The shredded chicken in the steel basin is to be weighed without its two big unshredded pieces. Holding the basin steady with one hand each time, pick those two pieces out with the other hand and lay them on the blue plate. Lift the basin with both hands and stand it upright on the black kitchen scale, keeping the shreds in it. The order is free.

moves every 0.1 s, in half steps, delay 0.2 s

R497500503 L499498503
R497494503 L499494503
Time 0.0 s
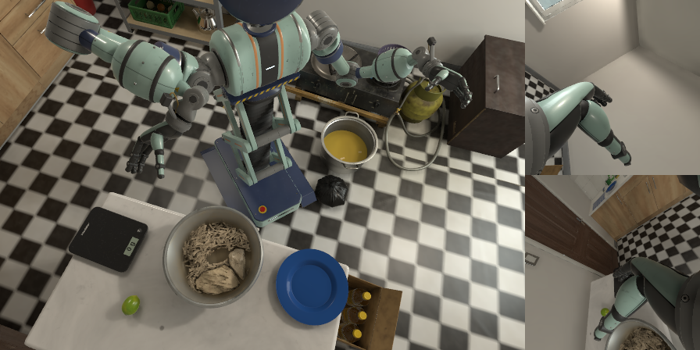C564 R425673336480536409417543535096t515488623i521606624m504606625r487607622e387625408 L644691413453484413412511546096t515512623i521394624m504394625r487393622e592758498

R497482503e518476477 L499484503e509482490
R497468503e520460476 L497470503e506468489
R497456503e520448476 L497456503e509456490
R497448503e519448479 L499450503e513452490
R497448503e517448479 L499450503e513452490
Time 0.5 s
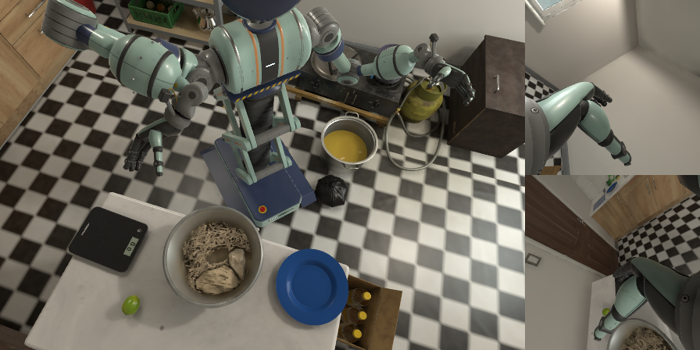C564 R425667336480536409417543535096t515488623i521606624m504606625r487607622e387620409 L644685412452484413412511546096t515512623i521394624m504394625r487393622e593752498

R497456503e518448477 L500456504e509454490
R497456503e520448476 L500456504e509454490
R497456503e520448476 L499456503e509454490
R497458503e520448476 L497458503e509456490
R497462503e519450474 L497462503e506458489
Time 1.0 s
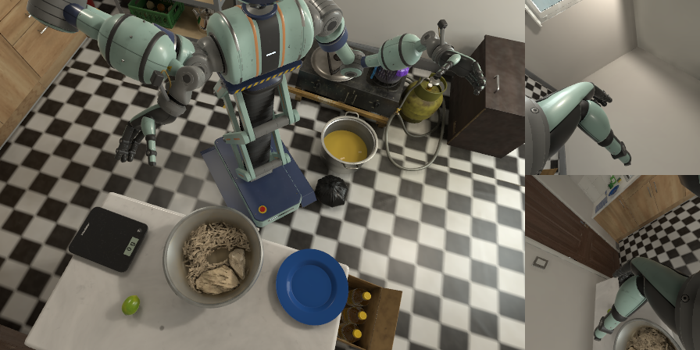C564 R426654336480536409417543535096t515488623i521606624m504606625r487607622e387608409 L644672412452484413412511546096t515512623i521394624m504394625r487393622e593740499

R497460503e519450474 L499462503e506458489
R497456503e520448476 L499458503e509454490
R497458503e519448474 L500458504e509454490
R497466503e519450470 L500466504e503458488
R495480504e520458467 L499480503e501470487
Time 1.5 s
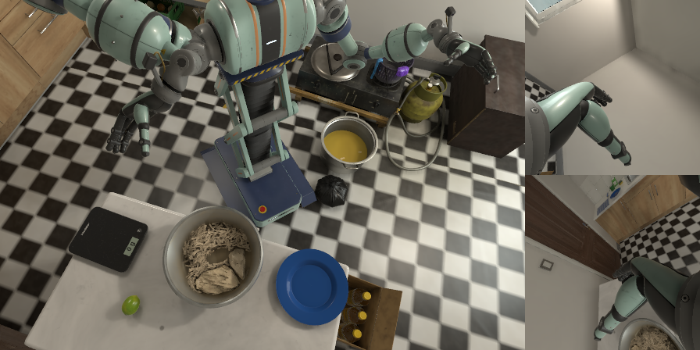C564 R426644336480536409417543535096t515488623i521606624m504606625r487607622e387599409 L644662412452484413412511546096t515512623i521394624m504394625r487393622e593731499

hold
R497498503
hold
hold
hold
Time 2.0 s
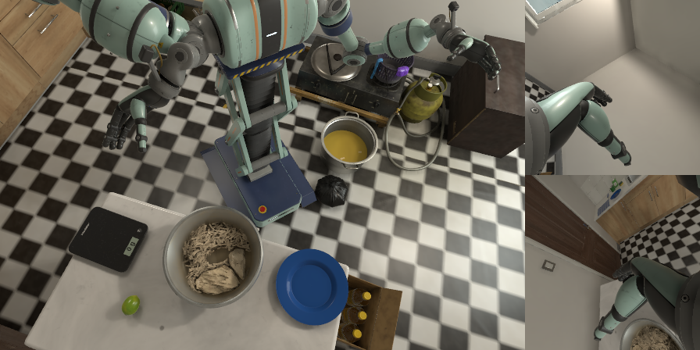C564 R425641336480536409417543535096t515488623i521606624m504606625r487607622e387593408 L644659412452484413412511546096t515512623i521394624m504394625r487393622e592726499

L498496505
R496496502499500498500
R497496499496502495500
R498496496492504492500
R498494495491504491500 L499498503
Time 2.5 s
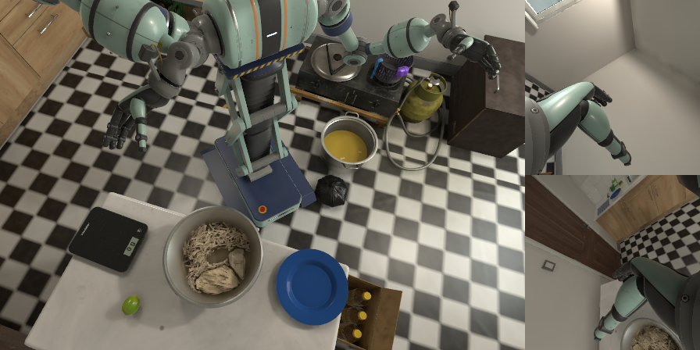C564 R425641336480535409418544535096t515488623i521606624m504606625r487607622e387593408 L644658413452484413412511546096t515512623i521394624m504394625r487393622e592726499

R499494492488506488500e512504464
R498494490485508485500e510506458
R496494486483510481500e508508459
R496492482479512477500e508508459
R496494482477514473500e508512459
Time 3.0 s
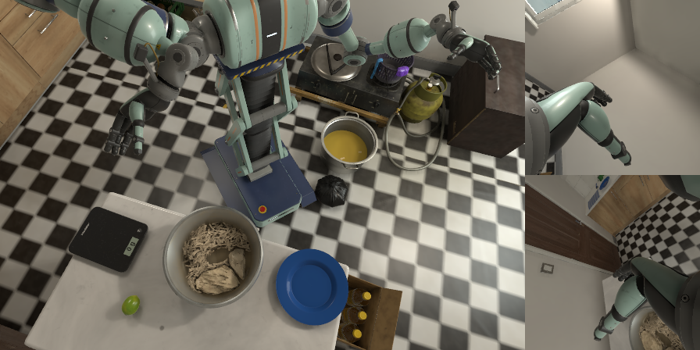C564 R426640332478527406426558534096t515488623i521606624m504606625r487607622e385597405 L644658412452484413412511546096t515512623i521394624m504394625r487393622e592726499

R496492480476514471500e506512460
R495494478475518467500e505516456
R492496477471520465500e505518456
R489498476472522462500e503522457
R487498475471524458500e504524459
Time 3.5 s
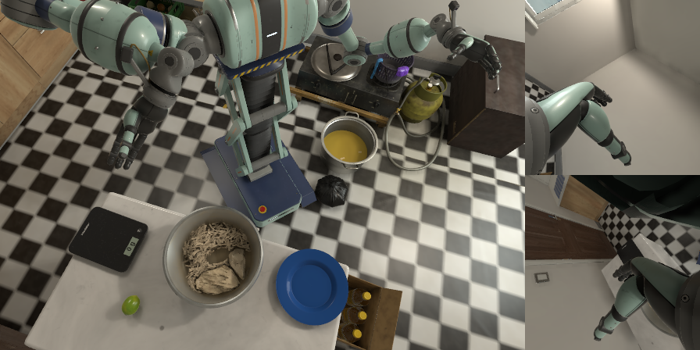C564 R425638326470514406449581528096t515488623i521606624m504606625r487607622e382602400 L644658413452484413412511546096t515512623i521394624m504394625r487393622e592726499

R482500475470528456500e501528458
R481504476469530455500e502530460
R478508475467534451500e503530462
R475512474468536448500e504532463
R473514473468540447500e502534464
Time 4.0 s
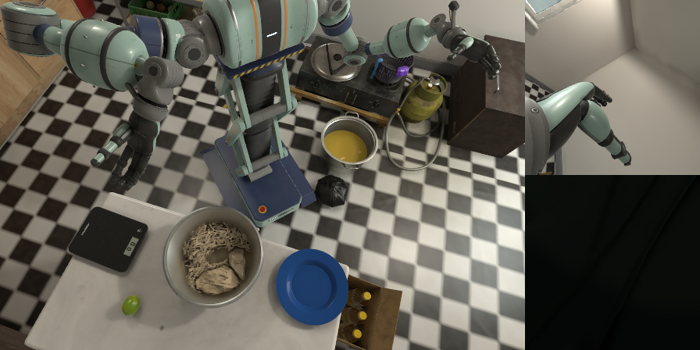C564 R421639318446504416497600507096t515488623i521606624m504606625r487607622e376616392 L644659412452484413412511546096t515512623i521394624m504394625r487393622e592726499

R471518474469542446500e502536466
R467524475469544444500e502538471
R465530476470546443500e500538476
R463532477470550443500e501536478
R460538478470552443500e501536482
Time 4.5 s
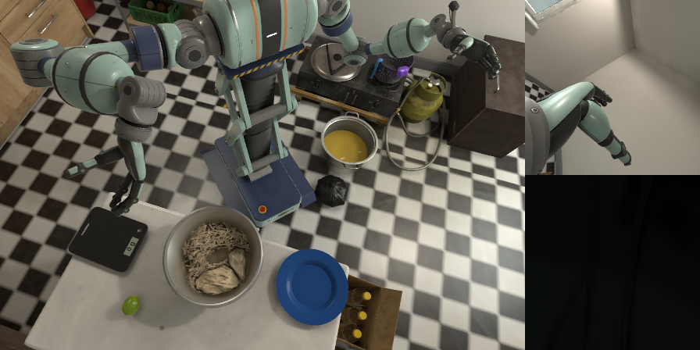C564 R414645311423515438539589474096t515488623i521606624m504606625r487607622e373630387 L644659412452484413412511546096t515512623i521394624m504394625r487393622e592726499

R460544478472554442500e501536487
R458546479471556440500
R458550479472558442500
R457552482476558445500
R458558484477560447500
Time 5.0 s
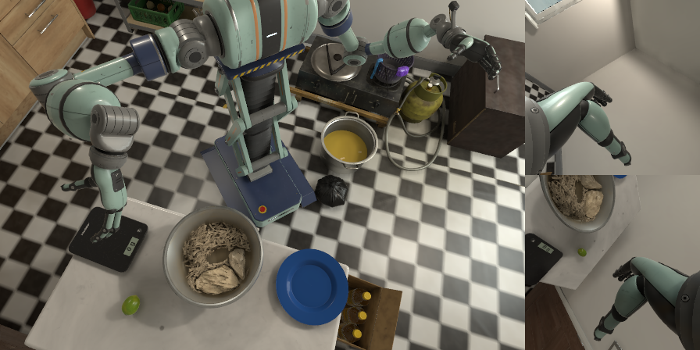C564 R403659304418553476550543425096t515488623i521606624m504606625r487607622e371653383 L644658412452484413412511546096t515512623i521394624m504394625r487393622e592726499

R456560484475562448500e498518505
R455562487476562450500
R456566489479564452500
R454568490480564454500e500518504
R453570492481564456500e501520506
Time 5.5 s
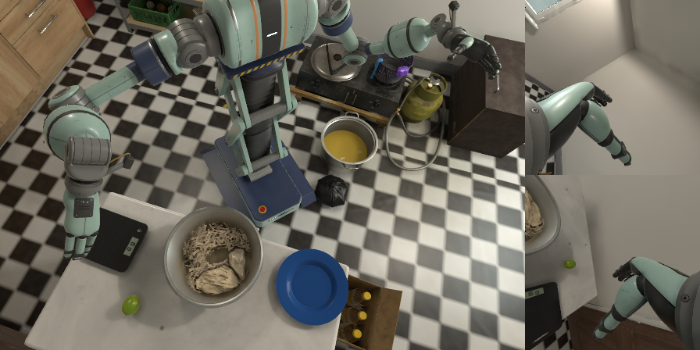C564 R392677299447585502509508401096t515488623i521606624m504606625r487607622e372670385 L644658412452484413412511546096t515512623i521394624m504394625r487393622e592725499

R453570497480564461500e501524508
R452570501481564462500e505526507
R452574506483560466500e507528506
R451572508484560470500e507526506
R453570512486560473500e509526505
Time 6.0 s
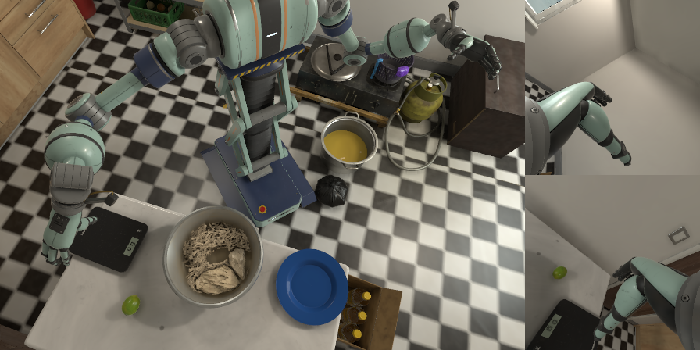C564 R380698298486599506451498413096t515488623i521606624m504606625r487607622e373684391 L644658412452484413412511546096t515512623i521394624m504394625r487393622e592726499

R454572516487558475500e509524505
R455568518488554477500e511524504
R455566522489552481500e512526503
R459564525491550484500e512524503
R462560528492546486500e512522503
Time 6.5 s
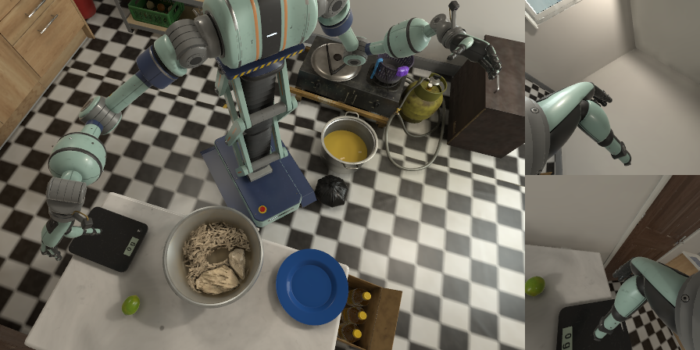C564 R368717301509599494413505451096t515488623i521606624m504606625r487607622e375694397 L644658412452484413412511546096t515512623i521394624m504394625r487393622e592726499

R466556526493542488500e512520501
R468552527493538490500e511518500
R471548528494536492500e513516499
R475540527495532493500e512514497
R477536523496526495500e511510495
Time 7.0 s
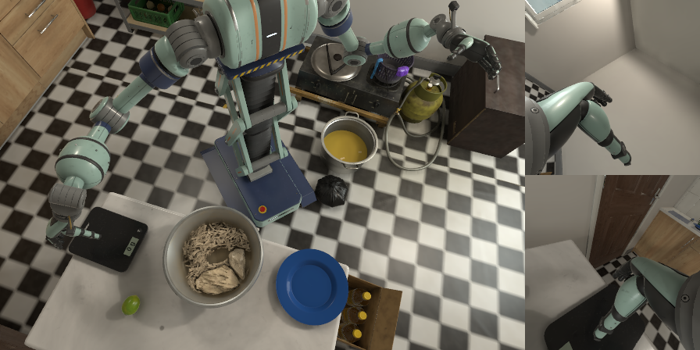C564 R359732307516597482402513487096t515488623i521606624m504606625r487607622e377702403 L644658412452484413412511546096t515512623i521394624m504394625r487393622e592726499

R481532521496522495500e510510493
R486522517497518497500e509506490
R489518516499514498500e508504488
R492512512499508498500e506502484
R497504508499504498500e503498483
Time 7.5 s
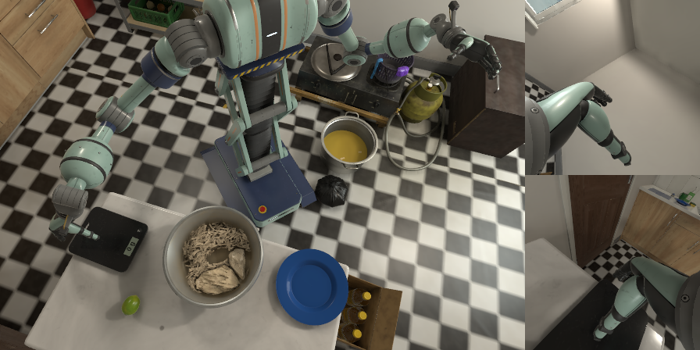C564 R354739311515596475402517506096t515488623i521606624m504606625r487607622e379705406 L644658412452484413412511546096t515512623i521394624m504394625r487393622e592726499

R498502505
hold
hold
hold
hold
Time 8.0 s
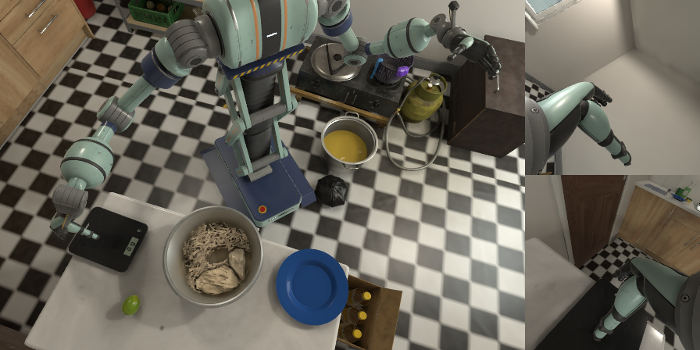C564 R353740312515596475402517508096t515488623i521606624m504606625r487607622e379705407 L644658412452484413412511546096t515512623i521394624m504394625r487393622e592726499

hold
R500498504
hold
hold
R495506498502502499500 L468510488500502491500t500499500i500501500m500501500r500501500
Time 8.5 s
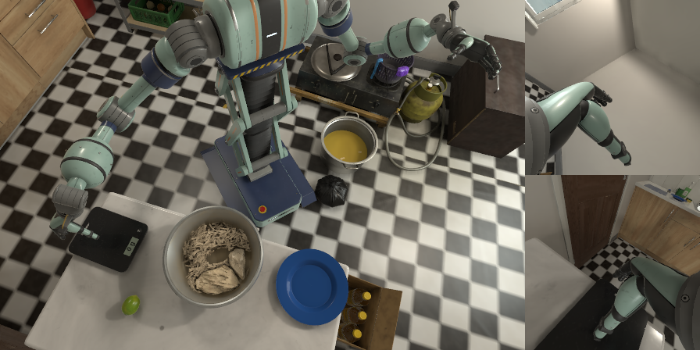C564 R353740312515596475402517508096t515488623i521606624m504606625r487607622e379705407 L644658412452484413412511546096t515512623i521394624m504394625r487393622e592726499

R487514490506504499500 L435522472501504482500t500496501i500504501m500504500r500504500
R480518485508506499500 L418528464498506477500t500493501i500507501m500508500r500508500
R477520484510506498500 L412530460499508474500t500491501i500509501m500510500r500509500
R480520485510506498500 L408532460499508474500t500490500i500510500m500510500r500510500
R481520487508506499500 L405534459499508474500t500490500i500510500m500510500r500510500
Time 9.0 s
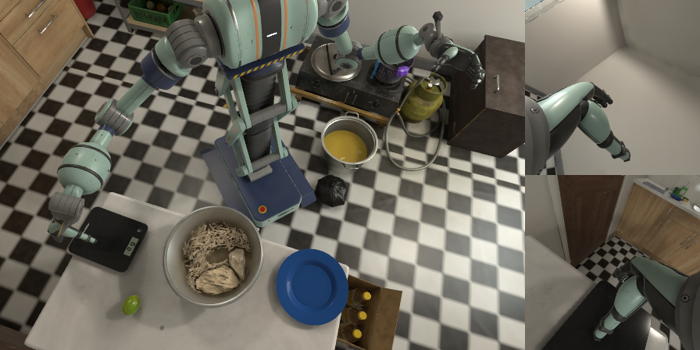C564 R350744309515597480402518513096t515488623i521606624m504606625r487607622e379703400 L628665405447492416417525550087t515504624i521403626m504402625r488401622e584731497

R485522491506504499500 L407532458499508474500t500490500i500510500m500510500r500511500
R489524494504504500500 L404532457501508473500t500495500i500502500m500502500r500506500
R494524496 L404534457501508473500t500483500i500508500m500505500r500505500
R498524501 L405534459499508474500t500498500i500502500m500503500r500502500e466514472
R502526505500500500500 L405534459499508472500t500495500i500503500e467514469
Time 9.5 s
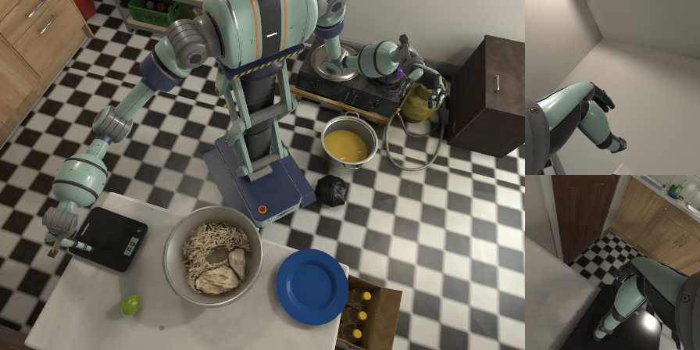C564 R345750306514598485403517518096t515488623i521606624m504606625r487607622e381700393 L602674393441506419429544555060t515489625i521415626m504413625r488414622e571736495

R507522506 L405532459500508471500t500505500i500499500m500501500e477508473
R518514507 L405532459501508473500m500501500e502500490
R528504509 L405532459499508474500e506500489
R534500513 L405536459499508474500
R536498512 L404534457501506473500e501504469
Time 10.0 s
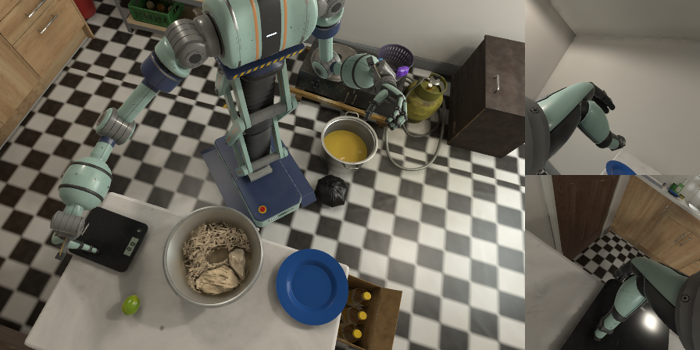C564 R349755307514598485403517518096t515488623i521606624m504606625r487607622e383703394 L576684381439521424447560559058t515489625i521417626m504416625r488416622e564738494

R538500512 L404532457501506473500e511502467
R538500512i499496502 L404532457500508471500e504504459
R538500512i499495502 L407534458499508474500e508502453
R538500512i498494502 L404534457499508474500e518500451
R538500512i498493502 L405534459501508473500e515500445
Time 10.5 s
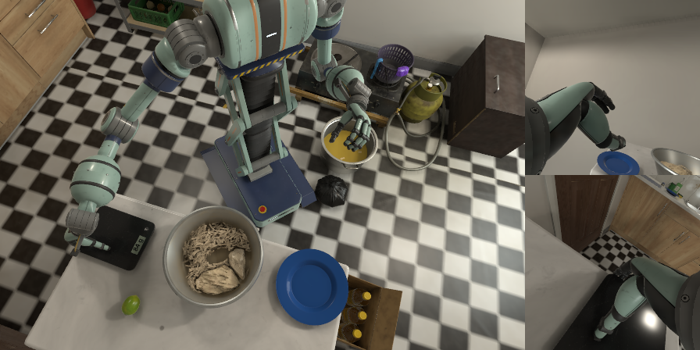C564 R358755309514598484403517518096t515488623i522609623m504607625r487607622e384707397 L550694368441536427467572562058t515490625i521417626m504416625r488416622e562739488

R538500512i498492503 L404532457501508473500e516498438
R538500512m500499500 L404532457499508474500e517496434
R538500512i499493502 L405534459499508474500e498498431
R538500512 L403534458501508473500e475500428
R538500512i499493502 L403532458501508473500
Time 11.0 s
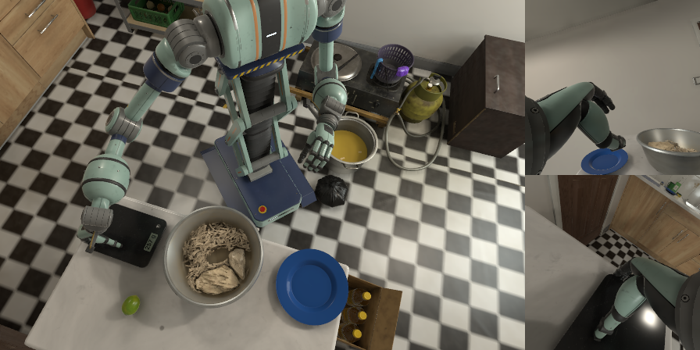C564 R368755311514598484403517518096t515488623i521607624m504606625r487607622e385710399 L524704356447550431491577563058t515490625i521417626m504416625r488416622e561739476

R537500510 L403532458499508472500
R537498510 L403534458499508472500
R538498512e514504483 L403534460501506473500e468486429
R538498512 L404532461501506473500e487480421
R535498511 L409532462500508476500e504474415
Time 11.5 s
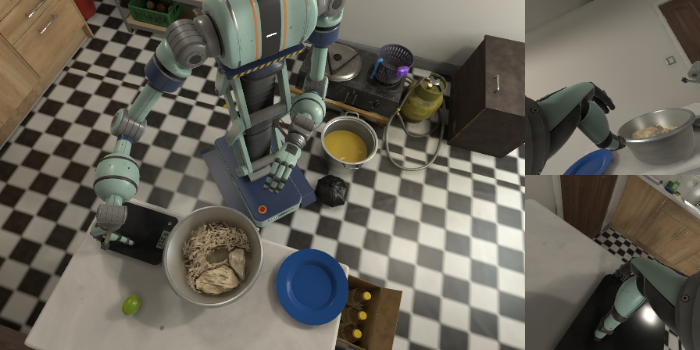C564 R378755313514598484403517518096t515488623i521605624m504606625r487607622e387712400 L498714344458562434515577563058t515490625i521417626m504416625r488416622e549738461

R535500509 L418534464499506478500e511470416
R533500510i499495501 L439532475499504483500e512472433
R526498508 L460530485500504489500e514480452
R516498506 L481518495e512486468
Ri499493502
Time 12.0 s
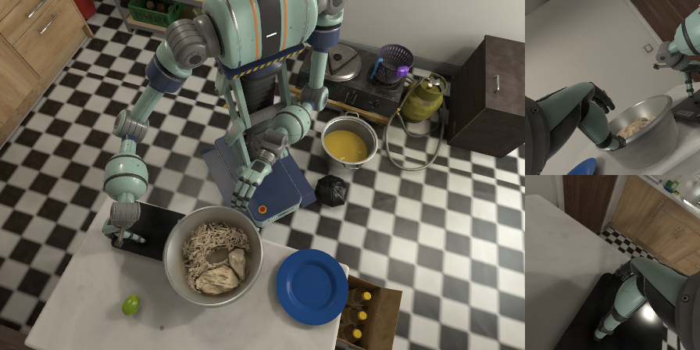C564 R385755314514598485403517518096t515488623i521605624m504606625r487607622e389714401 L480723336466569436531573561058t515490625i521417626m504416625r488416622e547734448

Ri499492502 L500498504500500500500
Ri499491502
Ri499492502
Ri499491502
Ri499492502
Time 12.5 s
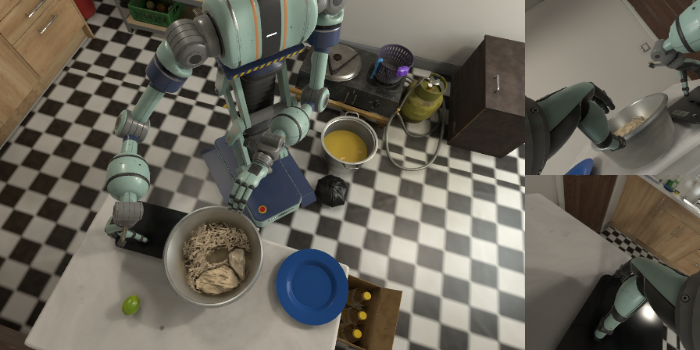C564 R387755315515598485403517518096t515488623i521600625m504606625r487607622e389714401 L478725335467569436532572561058t515490625i521417626m504416625r488416622e548733446

hold
hold
Ri500496501
R498494505t500502500i500499500m500497500r500498500
R493476505t500505501i501503499m500495500r500495500
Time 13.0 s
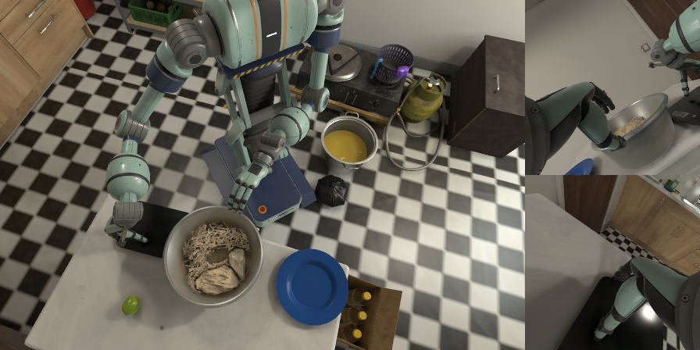C564 R387755315515598485403517518096t515488623i520596627m504606625r487607622e389714401 L479725335467569436532572561058t515490625i521417626m504416625r488416622e548733446

R491456504500496500500t500505501i501504499m500494500r500495500
R497440499496484502500t500506501i500502499m500499500r500496500
R509436496495472502500t500510502i500496500m500499500
R514434492495466504500t500501500i500500499m500499500
R517438490495466502500i500502500m500498500
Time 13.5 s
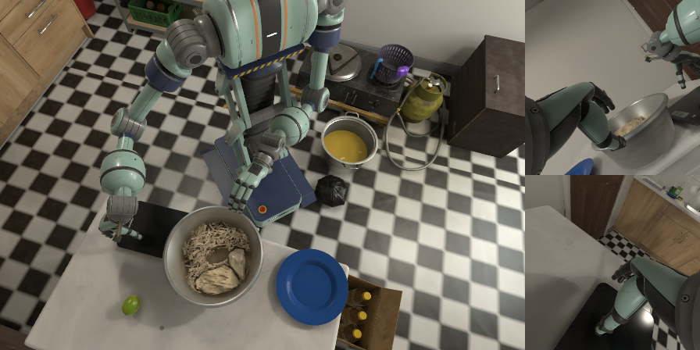C564 R387743314515598484402516507088t515497625i521597626m504601625r488600622e386711401 L479725335467569436532572561058t515490625i521417626m504416625r488416622e548733446

R521444488493466503500e486472478
R527454488493464503500i500501500e488474477
R536462486493464503500e495478474
R542470486495464502500
R547476483495464502500
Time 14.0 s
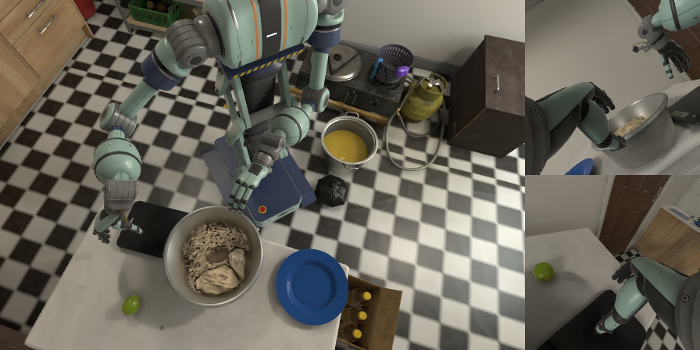C564 R395729310517597484404512473090t515495624i521599625m504599625r488600622e381705400 L479725335467569436532572561058t515490625i521417626m504416625r488416622e548733446

R552482484493466503500
R555488482493466503500
R557490481493464503500
R559492480493464503500
R562496481495464502500
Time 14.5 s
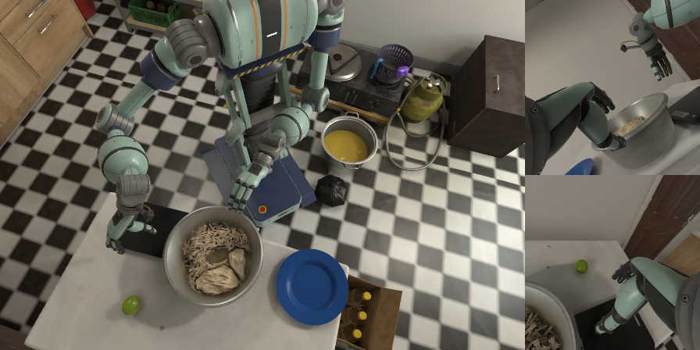C564 R409725304518597485418506442090t515495624i521599625m504599625r488600622e380703397 L479725335467569436532572561058t515490625i521417626m504416625r488416622e548733446

R562496481495464502500
R562494481493464503500e513488459
R562494481492464501500e517490460
R560494482492464501500e522494460
R559494480495466502500
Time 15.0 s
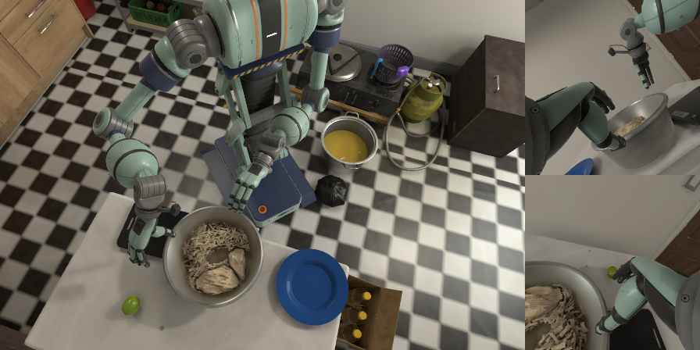C564 R427724298519597486442500418090t515495624i521599625m504599625r488600622e382700391 L479725335467569436532572561058t515490625i521417626m504416625r488416622e548733446

R562496481495466502500
R562496481493464503500
R562496481492464501500
R561494480492464501500
R562496481493464503500
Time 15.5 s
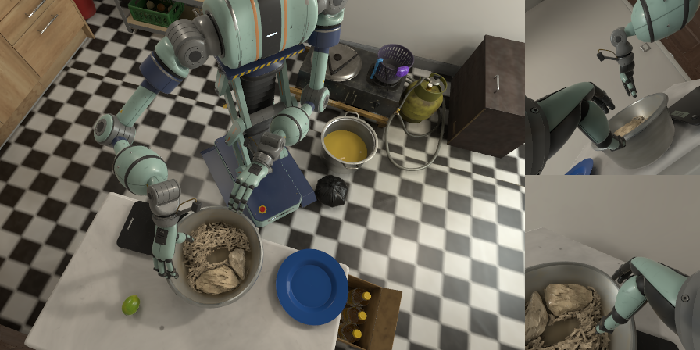C564 R443724293520597488469494405090t515495624i521599625m504599625r488600622e385699385 L479725335467569436532572561058t515490625i521417626m504416625r488416622e548733446

R562498481495464502500
R557502481495468502500
R543508488494476501500
R528512494496484500500
R511508500
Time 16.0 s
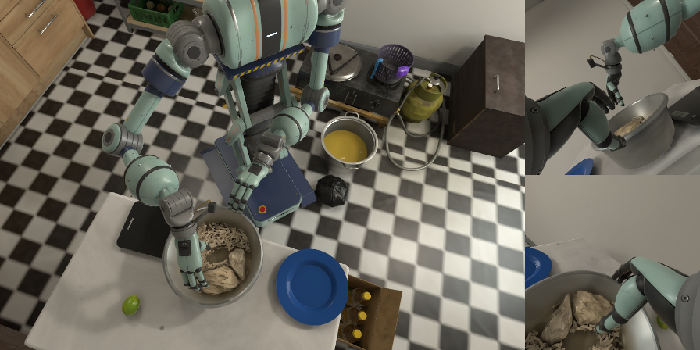C564 R460724286521597489502488401090t515495624i521599625m504599625r488600622e393700377 L479725335467569436532572561058t515490625i521417626m504416625r488416622e548733446

R501502502499498498500
hold
R495500504500500500500
L498502501t500498500i500502500m500502500r500502500
R497498503 L495514493t500495500i500505500m500505500r500505500e515488476
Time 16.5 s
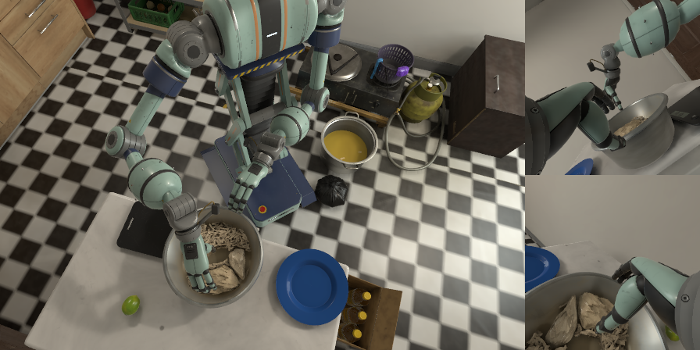C564 R462726286521597489506488401090t515495624i521599625m504599625r488600622e394701377 L479725335467569436532572561058t515490625i521417626m504416625r488416622e548733446

L493528488m500505500r500505500e519486470
L494536485t500496500i500505500m500505500r500505500e517484469
L491538484t500496500i500505500m500505500r500505500e513484470
L491534484t500496500i500506500m500505500r500505500e509484470
R496504502 L491534489t500496500i500506500m500505500r500505500e505486472
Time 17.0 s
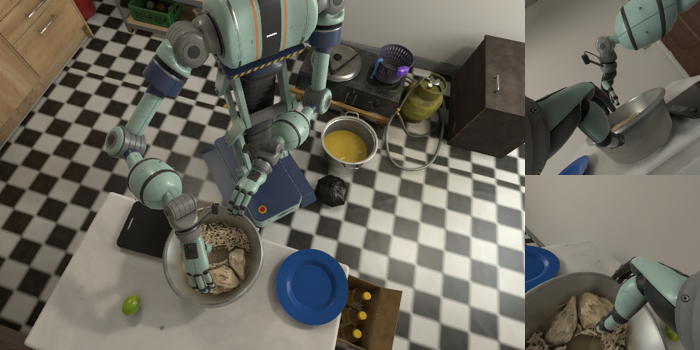C564 R462726286521597489506488401090t515495624i521599625m504599625r488600622e394701377 L477731332467569436532572561047t515485625i521423626m504423625r488422622e549732443

R497522497 L491530491t500496500i500506500m500505500r500505500e504486474
R496544491 L494524492t500495500i500506500m500505500r500505500e504486474
R496560486 L496514495t500495500i500506500m500505500r500505500e507486477
R497568484 L496506500t500495500i500506500m500505500r500505500e508488479
R496568486 Lt500495500i500506500m500505500r500505500e509488481
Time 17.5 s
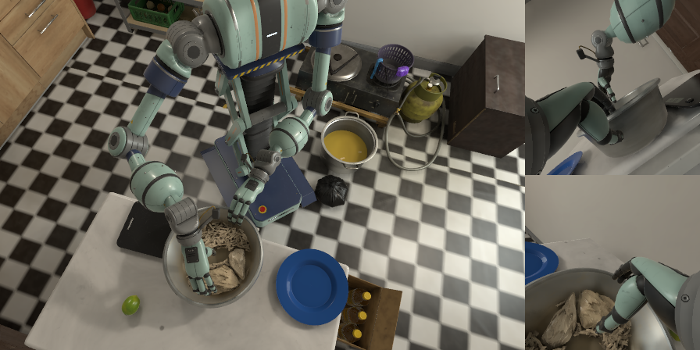C564 R462732284521597489506488401090t515495624i521599625m504599625r488600622e395702377 L476739328467569436532572561031t515478625i521432626m504431625r488430622e549730440

R496562491 L499500503t500495500i500506500m500505500r500505500
R497552499 L499500503t499494500i500506500m500505500r500505500
R496546506 L498502501t499494500i500507500m500505500r500505500e509488481
R495540509 L498502501t500494500m500505500r500505500e512488477
R496536511m499502500 L498504501t500494500i500501499m500505500r500505500e509488481
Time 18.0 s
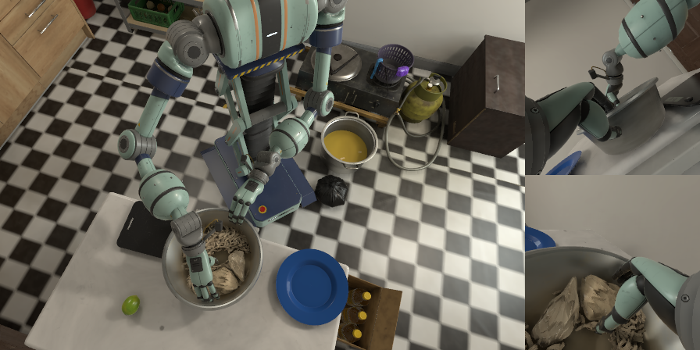C564 R461750281521597489506487401089t515495624i521599625m505598625r488598622e399709380 L475740328466569436532572561013t515469625i521442626m504440626r488439622e550729438

R496540511r499503499 Lt500494500m500505500r500501500
R497536508 Lt500494500m500506500
R496524506 Lt500494500m500501500r500500499
Rr499503500 Lt501492497i500505498m500503498r500503499
Rm498501500r499503500 Lt502479490i499514495m500508495r500505498
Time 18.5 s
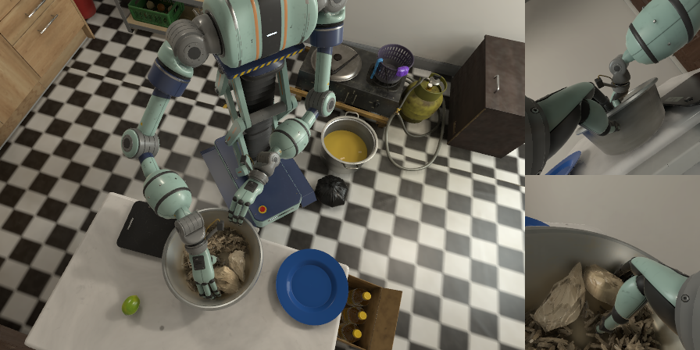C564 R461757283521597488506486401090t515495624i521599625m505599625r488598621e400711382 L475740328466569436532572561003t515462625i521442626m504445627r487440622e551729437

Rt500499500r499503500 Lt504468482i499520491m501513493r501507497
Rr499504499 Lt505467482i499521491m501513493r501507497
Lm501513493
Rr500504499 L499500503
Rt500498500 Li502520491
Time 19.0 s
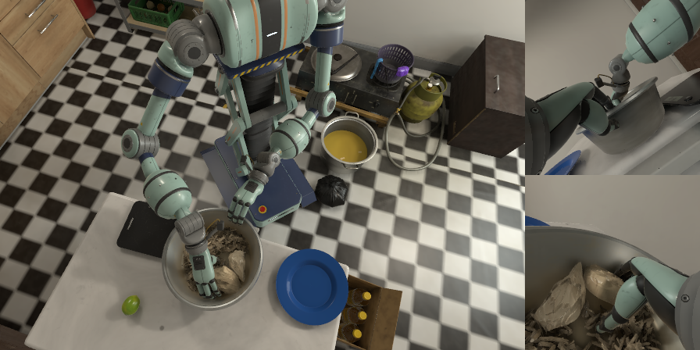C564 R461757283521597488507487401089t515495624i521599625m504599625r487599622e400711382 L475741328467570436532572562000t515458623i518444625m505445626r488441622e552728437

Rr500505499
Rm498502500
hold
Rt500497499
hold
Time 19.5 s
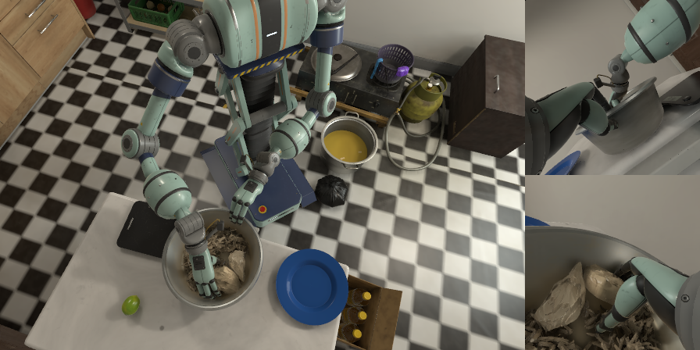C564 R461757283521597489506487401089t515495625i521599625m504599625r488599622e400711382 L475741328467570437533572562000t514457623i517444625m505445626r488441621e552728437

Rr500506499
Lt506469483i503521490
hold
Rt499497499
hold
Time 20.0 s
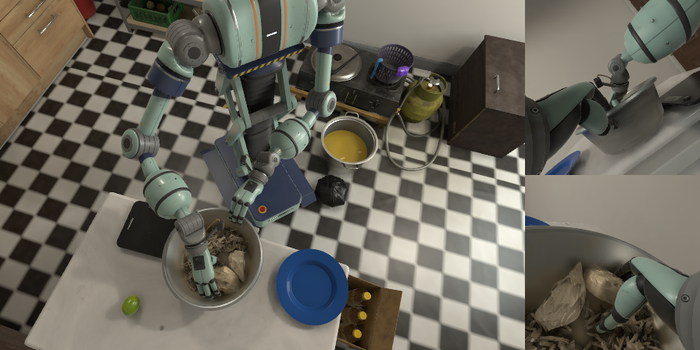C564 R461757284521597489506487401089t515495624i521599625m504599625r488599622e400711382 L475741328467570437533572562000t514457623i518444625m505445626r488441621e552728437

hold
Rt499497500
Rr499506499
Rm499502500
Rm499501500r499504500
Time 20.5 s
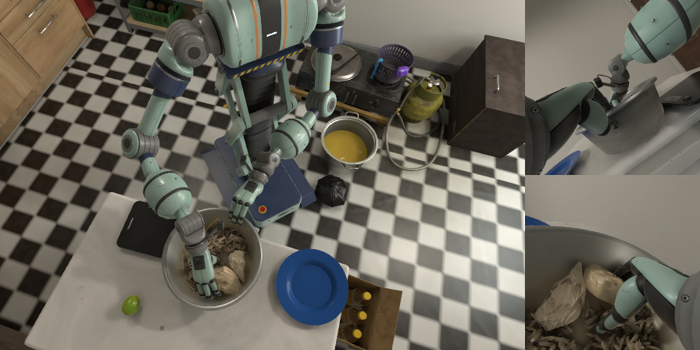C564 R461757284521597488506487401092t515493624i521599625m504599625r488599622e400712382 L475741328467570437533572562000t515457623i518444625m505445626r488441621e552728437

Rt500505501i500497501m500499500r500497500
Rt500511502i500494501m500497500r500495500
Rt500516502i500492501m500496500
Rt500515502r500497500
Rt500510501i500497500r500498500
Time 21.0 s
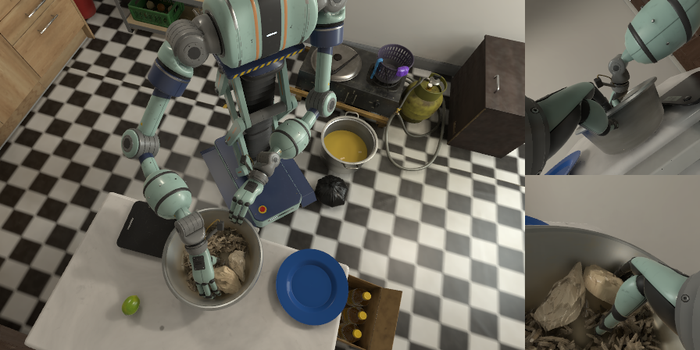C564 R461757283521597489506487401089t516493625i521596626m504597625r488596622e400711382 L475741328467570437533572562000t515457623i518444625m505445626r488441621e552728437

Rt499496499i500506499m500503500r500505500
Rt498495499i500507499 Lt505470483i501521490m500514492
Rt498494499i500506499m500504500
Ri500501500r500503500
Rt498493498m500505499r500504499 Li499519491m498515491
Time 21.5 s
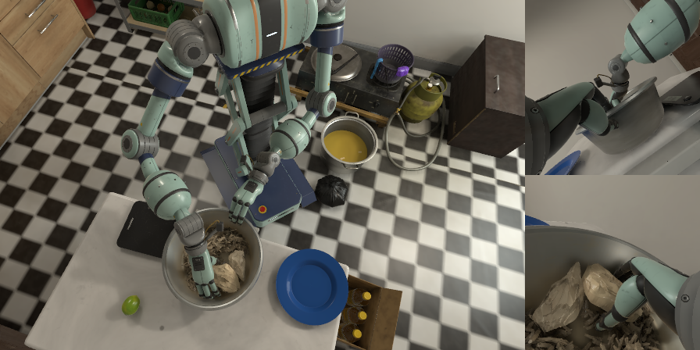C564 R461757283521597490506488401085t516498625i521599625m504596626r488597622e400711382 L475741328467570437533572562000t515457623i520445625m507445626r488441621e552728437

Rt498495498m500505499
Rm500506499r500505499 Lt504470484m499514492
Rr499505499 Lt506470484i501521490m502512494
Rt497496499
Rm500506499r499505499
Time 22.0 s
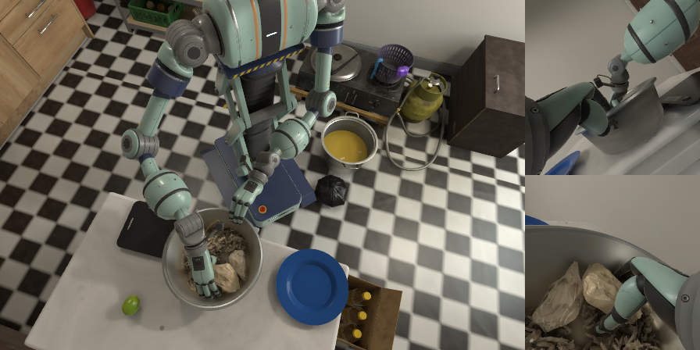C564 R461757283521597490506488401090t516494624i521599625m504597625r488598622e400711382 L475741328467570437533572562000t514458623i519445625m502445625r488441621e552728437

Lt504470484i497518492
Rm500507499r499506499
Rt498498499
Li501521490m503512493
hold
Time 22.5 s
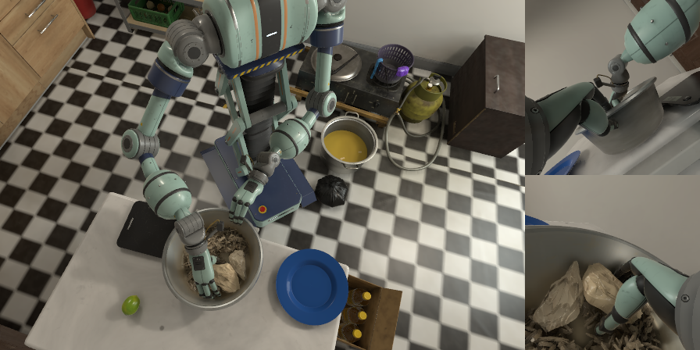C564 R461757284521597490506488401091t515493624i521599625m504598625r487599622e400711382 L475741328467570437533572562000t514457623i518444625m502445626r487441621e552728437

Rt498499500r500506499
Rm500506500 Li499519491m502513493
hold
Rt498499500m500506499
Rt498499500 Lm499514491
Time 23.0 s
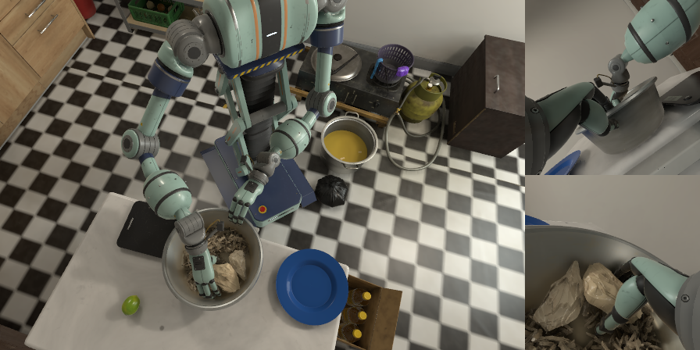C564 R461757284521597490506488401091t515493624i521599625m504600626r488599622e400711382 L475741328467570437533572562000t515458623i521445625m506445626r488441621e552728437

Rt498500500r499506499
hold
hold
hold
hold
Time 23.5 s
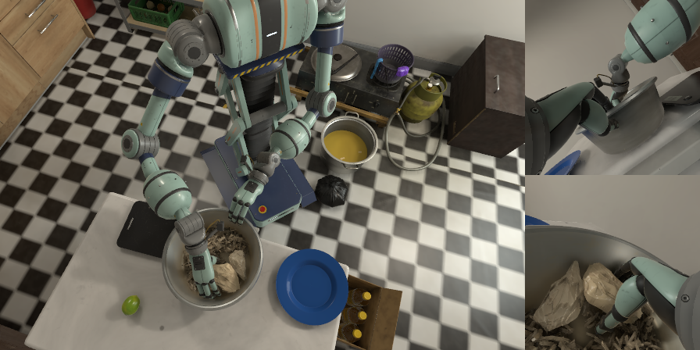C564 R461757284521597490506488401091t515494625i521599625m504600626r488599622e400711382 L475741328467570437533572562000t515458623i521445625m507445625r488441621e552728437

Rm500505499
Rt499500499i500499500m500503499r500504499
R496504500t500504500i500496500m500497500r500497500
R496498500t500505500i500495500m500495500r500496500
Rt500507501i500496500m500495500r500495500
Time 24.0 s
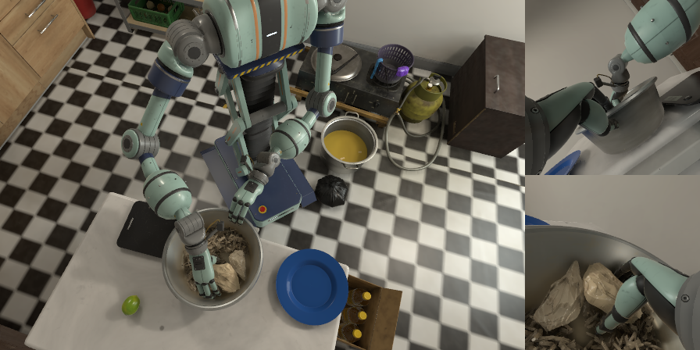C564 R461757284521597490506488401090t515493624i521597626m504599625r488599622e400711382 L475741328467570437533572562000t515458623i521445625m507446625r488441621e552728437

Rt500506500i500496500m500495500r500495500
Rt500506500i500496500m500495500r500495500
Rt500506500i500496500m500495500r500495500
R499500503t499506500i500496500m500495500r500495500 Lt504471485m499515491
Rt499506500i500496500m500495500r500495500
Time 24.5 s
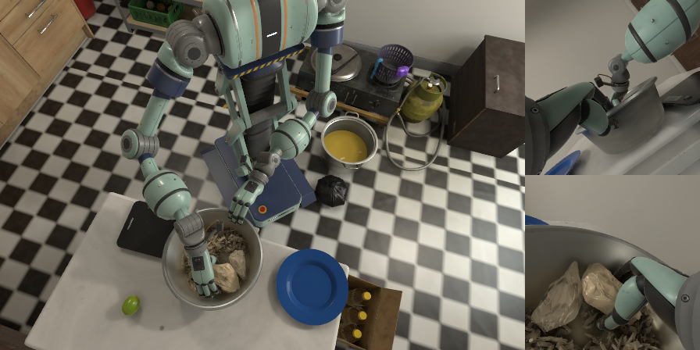C564 R461757283521597490506488401074t516501624i521591625m504590625r488591622e400711382 L475741328467570437533572562000t515458623i521445625m507446625r488441621e552728437

Rt499506500i500495500m500495500r500495500 Lm501513493
Rt500506500i500495500m500495500r500495500 Lm504510495
Rt500506500i500495500m500495500r500495500
Rt500506500i500495500m500495500r500495500 Lm502513493
Rt500501500i500495500r500495500
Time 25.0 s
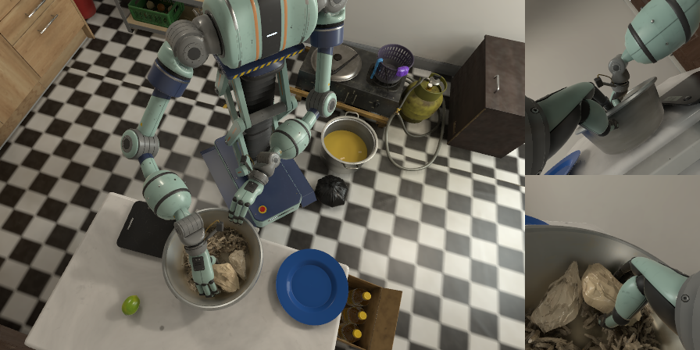C564 R461757283521597489506488401067t515505624i521588625m504586626r488583622e400711382 L475741328466570437533572562000t515458623i521445625m503445626r488441621e552728437

Ri500494500m500495499r500495500
Rr500495500
Ri500499501m500495500r500495500
Rm500495500r500495500
Rr500495500
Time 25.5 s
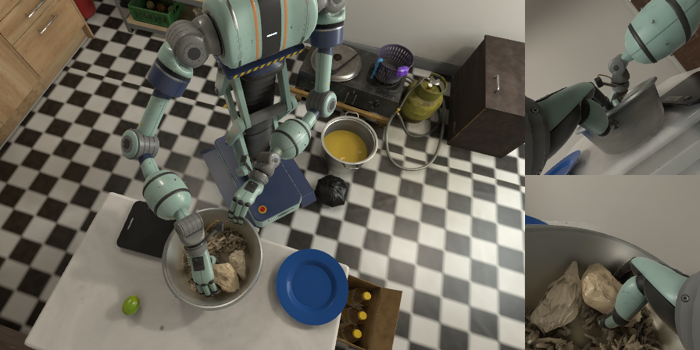C564 R461757283521597489506488401066t516504624i521586625m504584625r488576622e400711382 L475741328467570437533572562000t515458623i521445625m503446626r488441621e552728437

Rt499504501i500502500m500499500r500501500
Rt500516500i500495500m500496499r500507499
Rt501528498i500488499m501492498
Rt502536495i500482499m501489498
Rt502532494i500482498m501487498r500499500
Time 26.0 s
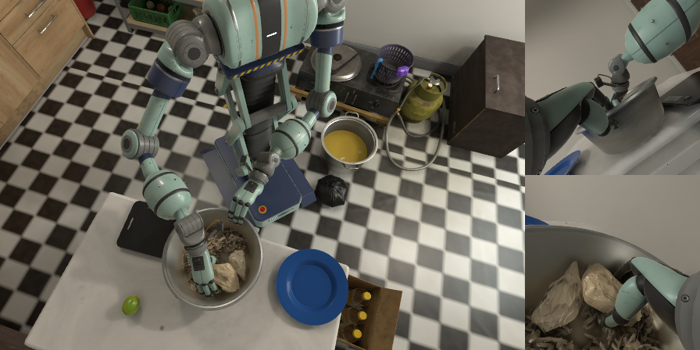C564 R461757283521597489506488401060t516511624i521587626m504584626r487580621e400711382 L475741328467570437533572562000t515458623i521445625m503446626r488441621e552728437

Rt502529494i500481498m500486498r500496500
Rt502527494i499480498m500485498r500496500
Rt502527494m500485498r500496500
R499486503t502527493i499480497r500496500
R497472503m501485497 Lt504472486i499519491m502514492
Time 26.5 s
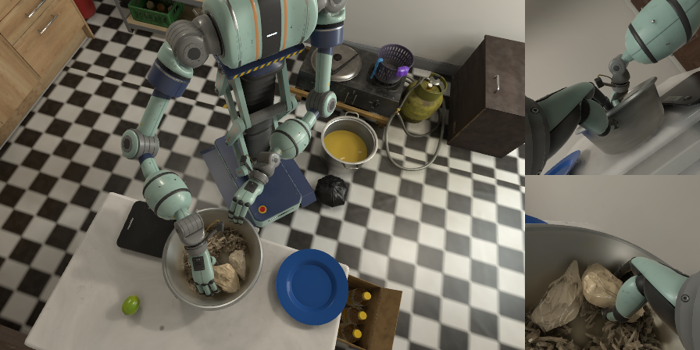C564 R461757283521597489506488401049t515519623i521584626m504582626r487578621e400711382 L475741328467570437533572562000t515458623i521445625m503446626r488441621e552728437

R497454503t502528493i500480497r500496500
R497442503t503527493i500480497m501485497 Li500520490
R497430503 Li501522489
R497420503t503527493r501497500
R497412503i499480497 Li500520490
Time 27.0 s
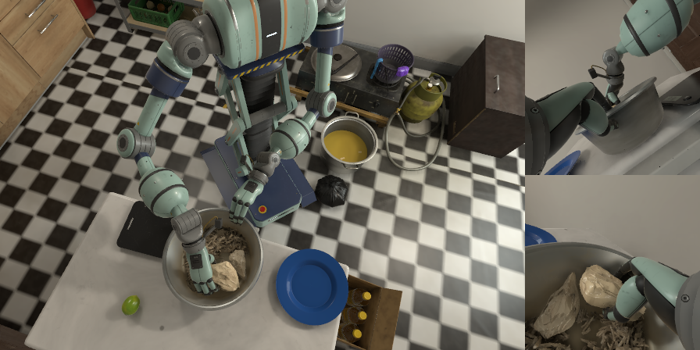C564 R461745283521597489506488401046t514521623i521582625m504580626r487575622e397708380 L475741328467570437533572562000t515458623i520445624m503446625r488441621e552728437

R497414503t503527493m500486497 Lt503472486i498518492
R495426504
R497444503m500486497
R497466503t503528493
hold
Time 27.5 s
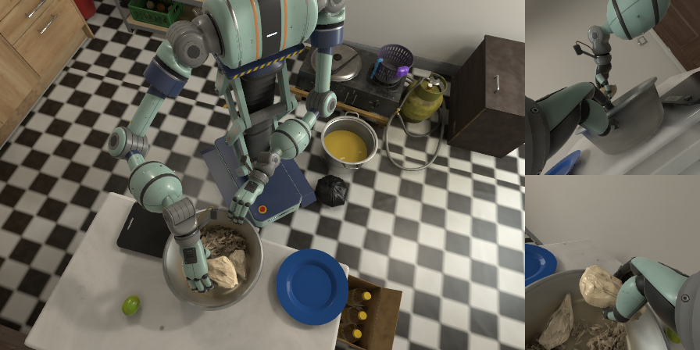C564 R461726283521597489506488401044t514521623i521582625m503579626r488574622e395701376 L475741328467570437532572562000t516458623i523445625m503446625r488441621e552728437

R497496503i500480497m501486497r500497500
hold
hold
Ri499480497
hold
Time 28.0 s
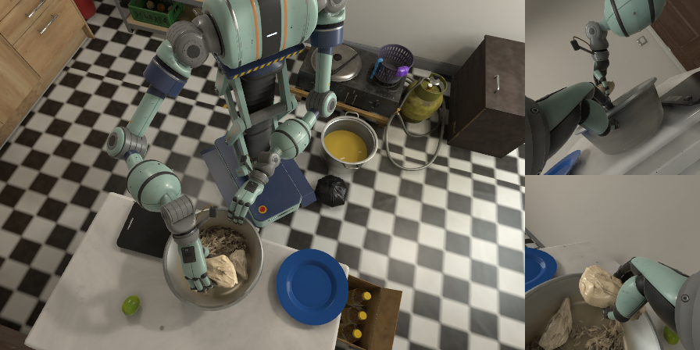C564 R461724283521597489506488401043t514522623i521581625m503578626r487574622e395700375 L475741328467570437532571562000t516458623i523445625m503446625r488442621e552728437

R495498504t503528492m501486496
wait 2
R519492498500496500500i499480497
R546488495500492500500
R572484490500490500500
R590482486499488498500
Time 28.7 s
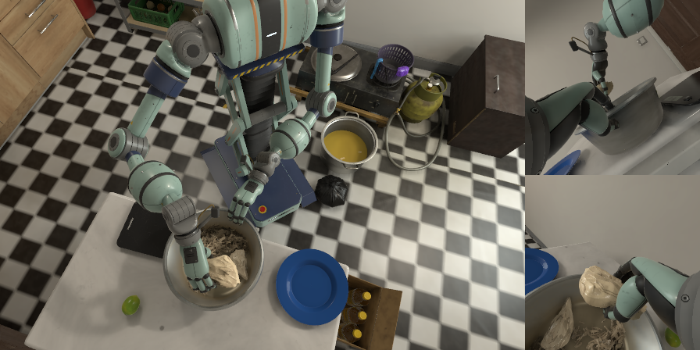C564 R466724282521597490509488401042t514522623i521581625m504577626r487573622e398701373 L475741328467570437532571562000t516458623i523445625m503446625r488442621e552728437

R598482485499486498500
R601488486500484500500
R601492486498484501500
R601496486497486499500
R602498488499486498500
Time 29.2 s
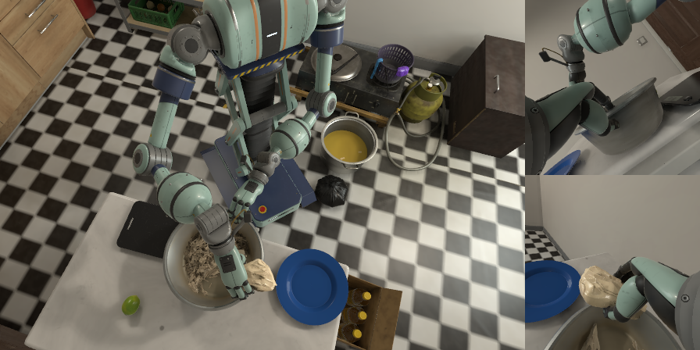C564 R489721278522597493521488403042t514522623i521581625m504577626r487573622e415703364 L475741328467570437532571562000t516458623i523445625m503446625r488442621e552728437

R601498486499486498500 Lt502472486i496519490m502514491r500505498
R601498486499484498500
R599502487500484500500
R595512488500486500500
R587524490499488498500
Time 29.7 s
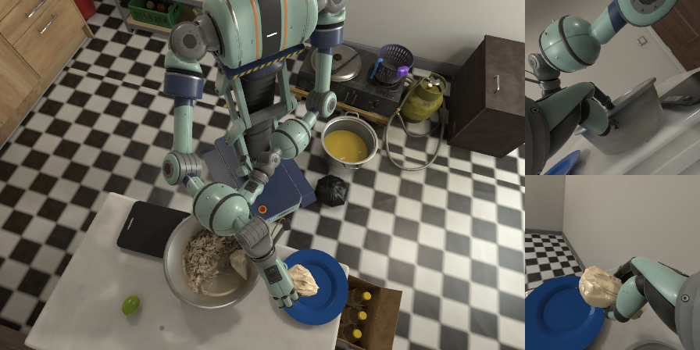C564 R517722273523597496534488407041t514523623i521580625m504577626r487573622e438701356 L475741328467570437532571562000t516458623i523445624m501447625r487442621e552728437

R567546494497490499500r500498499
R546566499497494499500
R521578502499498498500
R504582505r500498500
R496578506
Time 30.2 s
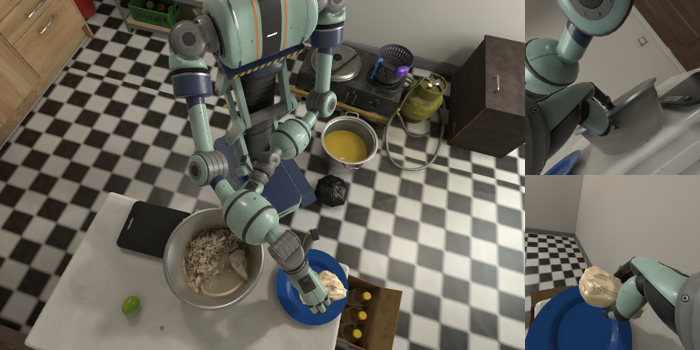C564 R537737270524597498543488410041t514523623i521580625m504577626r487572621e459698356 L475741328466570437532572562000t516458623i524445624m501447625r487442621e552728437

R497568508 Lt501472487i496520491m504515491
R497550508500500500500
R497530508e534476494
R497510508 Lt502472486i498521490
hold
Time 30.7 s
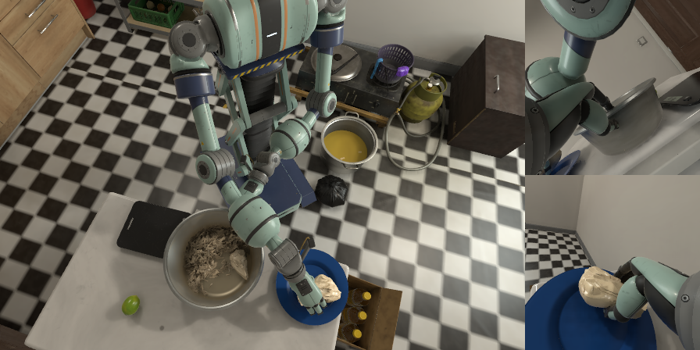C564 R537755270524597499543488410041t514523623i521580625m504577626r487572622e462701358 L475741328466570437533572562000t515458624i521445625m502446625r487442621e552728437

hold
hold
hold
R497492508
R499492507
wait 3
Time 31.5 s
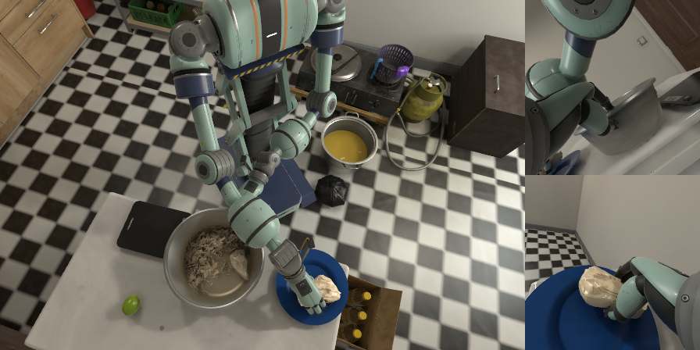C564 R537755270524597498542488410041t514523623i521580625m504577626r487572622e462701358 L475741328467570437533571562000t515458624i522445625m502446625r487442621e552728437

R495498509
R495502509
R495502509
hold
hold
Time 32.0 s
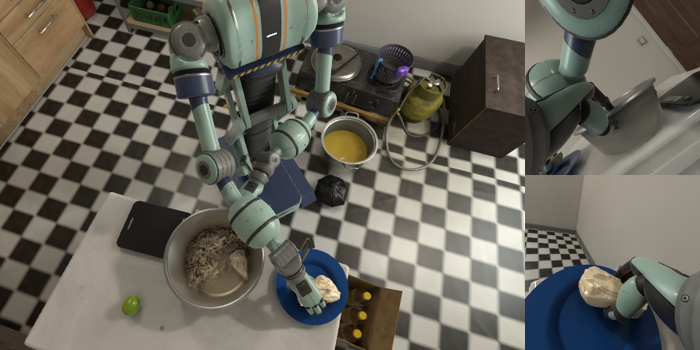C564 R536756270523597498542488410041t514523623i521580625m504577626r487572622e462701358 L475741328467570437533571562000t515458624i522445625m502446625r487442621e552728437

hold
Rt497482502i499512500m500510501r501510500 Lt501472486i498522489m503516490
Rt496485503
Rt497485502i500510500m500510500r500510500
Rt497486500i500507500m500508499r500508500
Rt497484498
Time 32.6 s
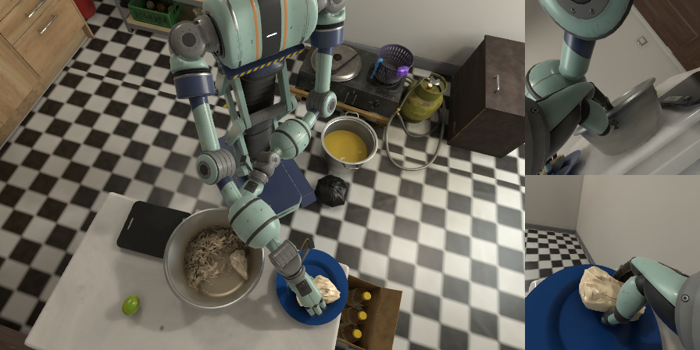C564 R537756270524597498542488410065t510508625i521591626m504586627r488581622e462701358 L475741328467570437533571562000t515458624i521445625m503446625r487442621e552728437

R498498510t498484496
Rt499490497
hold
hold
R497472503500498500500t508502502m500503500r500510500
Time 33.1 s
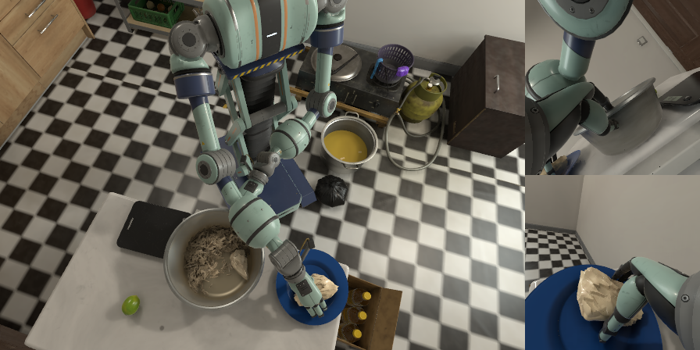C564 R537756270524597498542488410093t507487622i521596626m504593626r488587622e462701358 L475741328467570437533571562000t515458624i521445625m503446625r487442621e552728437

R500448500498494501500t508506503
R502428499493484503500
R499422503490474507500t502506501
R496420506487470510500t501505500
R493426510487468510500t500504500
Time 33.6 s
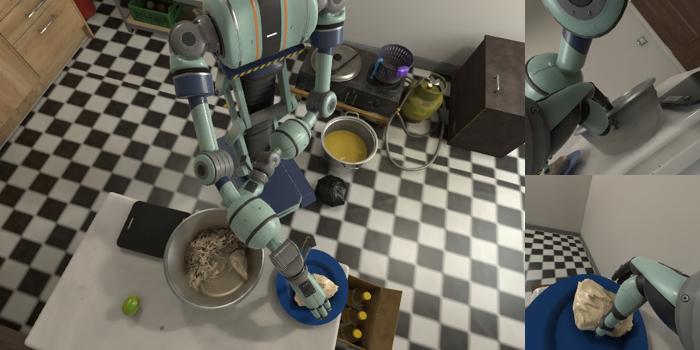C564 R537743268521598496553486416088t515493625i521596626m504596626r488597622e460697355 L475741328467570437533571562000t515458624i521445625m503446625r487442621e552728437

R483434512487466510500t500505501i500497500m500499499
R476444515487466510500t500501500i500500499m500501500
R464456518486466508500i500501500 Lt500473486i499522488
R457466521486466508500i500502500
R448478525489468509500e470486491
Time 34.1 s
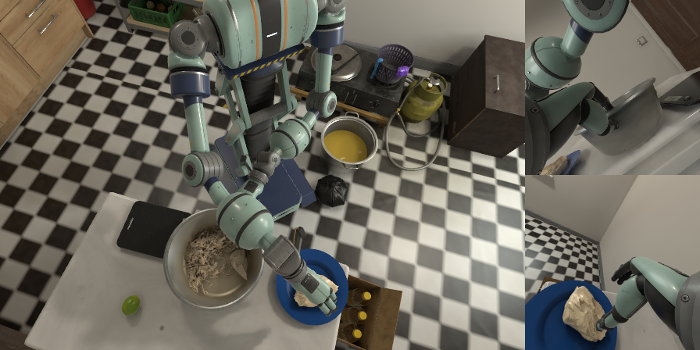C564 R533727270514598489577482439083t515498625i521596625m504596626r488597622e452693352 L475741328467570437533571562000t515458624i521445625m503446625r487442621e552728437

R442484528489468509500
R436488528487466510500
R431494533487466510500
R429496533487468510500
R429498532489468509500
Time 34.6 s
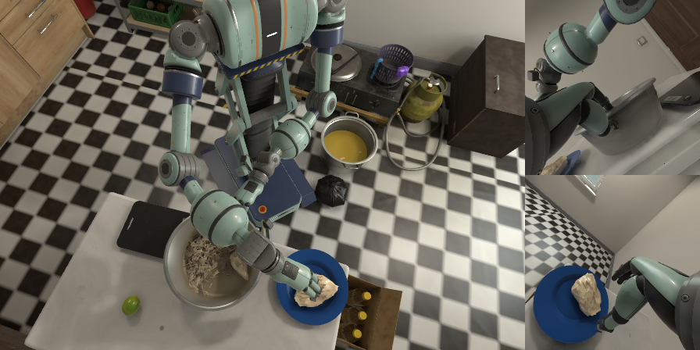C564 R517723277509598480594485469084t515497624i521596626m504597626r488597622e434693352 L475741328467570437533572562000t514458623i520445624m503446625r487442621e552728437

R429496532489468509500
R429496532487466510500
R429498532487466510500
R428500534489468509500
R427498532489468509500
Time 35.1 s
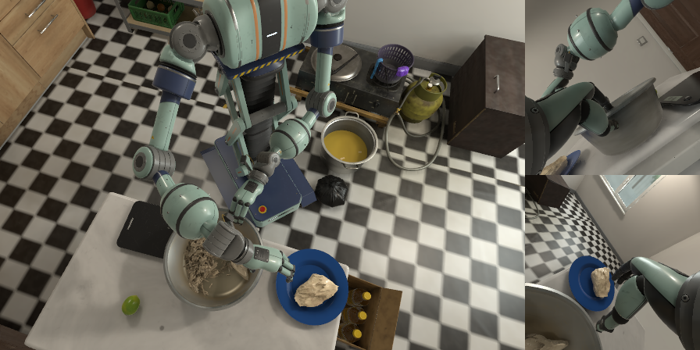C564 R498722285508595470600492501084t515497624i521596626m504597626r488597622e417693356 L475741328467570437533572562000t514458623i520445624m503446625r487442621e552728437

R429498532488468512500
R429500532487468510500
R432504530489468509500
R445512524491476509500
R463516516493484505500
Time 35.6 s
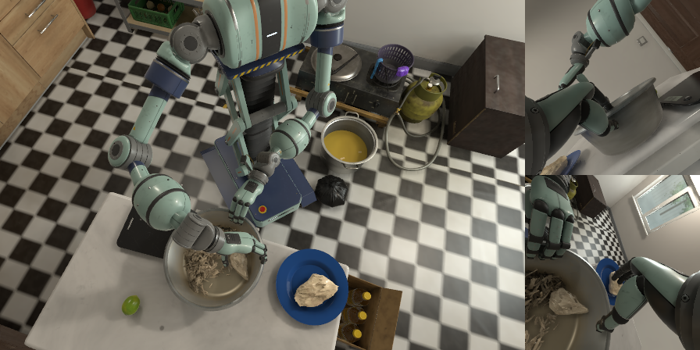C564 R480722293509592462595504532084t515497624i521596626m504597626r488597622e401689363 L475741328467570437533572562000t514458623i520445624m503446625r487442621e552728437

R483512510
hold
hold
hold
R500520504t500504500i500497500m500497500r500497500
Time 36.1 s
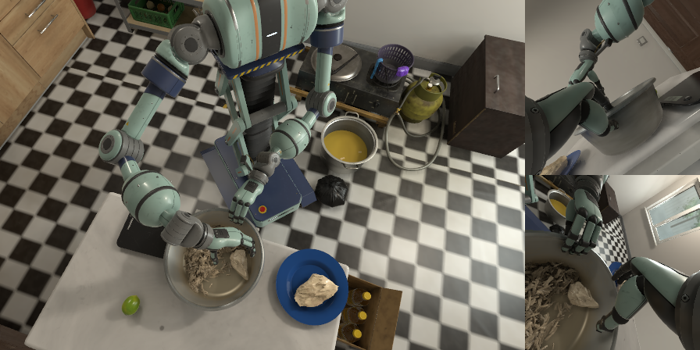C564 R475725295510591460592507538084t515497624i521596626m504597626r488597622e397689365 L475741328467570437533572562000t514458623i520445624m503446625r487442621e552728437

R505542507500500500500t500505500i500496500m500494500r500496500
R508558508t500505500i500496500m500496500r500496500
R510566507t500505500i500496500m500496500r500496500
R510566507i500496500m500496500r500496500
R507562506t500501500i501500500m500500499r500496500
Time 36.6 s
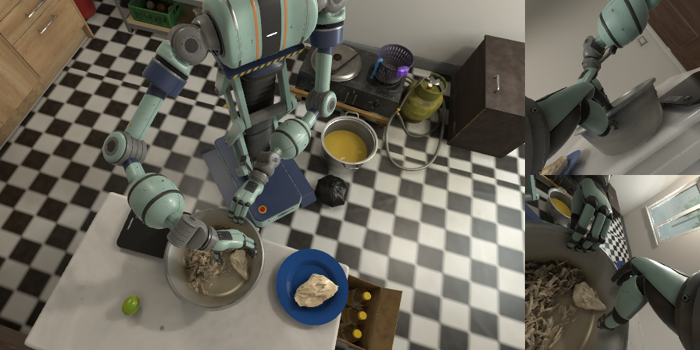C564 R477734296510591460592507539074t515503624i521592626m504592626r488593622e399692366 L475741328467570437533572562000t514458623i520445624m503446625r487442621e552728437

R502554504t500509500i500496500m500498499
R497546503t500501500i500499500r499500500
R496538502t500504500i500498500r499499500e528514490
R495534502t500497500m500500501
R494530501
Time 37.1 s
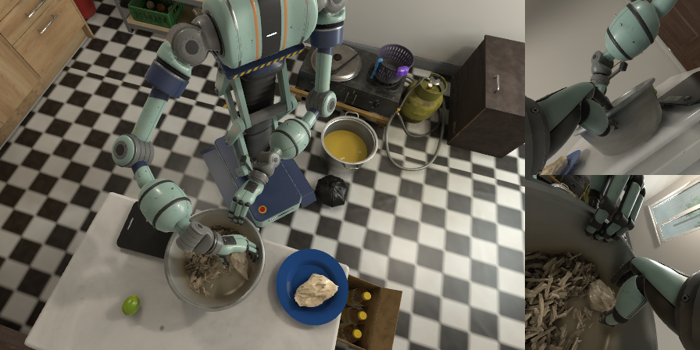C564 R478750296510591460592507539064t515509625i521588626m504587625r487589622e402698368 L475741328467570437533572562000t514458623i520445624m503447625r487442621e552728437

R494528501 Lt501473487r500503499
R496516502m501501500
Rr500501500
hold
Rr501501500
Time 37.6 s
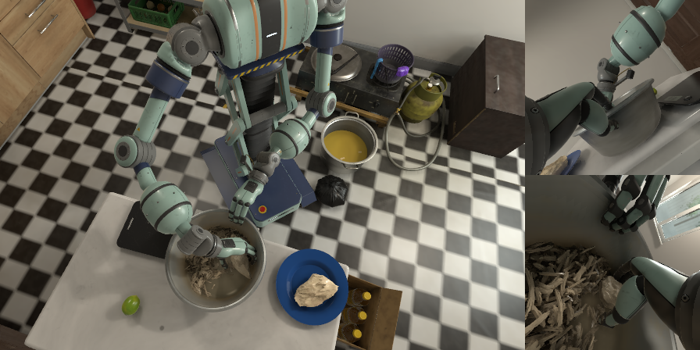C564 R477756296510591460592507538066t515507625i521587626m504587626r487587622e402700369 L475741328467570437532572562000t515458623i520445624m503447625r487443621e552728437

Rr501501499
hold
Rm500502500r500501500
hold
Rm499500500r499500500
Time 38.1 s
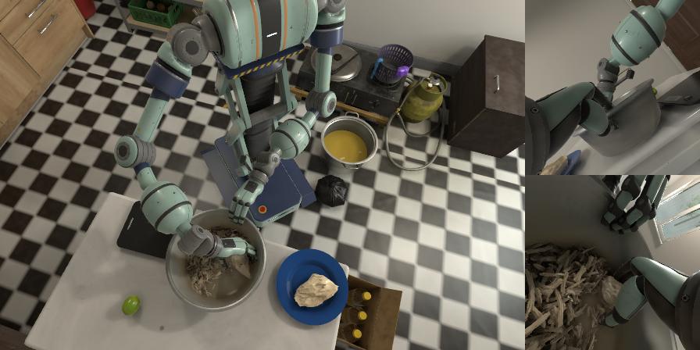C564 R477756296510591460592507538066t515507625i521588626m504587626r488588621e402700369 L475741328467570437532572562000t515458623i520445624m503447625r487443621e552729437

Rt500504500i500496500m500496500r499495500
R498500501m500495500
R498502501t500504500i500496500m500495500r500495500
Rt500504500i500495500m500495500r500495500
Rt500504500i500495500m500495500r500495500
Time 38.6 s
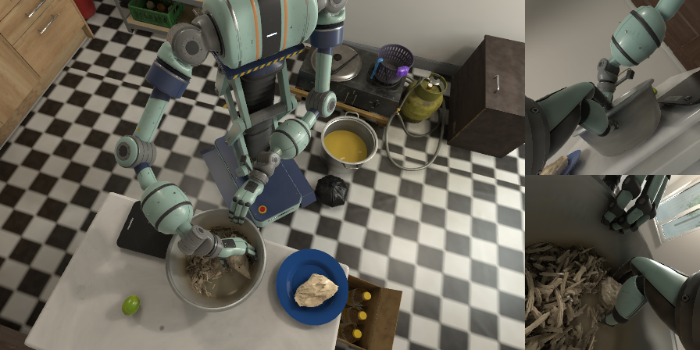C564 R477757296510591460592507539058t515510625i521584626m504583626r487583621e403700369 L475741328467570437532572562000t515458623i520445624m503447625r487443621e552729437

Rt500504500i500495500m500495500r500495500
Rt499504500i500495500m500494500r500495500
Rt499504500i500495500m500494500r500495500
Ri500494500m500494500r500495500
Rt500505500i500494500m500494500r500495500
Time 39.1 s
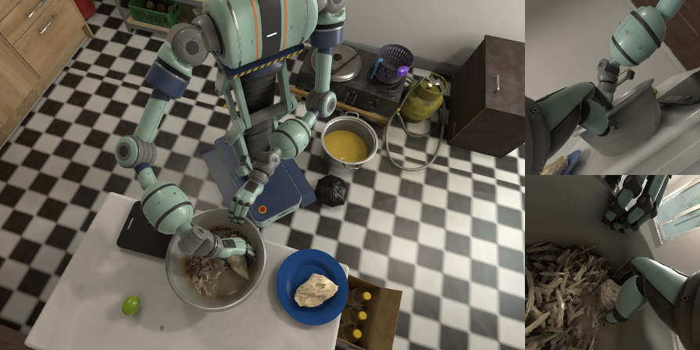C564 R477757296510591460592507538048t515514625i521577626m504577626r487575622e403700369 L475741328467570437532572562000t515458623i520445624m503447625r487443621e552728437

Rt500501500i500494500m500493499r500495500
Ri500493500m500493499r500495500
Ri500492499m500493499r500495500
Rt500502499i500492499m500493499r500495500
Ri500492499m500493499r500495500
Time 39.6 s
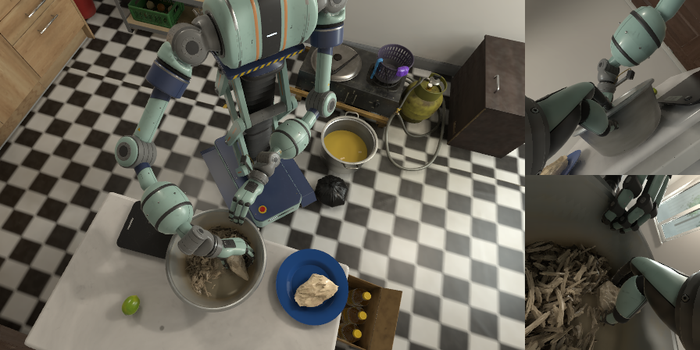C564 R477757296510591460592507538046t515510625i521571626m504572626r487569622e403700369 L475741328467570437532572562000t515458623i520445624m503447625r487443621e552728437

Rt500502499m500493499r500495500
Rt500504500i500493499m500493499r500494500
Ri500493499m500493499r500494500
Rm500493499r501494500
Rt500506500i499494499m500493499r501493499
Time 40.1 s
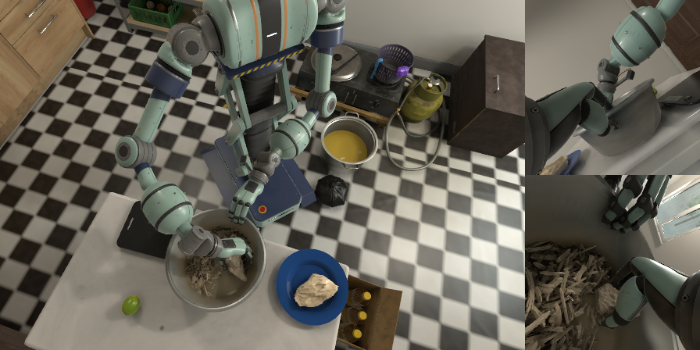C564 R477757296510591460592507538045t515505624i522564626m504565626r487561622e403700369 L475741328467570437532572562000t514458623i520445624m503447625r487443621e552728437

Rt500505501i499493500m500493499r500493499
Rm500492499r500493499
Rt499505500i500492499m500492498r500493499 Lt500473487i499523488m502515491
Rt499504500i500490498m501492498r501493499
Rt499504500m501492498r501492499
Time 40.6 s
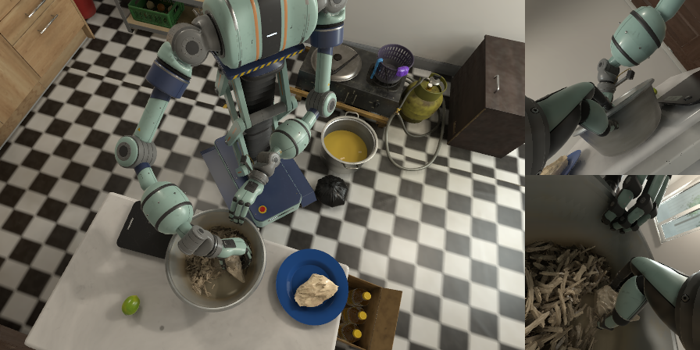C564 R477757296510591460592507538044t516500624i521559627m503559627r487554623e403700369 L475741328467570437532572562000t514458623i520445624m504447625r487443621e552728437

Rt499508500i500494498m501496498r501496499 Lm500512493
Rt499518500i499491496m500495497r501496498
Rt499526499i499487495m500493496 Lm498511494
Rt499528499i499485494m500492496r501495498 Lm497510495
Rt499528498m501491496r501495498 Lt501473487m498511494
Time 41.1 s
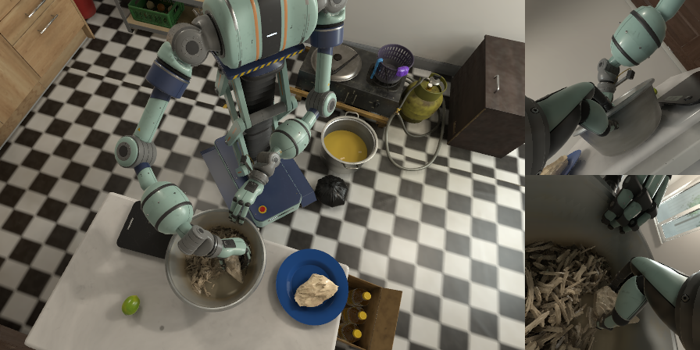C564 R477757295510591460592507538041t517501624i521557626m504557626r487552623e403700369 L475741328467570437532572562000t515458623i521445624m508446625r487443621e552728437

Rt499528498i498485494m501491496 Lm501514492
R499488503 Lm502515491
R499474503t499529497i497484494m500490496
R497456503 Lm503516490
R497444503t499529497i499483494m501489496 Lm504517489
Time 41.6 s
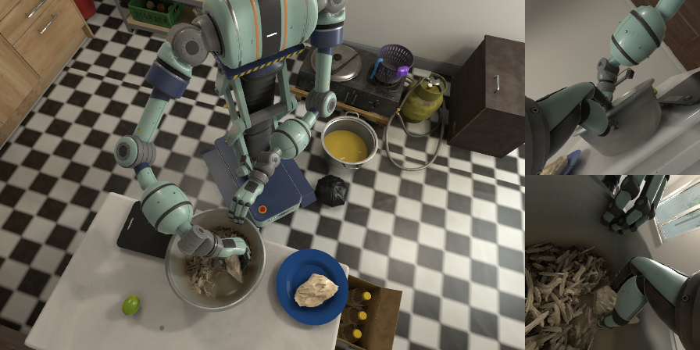C564 R477755295510591460592507538037t517504624i521555626m504555626r487551623e402699368 L475741328467570437532572562000t514459623i521445624m501447625r487443621e552729437

R497432503t499529497i500481494m501488496
R497420503 Lm502514491
R497414503t499531497i500481493m501487495 Lm500513492
R497414503i503481493 Lm502514491
R497428503t499532496m502488495 Lm504517489
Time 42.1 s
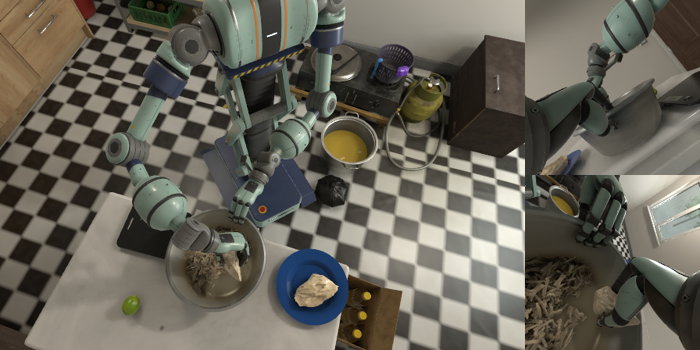C564 R477736296510591460592507538034t518504624i516553626m503553627r487550622e399692366 L475741328467570437532572562000t514459623i521445624m501447625r487443621e552728437

R496444502
R499468503t499533496 Lm503516490
R496486502 Lm500513493
R497498503t499533496
Lm502515491
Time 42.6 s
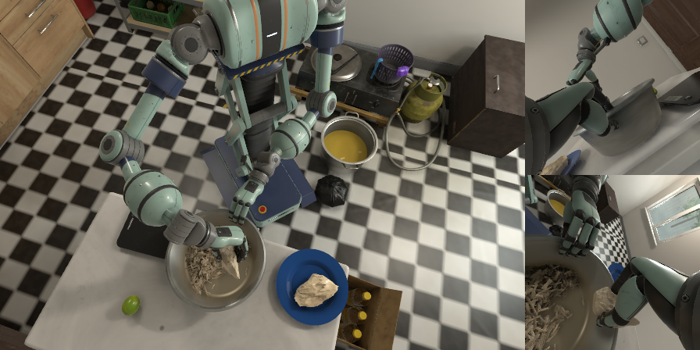C564 R477724296510591460592507538033t518504624i518552626m503551627r488550622e398688364 L475741328467570437532572562000t514458623i521445624m503447625r487443621e552728437

Rt499534496 Lm504517489
hold
Lm501514492
R497500503 Lm500512493
hold
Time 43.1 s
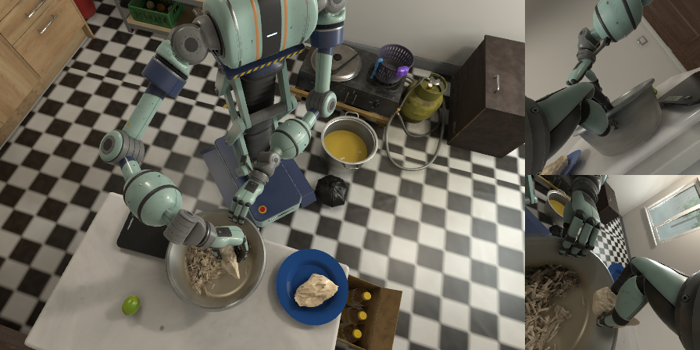C564 R477724296510591460592507538033t518504624i518551626m503551627r488550622e398688364 L475741328467570437532572562000t515459623i521445624m505447625r487443621e552728437

Lm498510494
Lm499512493
hold
R501498502500502500500 Li499524487m501514491
R512494501500510500500 Lt502473487m502515490
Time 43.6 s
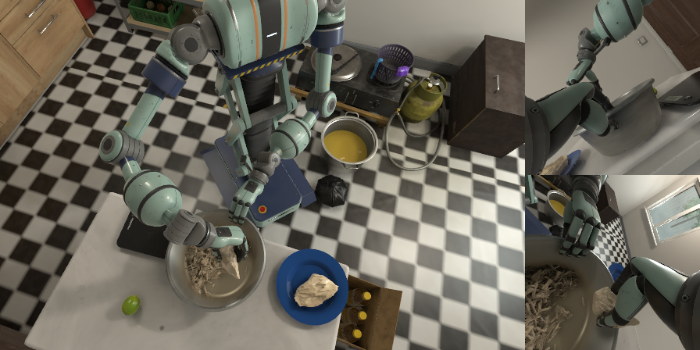C564 R477724296510591460592507538032t518504624i518551626m503551627r488550622e398688365 L475741328467570437532572562000t514458623i521445624m503447625r487443621e552729437

R523492498498518501500
R536488497498528501500 Lm501514492
R544486496500534500500 Lm499512493
R546488495500536500500
R548490494500536500500 Lm502515491
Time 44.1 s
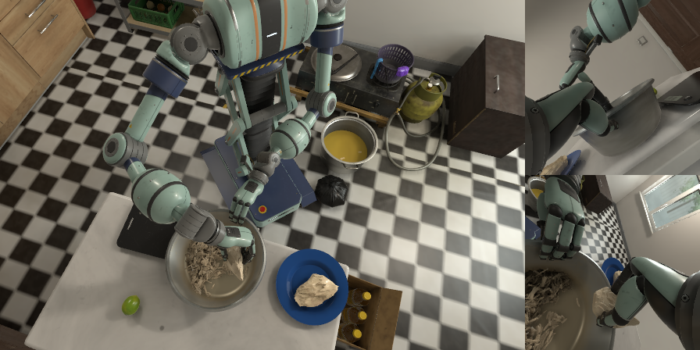C564 R484723294501591459598507520032t518504624i518551626m503551627r488550622e402690362 L475741328467570437532572562000t514458623i520445624m503447625r487443621e552728437

R548492494499536498500
R548492494499536498500 Lm501514492
R549496496500536500500
R550496495498536501500
R550498493498536501500 Lm503516490
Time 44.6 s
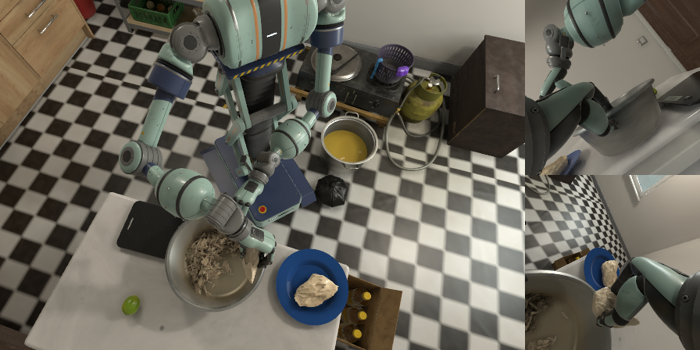C564 R497721292488591461599507486032t518504624i518551626m503551627r488550622e414693358 L475741328467570437532572562000t514458623i520445624m502447625r487443621e552728437

R550498493499536498500
R550498493499536498500
R550498493500536500500 Lm501514492
R550500495500536500500
R550502495498536501500 Lt503473487m502515491
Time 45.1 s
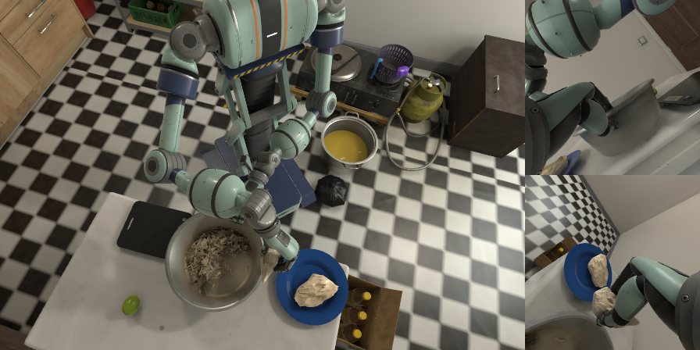C564 R511722289476591467589507454032t518504624i518551626m503551627r488550622e431696354 L475741328467570437532572562000t514458623i520445624m503447625r487443621e552728437

R550506493498536501500 Lm504517489
R550508493500536500500
R548516494500534500500 Lm502515490r500502500
R546528495500534500500 Lm501513492
R542546497498532501500
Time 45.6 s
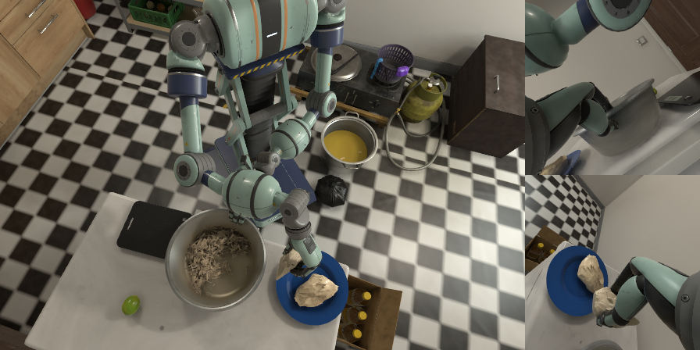C564 R523724287467591476570507429032t518504624i518551626m503551627r488550622e448697353 L475741328467570437532572562000t514459623i520445624m505447625r487443621e552728437

R534564498498524501500 Lm498511494r500504499
R517578499499512498500 Lt502472487m496509495
R503582503499504498500 Lm497511494
R497578503 Lt503473487m499513492r501505498
R497568503
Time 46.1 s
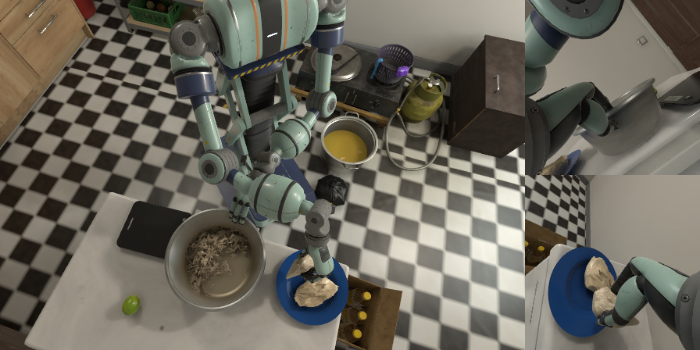C564 R532741286462591484553507416032t518504624i518551626m503551627r488550622e465698357 L475741328467570437532572562000t514458623i520445624m505446625r486443622e552729437

R497548503 Lt504472487m501514492
R498530505
R497512503
hold
hold
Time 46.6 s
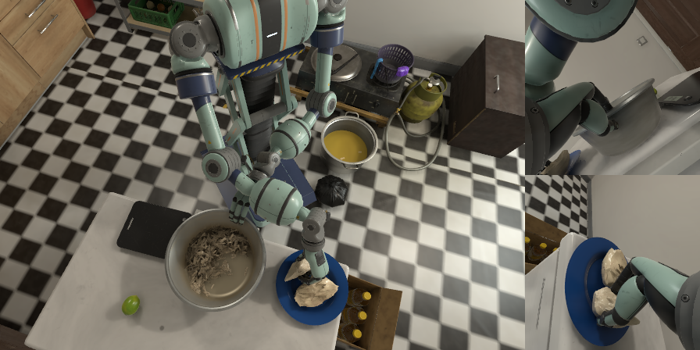C564 R532755286462591483554507416032t517504624i518551626m503551627r488550622e466703361 L475741328467570437532572562000t514459623i520445624m504447625r486443622e552728437

Rt495503500i501504501m501505500r501504500
Rt494499500
Rt495499500i502504501m501505500r501504500
Ri502504501m500505500r500504500
Ri502504501r500504500
Ri501504500m500505499r500504500
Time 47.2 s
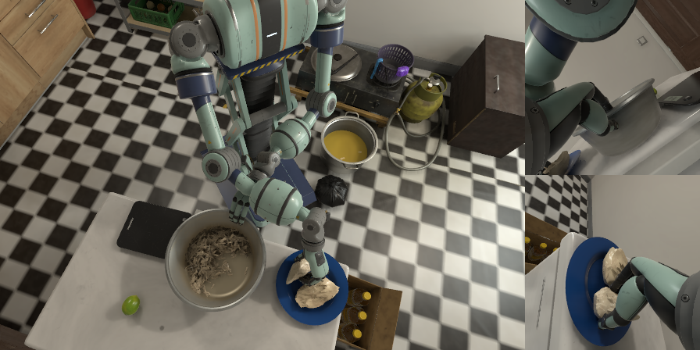C564 R531755286462591483554507416042t513500624i519557627m504557628r488556623e466704361 L475741328467570437532572562000t514459624i520445624m504447625r486443622e552728437

Rt499502500i500504500m500505499r500504499
Ri500504500r500504499
Ri500504500m500504499r499504499
Rt500501500i500504500m500504499r499505500
Ri500504500m500503499
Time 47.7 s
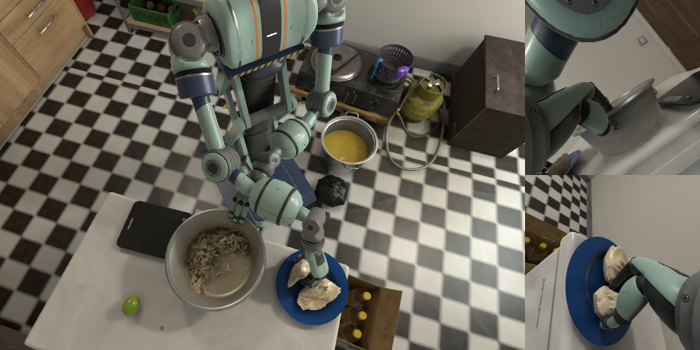C564 R531755286463591483554507416047t512502624i521564628m504564627r488563622e466704361 L475741328467570437532572562000t514459624i520445624m504447625r486443622e552728437

Ri500504500r500503500
Ri500504500
Ri500504500
Ri501504500
R499496503
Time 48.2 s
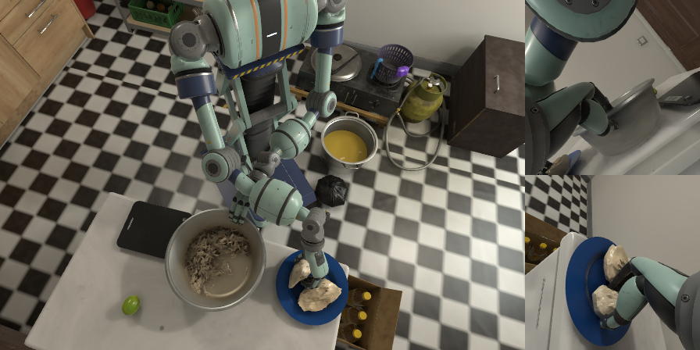C564 R531755286462591483554507416050t512503624i521570628m504567625r487568622e466704361 L475741328467570437532572562000t514459624i520445624m504447625r486443622e552728437

Ri500502499
Ri500501499
Ri500500499
Ri500498499
R496486506t503509500i500512499m500514500r500512500
R495466509t503506500i500518498m500516500
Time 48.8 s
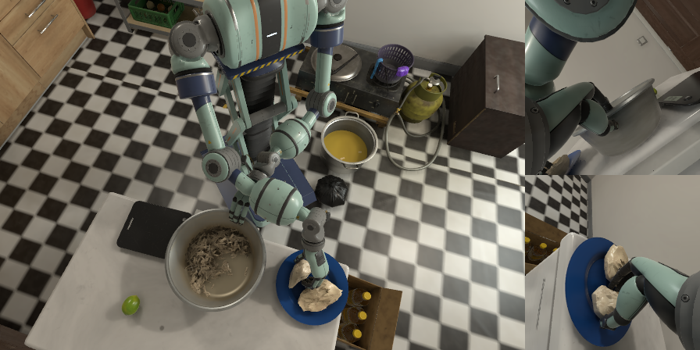C564 R531755286462591483554507416051t512503624i521571626m504568625r488568622e466703361 L475741328467570437532572562000t514459624i520445624m504447625r486443622e552728437

R494440507502506495500i500513499m500514499r500513500e511472484 Lt505472487i500523488r501505498
R493416505506516489500i500504500m500506500r500507500e513464479
R487408501508524483500i500499501m500502500e515464480
R479416498509526481500e512468484
R463430490511526480500i500499500
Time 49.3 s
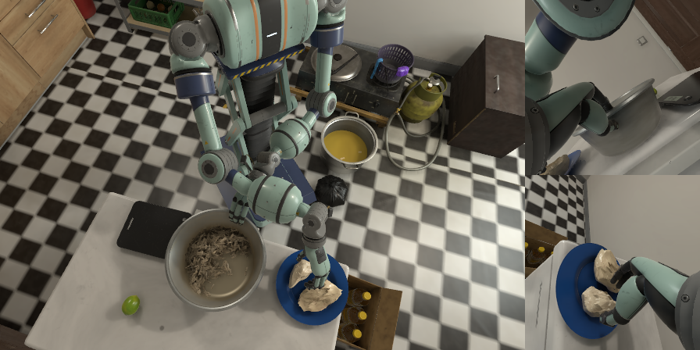C564 R531743286465593487549506413061t515509624i521586625m504584625r487583622e464700358 L475741328467570437532572562000t514459624i520445624m504447625r487443622e552728437

R444448483511528480500r500501500
R426468476509528481500
R414482473508528479500
R406490470510528478500
R403494469511528480500
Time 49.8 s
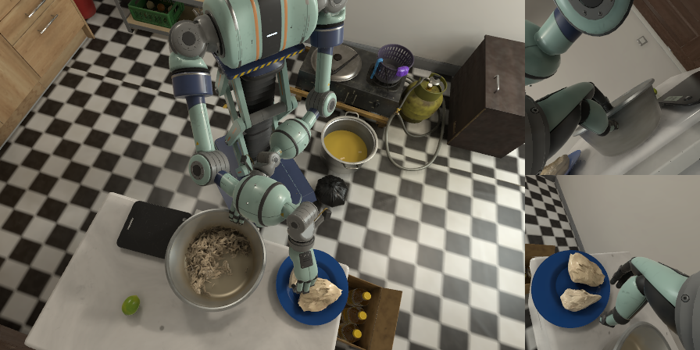C564 R520727283482598502527507404061t515509624i521584625m504585625r487585622e457697355 L475741328467570437532572562000t514459624i520445624m504447625r487443622e552728437

R401496469509526481500
R400496468508526479500
R401498469508528479500e464488494
R401498469511528480500
R401498469511528480500
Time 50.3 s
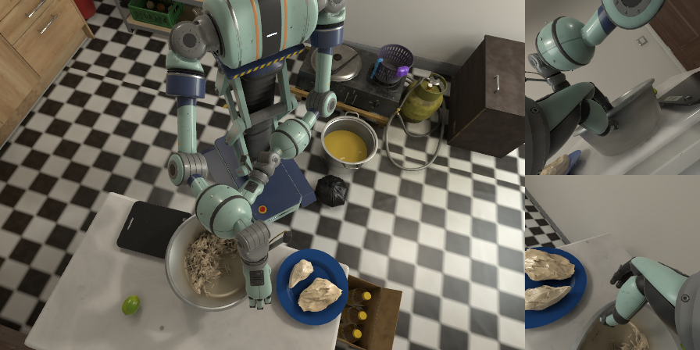C564 R492725273506599513501513401061t515509624i521584625m504585625r487585622e438699355 L475741328467570437532572562000t514459624i520445624m504447625r487443622e552728437

R401496469508528479500
R400496472508528479500
R400498472508526479500
R403500473509526481500
R407502473509526481500
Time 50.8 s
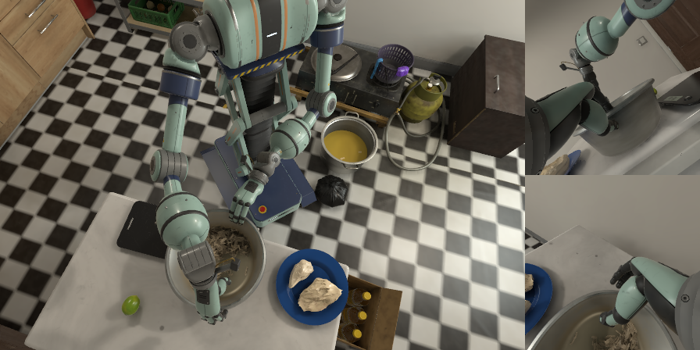C564 R469724265527595516480522405061t515509624i521584625m504585625r487585622e428697355 L475741328467570437532572562000t514459624i520445624m504447625r487443622e552728437

R420506478508524483500
R444514488505516487500
R467514495501510493500
Lt505472486m501513492r501506497
hold
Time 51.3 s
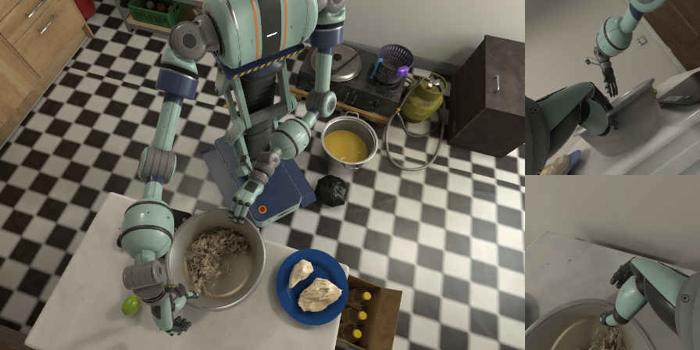C564 R447725258546587515465534413061t515509624i521584625m504585625r487585622e422693354 L475741328467570437532572562000t514459624i520445624m504447625r487443622e552728437

hold
R501520513t500504500i500497500m500496500r500497500
R502540519t500506500i500495500m500495500r500495500
R502550523i500495500m500495500r500495500
R504546524t500504500i500495500m500495500r500495500
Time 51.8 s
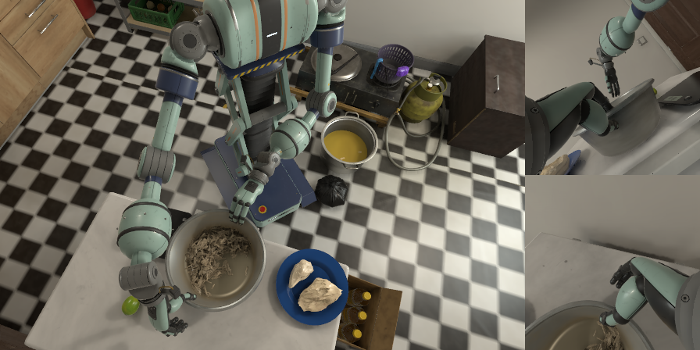C564 R446728258547587514464534413059t515510624i521584625m504584625r487584622e422694355 L475741328467570437532572562000t514459623i520445624m505447625r487444621e552728437

R506542524t500504500i500495500m500495500r500495500
R504534520t500504500i500495500m500495500r500495500
R502522514t500504500i500495500m500495500r500495500
Rt500504500i500495500m500495500r500494500
R500500504t500504500i500495500m500495500r500494500
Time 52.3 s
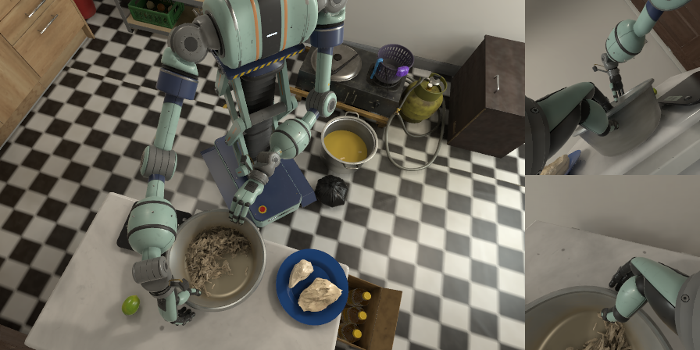C564 R447741263547587515464534413042t515518624i521575625m504574625r487575622e420702361 L475741328467570437533571562000t514459623i520445624m505447625r487444621e552728437

R500500504t500504500i500495500m500495500r500494500
R501502506t500504500i500495500m500495500r500494500
Rt500504500i500495500m500495500r500494500
R498500505t500504500i500495500m500495500r500494500
R498502505t500504500i500495500m500495500r500494500
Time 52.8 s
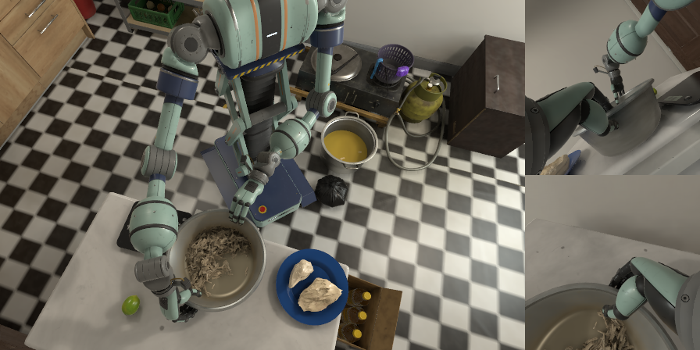C564 R448742263547587515464534413029t515523624i521567625m504567625r487566622e420703361 L475741328467570437533572562000t514459623i520445624m505447625r487444621e552728437

Rt500504500i500495500m500495500r500494500
Rt500504500i500494500m500495500r500494500
Rt500505500i500494500m500495500r500494499
Rt500505500i500494500m500495500r500494499
Rt500505500i500494500m500494500r500496500
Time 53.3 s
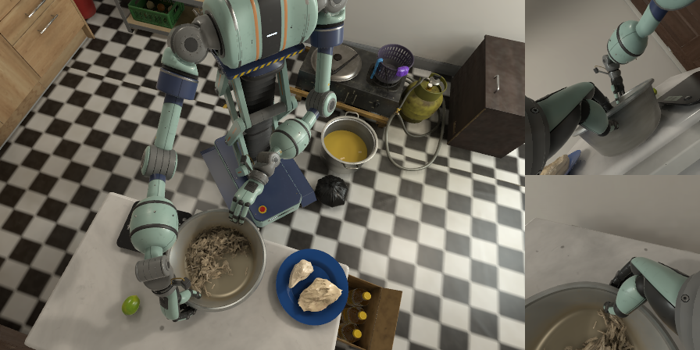C564 R448742264547587515464534413014t515530624i521558626m504558626r487556622e420703361 L475741328467570437533571562000t514459623i520445624m505447625r487444621e552728437

Rt500505500i500495500m500495500
Rt500503500
R499498507t501509497i499494497m500498498r500496500
Rt502522491i499486493m501495496
Rt504533483i498481490m501491494
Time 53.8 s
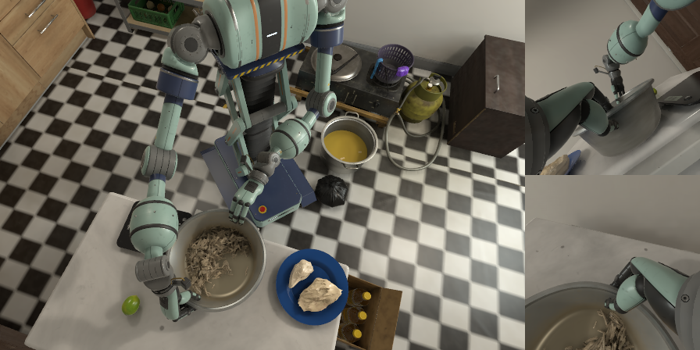C564 R448742264547587515464534413002t515535625i521552626m504551626r487551622e420703362 L475741328467570437533571562000t514459623i520445624m505447625r487444621e552728437

Rt504534482i498482490r502493497
Ri497481490m500490495r502492496
R497490503 L498492501
R497478503r501493496 L498478501e515484476
R495464504 L495462502e526476465
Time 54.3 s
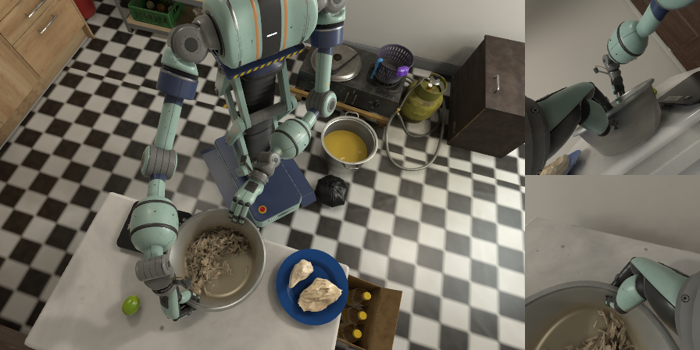C564 R448742264547587515464534413000t515538623i521549625m503550624r488549622e420703362 L475741328467570437533571562000t514459623i520445624m505447625r487444621e552728437

R492456508 L490450507e527472462
R487454510 L487450510e521472464
R485460511 L485456511e518472466
R487472510 L489470509e512476473
Le506486484
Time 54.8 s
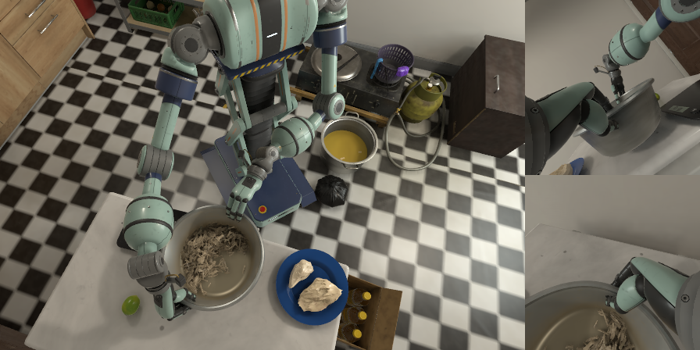C564 R446733264547587515464534413000t515538624i520549625m502550624r487548622e418701361 L473732329467570437532571562000t514459624i520446624m505447625r487444621e557724431

L499494503496500502500
hold
L498494505t506471486
hold
R498496505502502499500
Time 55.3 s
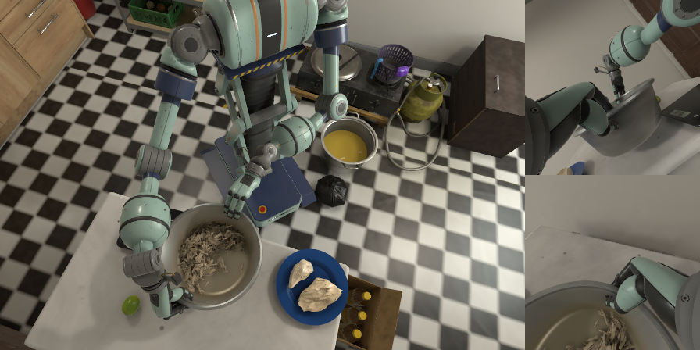C564 R445731265547587515464534413000t515538623i520549625m502550624r487548622e416700361 L473729329467570437532572562000t515459624i520446624m505447625r487444621e559722428

R499496507 L499494507
L497492508
hold
hold
hold
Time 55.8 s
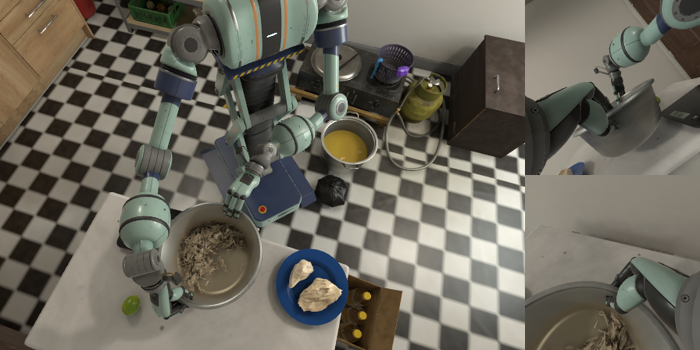C564 R445731265547587515464534413000t515537624i520549624m502550624r487549622e416700361 L472729329466570437532572562000t515459624i520445624m505447625r487444621e559722428

R476498515500506500500 L487494510496504500500e506486484
R450498526500510500500e479498507 L474494516496508500500e508476474
R428498536500514500500i499482491r502492496 L462494519496512502500e504474470
R412498543500518500500 L451494524498514501500e493480475
R402500550502520499500 L444494527498518501500e484484479
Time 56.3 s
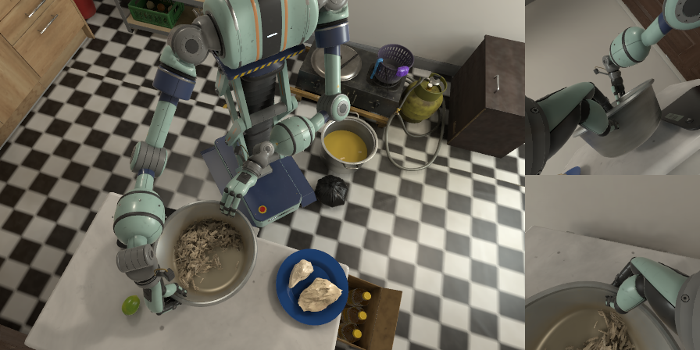C564 R436731269547587512459534415000t515537624i520549625m502550624r487548622e409702366 L467729332463569438536572559000t515459624i520445624m505447625r487444621e560718424

R395500553502520499500 L440492527496520502500e480484478
R393500556502520499500 L440494527496518502500e477484477
R394502558503520501500 L439494525498518501500e475484478
R394502558503520501500 L437494526498520501500e471482480
R395502560502522499500 L436492524496520502500e469480479
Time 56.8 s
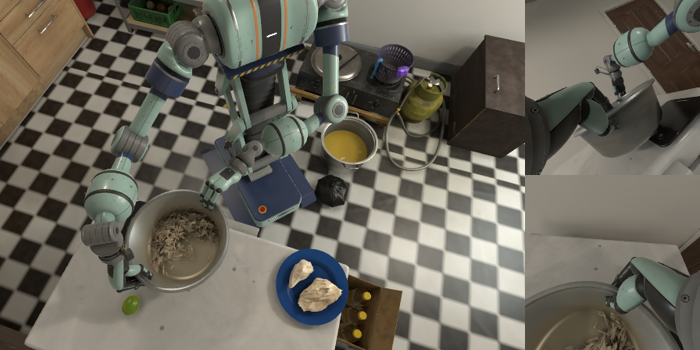C564 R409730282549587503445534424000t515537624i520549625m502550624r487548622e392704381 L451729338453570446546572552000t515459624i520446624m505447625r487444621e555714419

R397500559502522499500 L438494523496518502500e467480480
R400502560502520499500 L438496523498518501500e463482481
R407504556502518499500 L439496520498518501500e460482485
R418510552503518501500 L447500519499516503500r502507497e460488489
R443524538503512501500 L464516514499510503500e468500501
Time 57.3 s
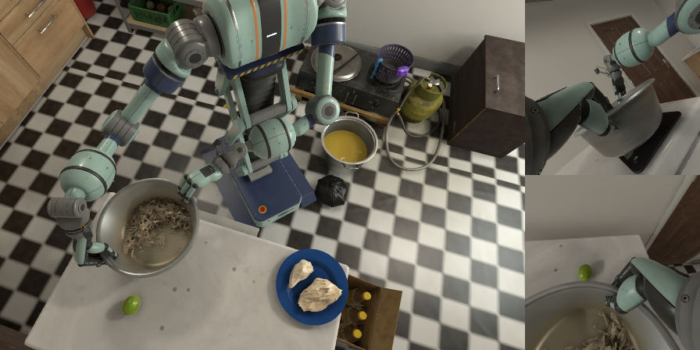C564 R382730296549587494432534435000t515537624i520549625m502550624r487548622e384706396 L433729344444570455555572543000t515459624i520446624m505447625r487444621e545708414

R470534522501506502500 L482528508e473514514
R489532509500504500500t503534483r502492496 L493528505496502502500e481520517
R498524505 L498520505e487518515
R502512504 L502508504e493512510
R500506504503500501500 L502498504e496506506
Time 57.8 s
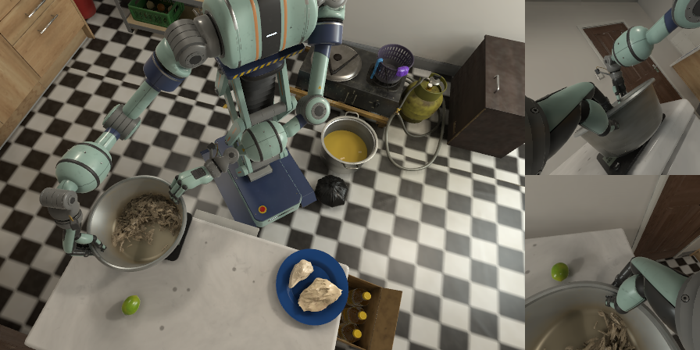C564 R374737300549587491428534439000t514537624i520549625m502549624r486548622e383709401 L427736345442570458558572539000t515459624i520446624m505447625r488444621e539710415

R500506504 Le497504503
hold
hold
hold
Rt504534482i499483492m503492496r503492496
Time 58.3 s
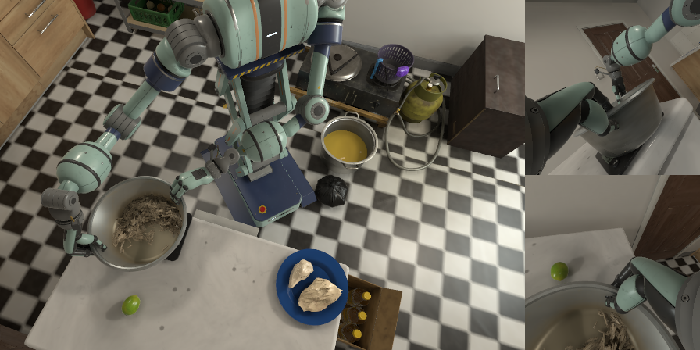C564 R374737300548587492428534439000t514537624i520548624m502549624r486548622e383708401 L427736345442570458557572539000t515459624i520446624m505447625r488444621e539710416

hold
R500508504500500500500t502526489i499487494m501494497r502494497 L499498503501500502500t504478491i500517492m500510495r500505498
Rt500510497i499496498m499498499r500498499 Lt501492498i500506498m500503499r500502499
R502508504t499500500i498500500m499500500r499500500 Lt499500500i497500500m500499500r500499500
Rt499500500i498501500m499501500r499501500 Lt497500499i494499500
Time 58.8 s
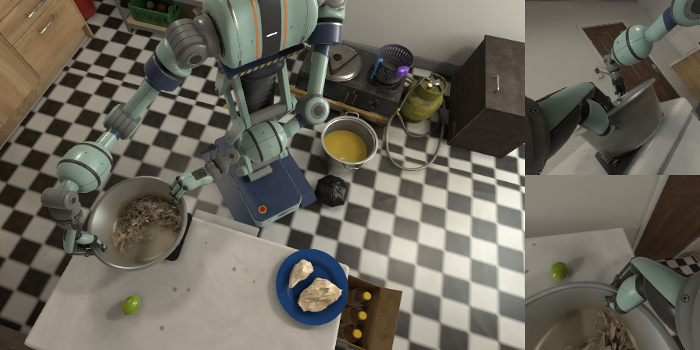C564 R374737301548587491428533439000t515536624i523548625m503549624r487548622e383709401 L428736345442570459557571540000t518461624i526446625m505447625r488444621e539710415

R502506504i500501500m499501500r500501500 L500498500i498500499m500499499r500499500
R501502502t500500499i500501499m499502499r500502500 Lt499500499i499500499m500499499r500499500
R499498503t500498499i500504500m499504500r500503500 L501498502t499502500i500497500m500497500r500497500
R499496503t500495499i500511500m500509500r500508500 L502496504t499507500i500492500m500492500r500494500
Rt500491500i500513501m500512501r500514500 Lt500512500i500488500m500490500r500491500
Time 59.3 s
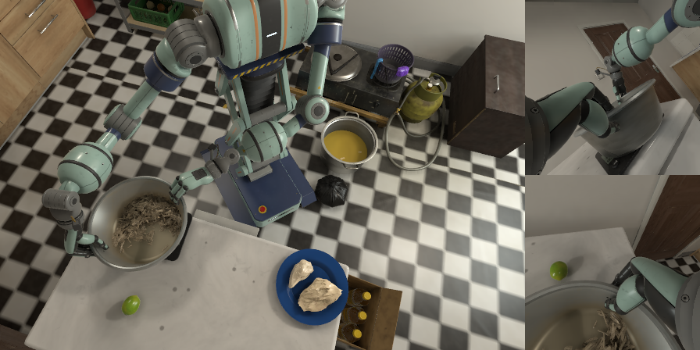C564 R374738301548587492428534439002t515534624i521550624m502551624r487550622e384709401 L427736345441569459557572540003t515462624i520443624m505445625r488442622e539710416

R498496501t500490501i500514501m501513501r500517500 L500494504t500512500i500487501m499488500r500490500
R497492499t500490501i500512501m501512501r501511500 L500490504t500511500i501488501m499489500r500489500
R491474495t500490500i500511500m502511500r501513500 L509474509t500510501i501489501m499489501r500489500e517492490
R485458491t501490500i500511500m501511500r501512500 L515458515t500511500i500489500m500489500r500489500e534484483
R481446487t501489500i500511500m501511500r500512500 L520446520t500511500i500489500m500489500r500489500e544472476
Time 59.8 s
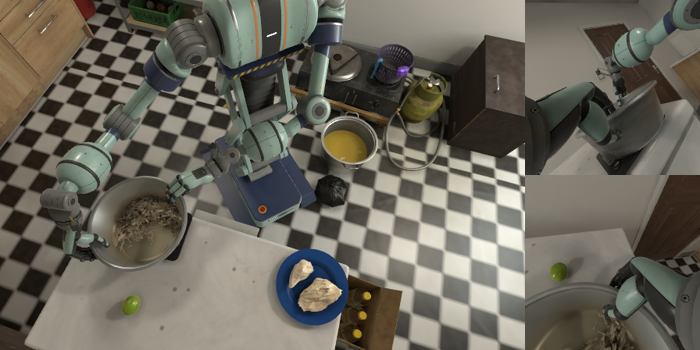C564 R373735300548587492428534439037t514519624i521571626m503571625r487570622e383707400 L428733346441569458557572540038t515479624i521424625m504427625r488425622e541710415

R478440486t500489500i500511500m500511500r500511500 L520442522t500511500i500490500m500490500r500489500e544464472
R479444487t500492500i500509500m500509500r500509500 L519446518i500494500m500493500r500494500e540464476
R483458492t500496500 L514456516i500499500e530470480
R491474495t500499500 L507474512e520480487
Rt500501500 L501492506
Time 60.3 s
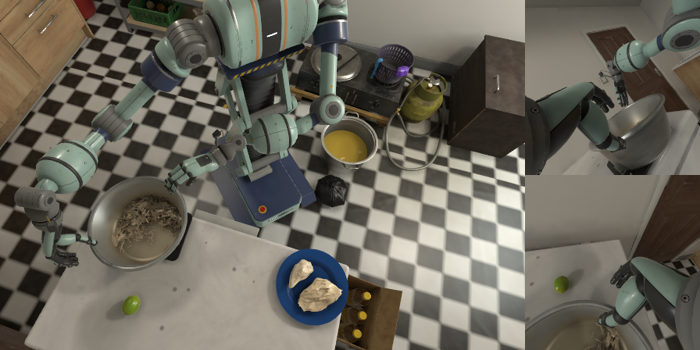C564 R368722295548587492428534439067t515505624i521587626m504587625r488587622e380699394 L434719350441569458557572540066t515493624i521411626m504413625r488412622e551703410

hold
hold
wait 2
R502500504 L501500502
L501502502
hold
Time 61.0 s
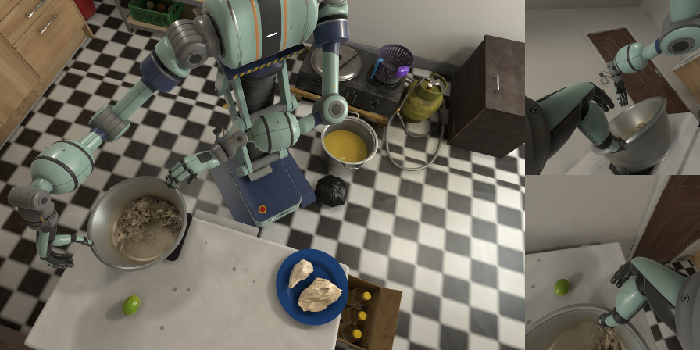C564 R368721295548587492428534439066t515506624i521587626m504587625r488588622e379698393 L434718351441569458557572540066t515494624i521412626m504413625r488412622e552702409

R502500504
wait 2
Rt515488500
Rt514486500
Rt514485498
Rt515490496
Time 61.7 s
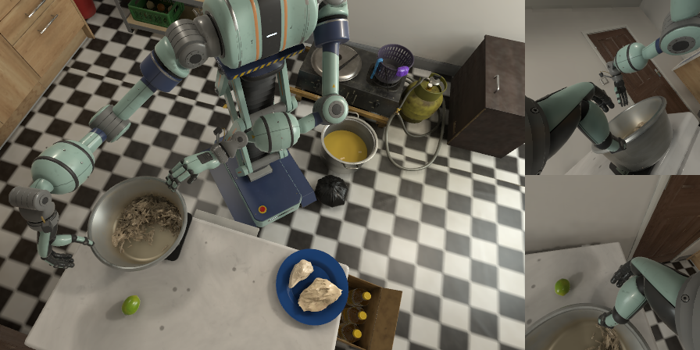C564 R368721295548587492428534439074t523499625i521587626m504587625r488588622e379698393 L434719351441569458557572540066t515494624i521412626m504413625r488412622e552703410

Rt516494496
Rt517498496
Rt517500495
Rt517501494
Rt516501494
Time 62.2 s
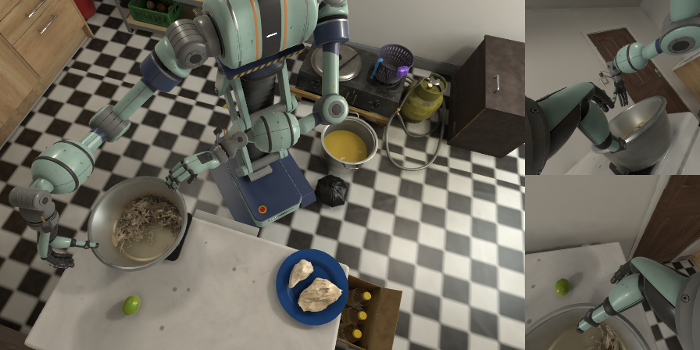C564 R368721295548587492428534439086t548487619i521587626m504587625r488588622e379698393 L434719351441569458557572540066t515494624i521412626m504413625r488412622e552703410

Rt514501494
Rt513502493
Rt514503492
R503498503t513503492 L502498504500498500500
R523498503499500503500t510502493 L518494512500496500500
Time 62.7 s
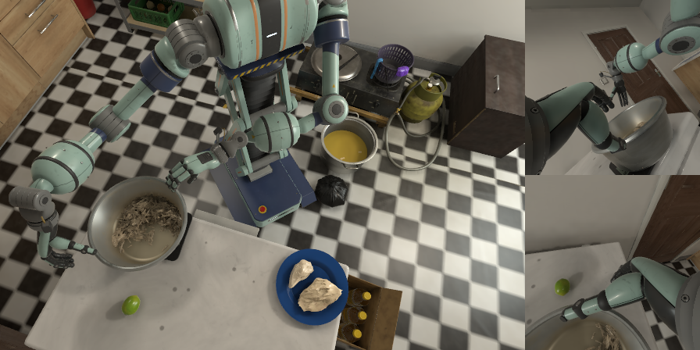C564 R368721295548587492428534439083t573489609i521587626m504587625r488588622e379698393 L434719351441569458557572540066t515494624i521412626m504413625r488412622e552703410

R550496504496500506500t511503492 L539490520500494500500
R579494505494498511500t511503491 L563484529501488497500
R598490505493498514500t511504491 L580480537501486497500e580500517
R605490506492498517500t511504490 L589480539502486499500e587498523
R606492508492498517500t510505489 L591482537502484499500e587498529
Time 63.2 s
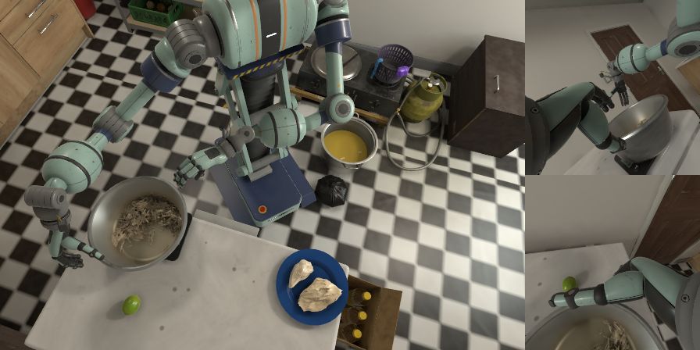C564 R378720295544589490427529438079t591493597i521587626m504587625r488588622e381702395 L443717354444570456555571543066t515494624i521412626m504413625r488412622e560705412

R607494510491498515500t510506488 L593482533503484497500e585496534
R607494514491498515500t509505489 L594484529503484497500e584492537
R607496525492498517500t507504490 L596488523504484498500e584488542
R603498531492498517500t507505489 L598488520502484499500e583484544
R600500539491498515500t507506487 L598490518501484497500
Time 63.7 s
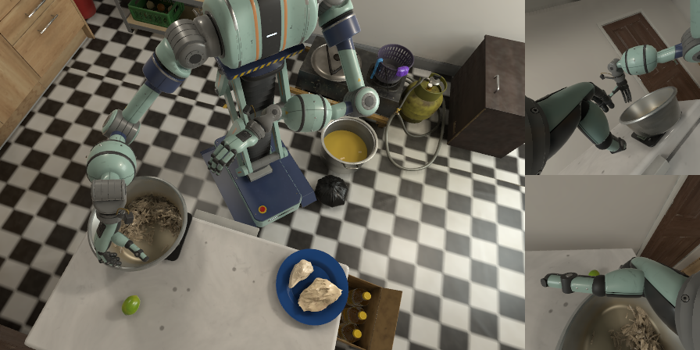C564 R410719297528594483425510435071t609501577i521587626m504587625r488588622e386707394 L471712363453572449548569553066t515494624i521412626m504413625r488412622e586705423

R598502544491498515500t507506487 L597490516503484497500
R596502549491498515500t506506486 L597490516503486497500
R595502552493496514500t505507487 L597490516501486497500e574468559
R593506553493498514500t504508486 L597490516501484497500e569466561
R592506549493498514500t503507487e559512450 L592490514502484499500e562466560
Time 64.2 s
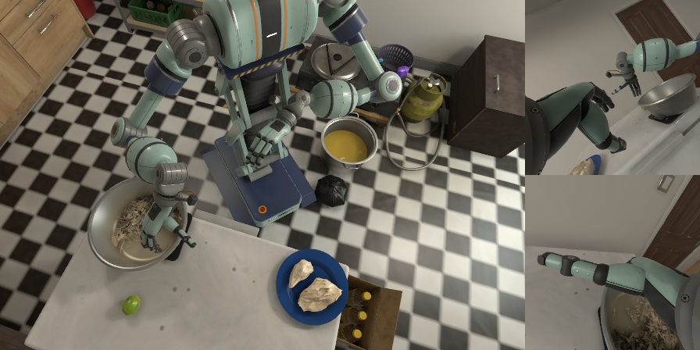C564 R437720308513596475425493434062t619511556i521587626m504587625r488588622e393711388 L499709367462574444541567561066t515494624i521412626m504413625r488412622e606701438

R576502534493496510500e519458428 L564494511502490499500e544472544
R537506523498498505500e475402419 L536496506501494497500
R510512517502502504500e474396431 L521496504501496497500
R504512518501502502500e495416443 L519498505502496499500
R513508519e510434449 L523496507500496500500
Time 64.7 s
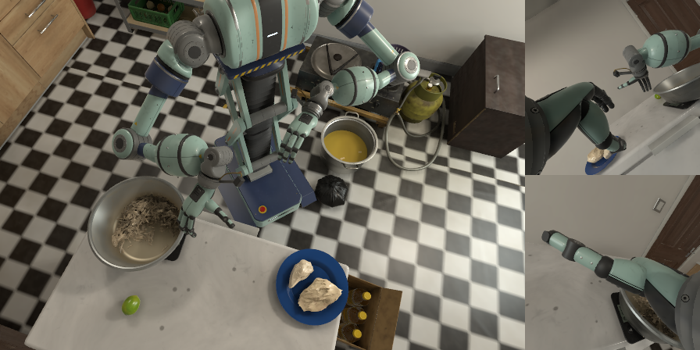C564 R455722317504595470427482434053t623519541i521587626m504587625r488588622e393696373 L518707369469575442535566566066t515494624i521412626m504413625r488412622e616695449

R517508519501500502500e520444452 L526498508500496500500
R519508518500500504500e529450452 L525496507500496500500
R514510518500502504500e532450453 L524496505499496498500
R511520524499504503500e540456456 L531498506501494497500
R510528528499506503500e544460456 L541496508502492499500
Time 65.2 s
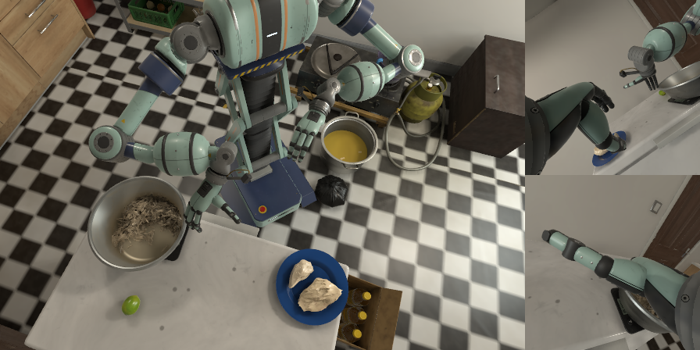C564 R459725322501595469427479435053t623519541i521587626m504587625r488588622e395679362 L525707370471575441533566568066t515494624i521412626m504413625r488412622e619693455

R512532532499506503500e551466458 L545494508500492500500
R509536535499506503500e553472461 L546494510500494500500
R501548541501510502500e555484467 L548494509502494499500
R494562546501514502500e554506474 L543494509501492497500
R490570546501514502500e549526483 L525496507
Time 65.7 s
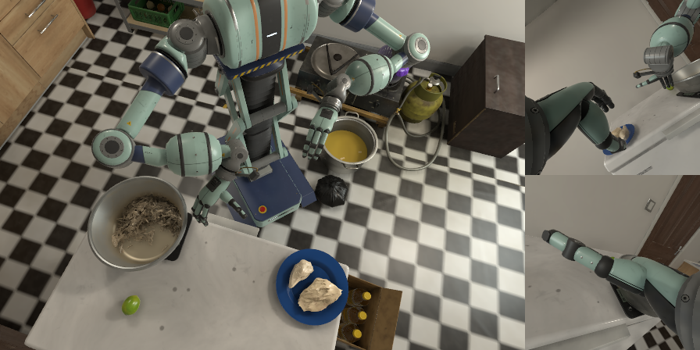C564 R461734329497595468423477440053t623519541i521587626m504587625r488588622e406670353 L537705371475576440529565570066t515494624i521412626m504413625r488412622e625687465

R486566543502512499500e535530491 L506500504
R481558532502508499500e521526497
R478550520502504499500e509526505
R476540511500504500500
R476534506
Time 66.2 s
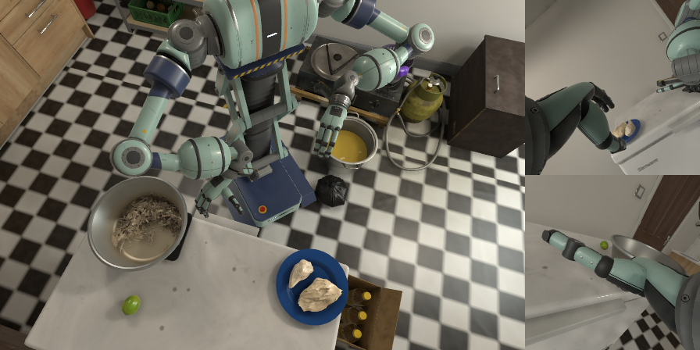C564 R457751339493595469417478448053t623519541i521587626m504587625r488588622e411677352 L542705372477576439527565571066t515494624i521412626m504413625r488412622e626686468

R478530505
R480524504
R486514504
hold
hold
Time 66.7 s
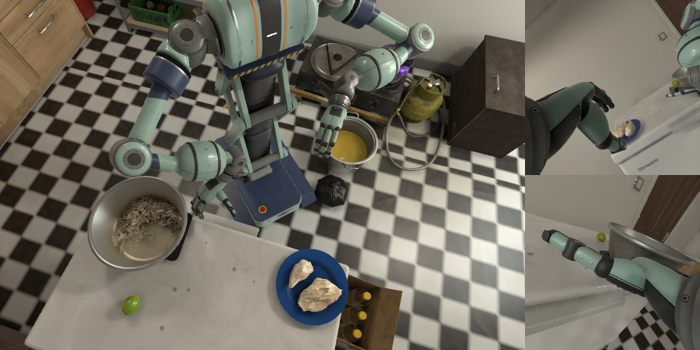C564 R452760341493595469417477450053t623519541i521587626m504587625r488588622e408680354 L542705372478576439527565571066t515494624i521412626m504413625r488412622e626686468

hold
hold
hold
R498498501
hold
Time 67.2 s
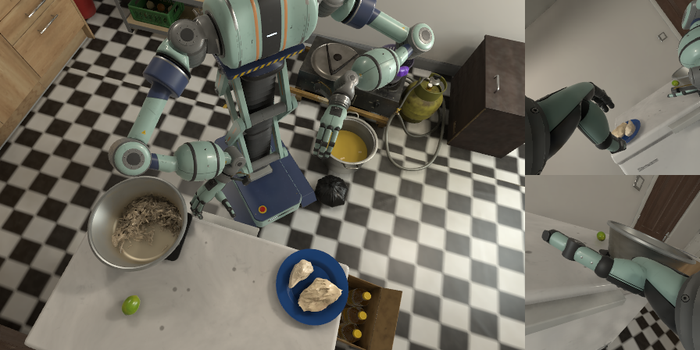C564 R451760341493595469417477450053t623519541i521587626m504587625r488588622e408680354 L542705372478576439527565571066t515494624i521412626m504413625r488412622e626686468

hold
R498500501
R491504500
R483508497
R477508493
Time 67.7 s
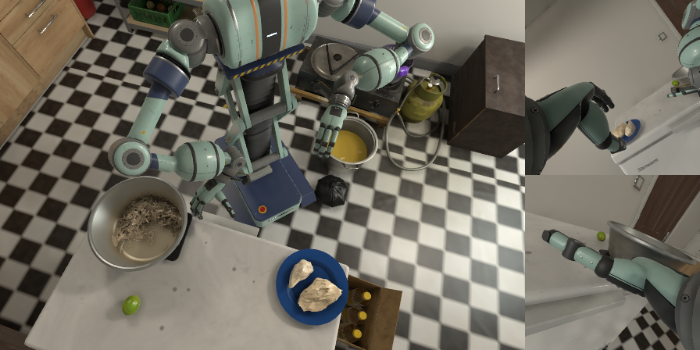C564 R451760340493595469417477450053t623519541i521587626m504587625r488588622e408680354 L542705372478576439527565571066t515494624i521412626m504413625r488412622e626686468

R474502490
R467502489
R459506486
R450506481m499506501r500503500
R443506479
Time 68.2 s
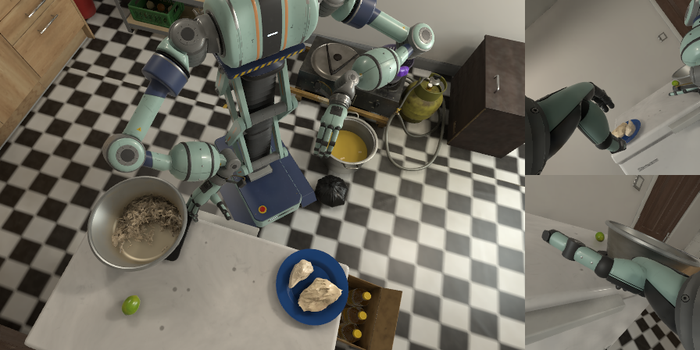C564 R446761338492595469417477450050t623519541i521587626m505581624r488586622e402677357 L542705372477576439527565571066t515494624i521412626m504413625r488412622e626686468

R441506480
R442506482m499505501
R442506482m499504501
R441506480
R441506480
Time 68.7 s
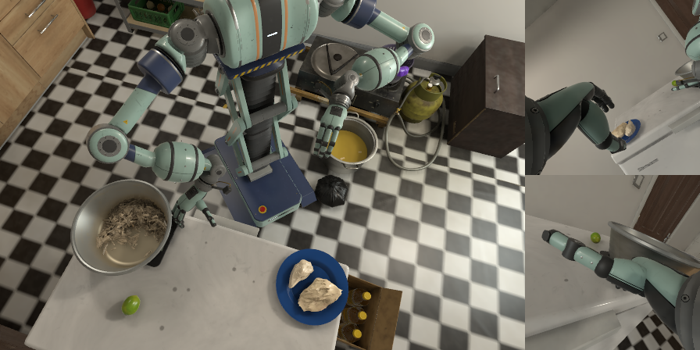C564 R433761332492595469417477450051t623519541i521587626m505582625r488586622e391673363 L542705372477576439527565571066t515494624i521412626m504413625r488412622e626686468

R440506478
R441506480m498503500
R446506482m498502500r500504500
R452506486
R461506491m498501501
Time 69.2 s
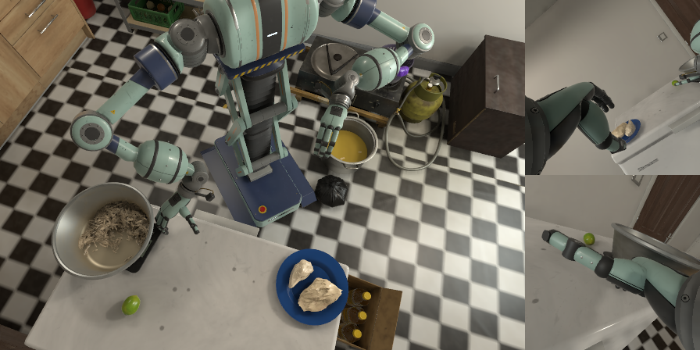C564 R422761327492595469417477449051t623519541i521587626m505583625r488585622e384669369 L542705372477576439527565571066t515494624i521412626m504413625r488412622e626686468

R474506496r499505500
Rm498501500
hold
Rm499500500
hold
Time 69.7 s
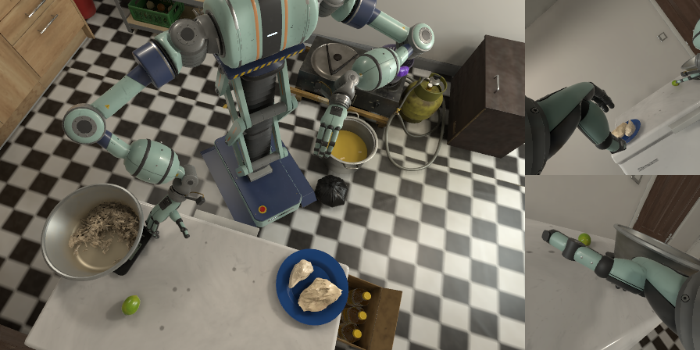C564 R416761324492595469417477449051t623519541i521587626m505582625r488585622e381667372 L542705372477576439527565571066t515494624i521412626m504413625r488412622e626686468

R493504503t496492516i500502500m499507501
R507498506t480480544r500505500
R526486508502500499500t454475563
R547468508501494502500t428484560
R559454505498490505500t413500538
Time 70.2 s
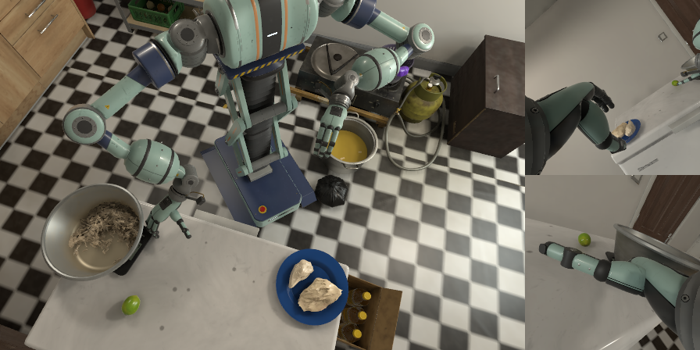C564 R417760325492595469417477450070t611504574i521589626m504588625r487589622e382668371 L542705372478576439527565571066t515494624i521412626m504413625r488412622e626686468

R561442499495486509500
R562434492494480511500t469507503
R559434485495478513500
R559436480498480514500t498504500
R559438476498480514500t500504500
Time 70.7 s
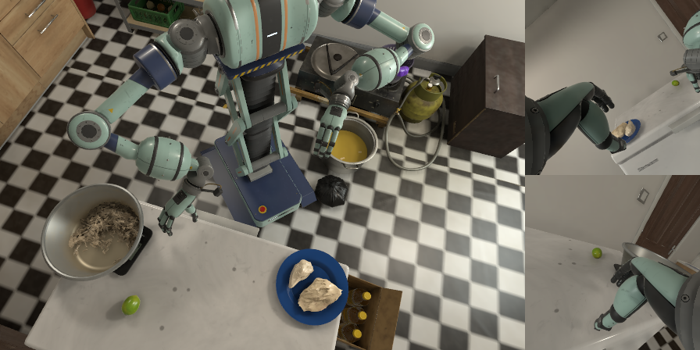C564 R433746324490593465426469440075t516499625i521589626m504589625r488590622e387667366 L542705372478576439527565571066t515494624i521412626m504413625r488412622e626686468

R556442473495480513500e544486461
R545452478495484509500t500504500i500497500m500499500e540486467
R531466486496490506500t500500499i501500500m500501500
R515482494499494503500t500503500i500499500m500499500
Rt500499500i500502500m500501500
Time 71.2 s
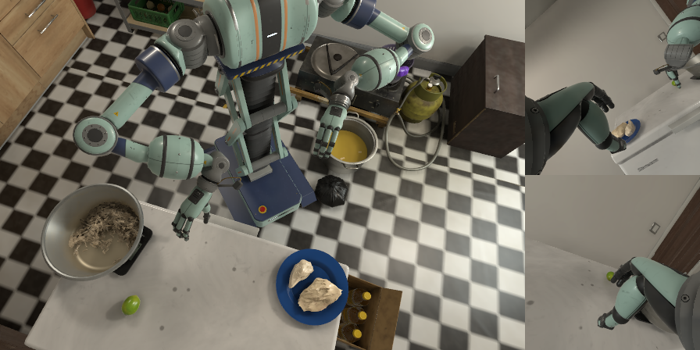C564 R447732317486591461440461430070t515504625i521589626m504589625r488590622e393664360 L542705372478576440527565571066t515494624i521412626m504413625r488412622e626686468

hold
R499500503
hold
hold
hold
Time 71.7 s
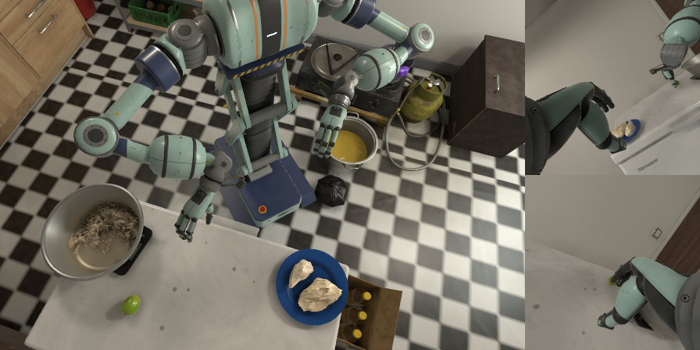C564 R449730315486591460443460429070t515504624i521589626m504590625r488590622e394664359 L542705372478576439527565571066t515494624i521412626m504413625r488412622e626686468

hold
hold
hold
hold
hold
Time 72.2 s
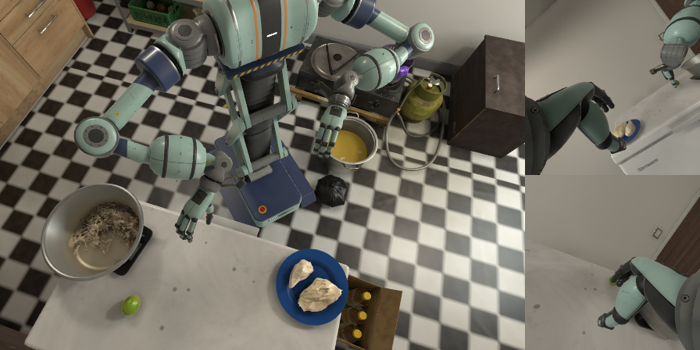C564 R449730315486591460443460429070t515504624i521589626m504590625r488590622e394664359 L542705372478576439527565571066t515494624i521412626m504413625r488412622e626686468

hold
hold
hold
hold
hold
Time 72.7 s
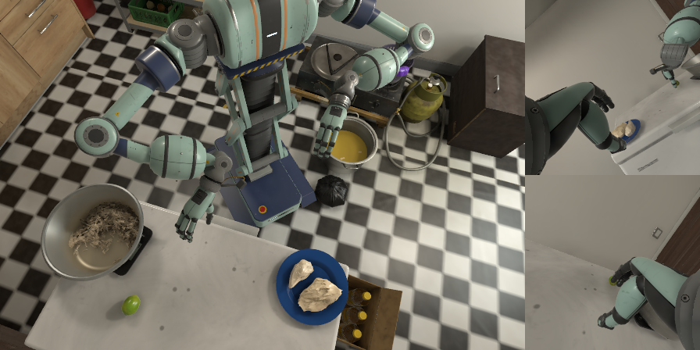C564 R449730315486591460443460429070t515504624i521589626m504590625r488590622e394664359 L542705372478576439527565571066t515494624i521412626m504413625r488412622e626686468

hold
hold
hold
hold
hold
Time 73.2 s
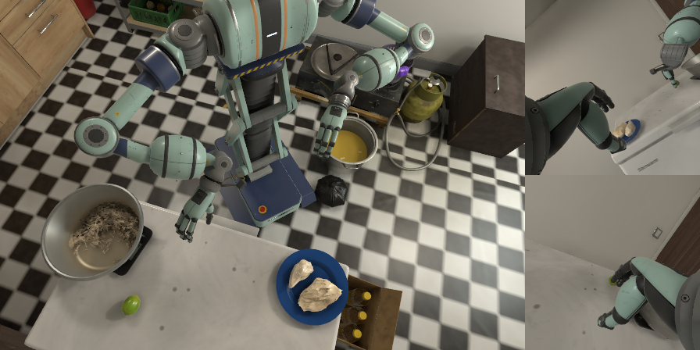C564 R449730315486591460443460429070t515504624i521589626m504590625r488590622e394664359 L542705372478576439527565571066t515494624i521412626m504413625r488412622e626686468

done
